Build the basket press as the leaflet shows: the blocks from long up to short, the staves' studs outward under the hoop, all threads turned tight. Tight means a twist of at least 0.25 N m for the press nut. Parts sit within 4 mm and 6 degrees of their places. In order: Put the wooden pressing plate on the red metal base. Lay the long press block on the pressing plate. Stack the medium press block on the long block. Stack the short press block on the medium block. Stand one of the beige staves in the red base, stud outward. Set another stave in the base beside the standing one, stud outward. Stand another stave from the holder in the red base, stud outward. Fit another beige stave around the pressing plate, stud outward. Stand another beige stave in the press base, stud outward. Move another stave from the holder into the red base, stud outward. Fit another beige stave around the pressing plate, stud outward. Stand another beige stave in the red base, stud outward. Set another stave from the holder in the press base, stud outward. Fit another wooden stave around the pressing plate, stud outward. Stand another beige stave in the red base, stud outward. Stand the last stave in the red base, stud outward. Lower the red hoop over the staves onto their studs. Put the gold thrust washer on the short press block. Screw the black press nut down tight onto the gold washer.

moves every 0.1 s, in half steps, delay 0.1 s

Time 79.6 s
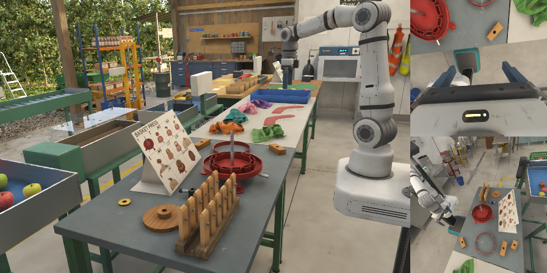C518 R595560607500600499542500591110e644487529

hold
R500494500
R500480500e500482500
R500464500e500464500
R500450500e500454500
R500448500e500456500
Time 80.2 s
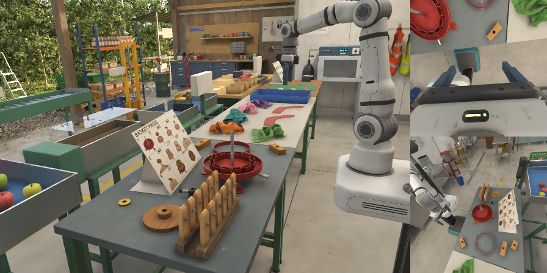C518 R595553607500600499542500591110e644481529

R500452500e500456500
R500464500e500456500
R500480500e499466501
hold
hold
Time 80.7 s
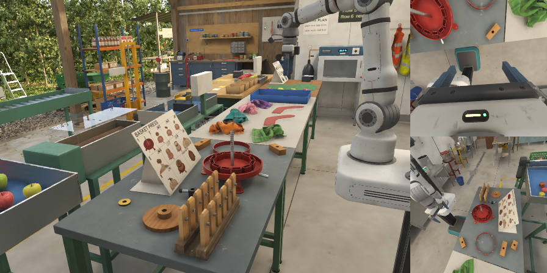C518 R595545607500600499542501591110e644473529

hold
hold
hold
B502500498
B509500494
B518500487
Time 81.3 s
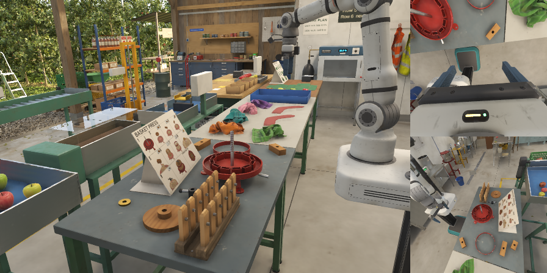C518 R594545608500600499542500591110e642473530

B526499478
R497502503 B534499469
R501500501 B541499462
B546498457
B549498454
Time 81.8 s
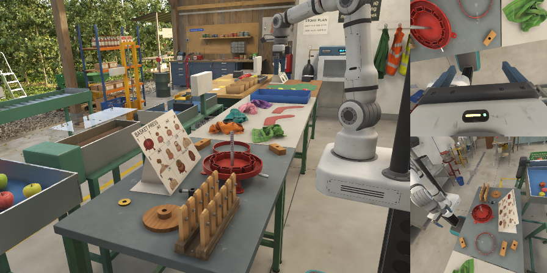C518 R586545619500600500547500588110e632472537

B550497451
B550496451
R501500501 B547496453
B543495460
B538495465
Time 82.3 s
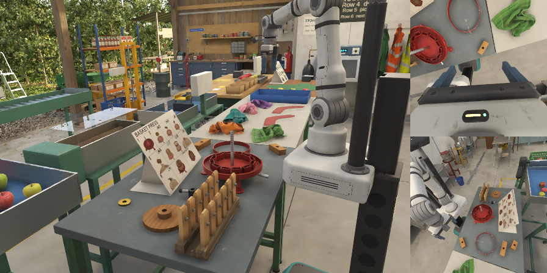C518 R579545641500600499559501581110e613473553

B531494476
B523493488
R500500497 B514493499
R500498494
hold
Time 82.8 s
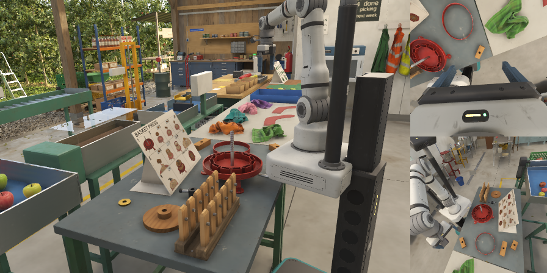C518 R577545652500600499565501576110e603473563

hold
hold
hold
R488508481499500499466 B500500500
R474518458497500497500
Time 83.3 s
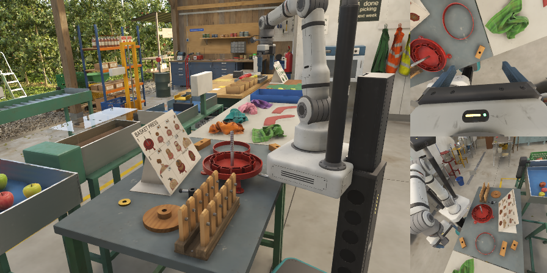C518 R577546650500600499565501576107e603472562

R455530429495500494500
R439540412495500491500
R429546402495498491500
R429546396493498493500
R432546393492500491500
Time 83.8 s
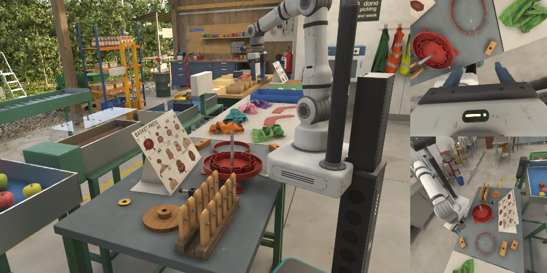C518 R561556627507600495564499577076e603471554

R429548396492500491500
R428548395490500493500
R428546395490500493500
R428546395492500494500
R428548395493498493500
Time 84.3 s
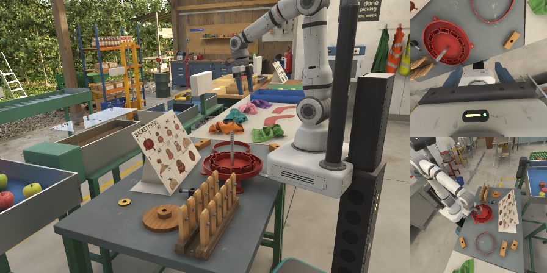C518 R543568600516598488564499577076e599472553

R428548395492498491500
R427546393490500493500
R427546393490500493500
R428548395490500493500
R428548395490500493500
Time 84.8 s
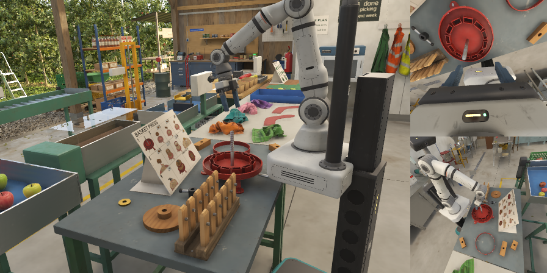C518 R525580572524595482563499578076e584474555

R426548396490500493500
R427546393493500493500
R427546393493500493500
R427546393490500493500
R425548395490500493500
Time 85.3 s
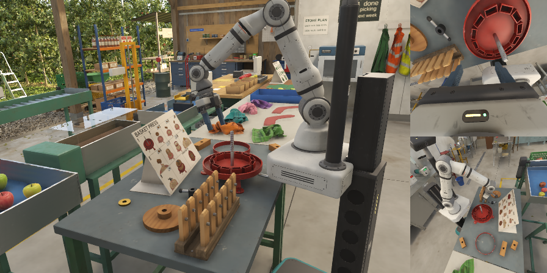C518 R506593545532592477562498578076e562482551

R425548395490500493500
R427548393490500493500
R428546395490500493500
R428546395492500491500
R427548393492500491500
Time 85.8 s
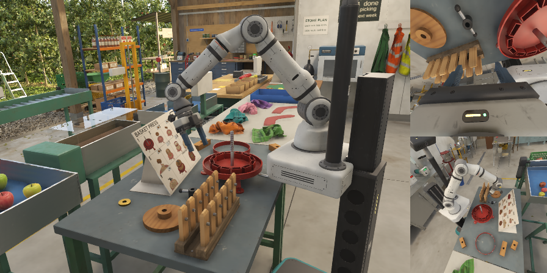C518 R490604521538588471562499579076e544494543

R425548395490500493500
R425548395490500493500
R426546396490502493500
R428548398492502494500
R433550403492500494500
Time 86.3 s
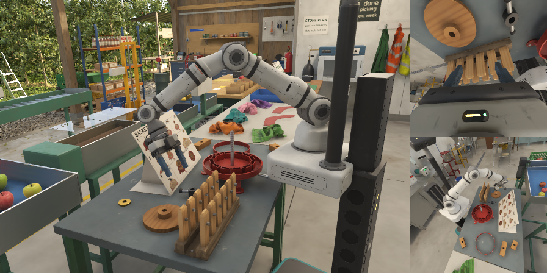C518 R471616493545582466562499579076e525517531

R451562428493500496500
R467570457
R484556483497500500500
R493534496
R497516500
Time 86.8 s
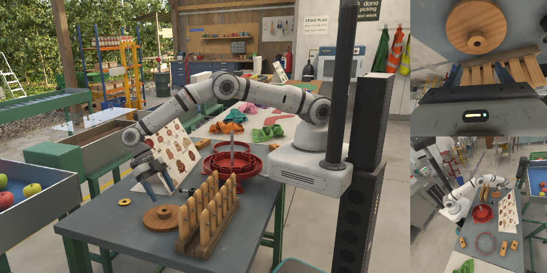C518 R462631480548580463561500579076e515542522

R500506500500502500500
hold
hold
R500518503
R498540504
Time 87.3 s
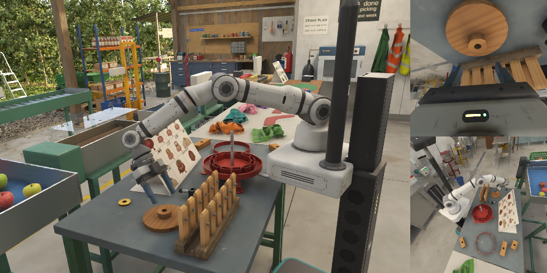C518 R462633480548580463562500579076e514544522

R497560503
R497566503500500500485
R500556503
R499538501
R500518500
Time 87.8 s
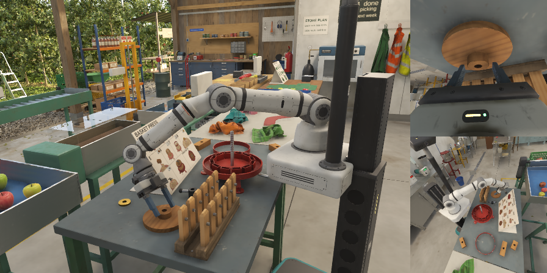C518 R461647481548580463562500579061e512554522

hold
hold
R500500500500500500478
R500500500
hold
hold
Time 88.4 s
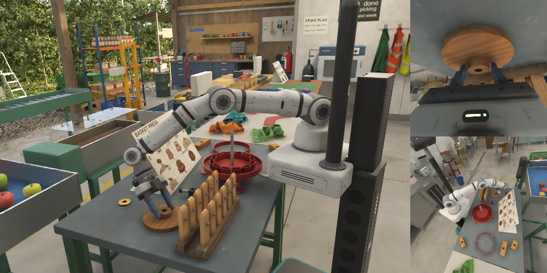C518 R461648481548580463562500579048e512554522

hold
hold
hold
hold
hold
R501500499500500500504
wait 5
R503474503500500500490
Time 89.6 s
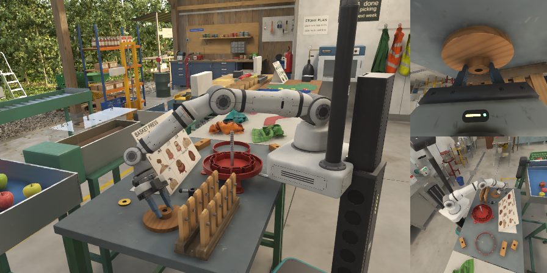C518 R462648481548580463562500579046e512554522

R507448507
R520416527
R538400549
R548388562
R552388564
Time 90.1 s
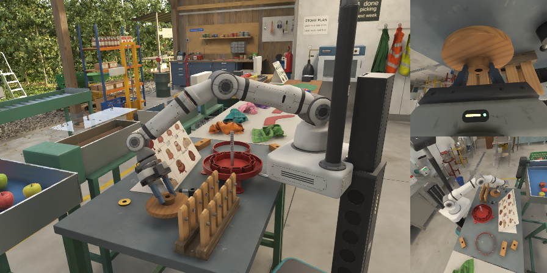C518 R467631487547580463562500578046e518531527

R552390564
R555394567
R560408575
R567426585
R574438593
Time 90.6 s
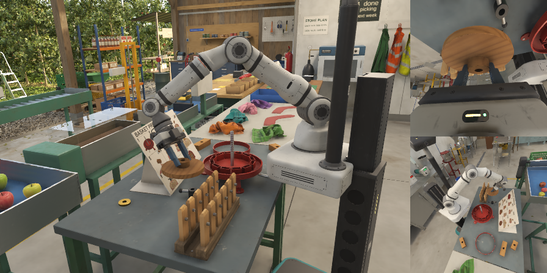C518 R482605505547580463562500578046e533505538

R578440597
R579440598
R579440598
R579440598
R579440598
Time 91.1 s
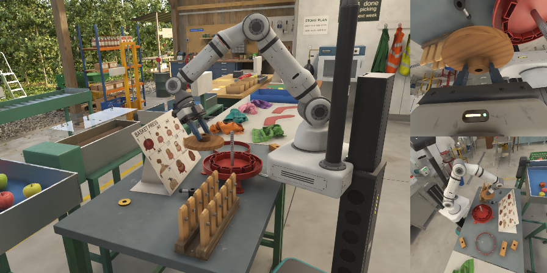C518 R502590530547580462562500578046e552488550

R579440598
R579446598
R575466591
R568494584
R549532564
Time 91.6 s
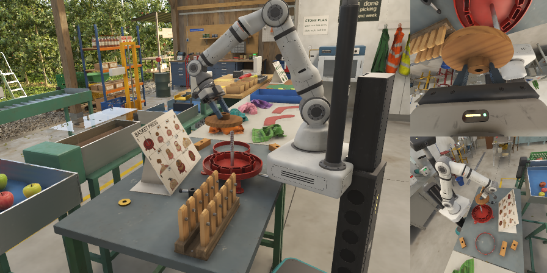C518 R520578552547580462562501578046e568480556

R531560542
R515556522
R505536509
R501514501
hold
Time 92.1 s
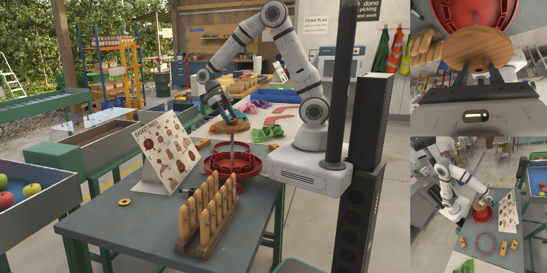C518 R528589562548579462562500579046e567481560

hold
hold
R499502499
R497508500
R497518500
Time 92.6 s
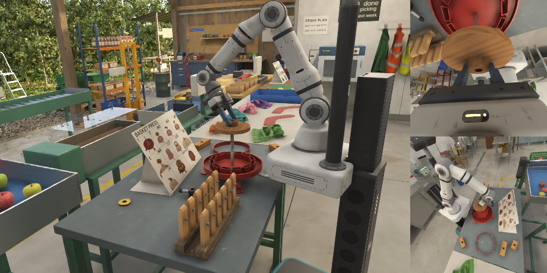C518 R528590561548580463562500579046e566481561

R499528501
R500548500
R500566500
R500588500
R500600500
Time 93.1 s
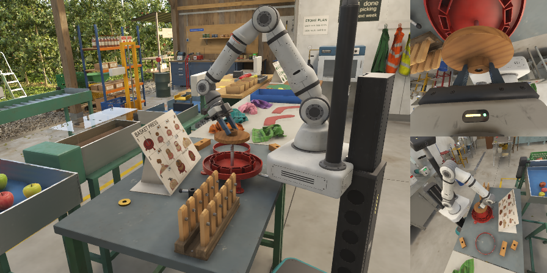C518 R528605561548579463562500579046e557487564

R500606500
R500604500
R500588500
R500568500
R500542500
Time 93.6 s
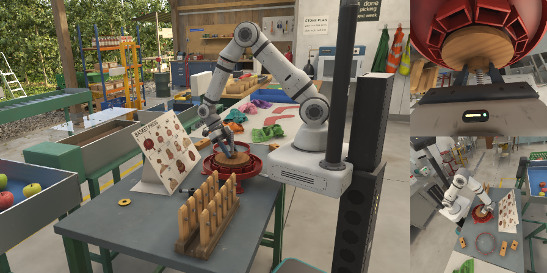C518 R528628561548579462562500579046e543498569

R500520500
R500504500
hold
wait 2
R500500500500500500510
R500500500500500500508
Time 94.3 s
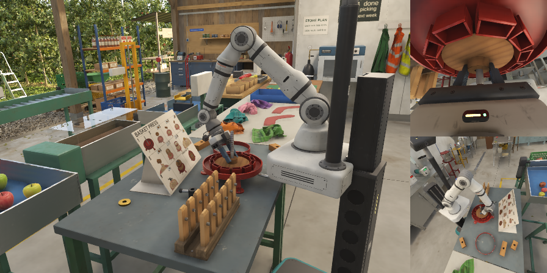C518 R528632561548580463562500579046e539502570

hold
hold
hold
hold
R500486500500500500506
R500462500
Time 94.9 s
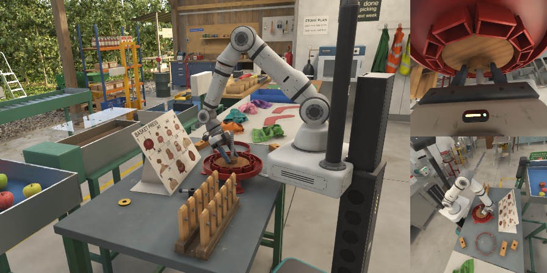C518 R528632561548580463562500579054e540501570

R488440511498494504516
R469430529497488511500
R443440554495476521500
R423464579492464529500
R411484598491454534500
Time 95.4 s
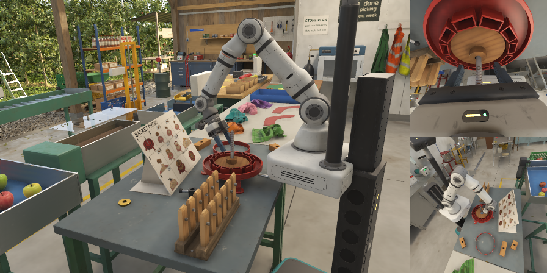C518 R521619567544583465554506584070e547495569

R412494608492450535500
R418494614493446537500
R426492620495442535500
R431492625498438535500
R440492629501436533500
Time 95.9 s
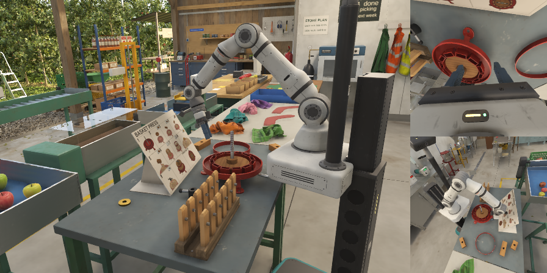C518 R498615599529593477500524597070e544502580

R451498629501438530500
R460506626504440527500
R470526625505442526500
R477546624506442524500
R485560624509444521500
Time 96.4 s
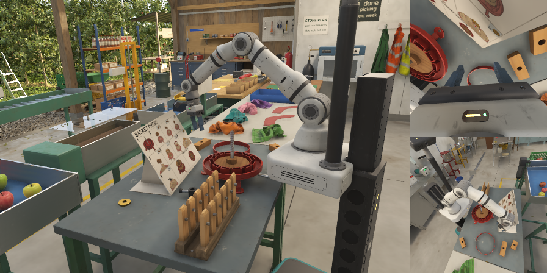C518 R487618632513599489444516582070e543512594

R491564624511446520500
R494568605509454516500
R499576572508466512500
R500570538505482509500
R501550516
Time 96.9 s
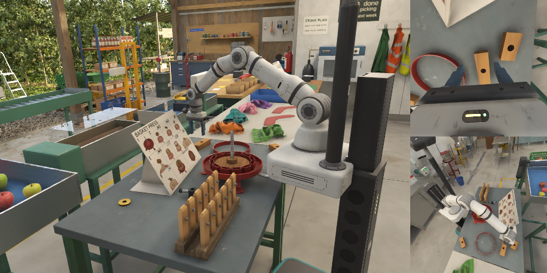C518 R485636657502600499416502554070e542526606

R500526503501498501500
hold
hold
hold
R499520499
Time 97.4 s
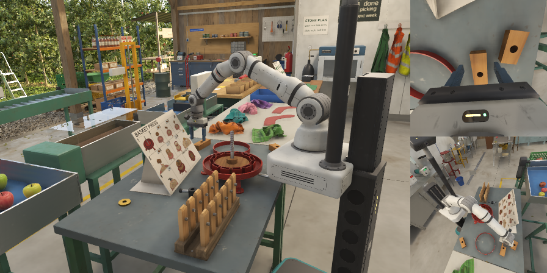C518 R485640658500600500415500552070e541528607

R499540499500500500485
R499548499
R499538499
R500520500
hold
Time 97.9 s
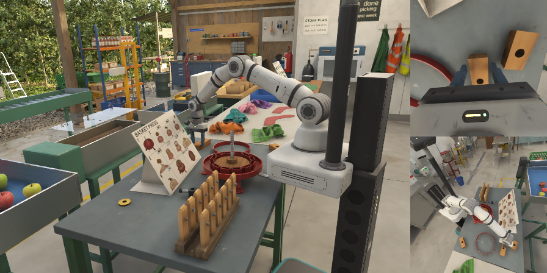C518 R484649658500600500415501552055e539534609

R500500500
R501500499500500500478
hold
hold
R500498500
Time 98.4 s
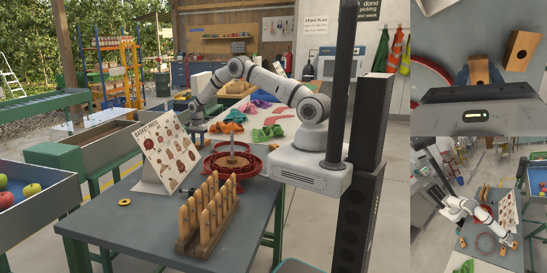C518 R485650658500600500415501552043e539534609

hold
hold
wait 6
R502472496
R505446487
R514426459500498500500
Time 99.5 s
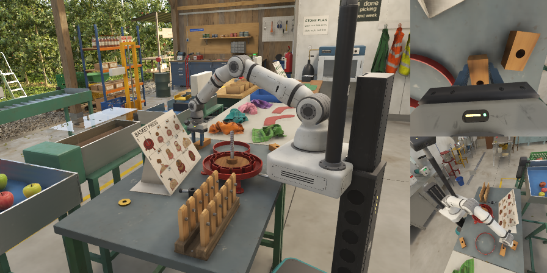C518 R485645657500600500415500552043e540530607

R526422429500496500500
R535420406501496499500
R540422394501496499500
R541424389499496499500
R541424389499496499500
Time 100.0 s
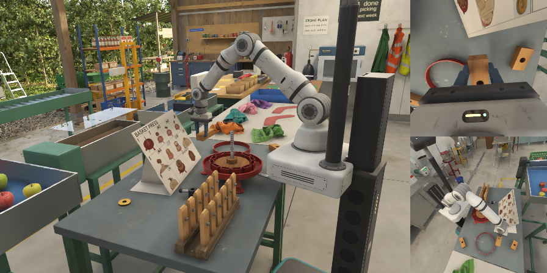C518 R493625633500600500413500549043e549504591

R541424389499496499500
R540422388499494499500
R540422388499494499500
R540424391
R541424389500496500500
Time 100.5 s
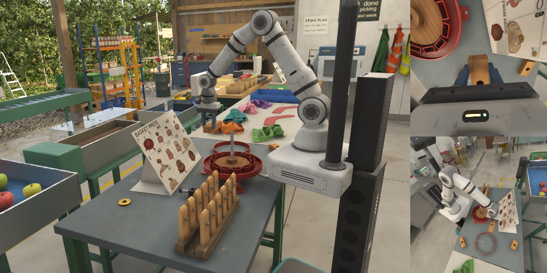C518 R504605605500600500411500546043e564484570

R541424389500494500500
R540424388
R538424389499496499500
R540424391499496499500
R540428391499494499500
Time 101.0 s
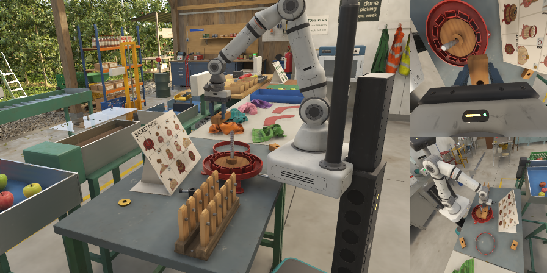C518 R514585576500600501409500542043e587473553

R540454394
R535488401499496499500
R525532424
R516560449497498500500
R508558476
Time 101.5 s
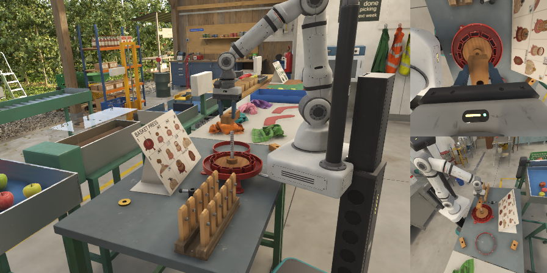C518 R522586554500600500408500539043e596472547

R503536492
R501514499
R500504500
hold
hold
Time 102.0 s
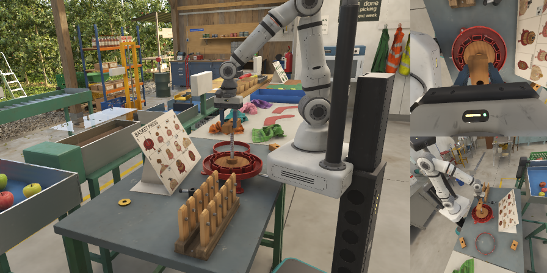C518 R522591553500600499408501539043e593472547

R500504500501498499500
R501510501
R500520500
R500532500
R500554500
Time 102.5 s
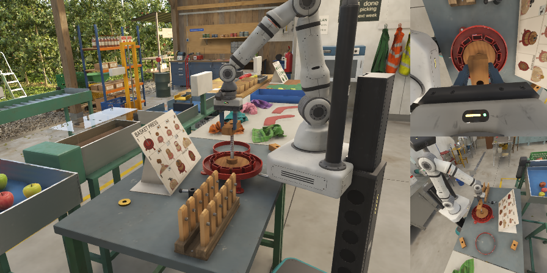C518 R522595553501600500408501539043e590473547

R500574500
R500592500
R501602501
R501594501
R500574500
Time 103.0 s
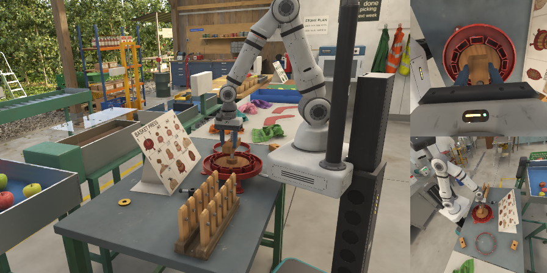C518 R523619553501600500408501539043e569479549

R501544499
R501520499
R501506501
hold
hold
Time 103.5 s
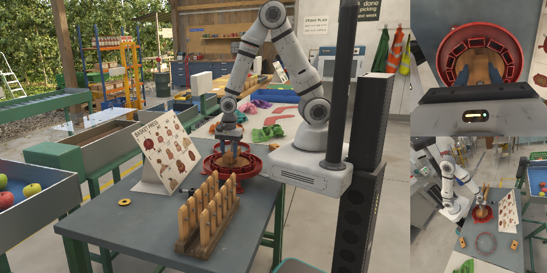C518 R523625553501600500408501539043e562482550

hold
R500500500500500500510
R500500500500500500508
hold
hold
R500486500500500500504
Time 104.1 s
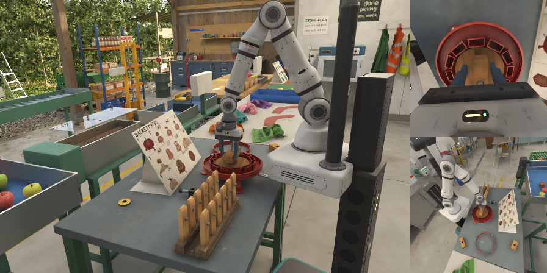C518 R523625553501600500408501539051e562482550

R500460500
R508438514500510500519
R522426540497528500500
R539440570494550497500
R554468595492568494500
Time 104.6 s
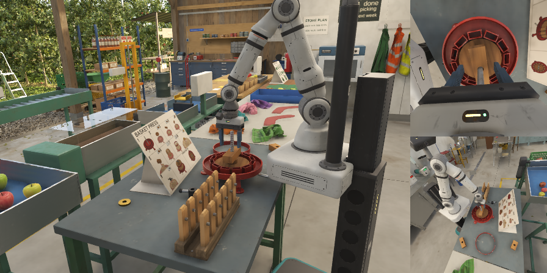C518 R527611561501600498417502556070e578476552

R565498609490578490500
R573518615490584490500
R580528614492586488500
R583530611493586484500
R585530607493584481500
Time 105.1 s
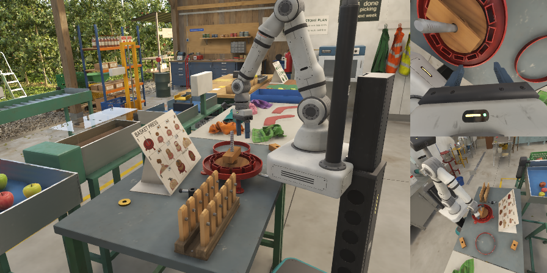C518 R546614589505599486477514596070e582477567

R588530607495584480500
R593530604495586480500
R596530602496586479500
R599530599496584476500
R601530595496582473500
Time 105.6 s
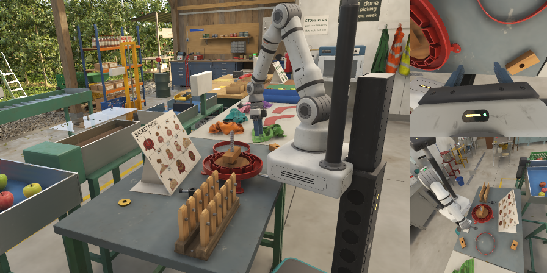C518 R569621616508597476553517583070e586483589

R602532591498580472500
R604534586498576472500
R590546569499564476500
R564566547499544482500
R536568526500524489500
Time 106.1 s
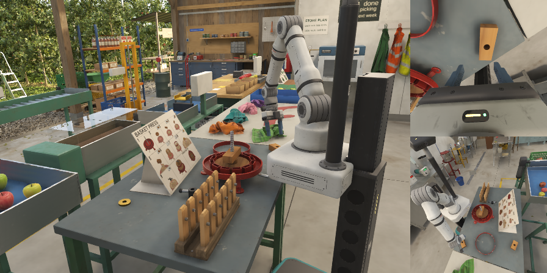C518 R592632635510594467593503538070e595495610

R514552512502510493500
R503528503
hold
R500502500
hold
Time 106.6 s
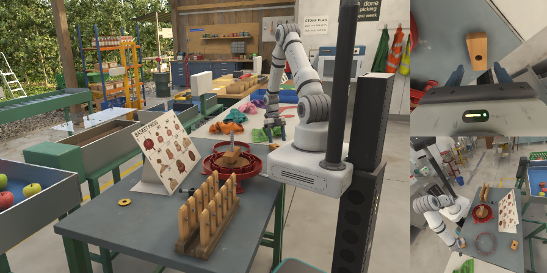C518 R594639636512594467594500533070e595500615

hold
R500522500
R500544503499500501485
R501550504
R500540503
R500522500
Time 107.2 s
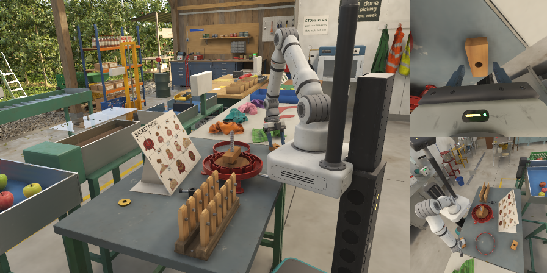C518 R594647637511594467594500533057e594507621

hold
R500500500
R500500500501500499478
hold
hold
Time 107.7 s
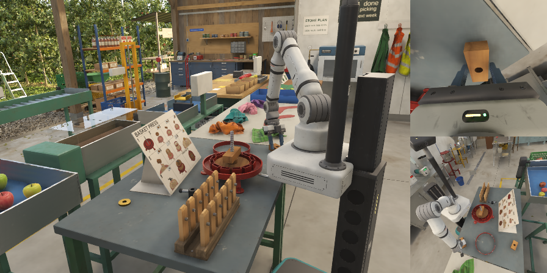C518 R594649637512594467594500533043e594507622

hold
hold
hold
R500476497500498500500
R495452491
R475430471500492500500
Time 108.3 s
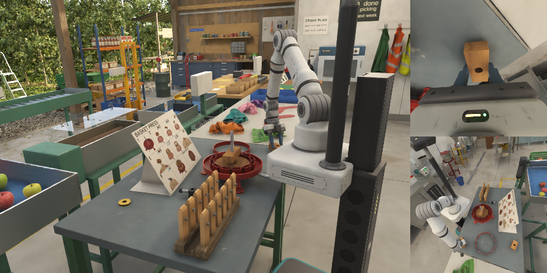C518 R594644636512594468594500534043e594504619

R453422448500484500500
R438420432500478500500
R433422423499476501500
R431422419499476501500
R429422419497474500500
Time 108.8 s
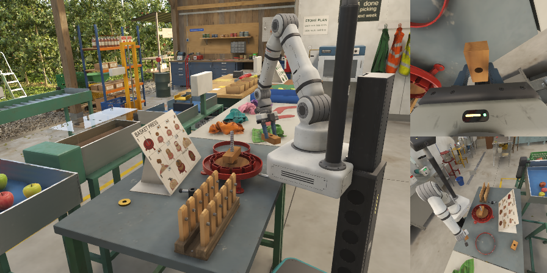C518 R579624619518594471586500551043e586487596

R429422419497474500500
R430424420499476501500
R430424420499476501500
R429422422499476501500
R427422420499476499500
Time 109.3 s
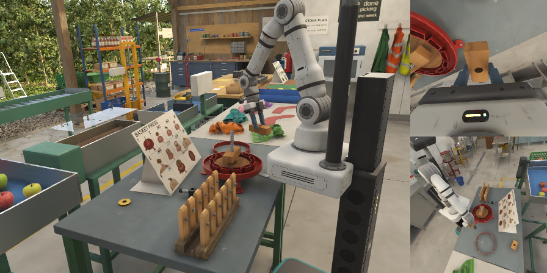C518 R560604599524594476572500569043e586476570

R427422420499476499500
R427422420499474501500
R429422422499474501500
R429424422497476500500
R427430423497476500500
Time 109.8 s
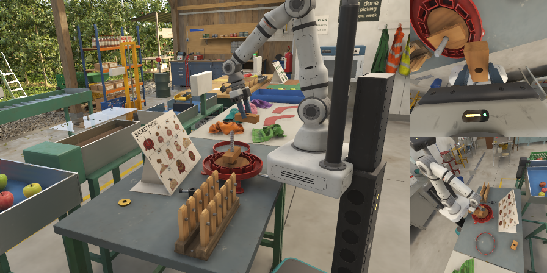C518 R544586580529594482556499583043e590473557

R429462424497476500500
R433498429499478501500
R449538446500484500500
R466562467500490500500
R483556485
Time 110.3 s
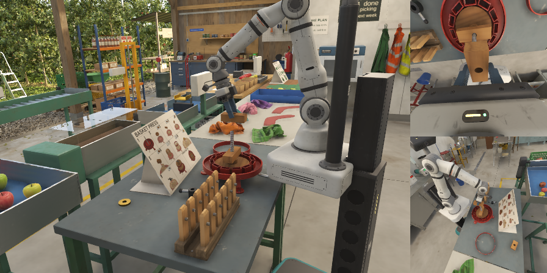C518 R528586563532594487540499592043e581475553

R494534497
R500514500
hold
R500500500
hold
hold
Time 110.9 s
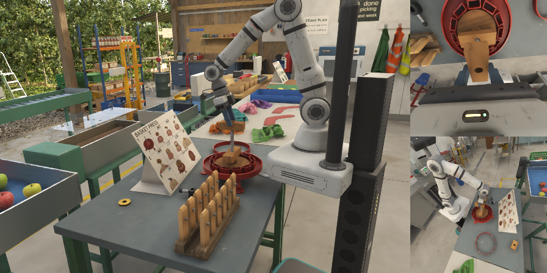C518 R527591562532594487539499592043e578476553

R500504500
R500510500
R500518500
R500526500
R500538500
R500548500
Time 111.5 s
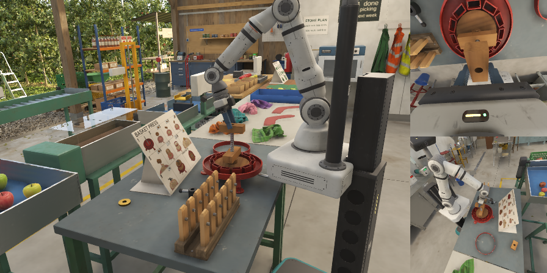C518 R527596562532594487539499592043e574477554

R500566500
R500578500
R500574500
R500556500
R501534499
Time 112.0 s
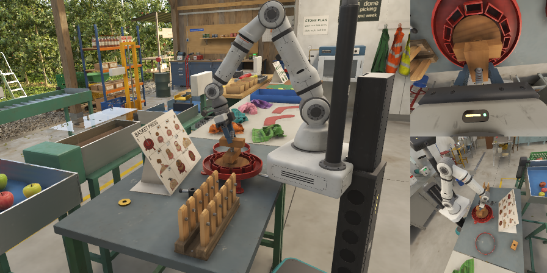C518 R527612562533594487539499592043e563482557

R500518500
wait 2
R500500500
hold
R501500499500498500510
R501500499500498500508
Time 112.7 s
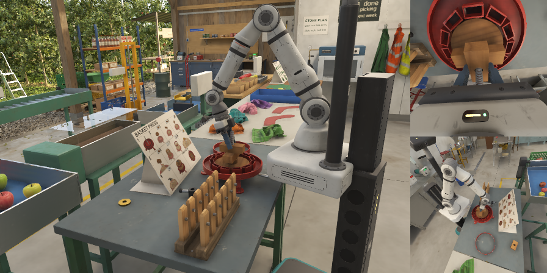C518 R527617562532594487539499592043e559484558

hold
hold
R500496500500500500506
R500474500
R499446501499500501517
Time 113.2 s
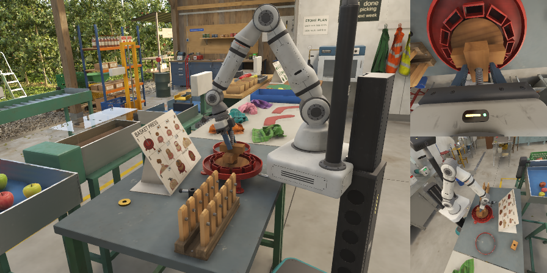C518 R527617562532594487539499592052e559484558

R496416507499498501500
R488402519499494501500
R470412547497486506500
R453438575495478510500
R435476600494470511500
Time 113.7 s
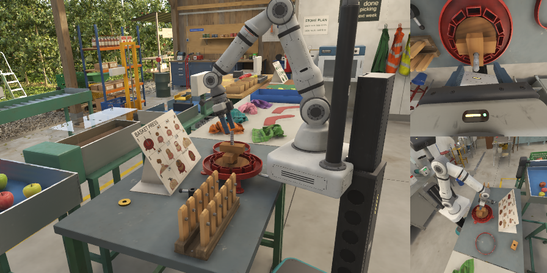C518 R524597567530594487534502594069e572478556

R426506611495464513500
R420522617495460515500
R422522618495460515500
R423522620497460514500
R420524619498460516500
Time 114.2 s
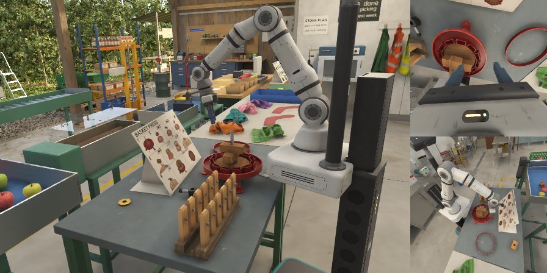C518 R504597598522597490499510599069e558488571

R420524619498458516500
R422522618500458514500
R422522618501458516500
R420522619502458514500
R420522619502458514500
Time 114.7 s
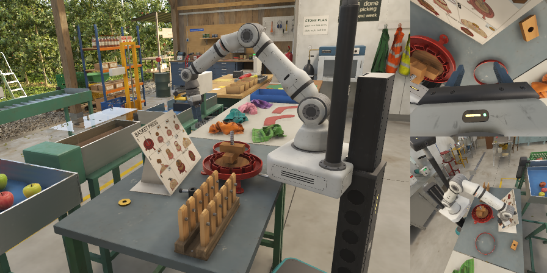C518 R483603629512599494461510592069e545505588

R422524618502458514500
R425526613504460513500
R431530604505464511500
R445548579504472510500
R465568553503482506500
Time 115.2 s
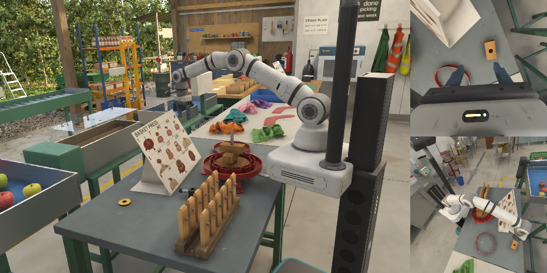C518 R466608655503600499434503575069e536528601

R482562525
R493542507501498501500
R497516500
hold
R500500500
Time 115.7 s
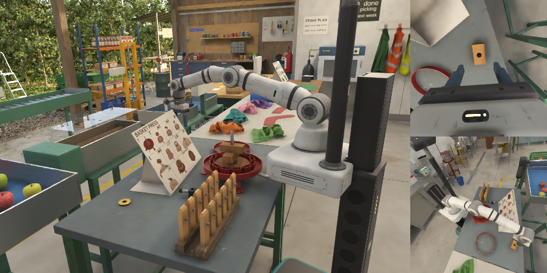C518 R461620662501600500428501569069e532544606

hold
hold
R500520500
R501546501500498500500
R503578503
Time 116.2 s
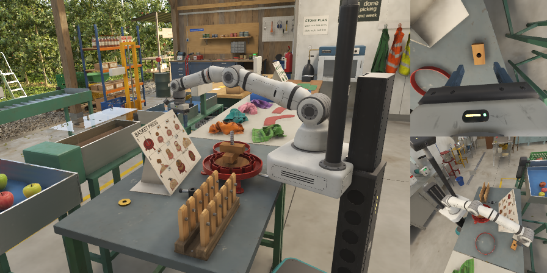C518 R461622663500600500428500569069e532544606

R503596506
R504600504
R504586504501498501485
R503560503
R501538501
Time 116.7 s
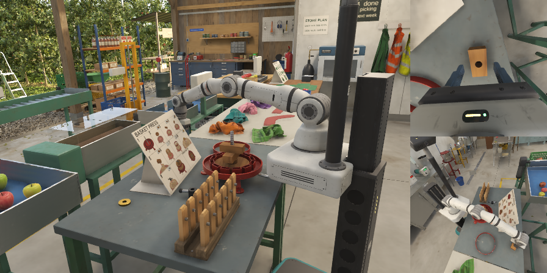C518 R462646664500600500427500568065e531558609

R500520500
hold
hold
R500498500500500500479
hold
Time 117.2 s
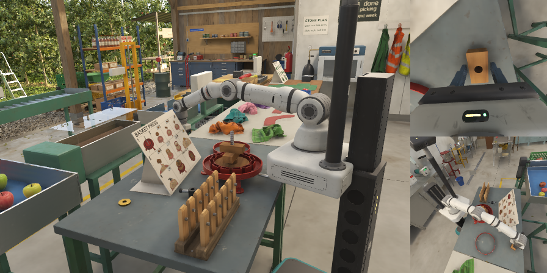C518 R462650664500600500426500568050e530560609

hold
hold
hold
hold
R503476497
R509448492
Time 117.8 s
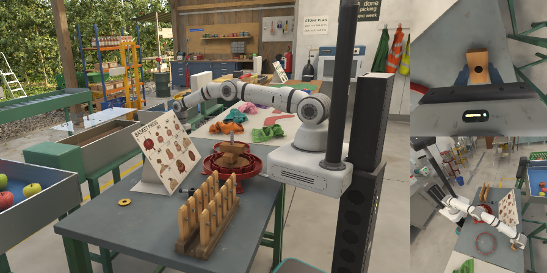C518 R462649664500600500426500568043e531559609

R525418474500496500500
R547402453500494500500
R557392441500494500500
R561392437499494499500
R561394434499492499500
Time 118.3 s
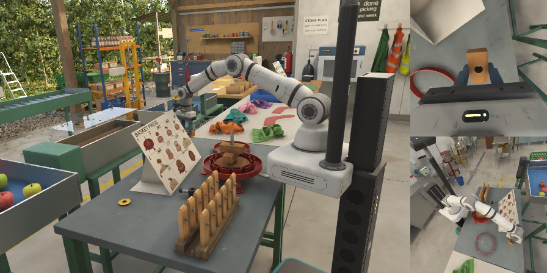C518 R473624652500600501424499565043e539523601

R560398432499492499500
R561406428499492499500
R563418424499492499500
R568436411499492499500
R573448400499490499500
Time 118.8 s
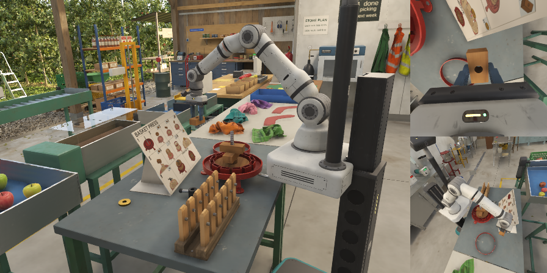C518 R489602633500600500419500559043e555496585

R575454393499488499500
R572454393499488499500
R570454390499490499500
R565454389499490499500
R563454386499490499500
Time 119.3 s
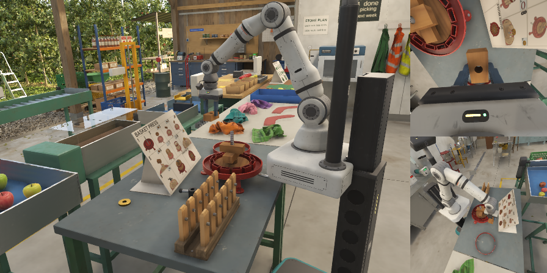C518 R508590604500600500414500550043e575479565

R558454384499490499500
R554454383499490499500
R551458383499488499500
R547474387499490499500
R541498398499492499500
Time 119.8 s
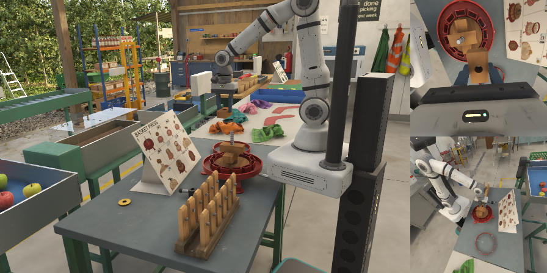C518 R522580574501600501409500542043e597472549

R528534424497494500500
R515560452497494500500
R505556476
R500536492500500500500
hold
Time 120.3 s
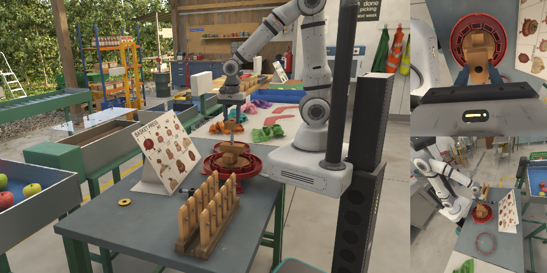C518 R527590563501600500408501538043e597472548

R500504500
hold
hold
hold
hold
R499502501
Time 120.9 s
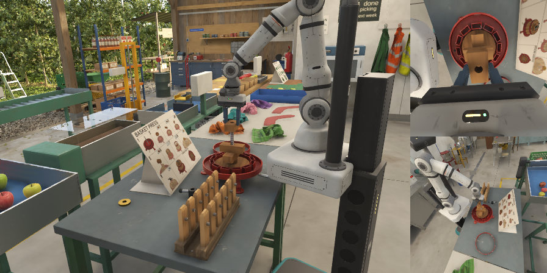C518 R527591562501600500408500539043e596472548

R499508501
R500518500
R500528500
R500542500
R500552500
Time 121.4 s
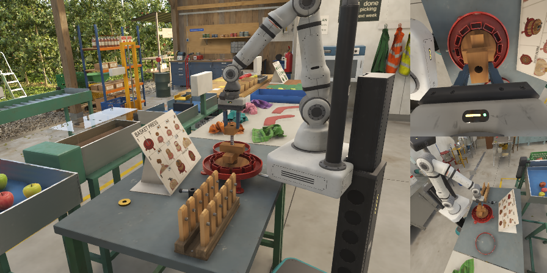C518 R526596563500600500408500539043e593472549

R500556500
R500552500
R501538499
R500520500
R500506500
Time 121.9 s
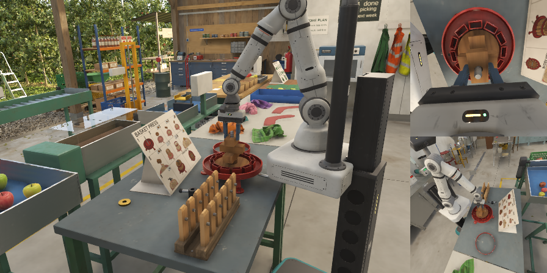C518 R527608563501600500408501539043e581475551

hold
hold
R500502500500500500510
R500502500500500500508
hold
hold
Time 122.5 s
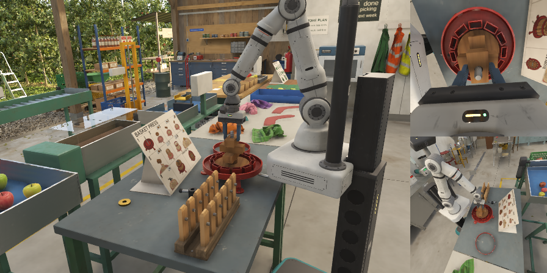C518 R527609563500600500408500539053e580475552

R500486500500500500505
R500464500
R496442487
R491428464
R485442435
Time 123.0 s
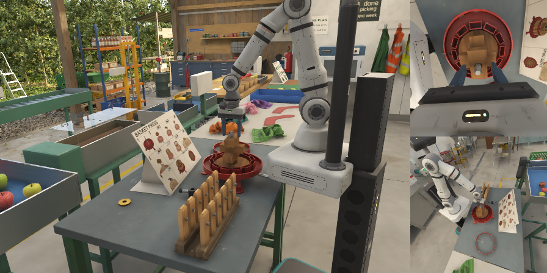C518 R526602562500600500408500539056e586473550

R478476407
R478510389499500499473
R479528379
R487534372
R492536370
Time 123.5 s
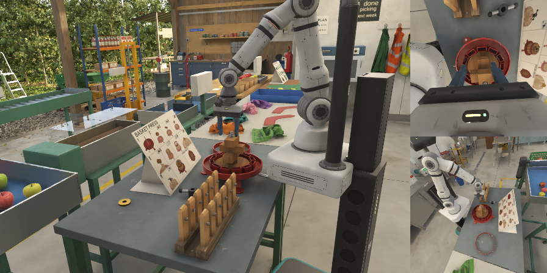C518 R521598535501600501408501539048e584474542

R498536370
R503536373
R509544384
R510560405
R509574437
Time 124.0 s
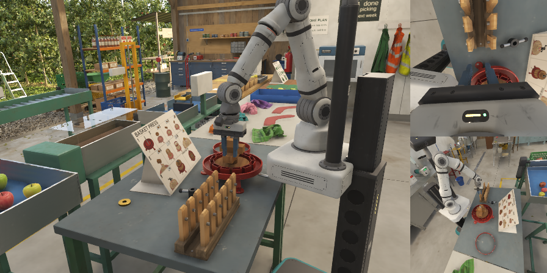C518 R521608503501600501408500539029e573479528

R505582470
R502572493
R500548500
R500524500
hold
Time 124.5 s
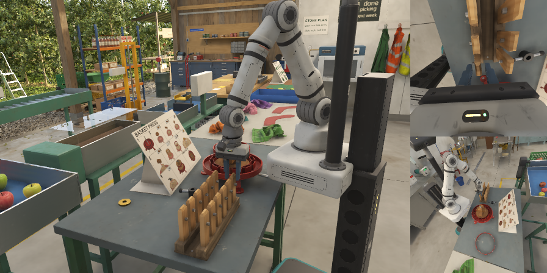C518 R522624498501600501408501539029e563485521

hold
hold
R500500500500500500477
hold
hold
hold
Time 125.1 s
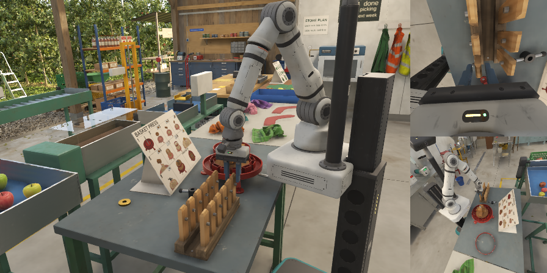C518 R522625497501600500408501539021e562486520

hold
hold
R500488500500500500493
R501466501500500500494
R500440506500506500500
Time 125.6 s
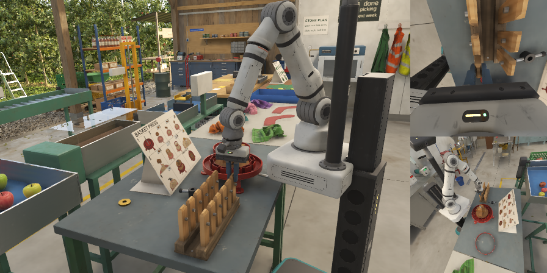C518 R522625497501600500408501539013e563485521

R497422514500516500500
R492422532500540500500
R486436558500568500500
R484448576500590500500
R481454584500602500500
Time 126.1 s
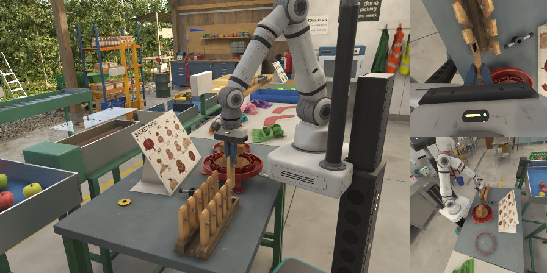C518 R520606506501600500428501569013e577477533

R481454587501606499500
R481456587501606499500
R481456587503606500500
R481454587501606501500
R481454587501606501500
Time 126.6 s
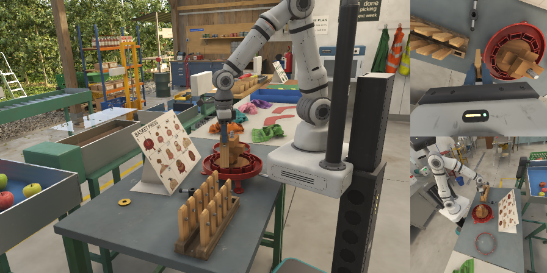C518 R515594529501600500515500599013e584474542

R481456587500606500500
R478456587501606499500
R478458587501606499500
R481470587501604501500
R481490587501604501500
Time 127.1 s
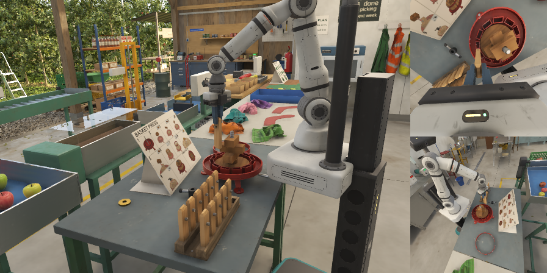C518 R510583551501600499590500544013e587473548

R481518582500600500500
R482548572501590499500
R487572556501570499500
R492586538501548501500
R495576521501526501500
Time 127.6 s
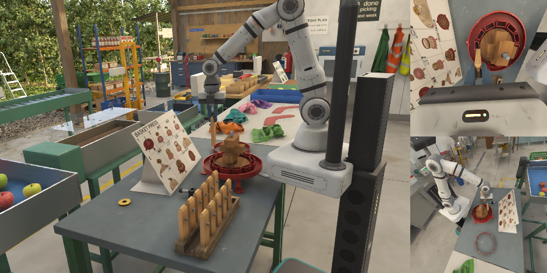C518 R506593570501600499595499468013e575477554

R500550508501510501500
R501524501
R501508499500500500500
hold
hold
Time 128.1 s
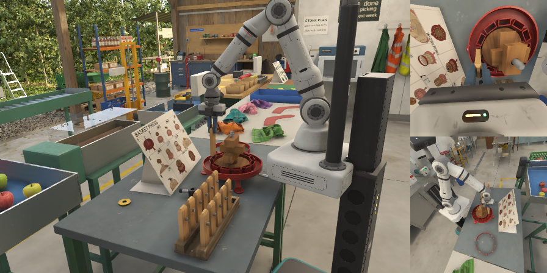C518 R506603572500600500592500461013e570479555

hold
R500504500
R500510500499500501500
R501518501
R503524500
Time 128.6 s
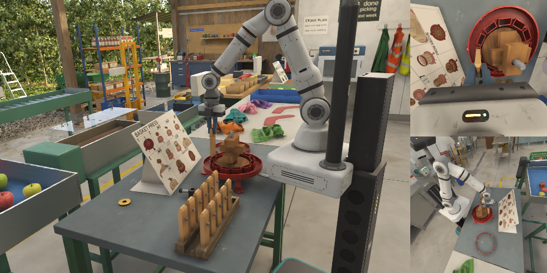C518 R505604572500600500592500461013e569479556

R501532499
R500536500
R500528500
R500516500
hold
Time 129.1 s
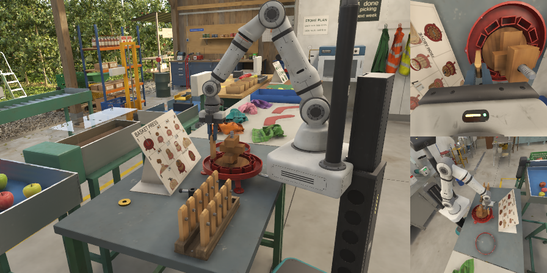C518 R506612572500600499592499461013e564482557

hold
hold
R500500500499500499510
R500500500500500500508
hold
hold
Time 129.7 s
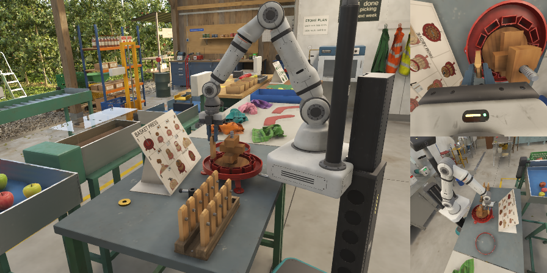C518 R505612572500600499592500461021e564482557

R501486499500500500505
R500462500
R500434492500500500509
R501416477
R501426449
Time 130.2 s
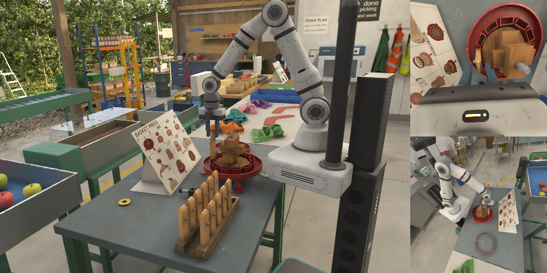C518 R505605571500600499592500461030e569479556

R502458415
R502494388
R499520374
R501534367
R501538364
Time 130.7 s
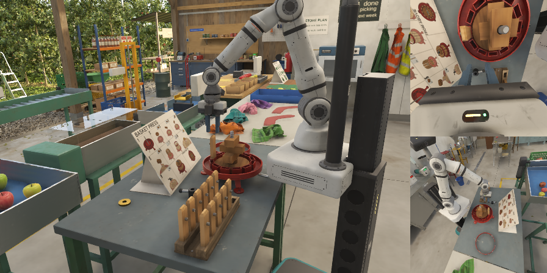C518 R506598545500600500592500461030e574477545

R501536364
R501536364499500499500
R501544373
R502556391
R501570425
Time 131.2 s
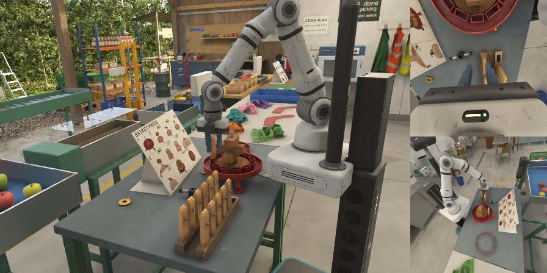C518 R506608511501600501592499461030e565482530

R500584462
R499578490
R500552500
R500526500
hold
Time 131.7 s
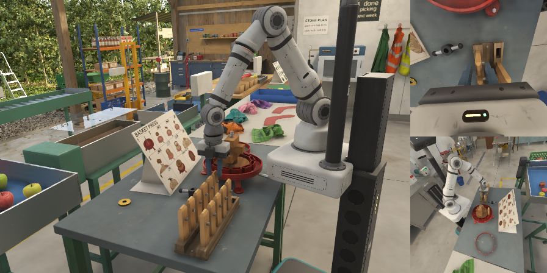C518 R506625504501600500592499461030e554489524

hold
hold
R501500501
R501500501500500500477
R500500500
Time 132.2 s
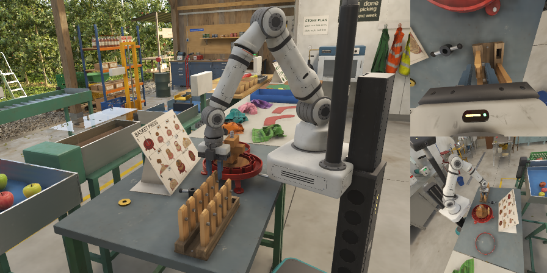C518 R506625504501600500592499461030e554489524

hold
hold
hold
hold
R500488500500500500493
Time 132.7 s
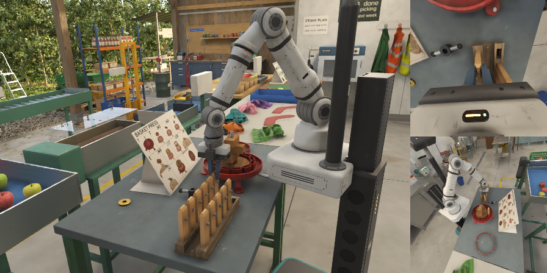C518 R506625504501600500592499461013e554489524

R500468500500500500494
R501444504500496500500
R504426510500490500500
R508418531500470500500
R514418564500440500500
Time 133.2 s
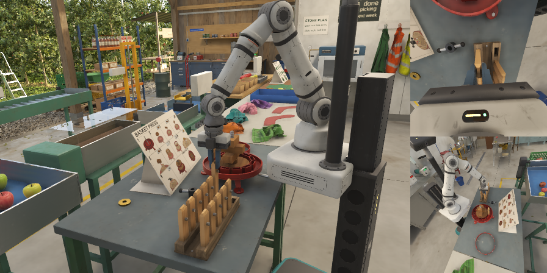C518 R507611507501600500595499470013e564482529

R519420590500416500500
R521420598500404500500
R520420600503402500500
R518420601503402500500
R518420601501402499500
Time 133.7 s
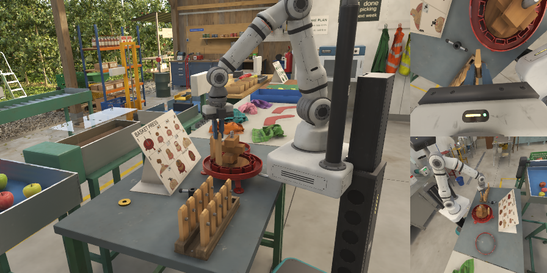C518 R511590531500600500587500550013e584474542

R517420602501400499500
R514426602501400499500
R513438601503402500500
R507460601501404501500
R504484603500402500500
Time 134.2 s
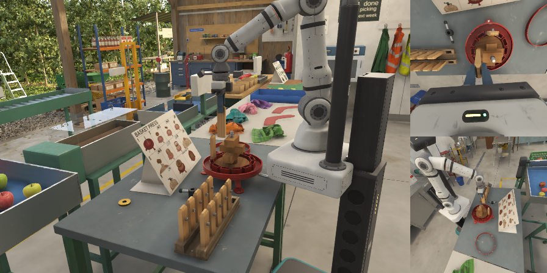C518 R515573555500600500524500597013e596472547

R499512600501404499500
R493540592503412500500
R489568573503428500500
R489596552501450499500
R489608532501468499500
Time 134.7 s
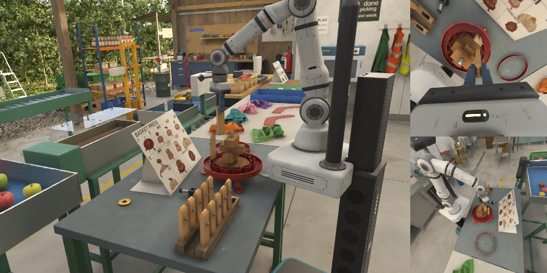C518 R514585578501600499449501586013e586474553

R490602521500478500500
R494578511501488501500
R498548504
R500524500
R501508499500500500500
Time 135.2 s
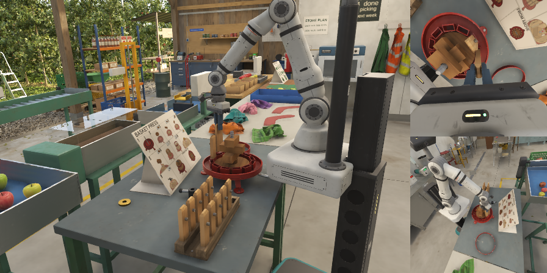C518 R513602581501600500440500580013e575477558

hold
R500498500
hold
R500502500
R499508499
R499514499500498500500
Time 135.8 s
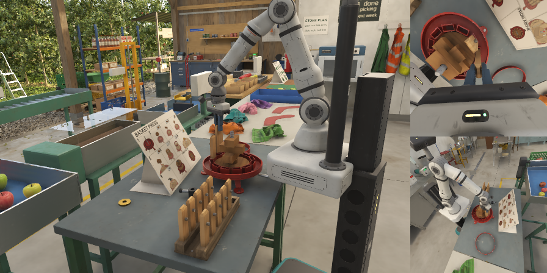C518 R513603581501600500440500580013e574478558

R500520500
R500528500
R500536500
R500532500
R500522500
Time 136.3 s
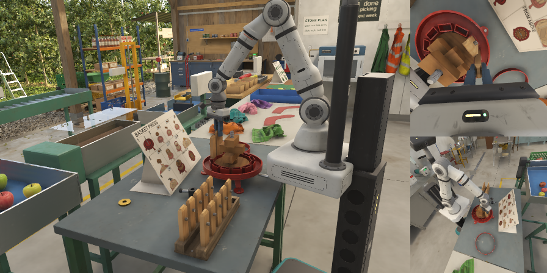C518 R513611581501600500439500579013e568480560

R500510500
R500504500
hold
hold
R500500500500500500510
R500500500500500500508
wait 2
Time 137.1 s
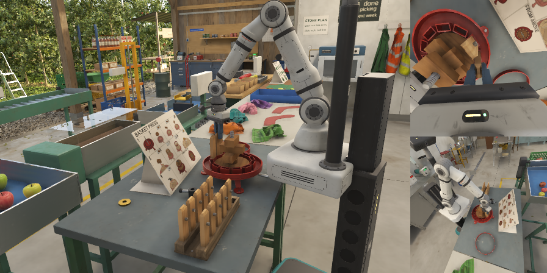C518 R513612581501600500439500579018e567481561

hold
hold
R500486500500500500505
R500462500
R502436493500500500509
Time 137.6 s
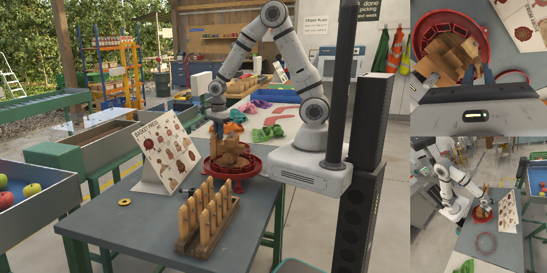C518 R513612581501600500439500579021e568481561

R503418477500498500500
R503420448500492500500
R502438412500486500500
R505470386499482499500
R505500374499480499500
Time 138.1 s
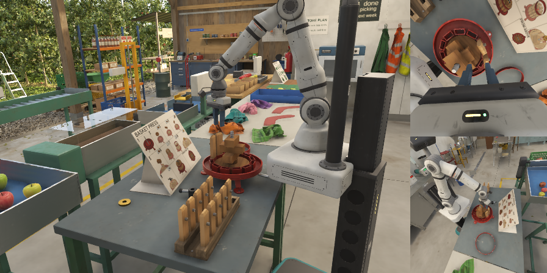C518 R513594571501600500435500576030e582475553

R506520370497480500500
R505528366499480501500
R507530364499478501500
R507530362499478499500
R507530362499478499500
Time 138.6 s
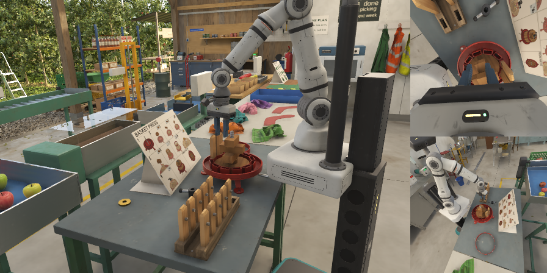C518 R515597537500600501422500563030e582474543

R505530363497478500500
R508530363497478500500
R507530362497480500500
R506538373499482501500
R503554393499484501500
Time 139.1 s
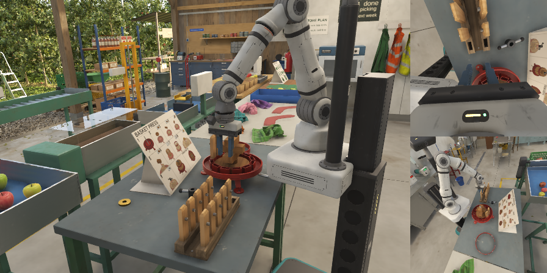C518 R516605498501600501411500545030e572480526

R502570426497488500500
R501584463
R500576489
R501552499
R500526500
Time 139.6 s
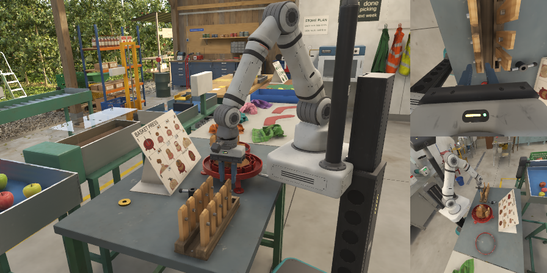C518 R517623485501600500408501539030e561488515

R500510500
hold
hold
R500500500500498500477
hold
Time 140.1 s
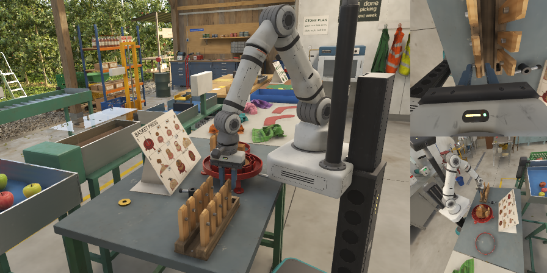C518 R517625485501600500408501539030e560489514

hold
hold
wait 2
R500496500500500500494
R500478500
R501456501500502500500
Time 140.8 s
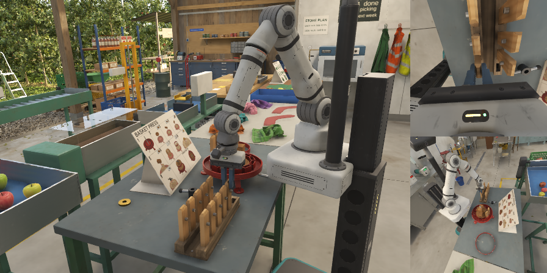C518 R517625485501600500408501539013e561488515

R498434507500508500500
R498426518500518500500
R492432544500544500500
R487444570501570499500
R483458590501588499500
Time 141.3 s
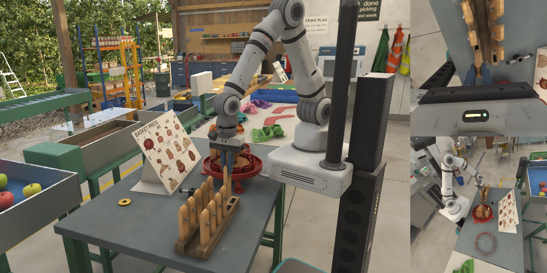C518 R516608492500600500419501558013e571480525

R482466597500596500500
R482470600501600501500
R483468601503600500500
R483470601501600499500
R482470600500600500500
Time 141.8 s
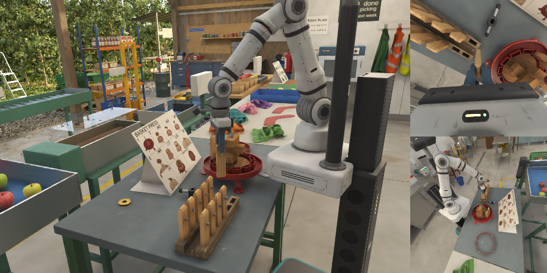C518 R511599517501600500493500600013e577476538

R482470600500602500500
R482468600503602500500
R482468600503600500500
R482474597501598499500
R482492594500594500500
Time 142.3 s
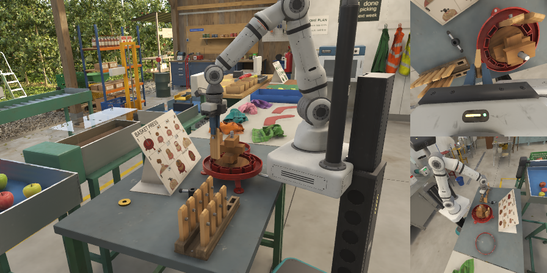C518 R507592540501600500569500573013e580475544

R485516586501586501500
R488544563501564501500
R493562539501540499500
R497554517501518499500
R497532506501506501500
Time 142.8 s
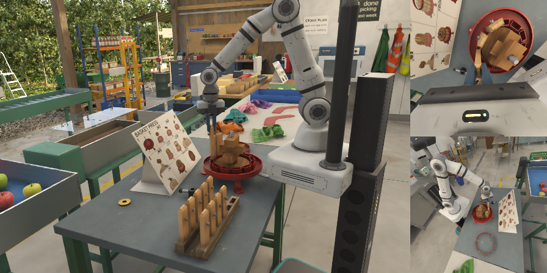C518 R504600560501600500599499513013e571478551

R500512500
hold
hold
hold
R501504499
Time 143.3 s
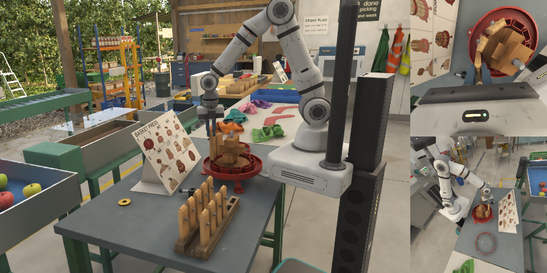C518 R504603560500600500599500512013e570479551

R501510499
R501518501
R501524501
R500532500
R500534500
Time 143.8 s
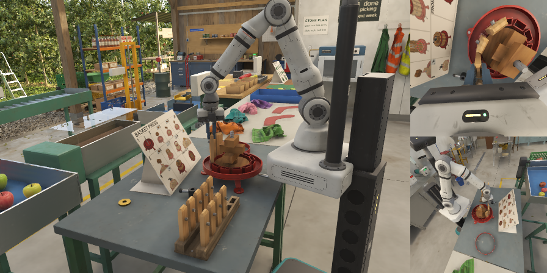C518 R504607560500600500599500512013e566480552

R500528500
R500516500
hold
hold
R500500500
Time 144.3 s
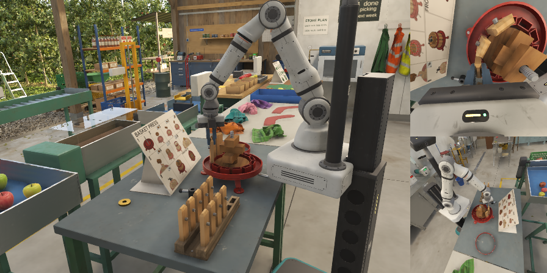C518 R504612560500600500599500512013e563482552

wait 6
R500502500500500500510
R500502500500500500508
hold
hold
R500486500500500500503
R500460500
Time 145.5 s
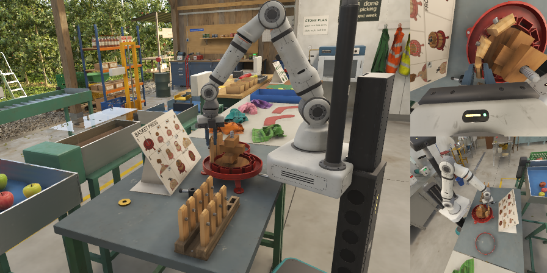C518 R504612560501600500599499512021e563482552

R500434492500502500509
R501416477500506500500
R499428449500512500500
R497458415500518500500
R495494387499524499500
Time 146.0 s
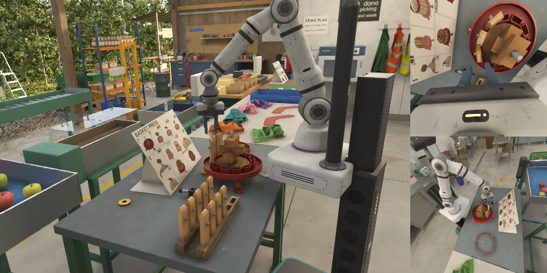C518 R504597555500600500600500508030e574477549

R492520372499528499500
R494534365500530500500
R495536364500530500500
R495536364497530500500
R495536364497530500500
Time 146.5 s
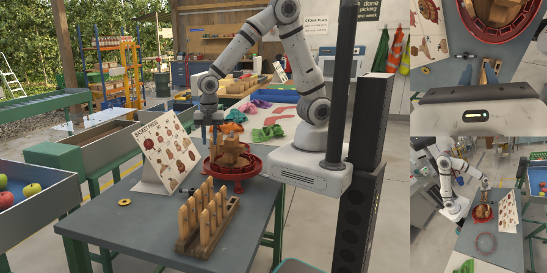C518 R502601519501600501598499481030e567480534

R494544374499528501500
R495558389499524501500
R496572424499516499500
R498584463499508499500
R499576490
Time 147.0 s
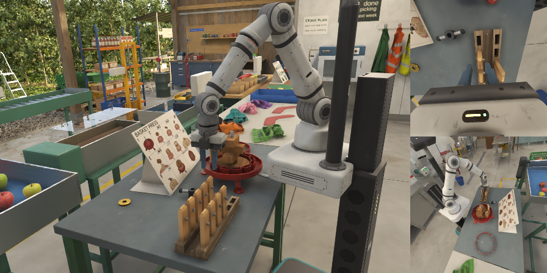C518 R501616493501600501592499462030e555490520

R501554499
R500528500499500501500
hold
hold
hold
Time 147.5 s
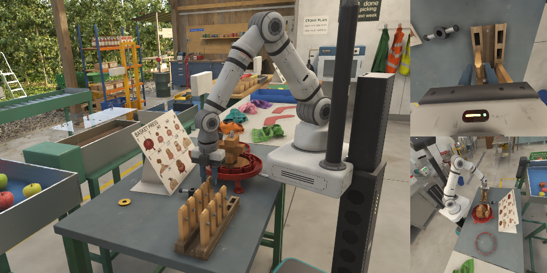C518 R501626492501600500592499461030e551493518

R501500501500500500477
hold
R500500500
hold
hold
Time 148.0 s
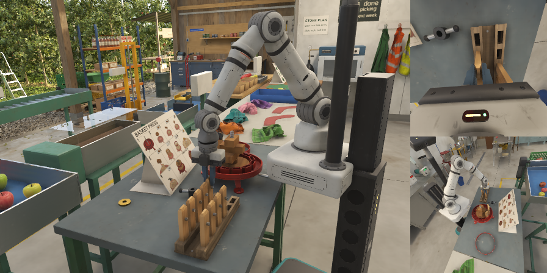C518 R501626492501600500592499461013e551493518

hold
R500496500500500500493
R500478500
R500454500
R503432509500494500500
R506420521500486500500
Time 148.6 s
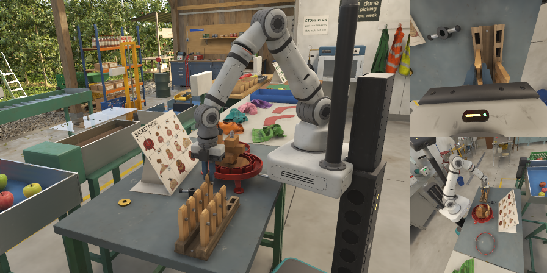C518 R501617493501600500593499462013e556489521

R514420553500468500500
R520424583500448500500
R524428604500434500500
R525430608501430499500
R527430610501430499500
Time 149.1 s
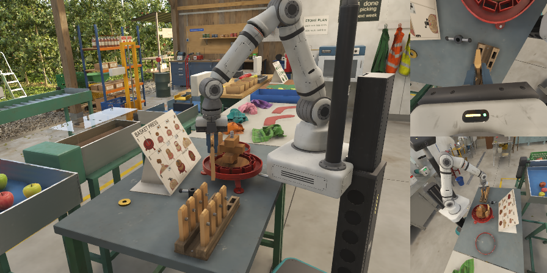C518 R506598513501600500600499508013e573478535

R527428610501430499500
R527428612500430500500
R527428612501428501500
R528430611503428500500
R527430610503430500500
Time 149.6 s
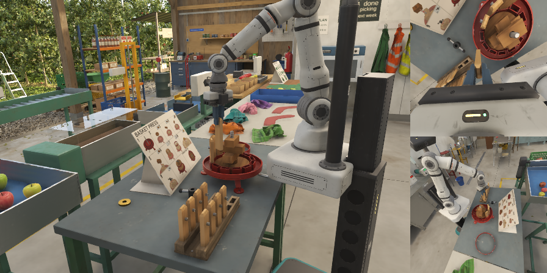C518 R513579542500600499575500566013e593472545

R524430610501430499500
R524436610501430499500
R524466607501432499500
R525504603503436500500
R523548597503440500500
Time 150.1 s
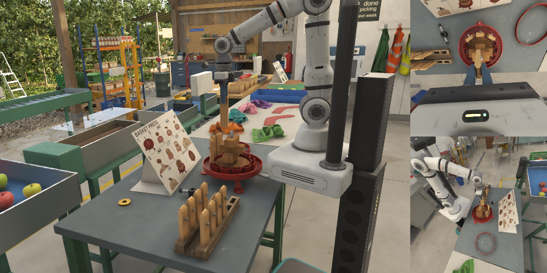C518 R520568569500600499524501597013e601471548

R519578587501446499500
R514604564501458499500
R509618541501472499500
R506614524501484501500
R504596518501490501500
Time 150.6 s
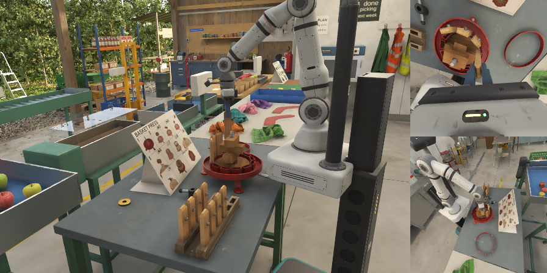C518 R523593584501600499490501600013e587474555

R503564511500494500500
R501536504
R501516499
hold
hold
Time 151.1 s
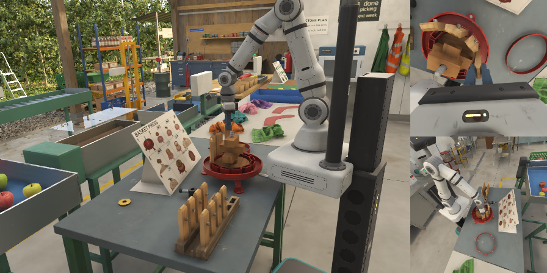C518 R524603585501600499488501599013e581476559

hold
R500502500
R500508500
R500518500
R500524500
R500532500
R500534500
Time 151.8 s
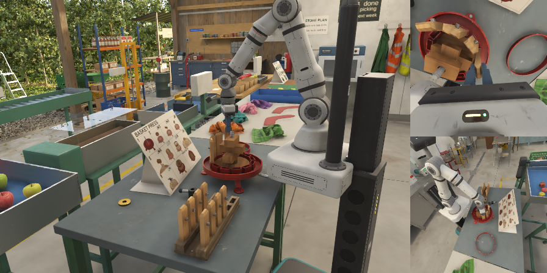C518 R524606585501600499488501599013e578477560

R500528500
R500516500
R501506499
hold
R500500500
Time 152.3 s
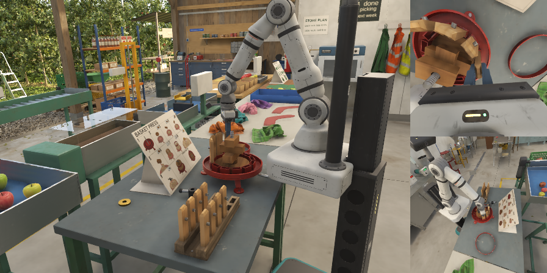C518 R524612585501600499488501599013e573478562

hold
R500500500501500501510
R500500500501500501508
hold
hold
R500494500500500500504
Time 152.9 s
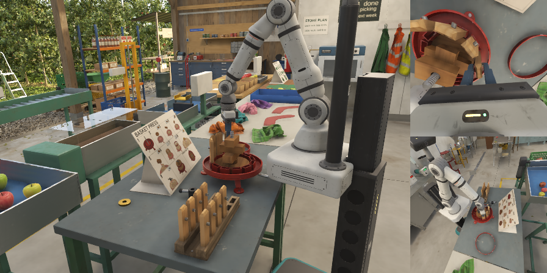C518 R524612585500600500488500599021e574478562

R500474500
R500448497500498500509
R499424484500496500500
R498414463500490500500
R492426428500482500500
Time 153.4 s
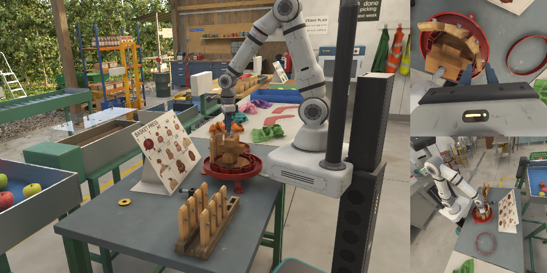C518 R524603584500600500486500599030e581475558

R489450398499472499500
R486480375499466499500
R487504367499464499500
R485518362499464501500
R484526361499464501500
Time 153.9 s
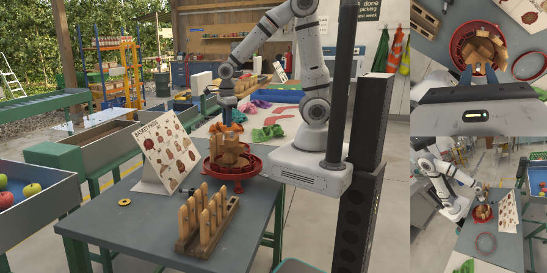C518 R521592558501600500463500593030e590473548

R487528361499464499500
R487528361499464499500
R484528361497462500500
R484528361497462500500
R487528361497462500500
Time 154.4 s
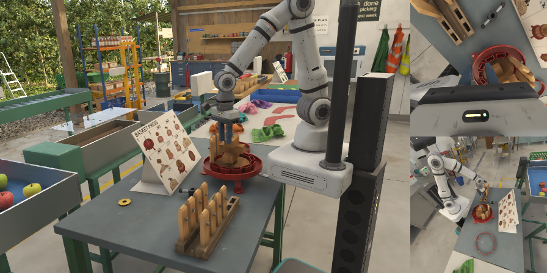C518 R517599519501600501432500573030e579476536

R487528361499464501500
R485528360499464501500
R484532364499464499500
R486544381499468499500
R490562405497474500500
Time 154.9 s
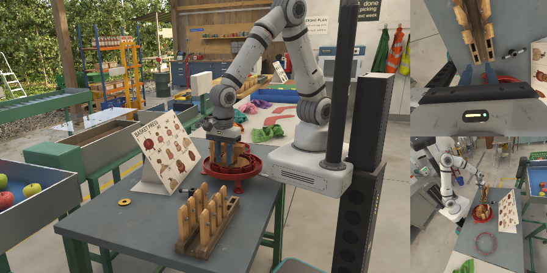C518 R513605487501600501414500550030e569482522

R495578442499484501500
R496584476
R499568496
R500542503497500500500
R501518501
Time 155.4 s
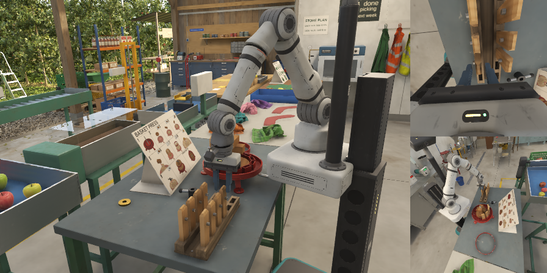C518 R512624474501600501408500539030e558493508

hold
hold
hold
R500500500500500500477
hold
hold
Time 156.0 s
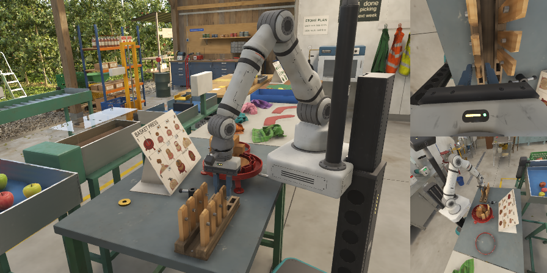C518 R512626474501600500408500539025e557493508

hold
hold
hold
R500486500500500500493
R500464500500500500494
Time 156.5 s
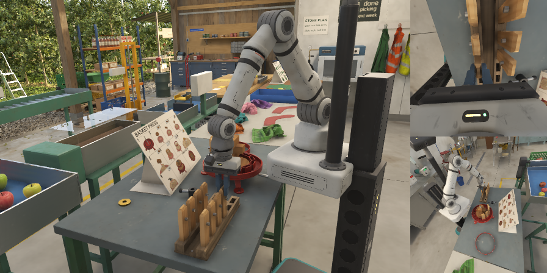C518 R512625474501600500408501539013e558493509

R498438507500504500500
R499420520500514500500
R499420548500538500500
R496434586500568500500
R494448616501590499500
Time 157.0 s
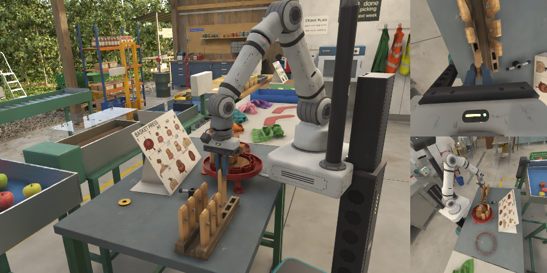C518 R512609480500600500417500556013e565485516

R492456631501602499500
R493458636501608499500
R495458637503610500500
R492458637503610500500
R492458637501608501500
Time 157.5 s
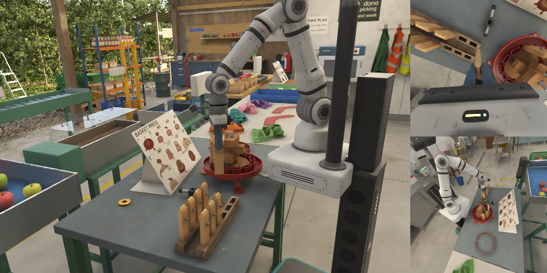C518 R510596518501600500506500600013e577476537

R494468633500606500500
R495482626501600499500
R494512605501584499500
R494550575503560500500
R496566545503534500500
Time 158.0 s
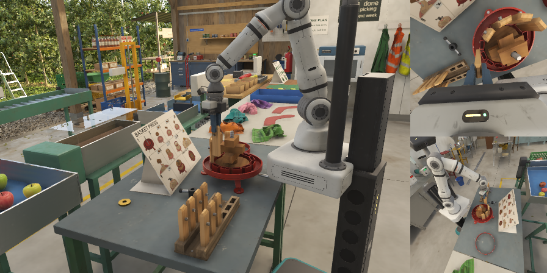C518 R509594545501600499573500568013e581475545

R498552518503514500500
R500526503
R501508499
hold
hold
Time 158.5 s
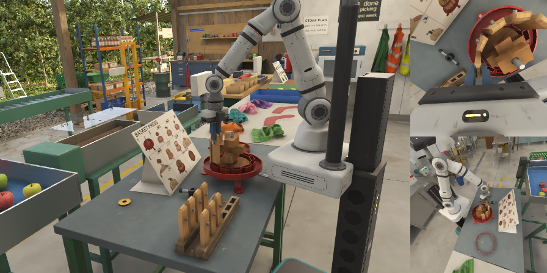C518 R508603549501600501580499560013e573477547

R500506500499500501500
R500512500
R501520501
R500526500
R500532500
R500534500
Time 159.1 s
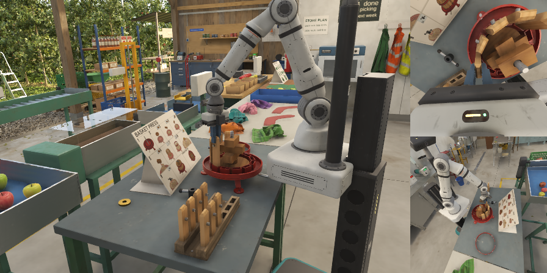C518 R508608549500600500580500560013e569479547

R500528500
R500516500
R500506500
hold
hold
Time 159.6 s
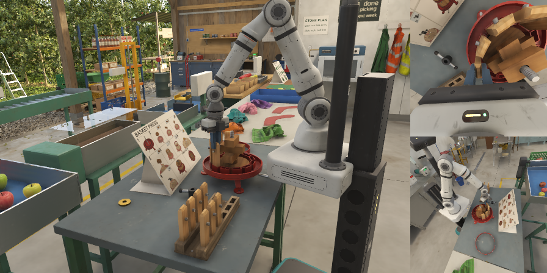C518 R508613549500600500580500560013e566480547

R500500500500500500510
R500500500500500500508
hold
hold
R500486500500500500505
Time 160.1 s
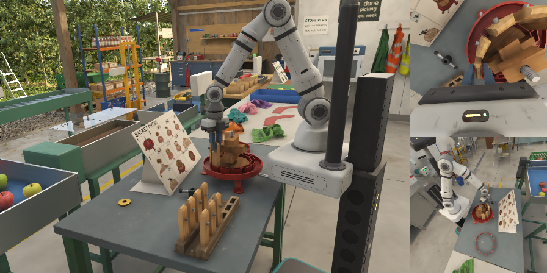C518 R508613549500600500580500560021e566480547

R500462500
R500434492500504500509
R496416476500512500500
R490426446500524500500
R484460413500536500500
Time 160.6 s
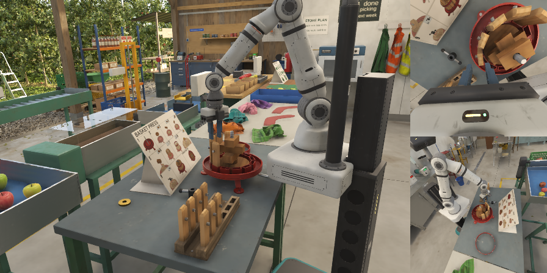C518 R507597544500600500585500553030e577476545

R478496386500548500500
R475520372499556499500
R475532366499558499500
R475534364499558501500
R475534364499560501500
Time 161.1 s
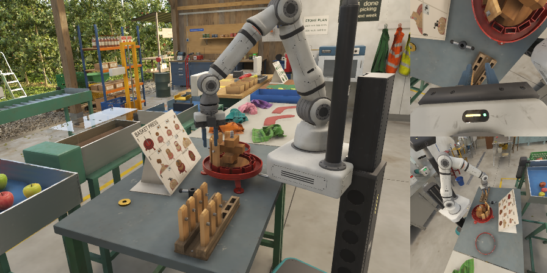C518 R501601511501600501600499508030e568480533

R475536364497560500500
R477544373497556500500
R479554390499548501500
R487570422499534501500
R493584460499518501500
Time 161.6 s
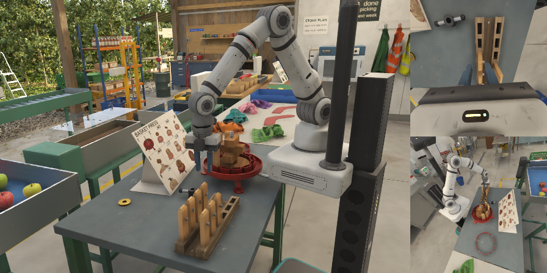C518 R496611483501600501594500465030e558489519

R496578487
R499554499
R500528500
R501510501
hold
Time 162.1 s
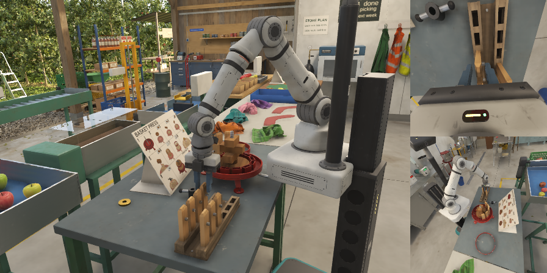C518 R496625480500600500592500461030e549497512

hold
hold
R500500500500500500477
hold
hold
hold
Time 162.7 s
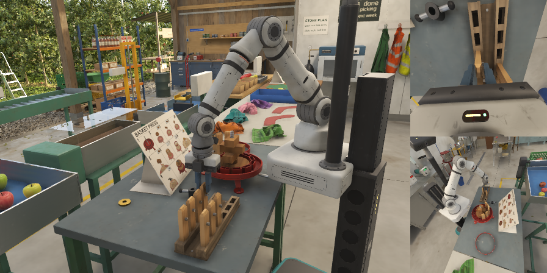C518 R496625480500600500592500461014e549497512

hold
hold
R500488500500500500493
R500468500
R501444504500498500500
R505424511500496500500
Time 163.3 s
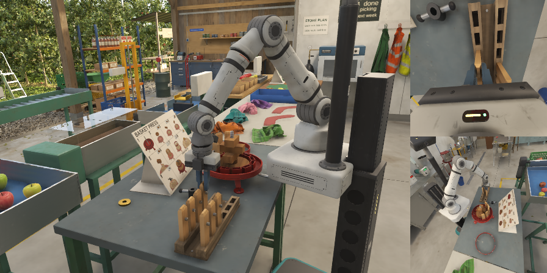C518 R496623480500600500592500461013e551496513

R513420534500486500500
R524426566500472500500
R534432591501460499500
R541434604501456499500
R542436609501454499500
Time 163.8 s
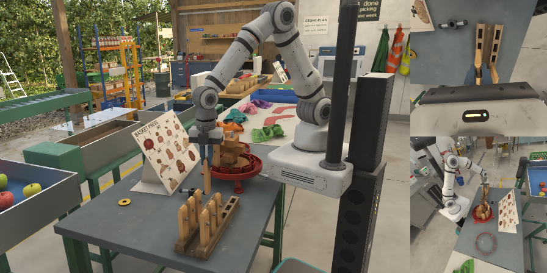C518 R500604492500600500598500478013e563484524

R541436610501452499500
R541436610501452499500
R542436609500452500500
R542436609500452500500
R541436610501452499500
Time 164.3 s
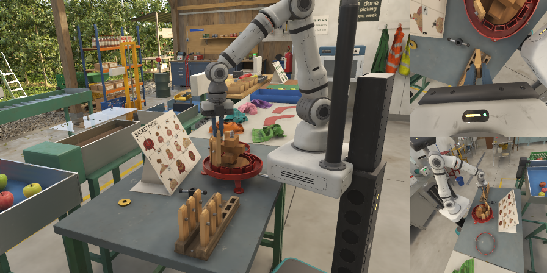C518 R512585523500600499597500525013e589473542

R541436610501452499500
R541436610501452499500
R541438610503454500500
R539442609503454500500
R540464606503454500500
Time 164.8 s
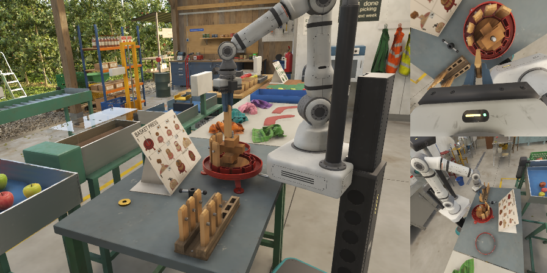C518 R522571549500600499580500559013e605471546

R538494604501454499500
R536534596501460499500
R529570583501466499500
R524600566503472500500
R518616554503476500500
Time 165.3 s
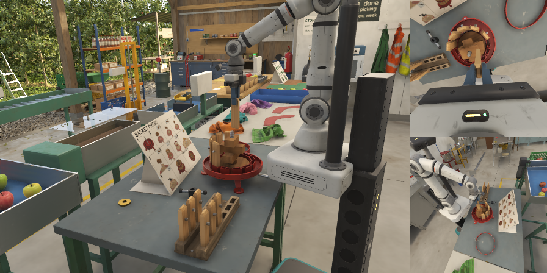C518 R532573573501600499553501585013e609471545

R514616541501482499500
R510604531500486500500
R506580521500492500500
R504550510
R501524501
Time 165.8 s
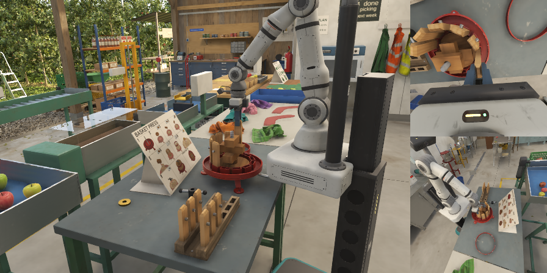C518 R535600583501600499540501592013e591473555

hold
hold
hold
R500504500501498501500
R500510500
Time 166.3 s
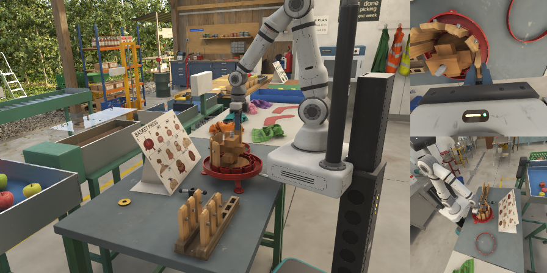C518 R536603584501600499539500592013e589473556

R500518500
R500524500
R500532500
R500534500
R500528500
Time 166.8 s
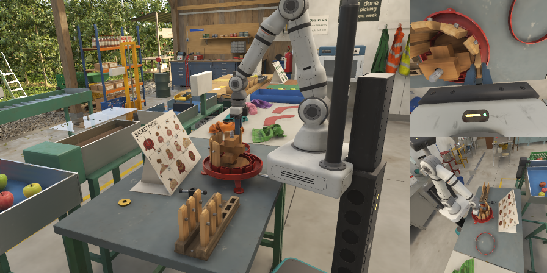C518 R536609584500600500539500592013e585474558

R500516500
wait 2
R500500500
hold
R500500500500500500510
R500500500500500500508
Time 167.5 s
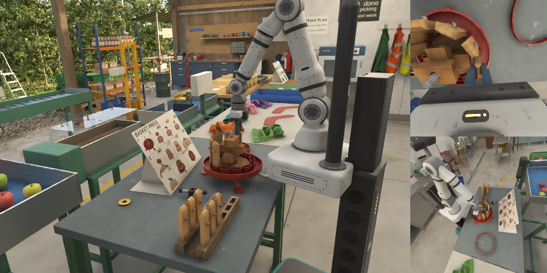C518 R536612584500600500539500592013e581476560

hold
hold
R500496500500500500505
R500474500
R500450497500500500507
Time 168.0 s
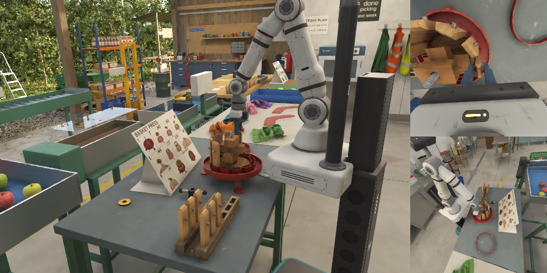C518 R535610584500600500539500592026e583475559

R498426483500494500500
R494414464500488500500
R483426433500476500500
R477448403499464499500
R472478380499456499500
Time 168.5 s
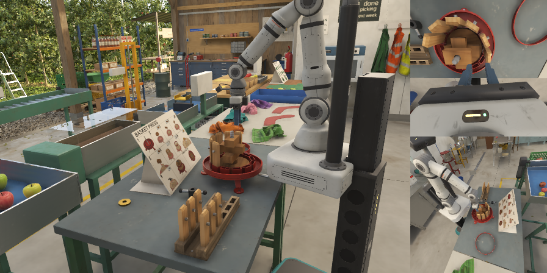C518 R533593574500600500527500596030e596472551

R470498369500452500500
R468512365499450501500
R468520365497450500500
R468524365497450500500
R468526365497450500500
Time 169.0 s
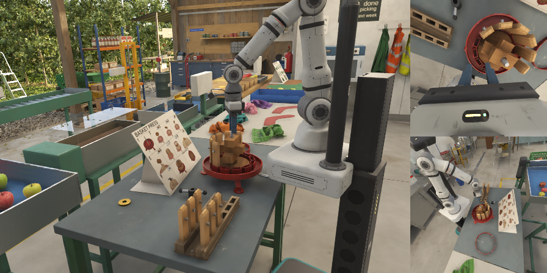C518 R524595537501600501479500598030e592472544

R468526365497450500500
R468526365499450499500
R468524365499450501500
R470526363499450501500
R470526363497450500500
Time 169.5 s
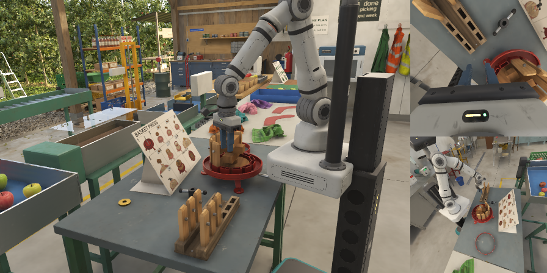C518 R516601502500600501439500579030e577477531

R468526365499450499500
R468526365499450499500
R468530368499452501500
R473544385499458501500
R477562409499466501500
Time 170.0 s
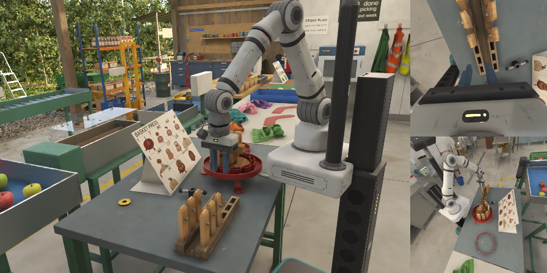C518 R509608469501600501412500547030e564488512

R486578447497480500500
R495584477497492500500
R499568496
R500542500
R499518501
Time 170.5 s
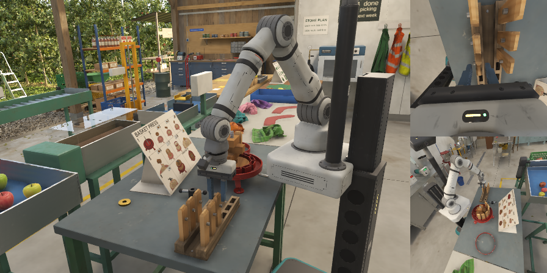C518 R507625461501600500408501539030e555498502

hold
hold
hold
R500500500500500500477
hold
hold
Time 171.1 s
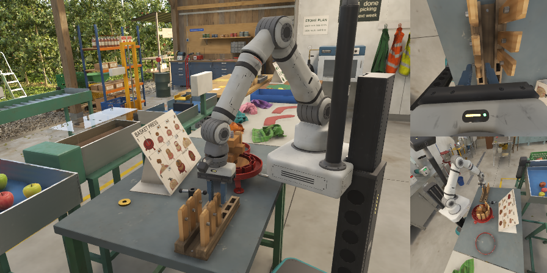C518 R507626462501600500408501539023e555498502

hold
hold
hold
R501496501500500500493
R501478501
R501454501
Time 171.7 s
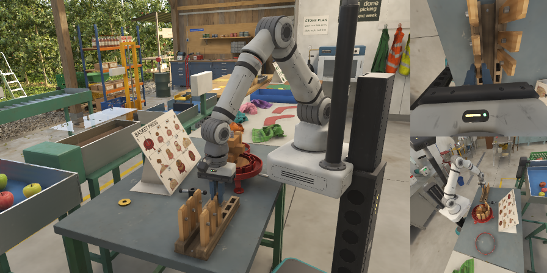C518 R507624462501600500408501539013e556497503

R501432507500504500500
R502422520500512500500
R507430554500530500500
R512444588500548500500
R515456612501562499500
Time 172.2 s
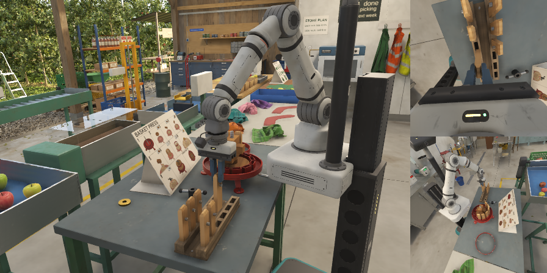C518 R508608469500600500415500552013e562489510

R516460622501568499500
R516464625501570499500
R516464628501572499500
R516464628503572500500
R516464628503572500500
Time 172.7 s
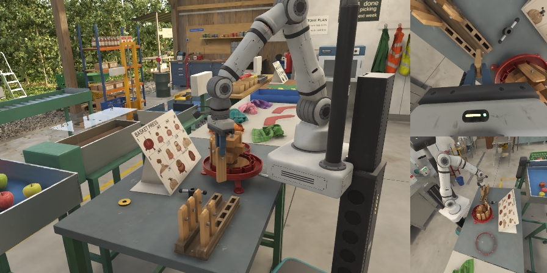C518 R512598501501600499461501592013e574478529

R516466628500572500500
R516468628500572500500
R515484621503566500500
R514506605503558500500
R509540577501544499500
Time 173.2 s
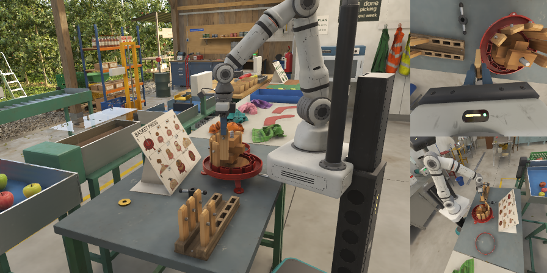C518 R517591533500600500522500598013e587473542

R504562548501528499500
R501556521501512499500
R500534506
R501514501
hold
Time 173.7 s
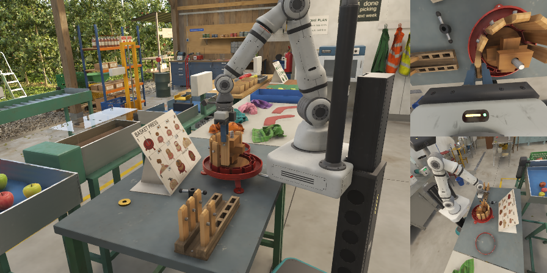C518 R518603542501600500539500592013e580475545

hold
hold
R499504499
R499512499
R500520500
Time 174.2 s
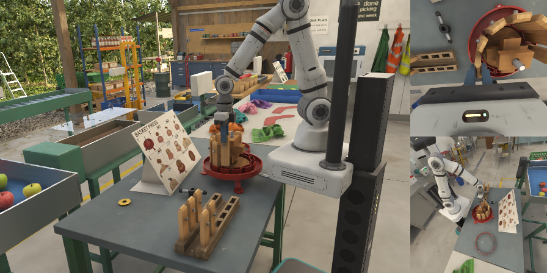C518 R518604542501600500539500592013e579475545

R500526500
R500532500
R500534500
R500528500
R500516500
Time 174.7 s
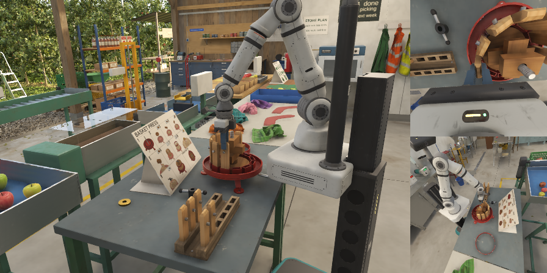C518 R518612542501600500539500592013e572478544

R500506500
hold
hold
R500502500499500501510
R500502500499500501508
hold
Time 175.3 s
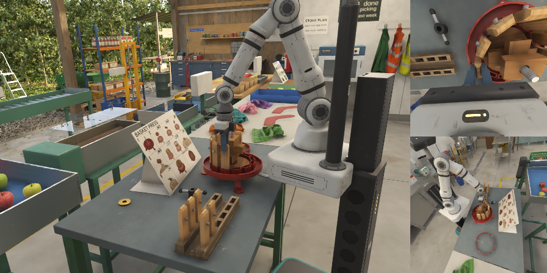C518 R518612542500600499539500592013e572478544

hold
hold
hold
R500486500500500500505
R500466500
R497442497500504500500
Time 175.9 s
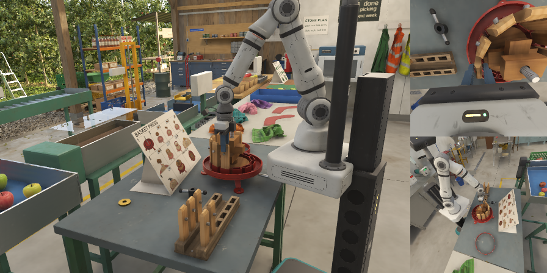C518 R517611542500600499539500592026e574477545

R492424488500510500500
R475426471500522500504
R456448451500540500500
R437480433501556499500
R423512419501568499500
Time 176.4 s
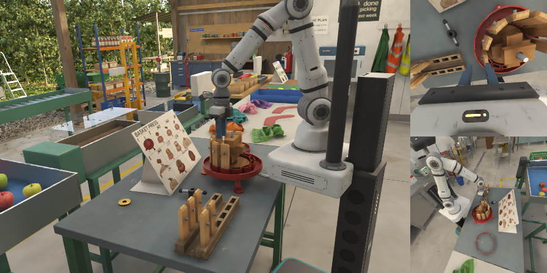C518 R513596536500600500553500585030e581475543

R419532411500574500500
R418538410499574501500
R419538411499574501500
R418540410499576501500
R418540410499576501500
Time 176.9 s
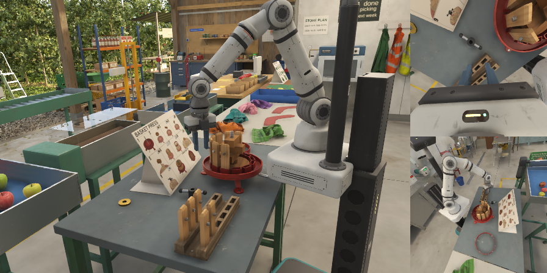C518 R490603512501600501596499529030e556487530

R418538410499576501500
R424534417499570501500
R434530427499560501500
R451524448499544501500
R471514469499528501500
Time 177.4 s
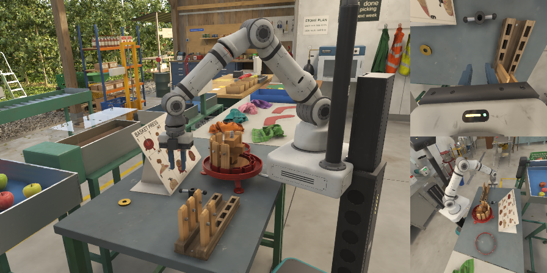C518 R471612490501600500595499469030e541502519

R486506485499514501500
hold
hold
hold
hold
B493500500
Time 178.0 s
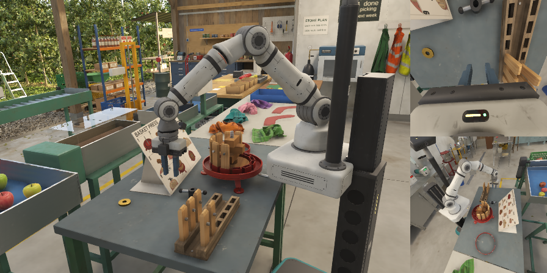C518 R468614488501600500592499461030e539503518

B481500500
B469500500
B461500500
B456500500
B455500500
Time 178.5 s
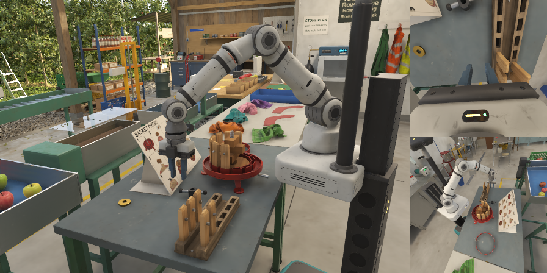C518 R478614479501600500592499461030e552503507

B458500500
B466500499
B478500499
hold
hold
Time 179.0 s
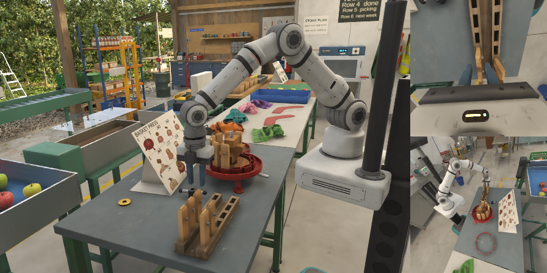C518 R491613467500600500592500461030e563503498

hold
hold
R500514500 B500500500
R497532503
R496546504
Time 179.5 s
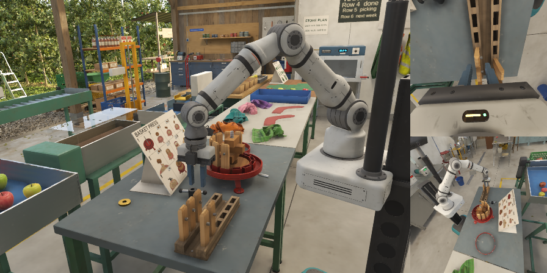C518 R491614468501600500592499461030e562504498

R497548503500500500495
R499542501
R500530500500500500477
R500516500
hold
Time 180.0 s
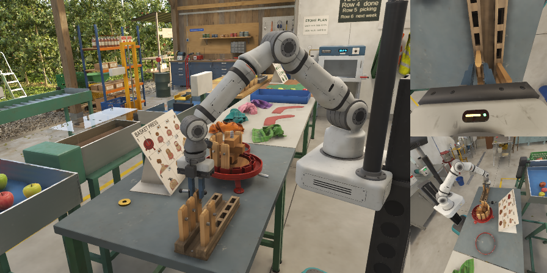C518 R490625468501600500592499461016e558509496

hold
R500498500500500500493
R500478500500500500494
R501454501
R505428509500498500500
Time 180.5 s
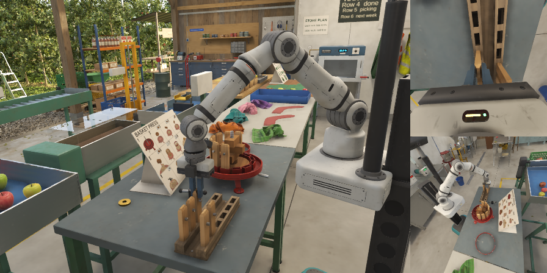C518 R490622468501600500592499461013e560507497

R515418522500494500500
R534426550500484500500
R554442581500476500500
R567452599500472500500
R572456608501470499500
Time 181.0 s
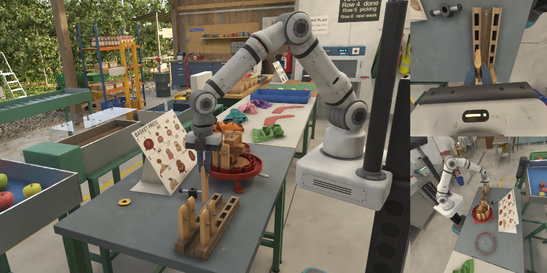C518 R499606481500600499596500473013e569495504

R572458611501468499500
R572460611501468499500
R570460612501468499500
R569458614501466499500
R568458615501466499500
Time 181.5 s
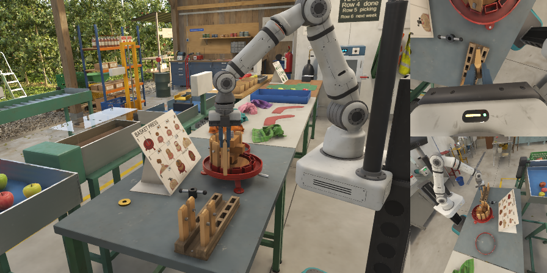C518 R519594512500600499600500505013e593479521

R566458616500468500500
R563460616501468499500
R562460618501468499500
R559462620501468499500
R555468622501468499500
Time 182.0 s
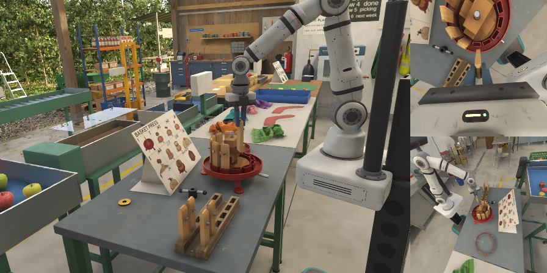C518 R536583542500600499594500533013e612473529

R548484620501468499500
R539504617501470499500
R528540605501474499500
R516572590503478500500
R504590568503482500500
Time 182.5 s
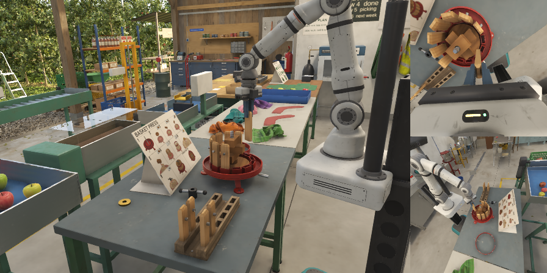C518 R545589570501600499583500555013e611474536

R499588548501488499500
R498566527500494500500
R498540510
R500516500
hold
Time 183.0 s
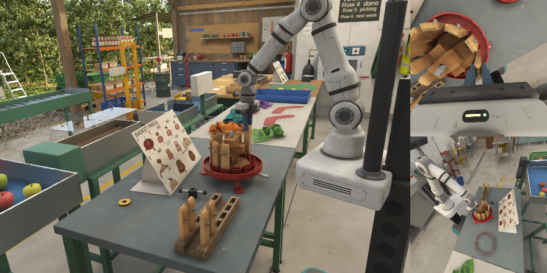C518 R545603576501600499580500560013e601477544

hold
hold
R499504501
R499510501
R499518501
R500526500
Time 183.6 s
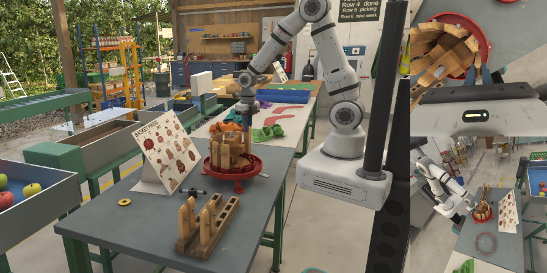C518 R545604576501600499580500560013e600478544

R500532500
R500534500
R500526500
R501516499
R501506499
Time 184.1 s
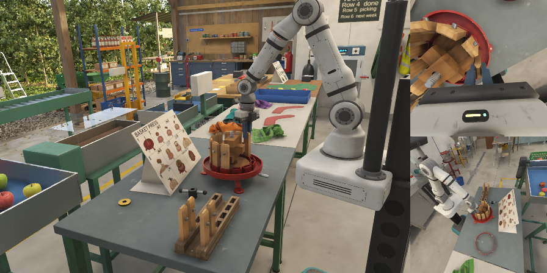C518 R545612576501600499580500560013e594480548

R500502500
hold
hold
R500502500500500500510
R500502500500500500508
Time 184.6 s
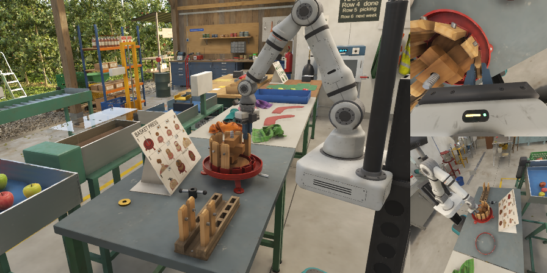C518 R545612576501600499580500560013e594480548

hold
hold
R500486500500500500505
R500464500
R497438494501496501509
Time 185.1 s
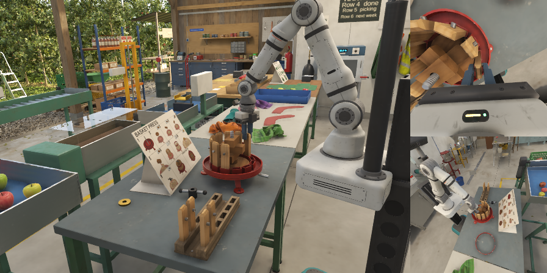C518 R545611576501600499580500560021e596479546

R493420481500490500500
R486426456500480500500
R474452423500466500500
R466480397500452500500
R459502381499444499500
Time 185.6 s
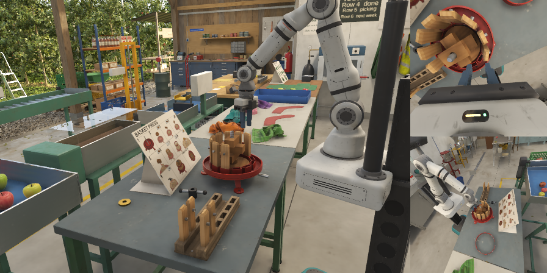C518 R542596568500600500571500571030e605475538

R457512376499440499500
R457516373500440500500
R457516373499440501500
R458516372499440501500
R457516373497440500500
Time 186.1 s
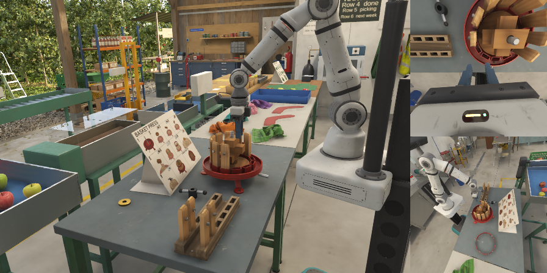C518 R530598533501600500520499598030e597477527

R455516371499440499500
R457516373500440500500
R457516373499440501500
R457516373497440500500
R455516371497440500500
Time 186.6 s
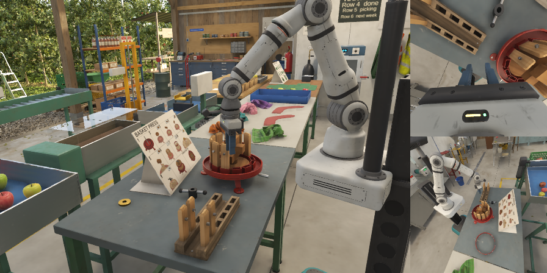C518 R520601503501600501472499596030e588481517

R455518371499440501500
R457516373499440501500
R457516373499440501500
R457516373499440499500
R461530386499446499500
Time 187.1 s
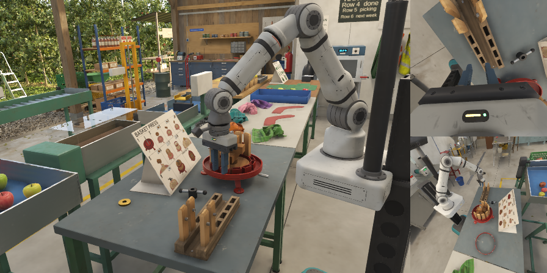C518 R508605470501600501426500568030e576491501

R467550407499456501500
R479570440499470501500
R491582473
R496572493499496501500
R499548501
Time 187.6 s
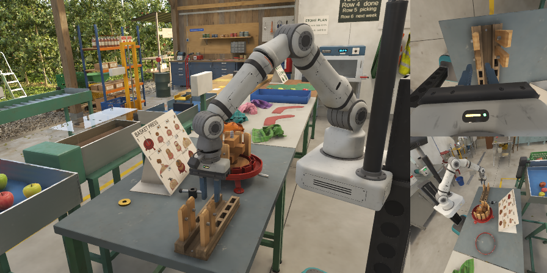C518 R502621449501600501408501539030e565507487

R501524501
hold
hold
hold
R499500501500500500477
hold
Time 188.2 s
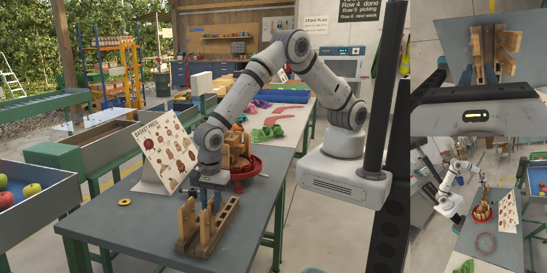C518 R502626450500600500408500539030e564508486

R500500500
hold
hold
hold
R500496500500500500493
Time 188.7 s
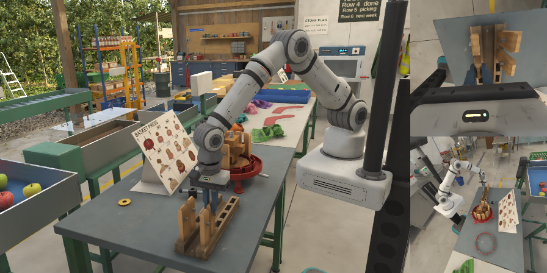C518 R502626450500600500408500539013e564508486

R500478500500500500494
R500454503
R503432509500504500500
R505424520500508500500
R516432551500516500500
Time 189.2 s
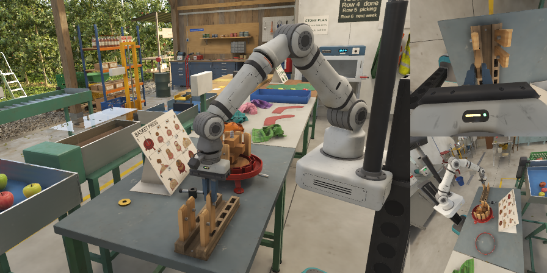C518 R502616451500600500409500540013e566504488

R526444583500526500500
R534458608500536500500
R538466618501540499500
R538470621501540499500
R538470624501540499500
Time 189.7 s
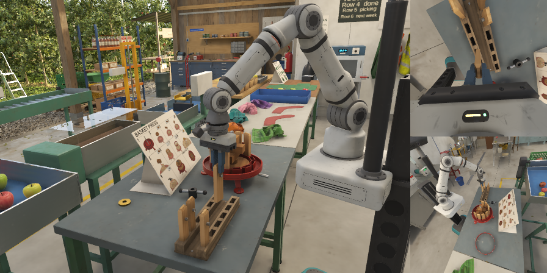C518 R510603478500600500426500567013e579488506

R538470624501540499500
R538470624501542499500
R539470623500542500500
R538470624500542500500
R538470624501540499500
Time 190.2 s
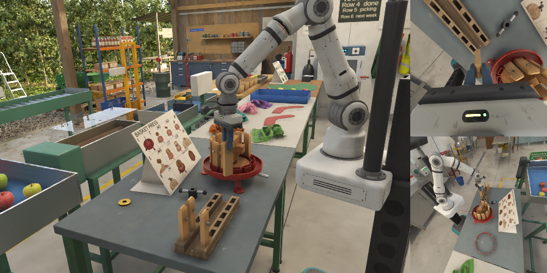C518 R519596507500600499452501588013e590480518

R536474623501540499500
R535488616501538499500
R531508603503534500500
R522540573503524500500
R512562544501514499500
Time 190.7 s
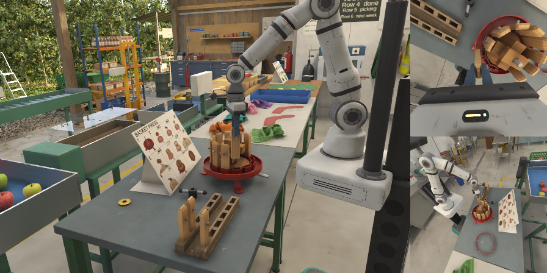C518 R529595537500600500485500599013e600476529

R505554520
R501534507500502500500
R501514501
hold
hold
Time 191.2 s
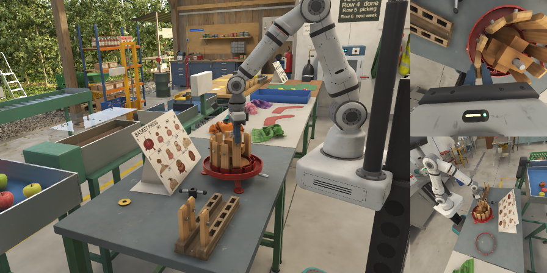C518 R530603540501600500488500599013e594478531

hold
R499504499
R499510499
R500520500
R500526500
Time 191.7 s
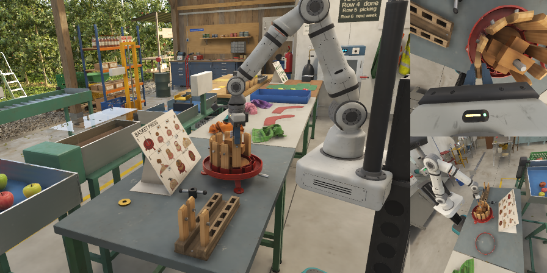C518 R529605540501600500488500599013e593479531

R500532500
R500534500
R500528500
R500516500
hold
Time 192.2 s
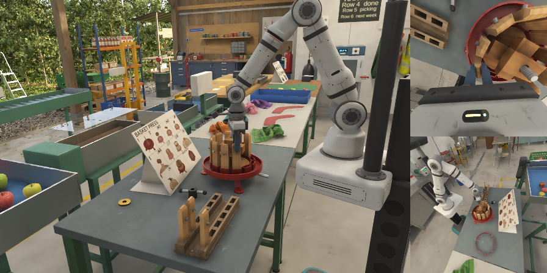C518 R530612540501600500488500599013e588481532

hold
hold
R500500500500500500510
R500500500500500500508
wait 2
R500488500500500500504
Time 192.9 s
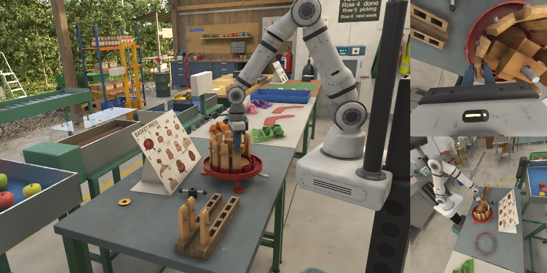C518 R530613540501600500488500599021e587481532

R500464500
R497436491500506500506
R491416481501514501500
R479426457500530500500
R461456427500552500500
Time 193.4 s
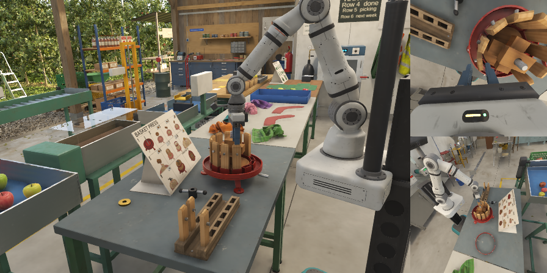C518 R528599537500600500495500600030e597477529

R448488401500570500500
R441510388500580500500
R438520382499584499500
R437524381497586500500
R437524381499588501500
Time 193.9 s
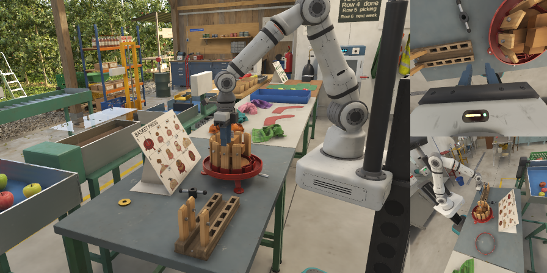C518 R514598511501600501557499582030e584483519

R438524379499588501500
R438524379499586501500
R435524379499586501500
R435524379499586501500
R435524379499586501500
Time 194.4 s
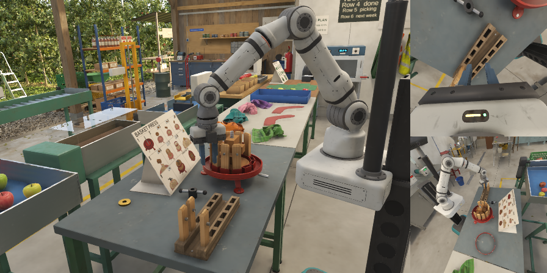C518 R499603483501600501597499525030e572493507

R442534389499580501500
R453552410499566501500
R468570440499546501500
R484582471499522501500
R493574493
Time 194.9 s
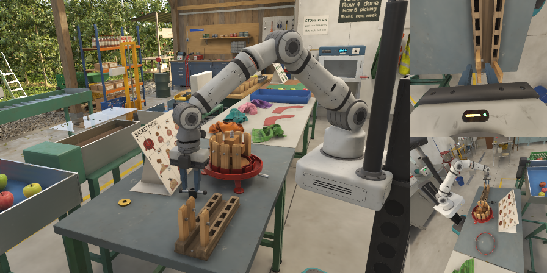C518 R486617456501600500592499461030e557513491

R499550501
R499524501500500500500
R500508500
R500502500
hold
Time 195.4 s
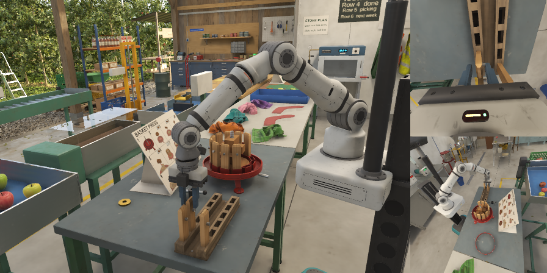C518 R485626456501600500592499460030e555516490

hold
R501500501500500500477
R500500500
hold
hold
hold
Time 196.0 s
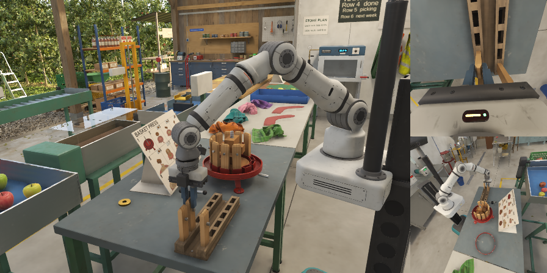C518 R485626456501600500592499460013e555516490

hold
R500488500500500500493
R499464501
R504438504
R512420510
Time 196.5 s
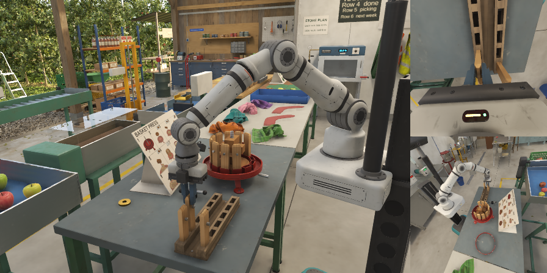C518 R485622456501600500592499461013e556515490

R535424525500496500500
R565442546500490500500
R589460568500486500500
R601470583500486500500
R602476591501486499500
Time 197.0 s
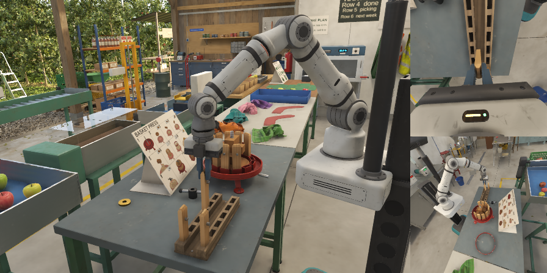C518 R502605470500600500595500469013e573494501

R599480596501484499500
R595480600501484499500
R589478606501484499500
R580478611501484499500
R575480617501484499500
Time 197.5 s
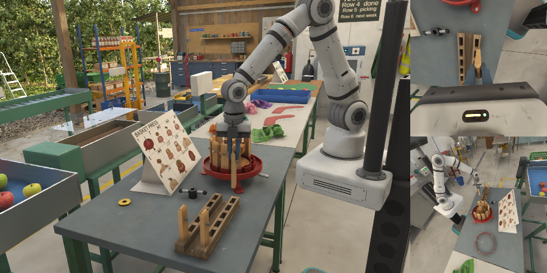C518 R526600496500600500598500482013e593479515

R569480619501484499500
R562478623500484500500
R555478627501484499500
R547478631501484499500
R540480633501484499500
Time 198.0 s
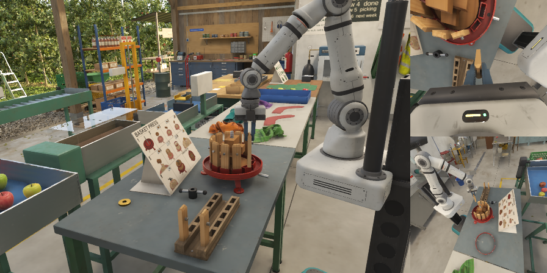C518 R542594528500600499600500497013e611473526

R533478634501484499500
R526484632501484499500
R519496628503486500500
R513522606503488500500
R506552574501492499500
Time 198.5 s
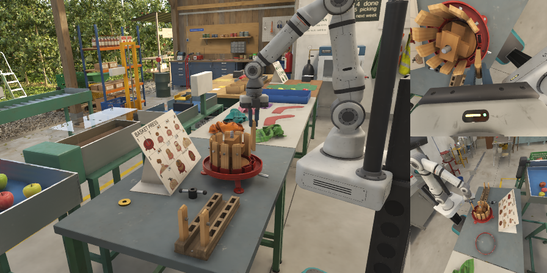C518 R549592558500600499600500509013e615472532

R502562542501494499500
R498550518
R500526506
hold
hold
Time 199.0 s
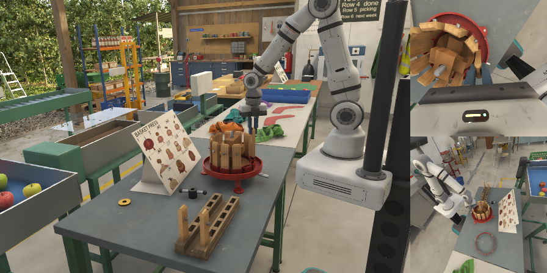C518 R550603565501600500599499512013e606475538

hold
R499506501
R497512500501500501500
R497520500
R500524500
R500532500
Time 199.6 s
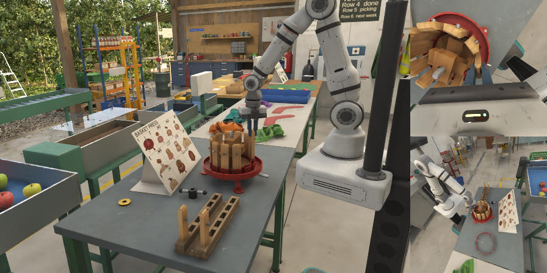C518 R549607565500600500599500512013e603476540

R500534500
R500528500
R500516500
hold
R500502500
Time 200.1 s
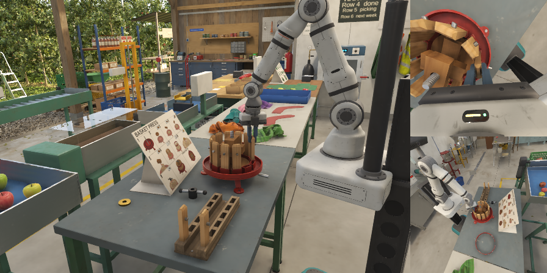C518 R549613565500600500599500512013e598478542

hold
hold
R500502500500500500510
R500502500500500500508
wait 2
R500486500500500500505
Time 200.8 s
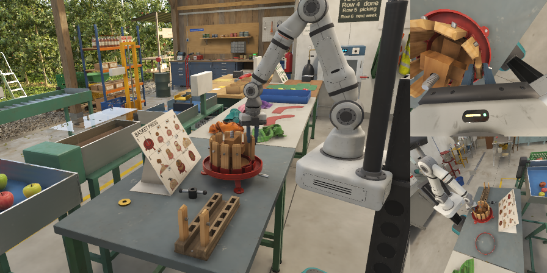C518 R549613565500600500599500512021e598478542

R500462500
R499436493500496500506
R494418479500490500500
R481424454500474500500
R467452421500454500500
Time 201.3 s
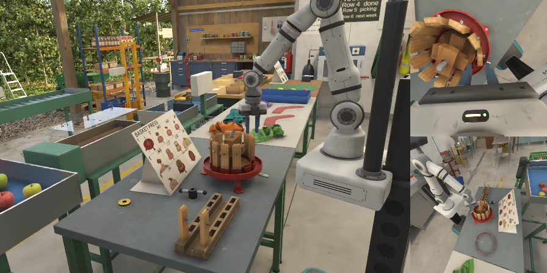C518 R547597561500600500598500521030e609474535

R456484396500440500500
R449504383499432499500
R448514375499426499500
R448516373499424499500
R447516371500426500500
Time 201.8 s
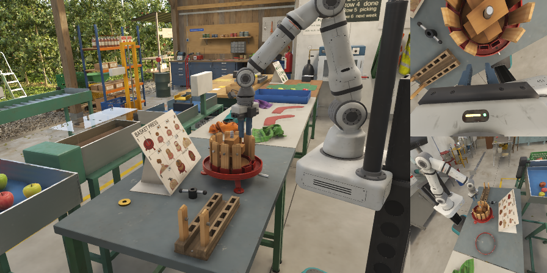C518 R535597531501600501568499573030e603475527

R447516371499426501500
R447516371497424500500
R448516373497424500500
R448516373499426499500
R447516371500426500500
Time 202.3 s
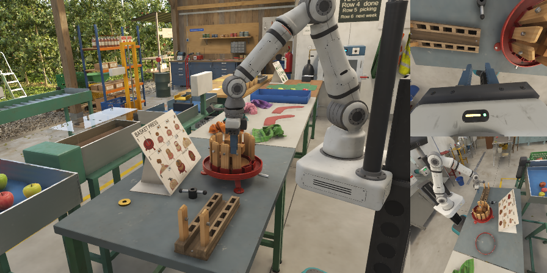C518 R523600502501600501514499599030e592479518

R445518373499424501500
R445518373497424500500
R448516373497426500500
R448516373499426501500
R448516373499426501500
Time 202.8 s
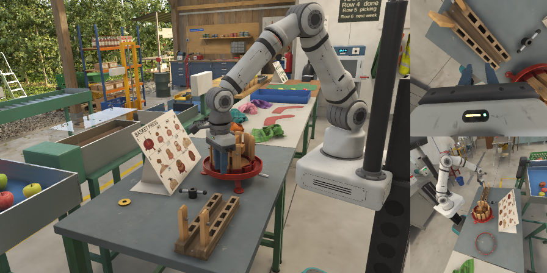C518 R509604469501600501449500586030e578489502

R445516373500426500500
R451528384500432500500
R459550404499444501500
R473570437497462500500
R487582469497480500500
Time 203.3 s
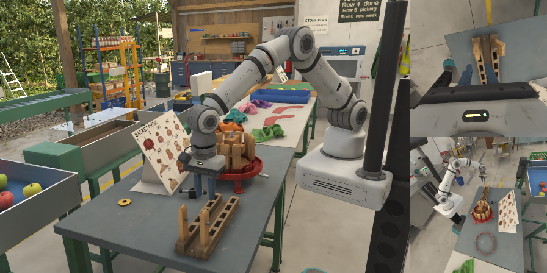C518 R497614439501600501409500542030e564510483

R495576491
R500552500
R501526501
hold
hold
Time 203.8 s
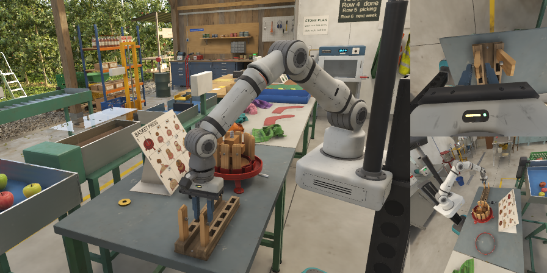C518 R496626438501600500408501539030e561516480

hold
R500500500500500500492
R501500499500500500477
hold
hold
R500500500
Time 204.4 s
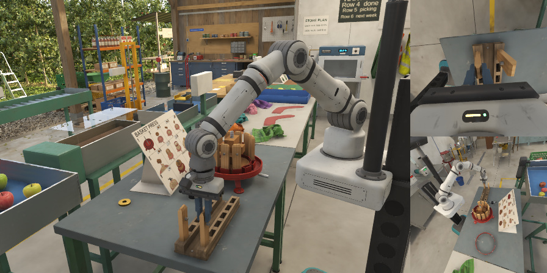C518 R496626437501600500408501539013e561516480

R500496500500500500493
R500476500500500500493
R500452503
R504428510500502500500
R514420523500504500500
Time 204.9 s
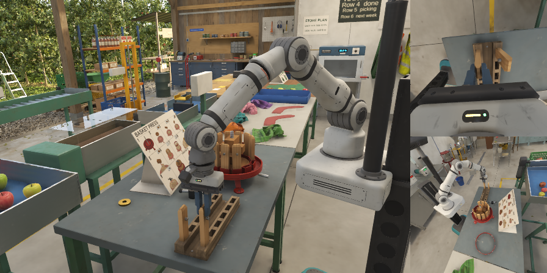C518 R497618438500600500408501540013e564511482

R531430553500508500500
R549448586500512500500
R559464609501516499500
R565472618501518499500
R566476619501518499500
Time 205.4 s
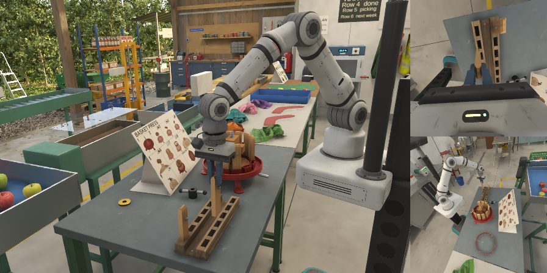C518 R507605457500600500412500548013e573496493

R566476622501516499500
R565476623501516499500
R562476623501518499500
R559474623501518499500
R557474625503518500500
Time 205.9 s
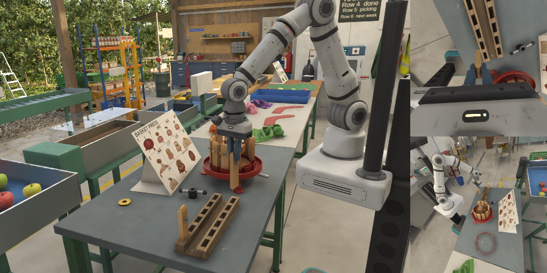C518 R524599488500600499421501561013e590481511

R556476626503518500500
R552476627501518499500
R546476630500518500500
R539478631500518500500
R529488627501516499500
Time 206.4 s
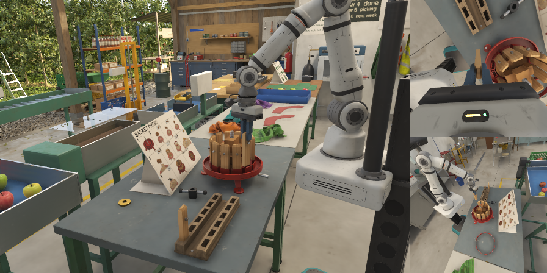C518 R539592525500600499433501574013e610473526

R518504615503514497500
R503536588503510500500
R496562556503508500500
R495558527
R495538510
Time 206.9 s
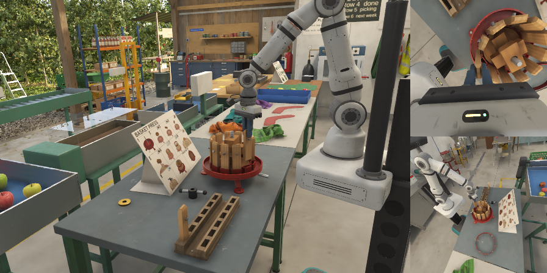C518 R541600544501600500440501580013e606474531

R500514503
hold
R500500500
hold
hold
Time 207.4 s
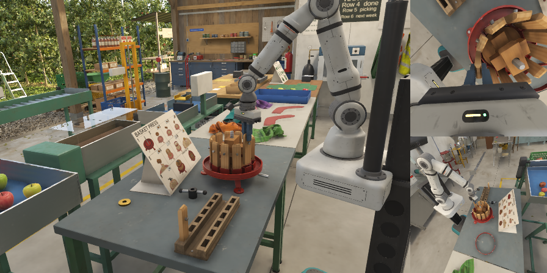C518 R541603544500600500440500580013e602475532

R500504500
R499512499499498501500
R499520499
R500526500
R501532501
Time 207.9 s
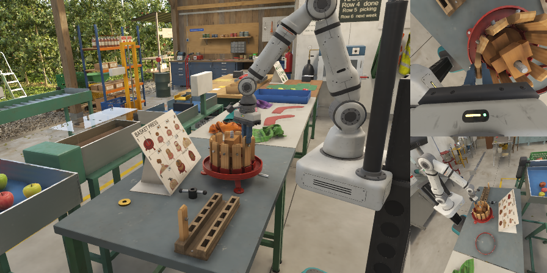C518 R540607544500600500439500580013e599476533

R500536500
R500528500
R500516500
hold
R500502500
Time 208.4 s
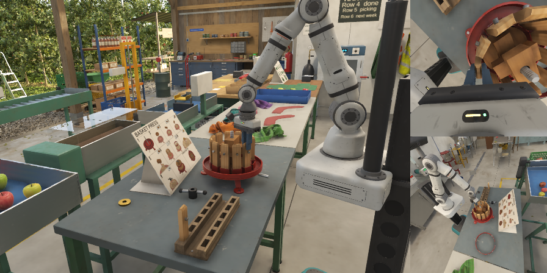C518 R540613544500600500439500580013e594478534

hold
hold
R500502500500500500510
R500502500500500500508
hold
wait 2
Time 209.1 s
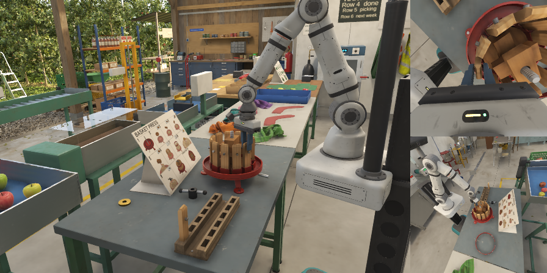C518 R540613544500600499439500580021e594479534

hold
R500486500500500500505
R500464500
R497440494500500500509
R491420484500498500500
R478426463500494500500
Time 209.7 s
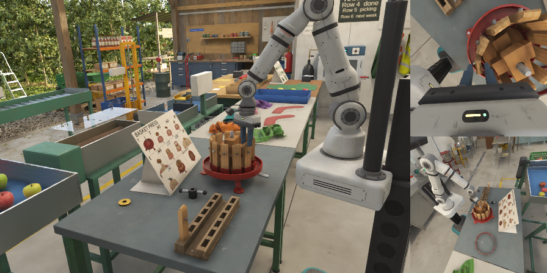C518 R540604543500600499439500579030e603475531

R461450435500490500500
R446480411500488500500
R438502396499486499500
R434514389499484499500
R434518386500482500500
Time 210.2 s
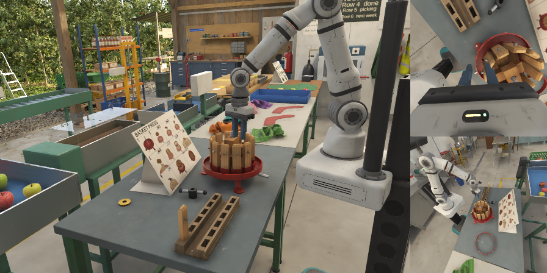C518 R529596526500600500433500574030e600476526

R432518388500482500500
R434518386499484501500
R432518388499484501500
R432518388499484501500
R431518386499484501500
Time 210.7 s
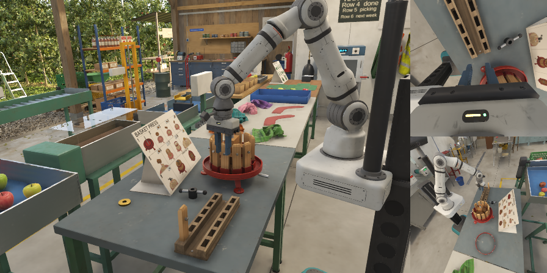C518 R510600494500600501421500562030e580486512

R431518386499484501500
R432518388500482500500
R432518388499482499500
R432518388497484500500
R434518389499484501500
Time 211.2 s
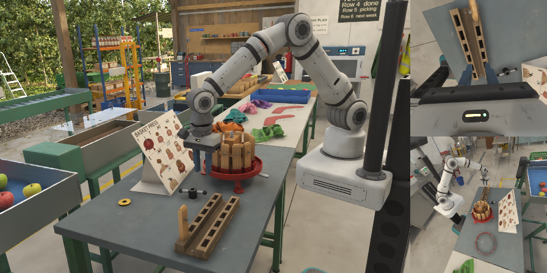C518 R494605468501600501413500550030e568498499

R442530401499486501500
R451554419499488501500
R467572448499492501500
R484580477
R496568496
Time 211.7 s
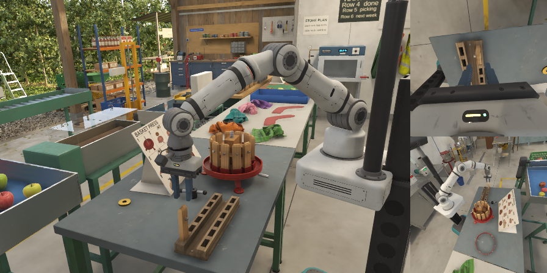C518 R481615445501600500408501540030e555519485

R500546503
R500524503
hold
hold
hold
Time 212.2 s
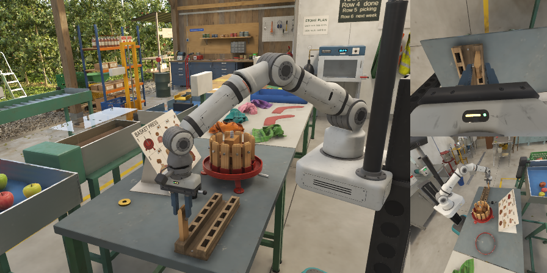C518 R480626444500600500408500540030e553525484

R500500500500500500477
hold
hold
hold
hold
hold
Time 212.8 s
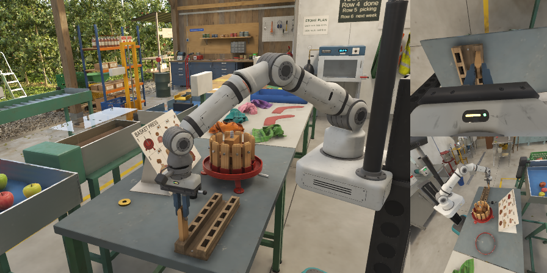C518 R480626444500600500408500540013e553525484

R500496500500500500493
R500478500500500500493
R499454501
R504432507
R511420520
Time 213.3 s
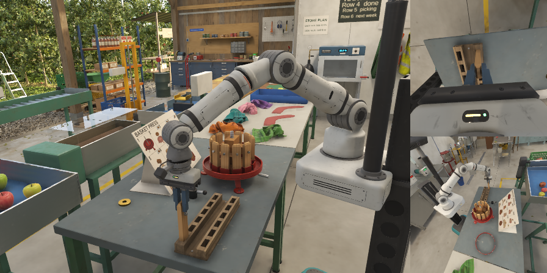C518 R480618445501600500408501540013e555520485

R528426547
R546438575
R560450595
R564454605
R566456608
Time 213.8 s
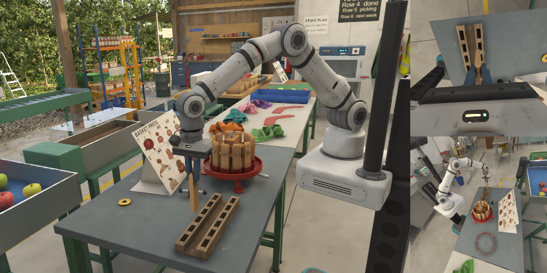C518 R492602464500600499408500540013e567499498

R566456608
R566456608
R566456608
R566456608
R566456608
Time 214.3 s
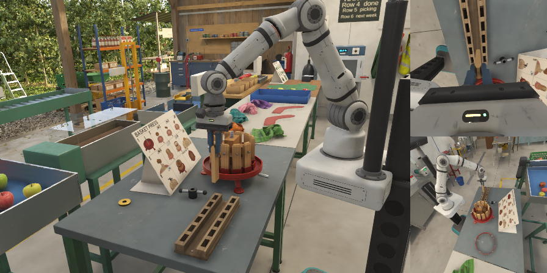C518 R510591492500600499408500540013e586483514

R565456609
R565456609
R565456609501498499500
R566456608
R566456608
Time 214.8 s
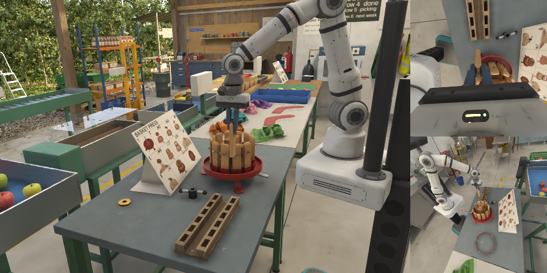C518 R527580520500600499408500539013e607474525

R565456609
R564464608
R561478605
R555512593
R546548578
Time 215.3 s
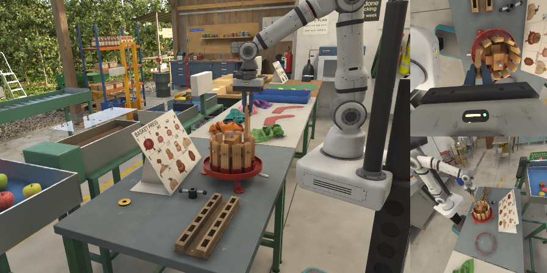C518 R543574546500600499408500539013e623471528

R527586552
R512606527
R504608510
R500594503
R500564500
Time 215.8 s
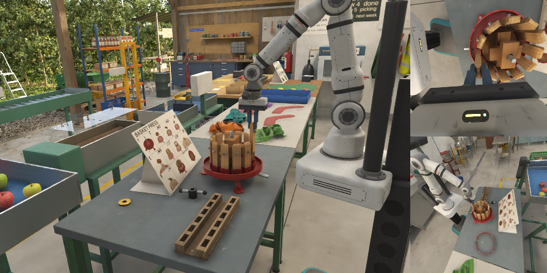C518 R548598554501600499408501539013e610474533

R500536500
R501514499
hold
hold
hold
R499504501
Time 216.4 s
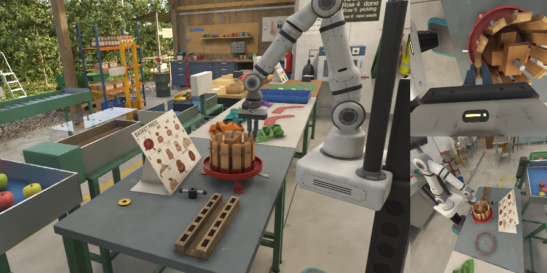C518 R548603553500600499408501539013e606474534

R499512501
R500520500
R501526499
R500532500
R500534500
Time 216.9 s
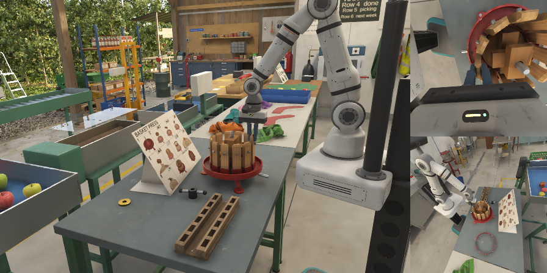C518 R548609553500600500408501539013e601476536

R500526500
R501516501
R501506501
R500502500
hold
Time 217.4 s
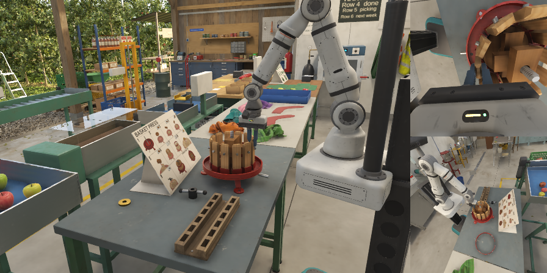C518 R548613554500600499408501539013e598477537

hold
R500502500500500500510
R500502500500500500508
hold
hold
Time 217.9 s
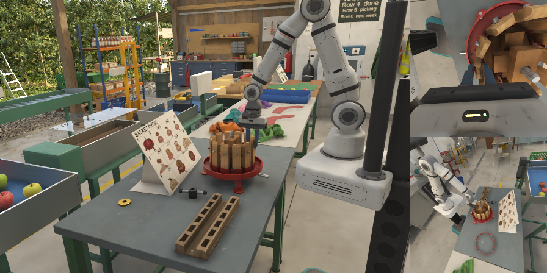C518 R548613554501600500408501539021e598477537

R500486500500500500505
R500466500
R500442506500502500506
R500422514500506500500
R496424540500512500500
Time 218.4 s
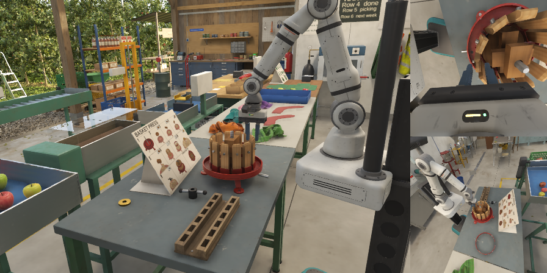C518 R548605554501600500408501540028e603475535

R494448569500522500500
R490482597500532500500
R488510616500536500500
R490528620500538500500
R491538616501538499500
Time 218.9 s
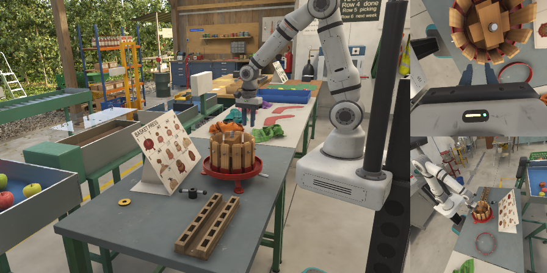C518 R545598579500600499423501564028e604476543

R491552607501534499500
R490572600501532499500
R492586596503530500500
R492592596503530500500
R492590593501530501500
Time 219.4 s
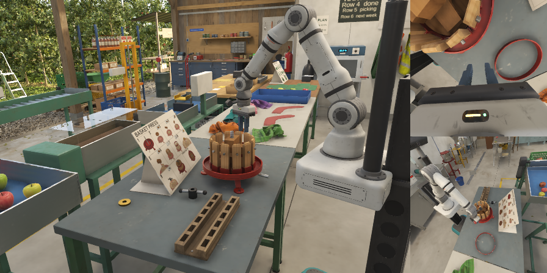C518 R543616606501600499445501583028e589488564

R492590593501532501500
R492588579501526501500
R494584555501518499500
R496568528501510499500
R500544511
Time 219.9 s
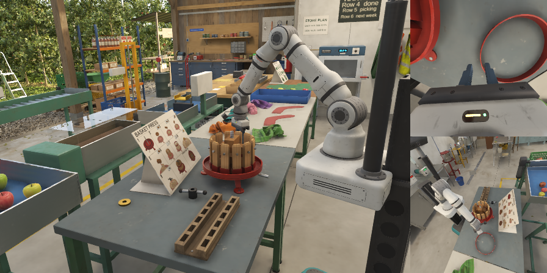C518 R542638623501600499462502593028e580505582

R500522503501500501500
hold
hold
hold
hold
R500516500
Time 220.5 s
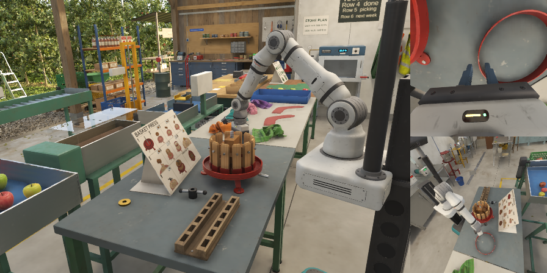C518 R542641623501600499462501593028e579507583

R500532500
R500546500
R500550497501500501486
R500542497
R501530499
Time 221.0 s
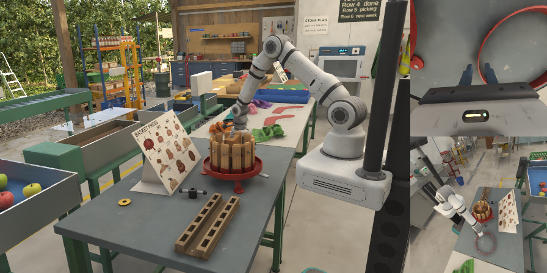C518 R541649623500600500462500593028e576512586

R500514500
hold
R500500500
R500500500500500500486
hold
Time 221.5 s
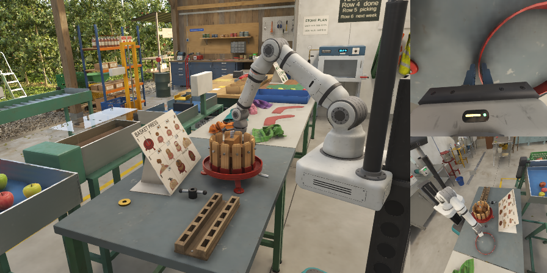C518 R542653623500600500462500593014e575515587

hold
hold
hold
hold
R501476499500498500500
R502450493500494500500
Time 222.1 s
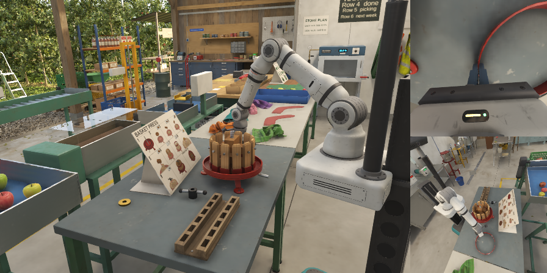C518 R542653623500600500462501593002e575515587

R505416479501480501500
R507392461503466500500
R508378454503458500500
R508376451503456500500
R510376449501456501500
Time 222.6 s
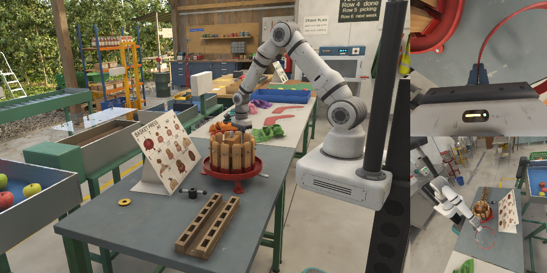C518 R543629615501600499440501580002e582499576

R510376449501456501500
R509380448501456501500
R509386445501452501500
R510398430501438501500
R514410413501424501500
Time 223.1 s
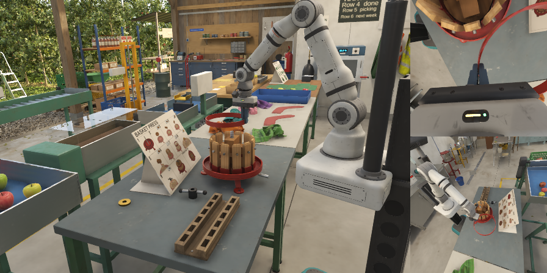C518 R546596599501600499409501541002e601479552

R517428404501416501500
R517450404500418503500
R515492411500422503500
R513532421499430501500
R509562448499454501500
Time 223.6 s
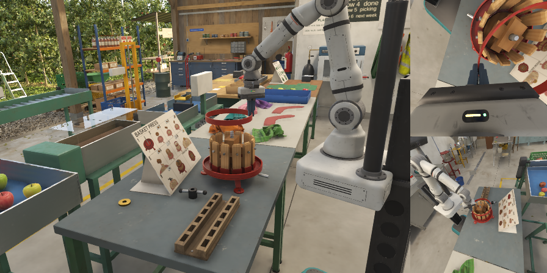C518 R550589575501600500405501470002e612473537

R502574476500480503500
R500560494500494503500
R499534499
R500510497
hold
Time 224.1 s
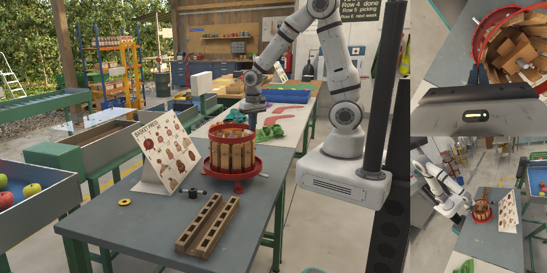C518 R550602572501600501408502461002e606475540

R500498500
hold
R500498500497500503500
R499502499497500506500
R499508499497500506500
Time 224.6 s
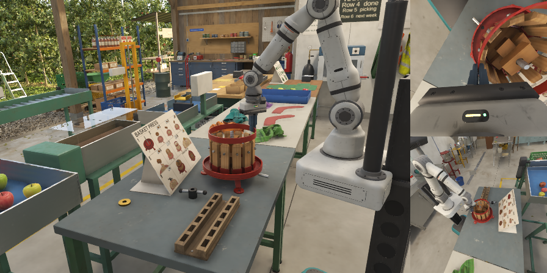C518 R550602572500600500408500461002e606475541

R499518499
R500528500
R500538500
R500542500
R499532499
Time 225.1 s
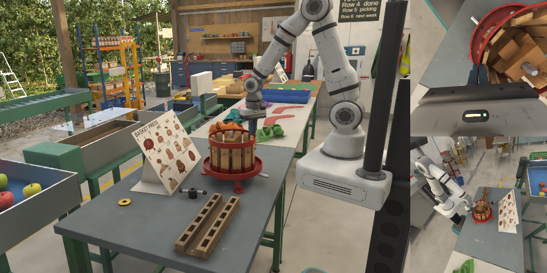C518 R550611572500600499408500461002e600478544

R499516499
R500504500498500504500
hold
hold
hold
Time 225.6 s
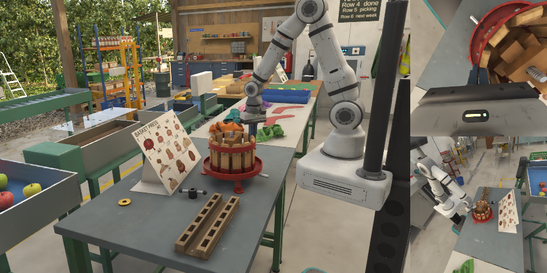C518 R550613572499600499408499461002e598479545

R499502499500500500510
R499502499500500500506
R499494499
R500482500
R500470500
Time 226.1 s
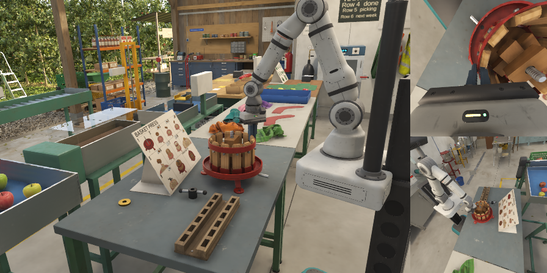C518 R550612572500600499408499461006e599478545

R500466500
R500462500
R500458500
R486448491500496500540
R464436476500490503540
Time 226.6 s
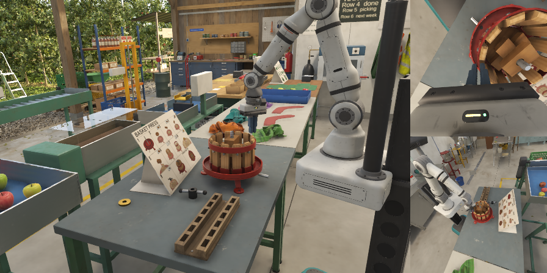C518 R549601572499600499408499461006e606475540

R432440457501484504540
R404460442501478504540
R386480432503472506540
R379492427501470507540
R382502427501470507533
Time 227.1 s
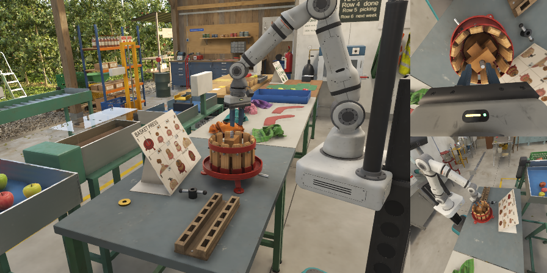C518 R525592557495600501418496442042e599477535

R386516429503472509500
R384530430503472509500
R384540430503472509500
R384548430504472507500
R389556432504472507500
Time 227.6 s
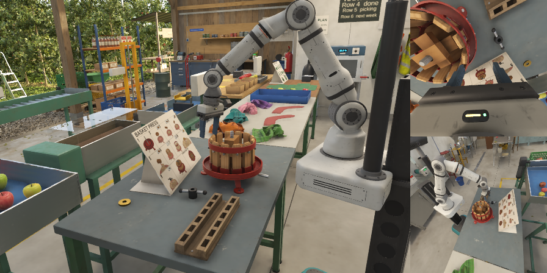C518 R498598541489599501434494425066e582484532

R390562433504472507500
R389562435504474507500
R389562435504474507500
R390562433505474509500
R391562435505474509500
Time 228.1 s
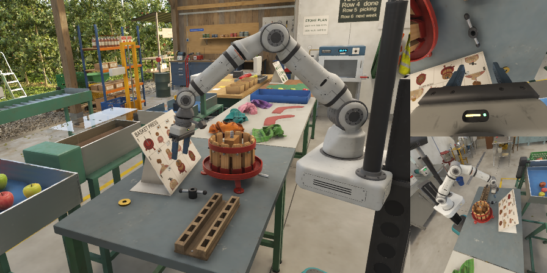C518 R469613523484599502455495411066e559502525

R391564435505474509500
R393568436505474509500
R394574438507474507500
R403574444505478506500
R414570450505480506500
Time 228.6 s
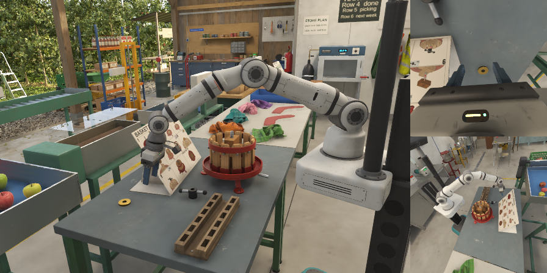C518 R439632505478597503478498402066e537538514

R433554464503484506500
R460534478501490504500
R479518490501496504500
hold
hold
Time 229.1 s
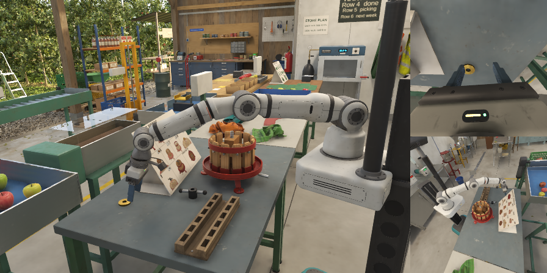C518 R429640499474597504486500401066e533558511

hold
hold
hold
B503500500
B511500500
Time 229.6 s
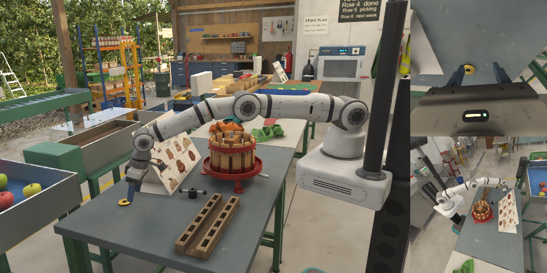C518 R429640499474597504486500401066e533558511

B522500500
B531500500
B536500500
B534500500
B528500500
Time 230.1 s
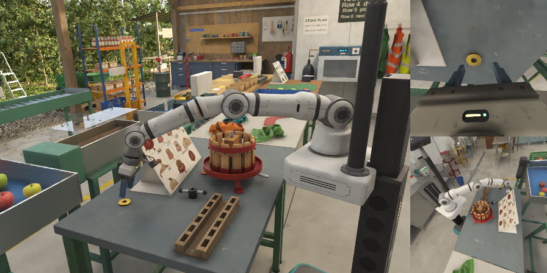C518 R417640509474597503486500401066e521558521

B518500500
hold
hold
hold
hold
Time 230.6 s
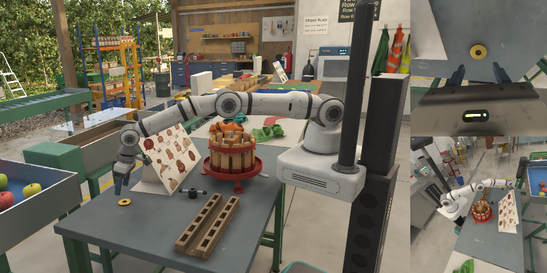C518 R414640512474597504486500401066e517558524

hold
hold
R501516499
R501534499
R503550497
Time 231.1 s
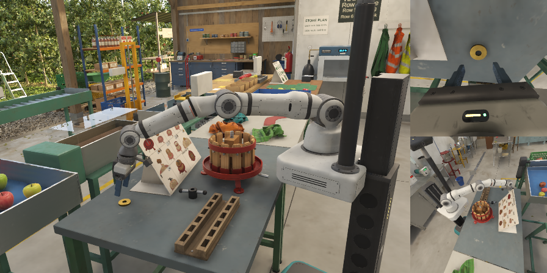C518 R414644512474597503486500401066e517560524

R503552497500500500492
R503546500
R501534501
R500516500
hold
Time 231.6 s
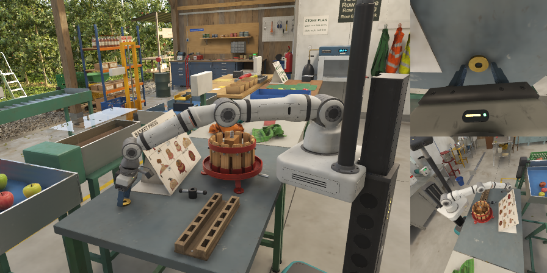C518 R415654512474597504486500401058e517567524

hold
R500500500500500500478
hold
hold
hold
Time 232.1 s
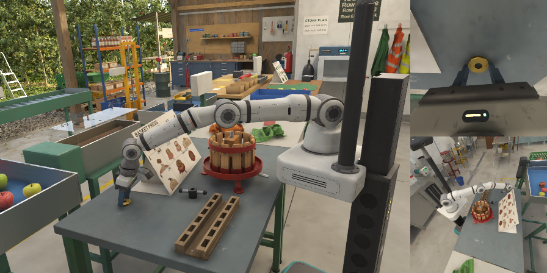C518 R414654512474597504486500401046e517568524

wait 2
R504476502
R511450500500504500500
R534430501500512500500
R564430500500522500500
R585426502500530500500
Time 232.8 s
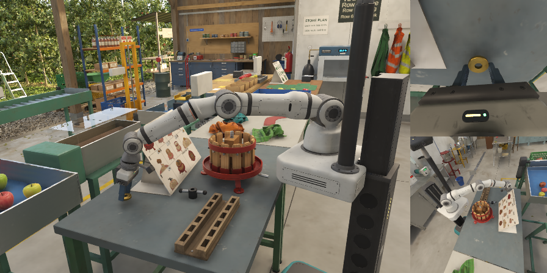C518 R419644512474597505480500402046e520547523

R602422506500536497500
R613424512500540497500
R620430519500542497500
R622434525501542499500
R622436530501544499500
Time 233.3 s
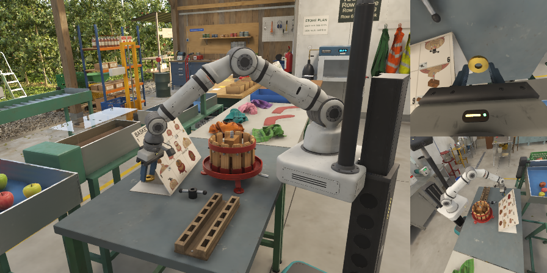C518 R447625515478597513449500414046e537512523

R621436534500544497500
R618436540500544497500
R616436547500544500500
R613438553500546500500
R610436558500546497500
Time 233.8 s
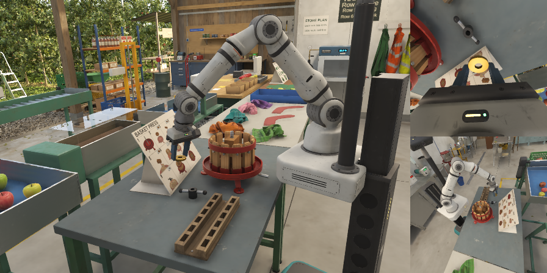C518 R475610524483597520422500437046e555493527

R607436564500544497500
R604436569501544499500
R603436574501544499500
R597436579500544497500
R591436582500544497500
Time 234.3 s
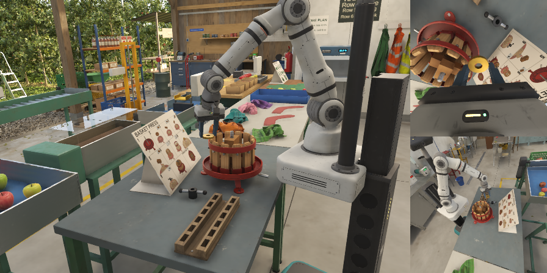C518 R503594540492597525404499472046e579478535

R584452583501544499500
R580478581501542499500
R562518568501534499500
R541554549501524499500
R520560527501514499500
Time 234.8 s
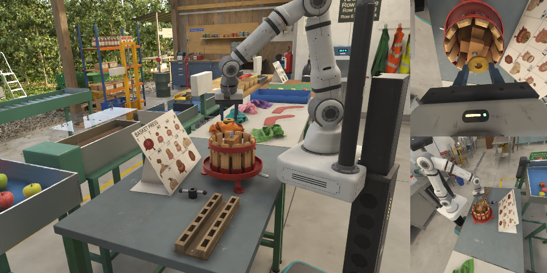C518 R525587561502597526401500510046e596473541

R507544510
R501520501
R500508500
hold
hold
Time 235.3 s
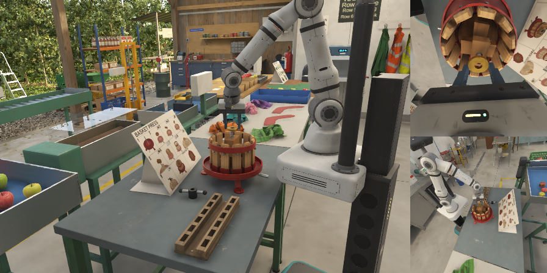C518 R527596564504596526401500514046e591474541

hold
hold
R499502501
R499508501
R499518501
R500526500
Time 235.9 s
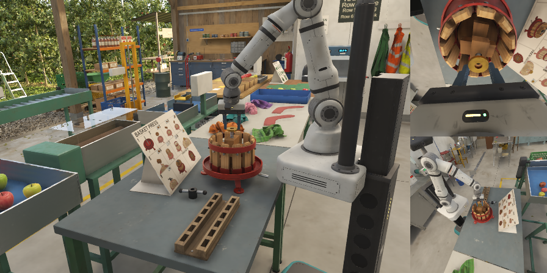C518 R527597564504596526401500514046e590475542

R500532500
R500534500
R500528500
R500518500
hold
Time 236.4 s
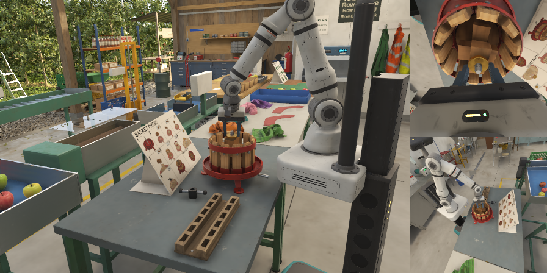C518 R527604564504596526401501514046e584476542

hold
R501504499499500499510
R501504499499500501508
hold
R500500500500500500500
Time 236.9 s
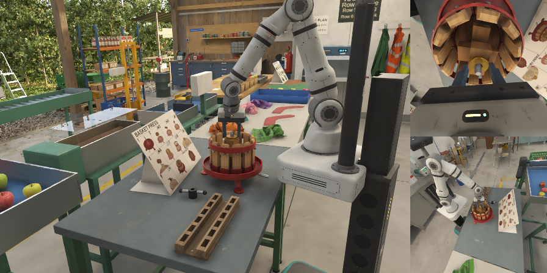C518 R527605564504597526401500514053e584476543

R499494501500500500504
R500476500
R497452497499496499500
R482432481496486496500
R463432461493474493500
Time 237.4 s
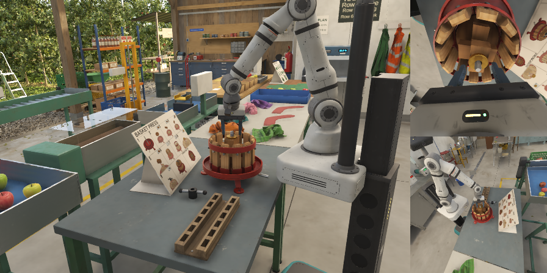C518 R526600564504597525401500513060e587475542

R439464439489458491500
R424502423486448491496
R415532416483440491500
R412546413482436492500
R417556416483440494500
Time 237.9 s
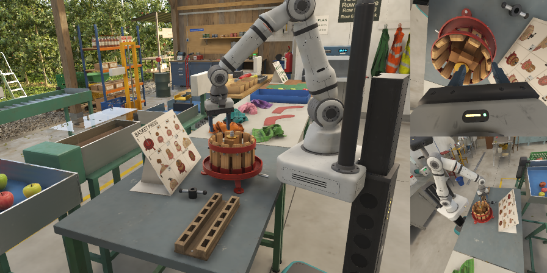C518 R508596546503599515405507469056e576479538

R426566424486446497500
R437586436487454498500
R445606445489460500500
R449616449490462501500
R450616451491464503500
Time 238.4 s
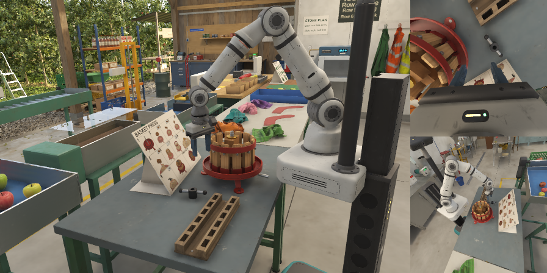C518 R491617528502600505428505431056e553494532

R462606459493470501500
R474592472496480501500
R486564485496490501500
R495536494
R500514500
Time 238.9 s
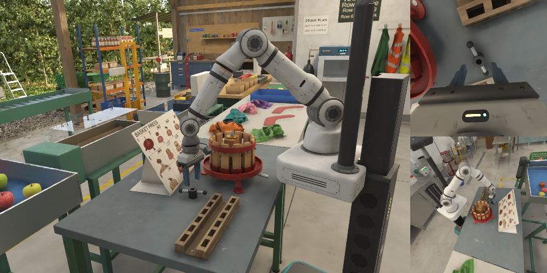C518 R483639520501600500443501418056e539507528

R501504501
hold
hold
R500524503
R500546503500502500488
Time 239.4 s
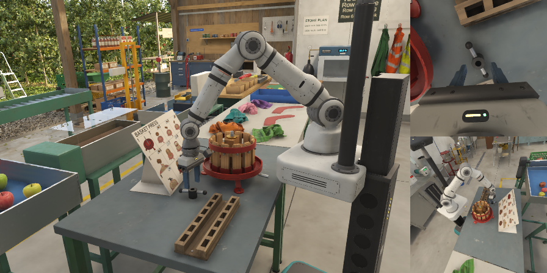C518 R484642520500600500443500418056e538508528

R500552503
R499540501
R500522500
R500508500
hold
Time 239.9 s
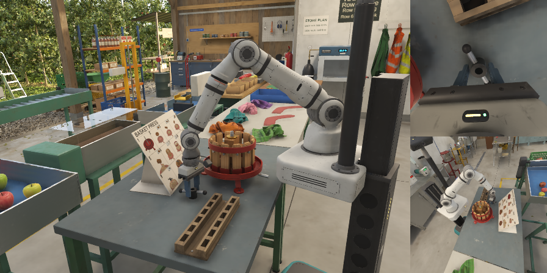C518 R483651521501600500442500418044e534514528

R500500500501500501478
hold
hold
hold
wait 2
R503476500
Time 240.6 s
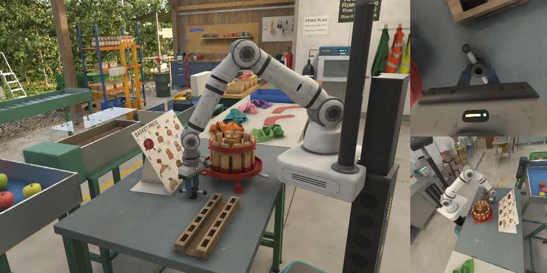C518 R483651521500600500442500418033e534514528

R507450504
R521418519500502500500
R536398535499504499500
R541386544499506499500
R545384545500506500500
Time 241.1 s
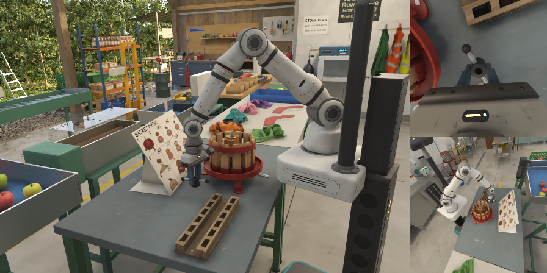C518 R488633526500600500441500419033e547498533

R548384545501506499500
R548384545501504499500
R547384547500504500500
R547388547500506500500
R555396555500508500500
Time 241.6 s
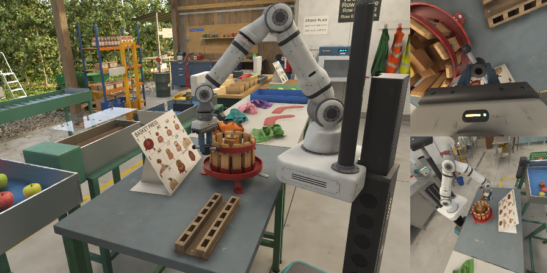C518 R500604537500600500437500422033e572481539

R563406561500508497500
R568412566500508497500
R567424568500508500500
R569458570500508500500
R569498567501508499500
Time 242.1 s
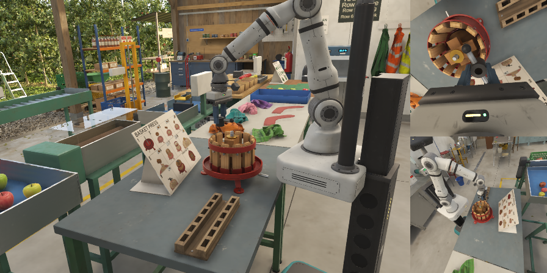C518 R515583552500600499432499426033e593474542

R551538551501506499500
R530560532501504499500
R515554516
R505532506
R503512500
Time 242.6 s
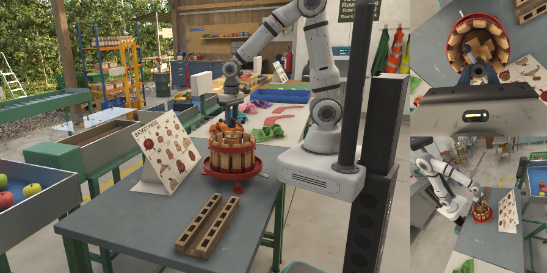C518 R526592563501600500429500429033e595473545

hold
hold
hold
hold
R497502500
R497508500
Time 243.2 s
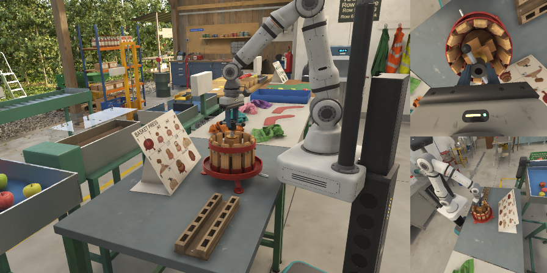C518 R526593563501600500429500429033e594473545

R497512500
R500512500
R503512500
R501510501
R500506500499500501500
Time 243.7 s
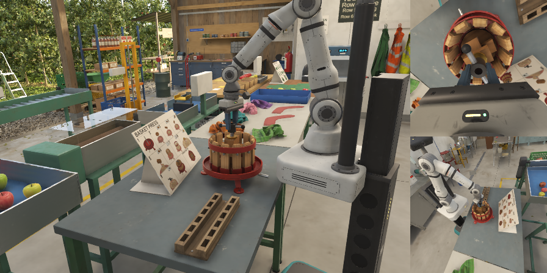C518 R526596563501600500429500429033e592474545

hold
hold
R497502500499524501500
R499502501499552501500
R499502501499582501500
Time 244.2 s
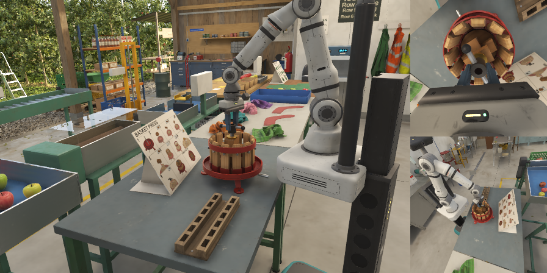C518 R526596563500600500422500438033e592474545

R499502501499604501500
R500502500499616501500
R500502500499620501500
R500502500499620501500
R499502499499620501500
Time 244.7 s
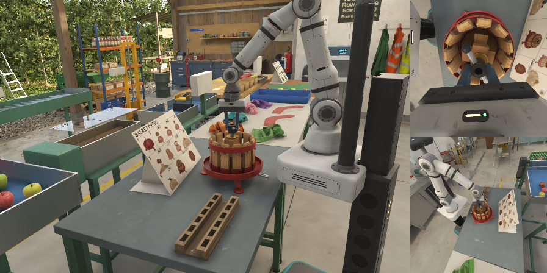C518 R527597563501600500408501539033e592474545

R499502499499618501500
R499502499499618501500
R499502499499618501500
R499502499499618501500
R499502499499618501500
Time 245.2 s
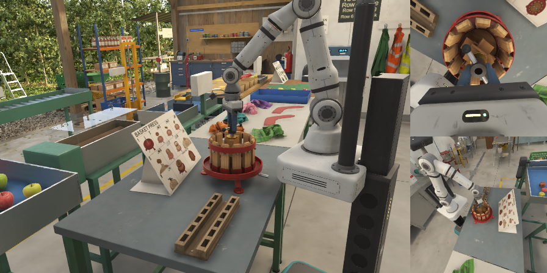C518 R527597563501600500479501598033e592474545

R497502500500618500500
R497500500500618500500
R497500500500618500500
R497498500500618500500
R497498500500614500500
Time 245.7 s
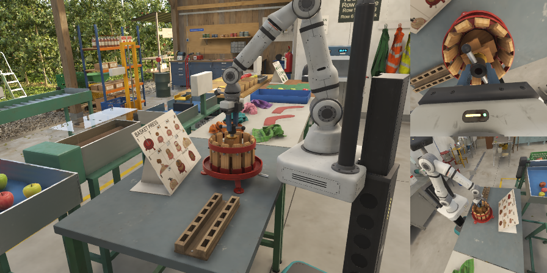C518 R527597562501600499582500557033e592474545

R497496500500594500500
R497496500500570500500
R497496500500538500500
hold
hold
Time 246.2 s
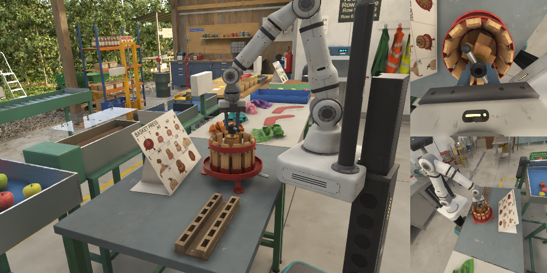C518 R527597562500600499600500508033e592474545

R497498500500500500510
R497498500500500500509
hold
hold
R501496501500500500504
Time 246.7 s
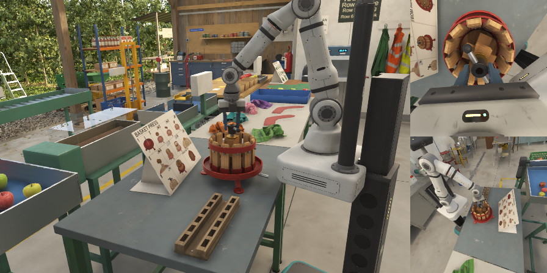C518 R526597562500600500600500508042e592474545

R500480500
R503464500
R514462500
R525470504500498500460
R541486505500498500460
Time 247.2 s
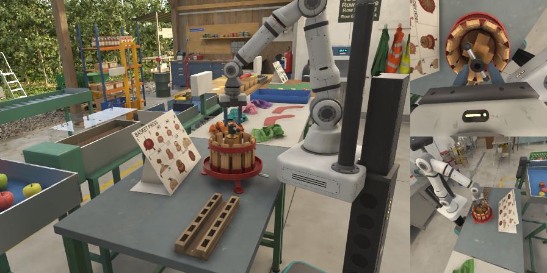C518 R529590563500600500600500508046e599473544

R549500506500500500460
R548516498500500500463
R537528487
R514532465
R486528447
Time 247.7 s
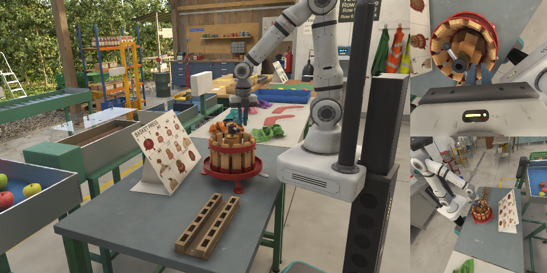C518 R539594560500600500600500508001e604472542

R445518442500498500500
R412512451500494500500
R396508491500492500500
R401504538500492500500
R437500582499492501500
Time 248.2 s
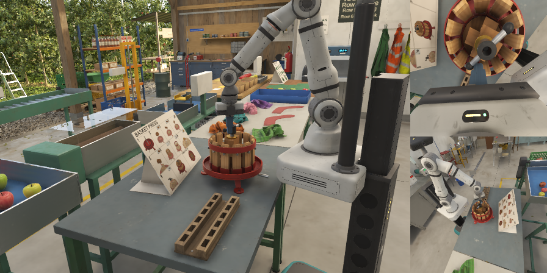C518 R521597553501600500599499513000e590474542

R479500603499490501500
R535500599499490501500
R576500574500492500500
R598502525503492500500
R604500476503490500500
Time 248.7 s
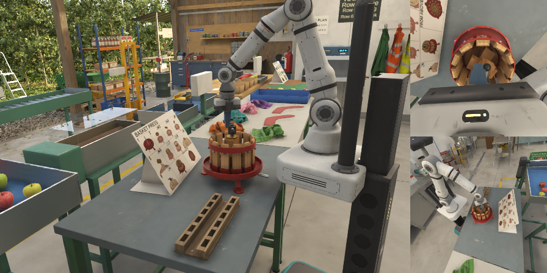C518 R527598574500600499598500521000e591475549

R578500429501490499500
R541500404500492500500
R483502400500492500500
R436502415499492499500
R406502456499492499500
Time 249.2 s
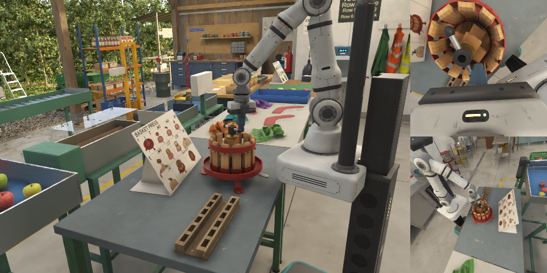C518 R534598555500600500596500528000e600472543

R395502506499490499500
R414502557499490499500
R444502589499492501500
R500500602500492503500
R551500595501492501500
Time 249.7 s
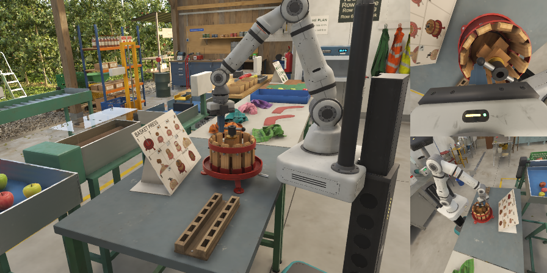C518 R515599564501600499594499535000e582477547

R588500555501490501500
R604500509500490500500
R595500454500492500500
R569500421501492499500
R515502400501492499500
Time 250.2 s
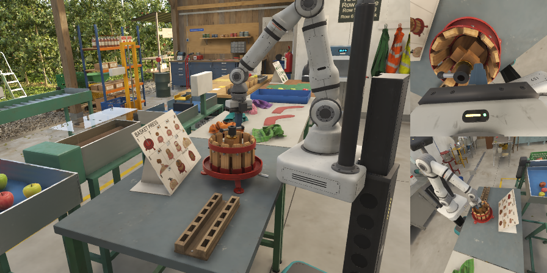C518 R537599565499600499590501543000e599473545

R466502400501490499500
R424502431500490497500
R400500473499492499500
R399502527497492500500
R419502569499492501500
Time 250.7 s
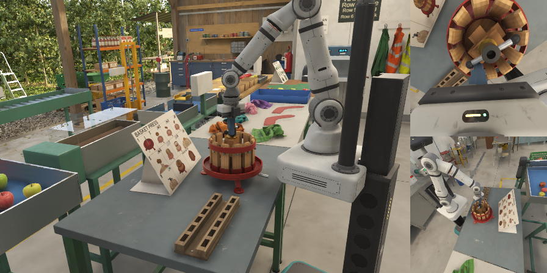C518 R520599554501600500586499550000e586476544

R469502595499492501500
R518500604499492501500
R563500581500490503500
R595502542501490501500
R604500484503490500500
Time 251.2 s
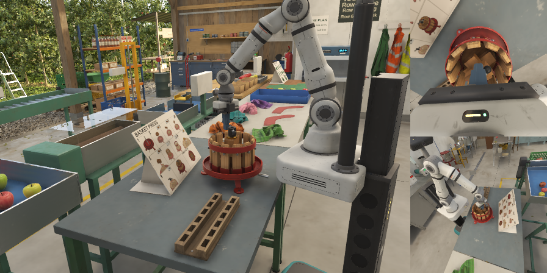C518 R526600574500600498582501557000e589475550

R589500443503492500500
R545502408501492499500
R497502395499492499500
R447502412499490499500
R412500445499490499500
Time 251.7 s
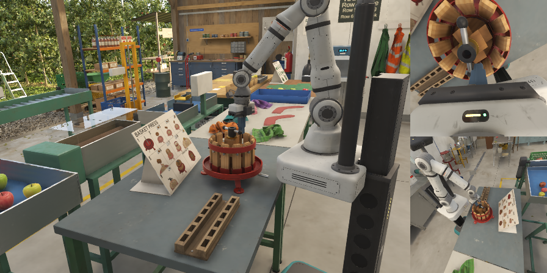C518 R535600555500600500578500563000e598473543

R395502497499492499500
R401502538499492501500
R435502562499492501500
R470500567499492501500
R493500554
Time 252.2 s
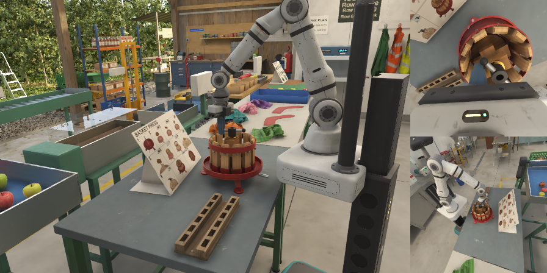C518 R514600560501600499573500568000e581477546

R502500537501498501500
R505498523
R505498520
hold
hold
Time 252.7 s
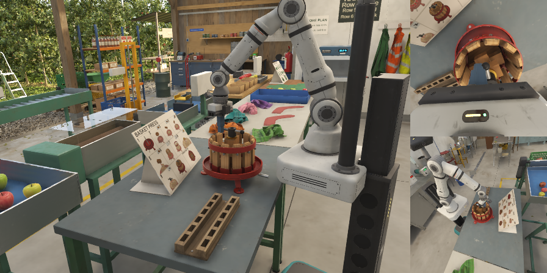C518 R515600566500600498572501570000e580478549

hold
R497492506
R494484497
R497464497
R504444496503500500540
R519430488501500499540
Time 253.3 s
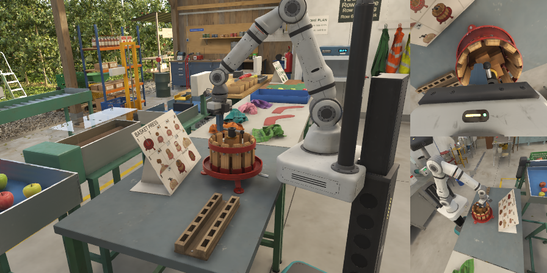C518 R514597566500600499572501570000e582477548

R534416481500500500540
R556406472500500500540
R572404465500500500540
R569416465500500500540
R557432470499500499540
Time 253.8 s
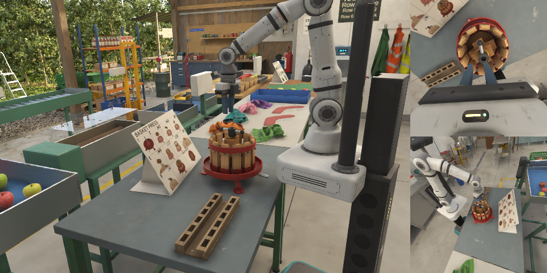C518 R524575560500600500572500570029e604472542

R537456481
R519474488
R506490495
hold
hold
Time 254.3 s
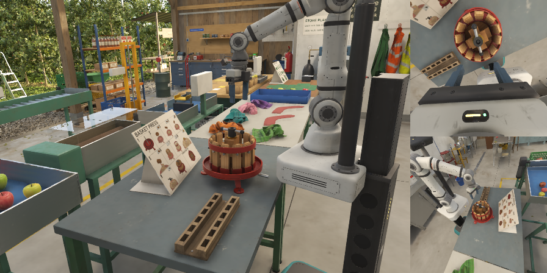C518 R533564555500600499572500570069e618471538

hold
hold
hold
hold
hold
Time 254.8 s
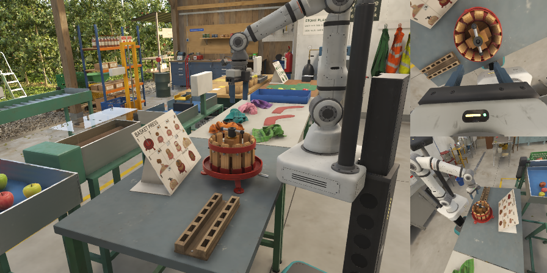C518 R533564556500600499572500570069e618471538

hold
hold
hold
hold
hold
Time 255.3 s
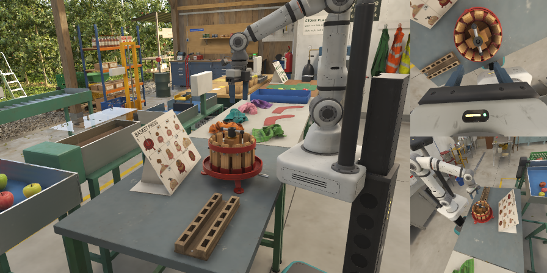C518 R533564556500600499572500570069e618471538

done
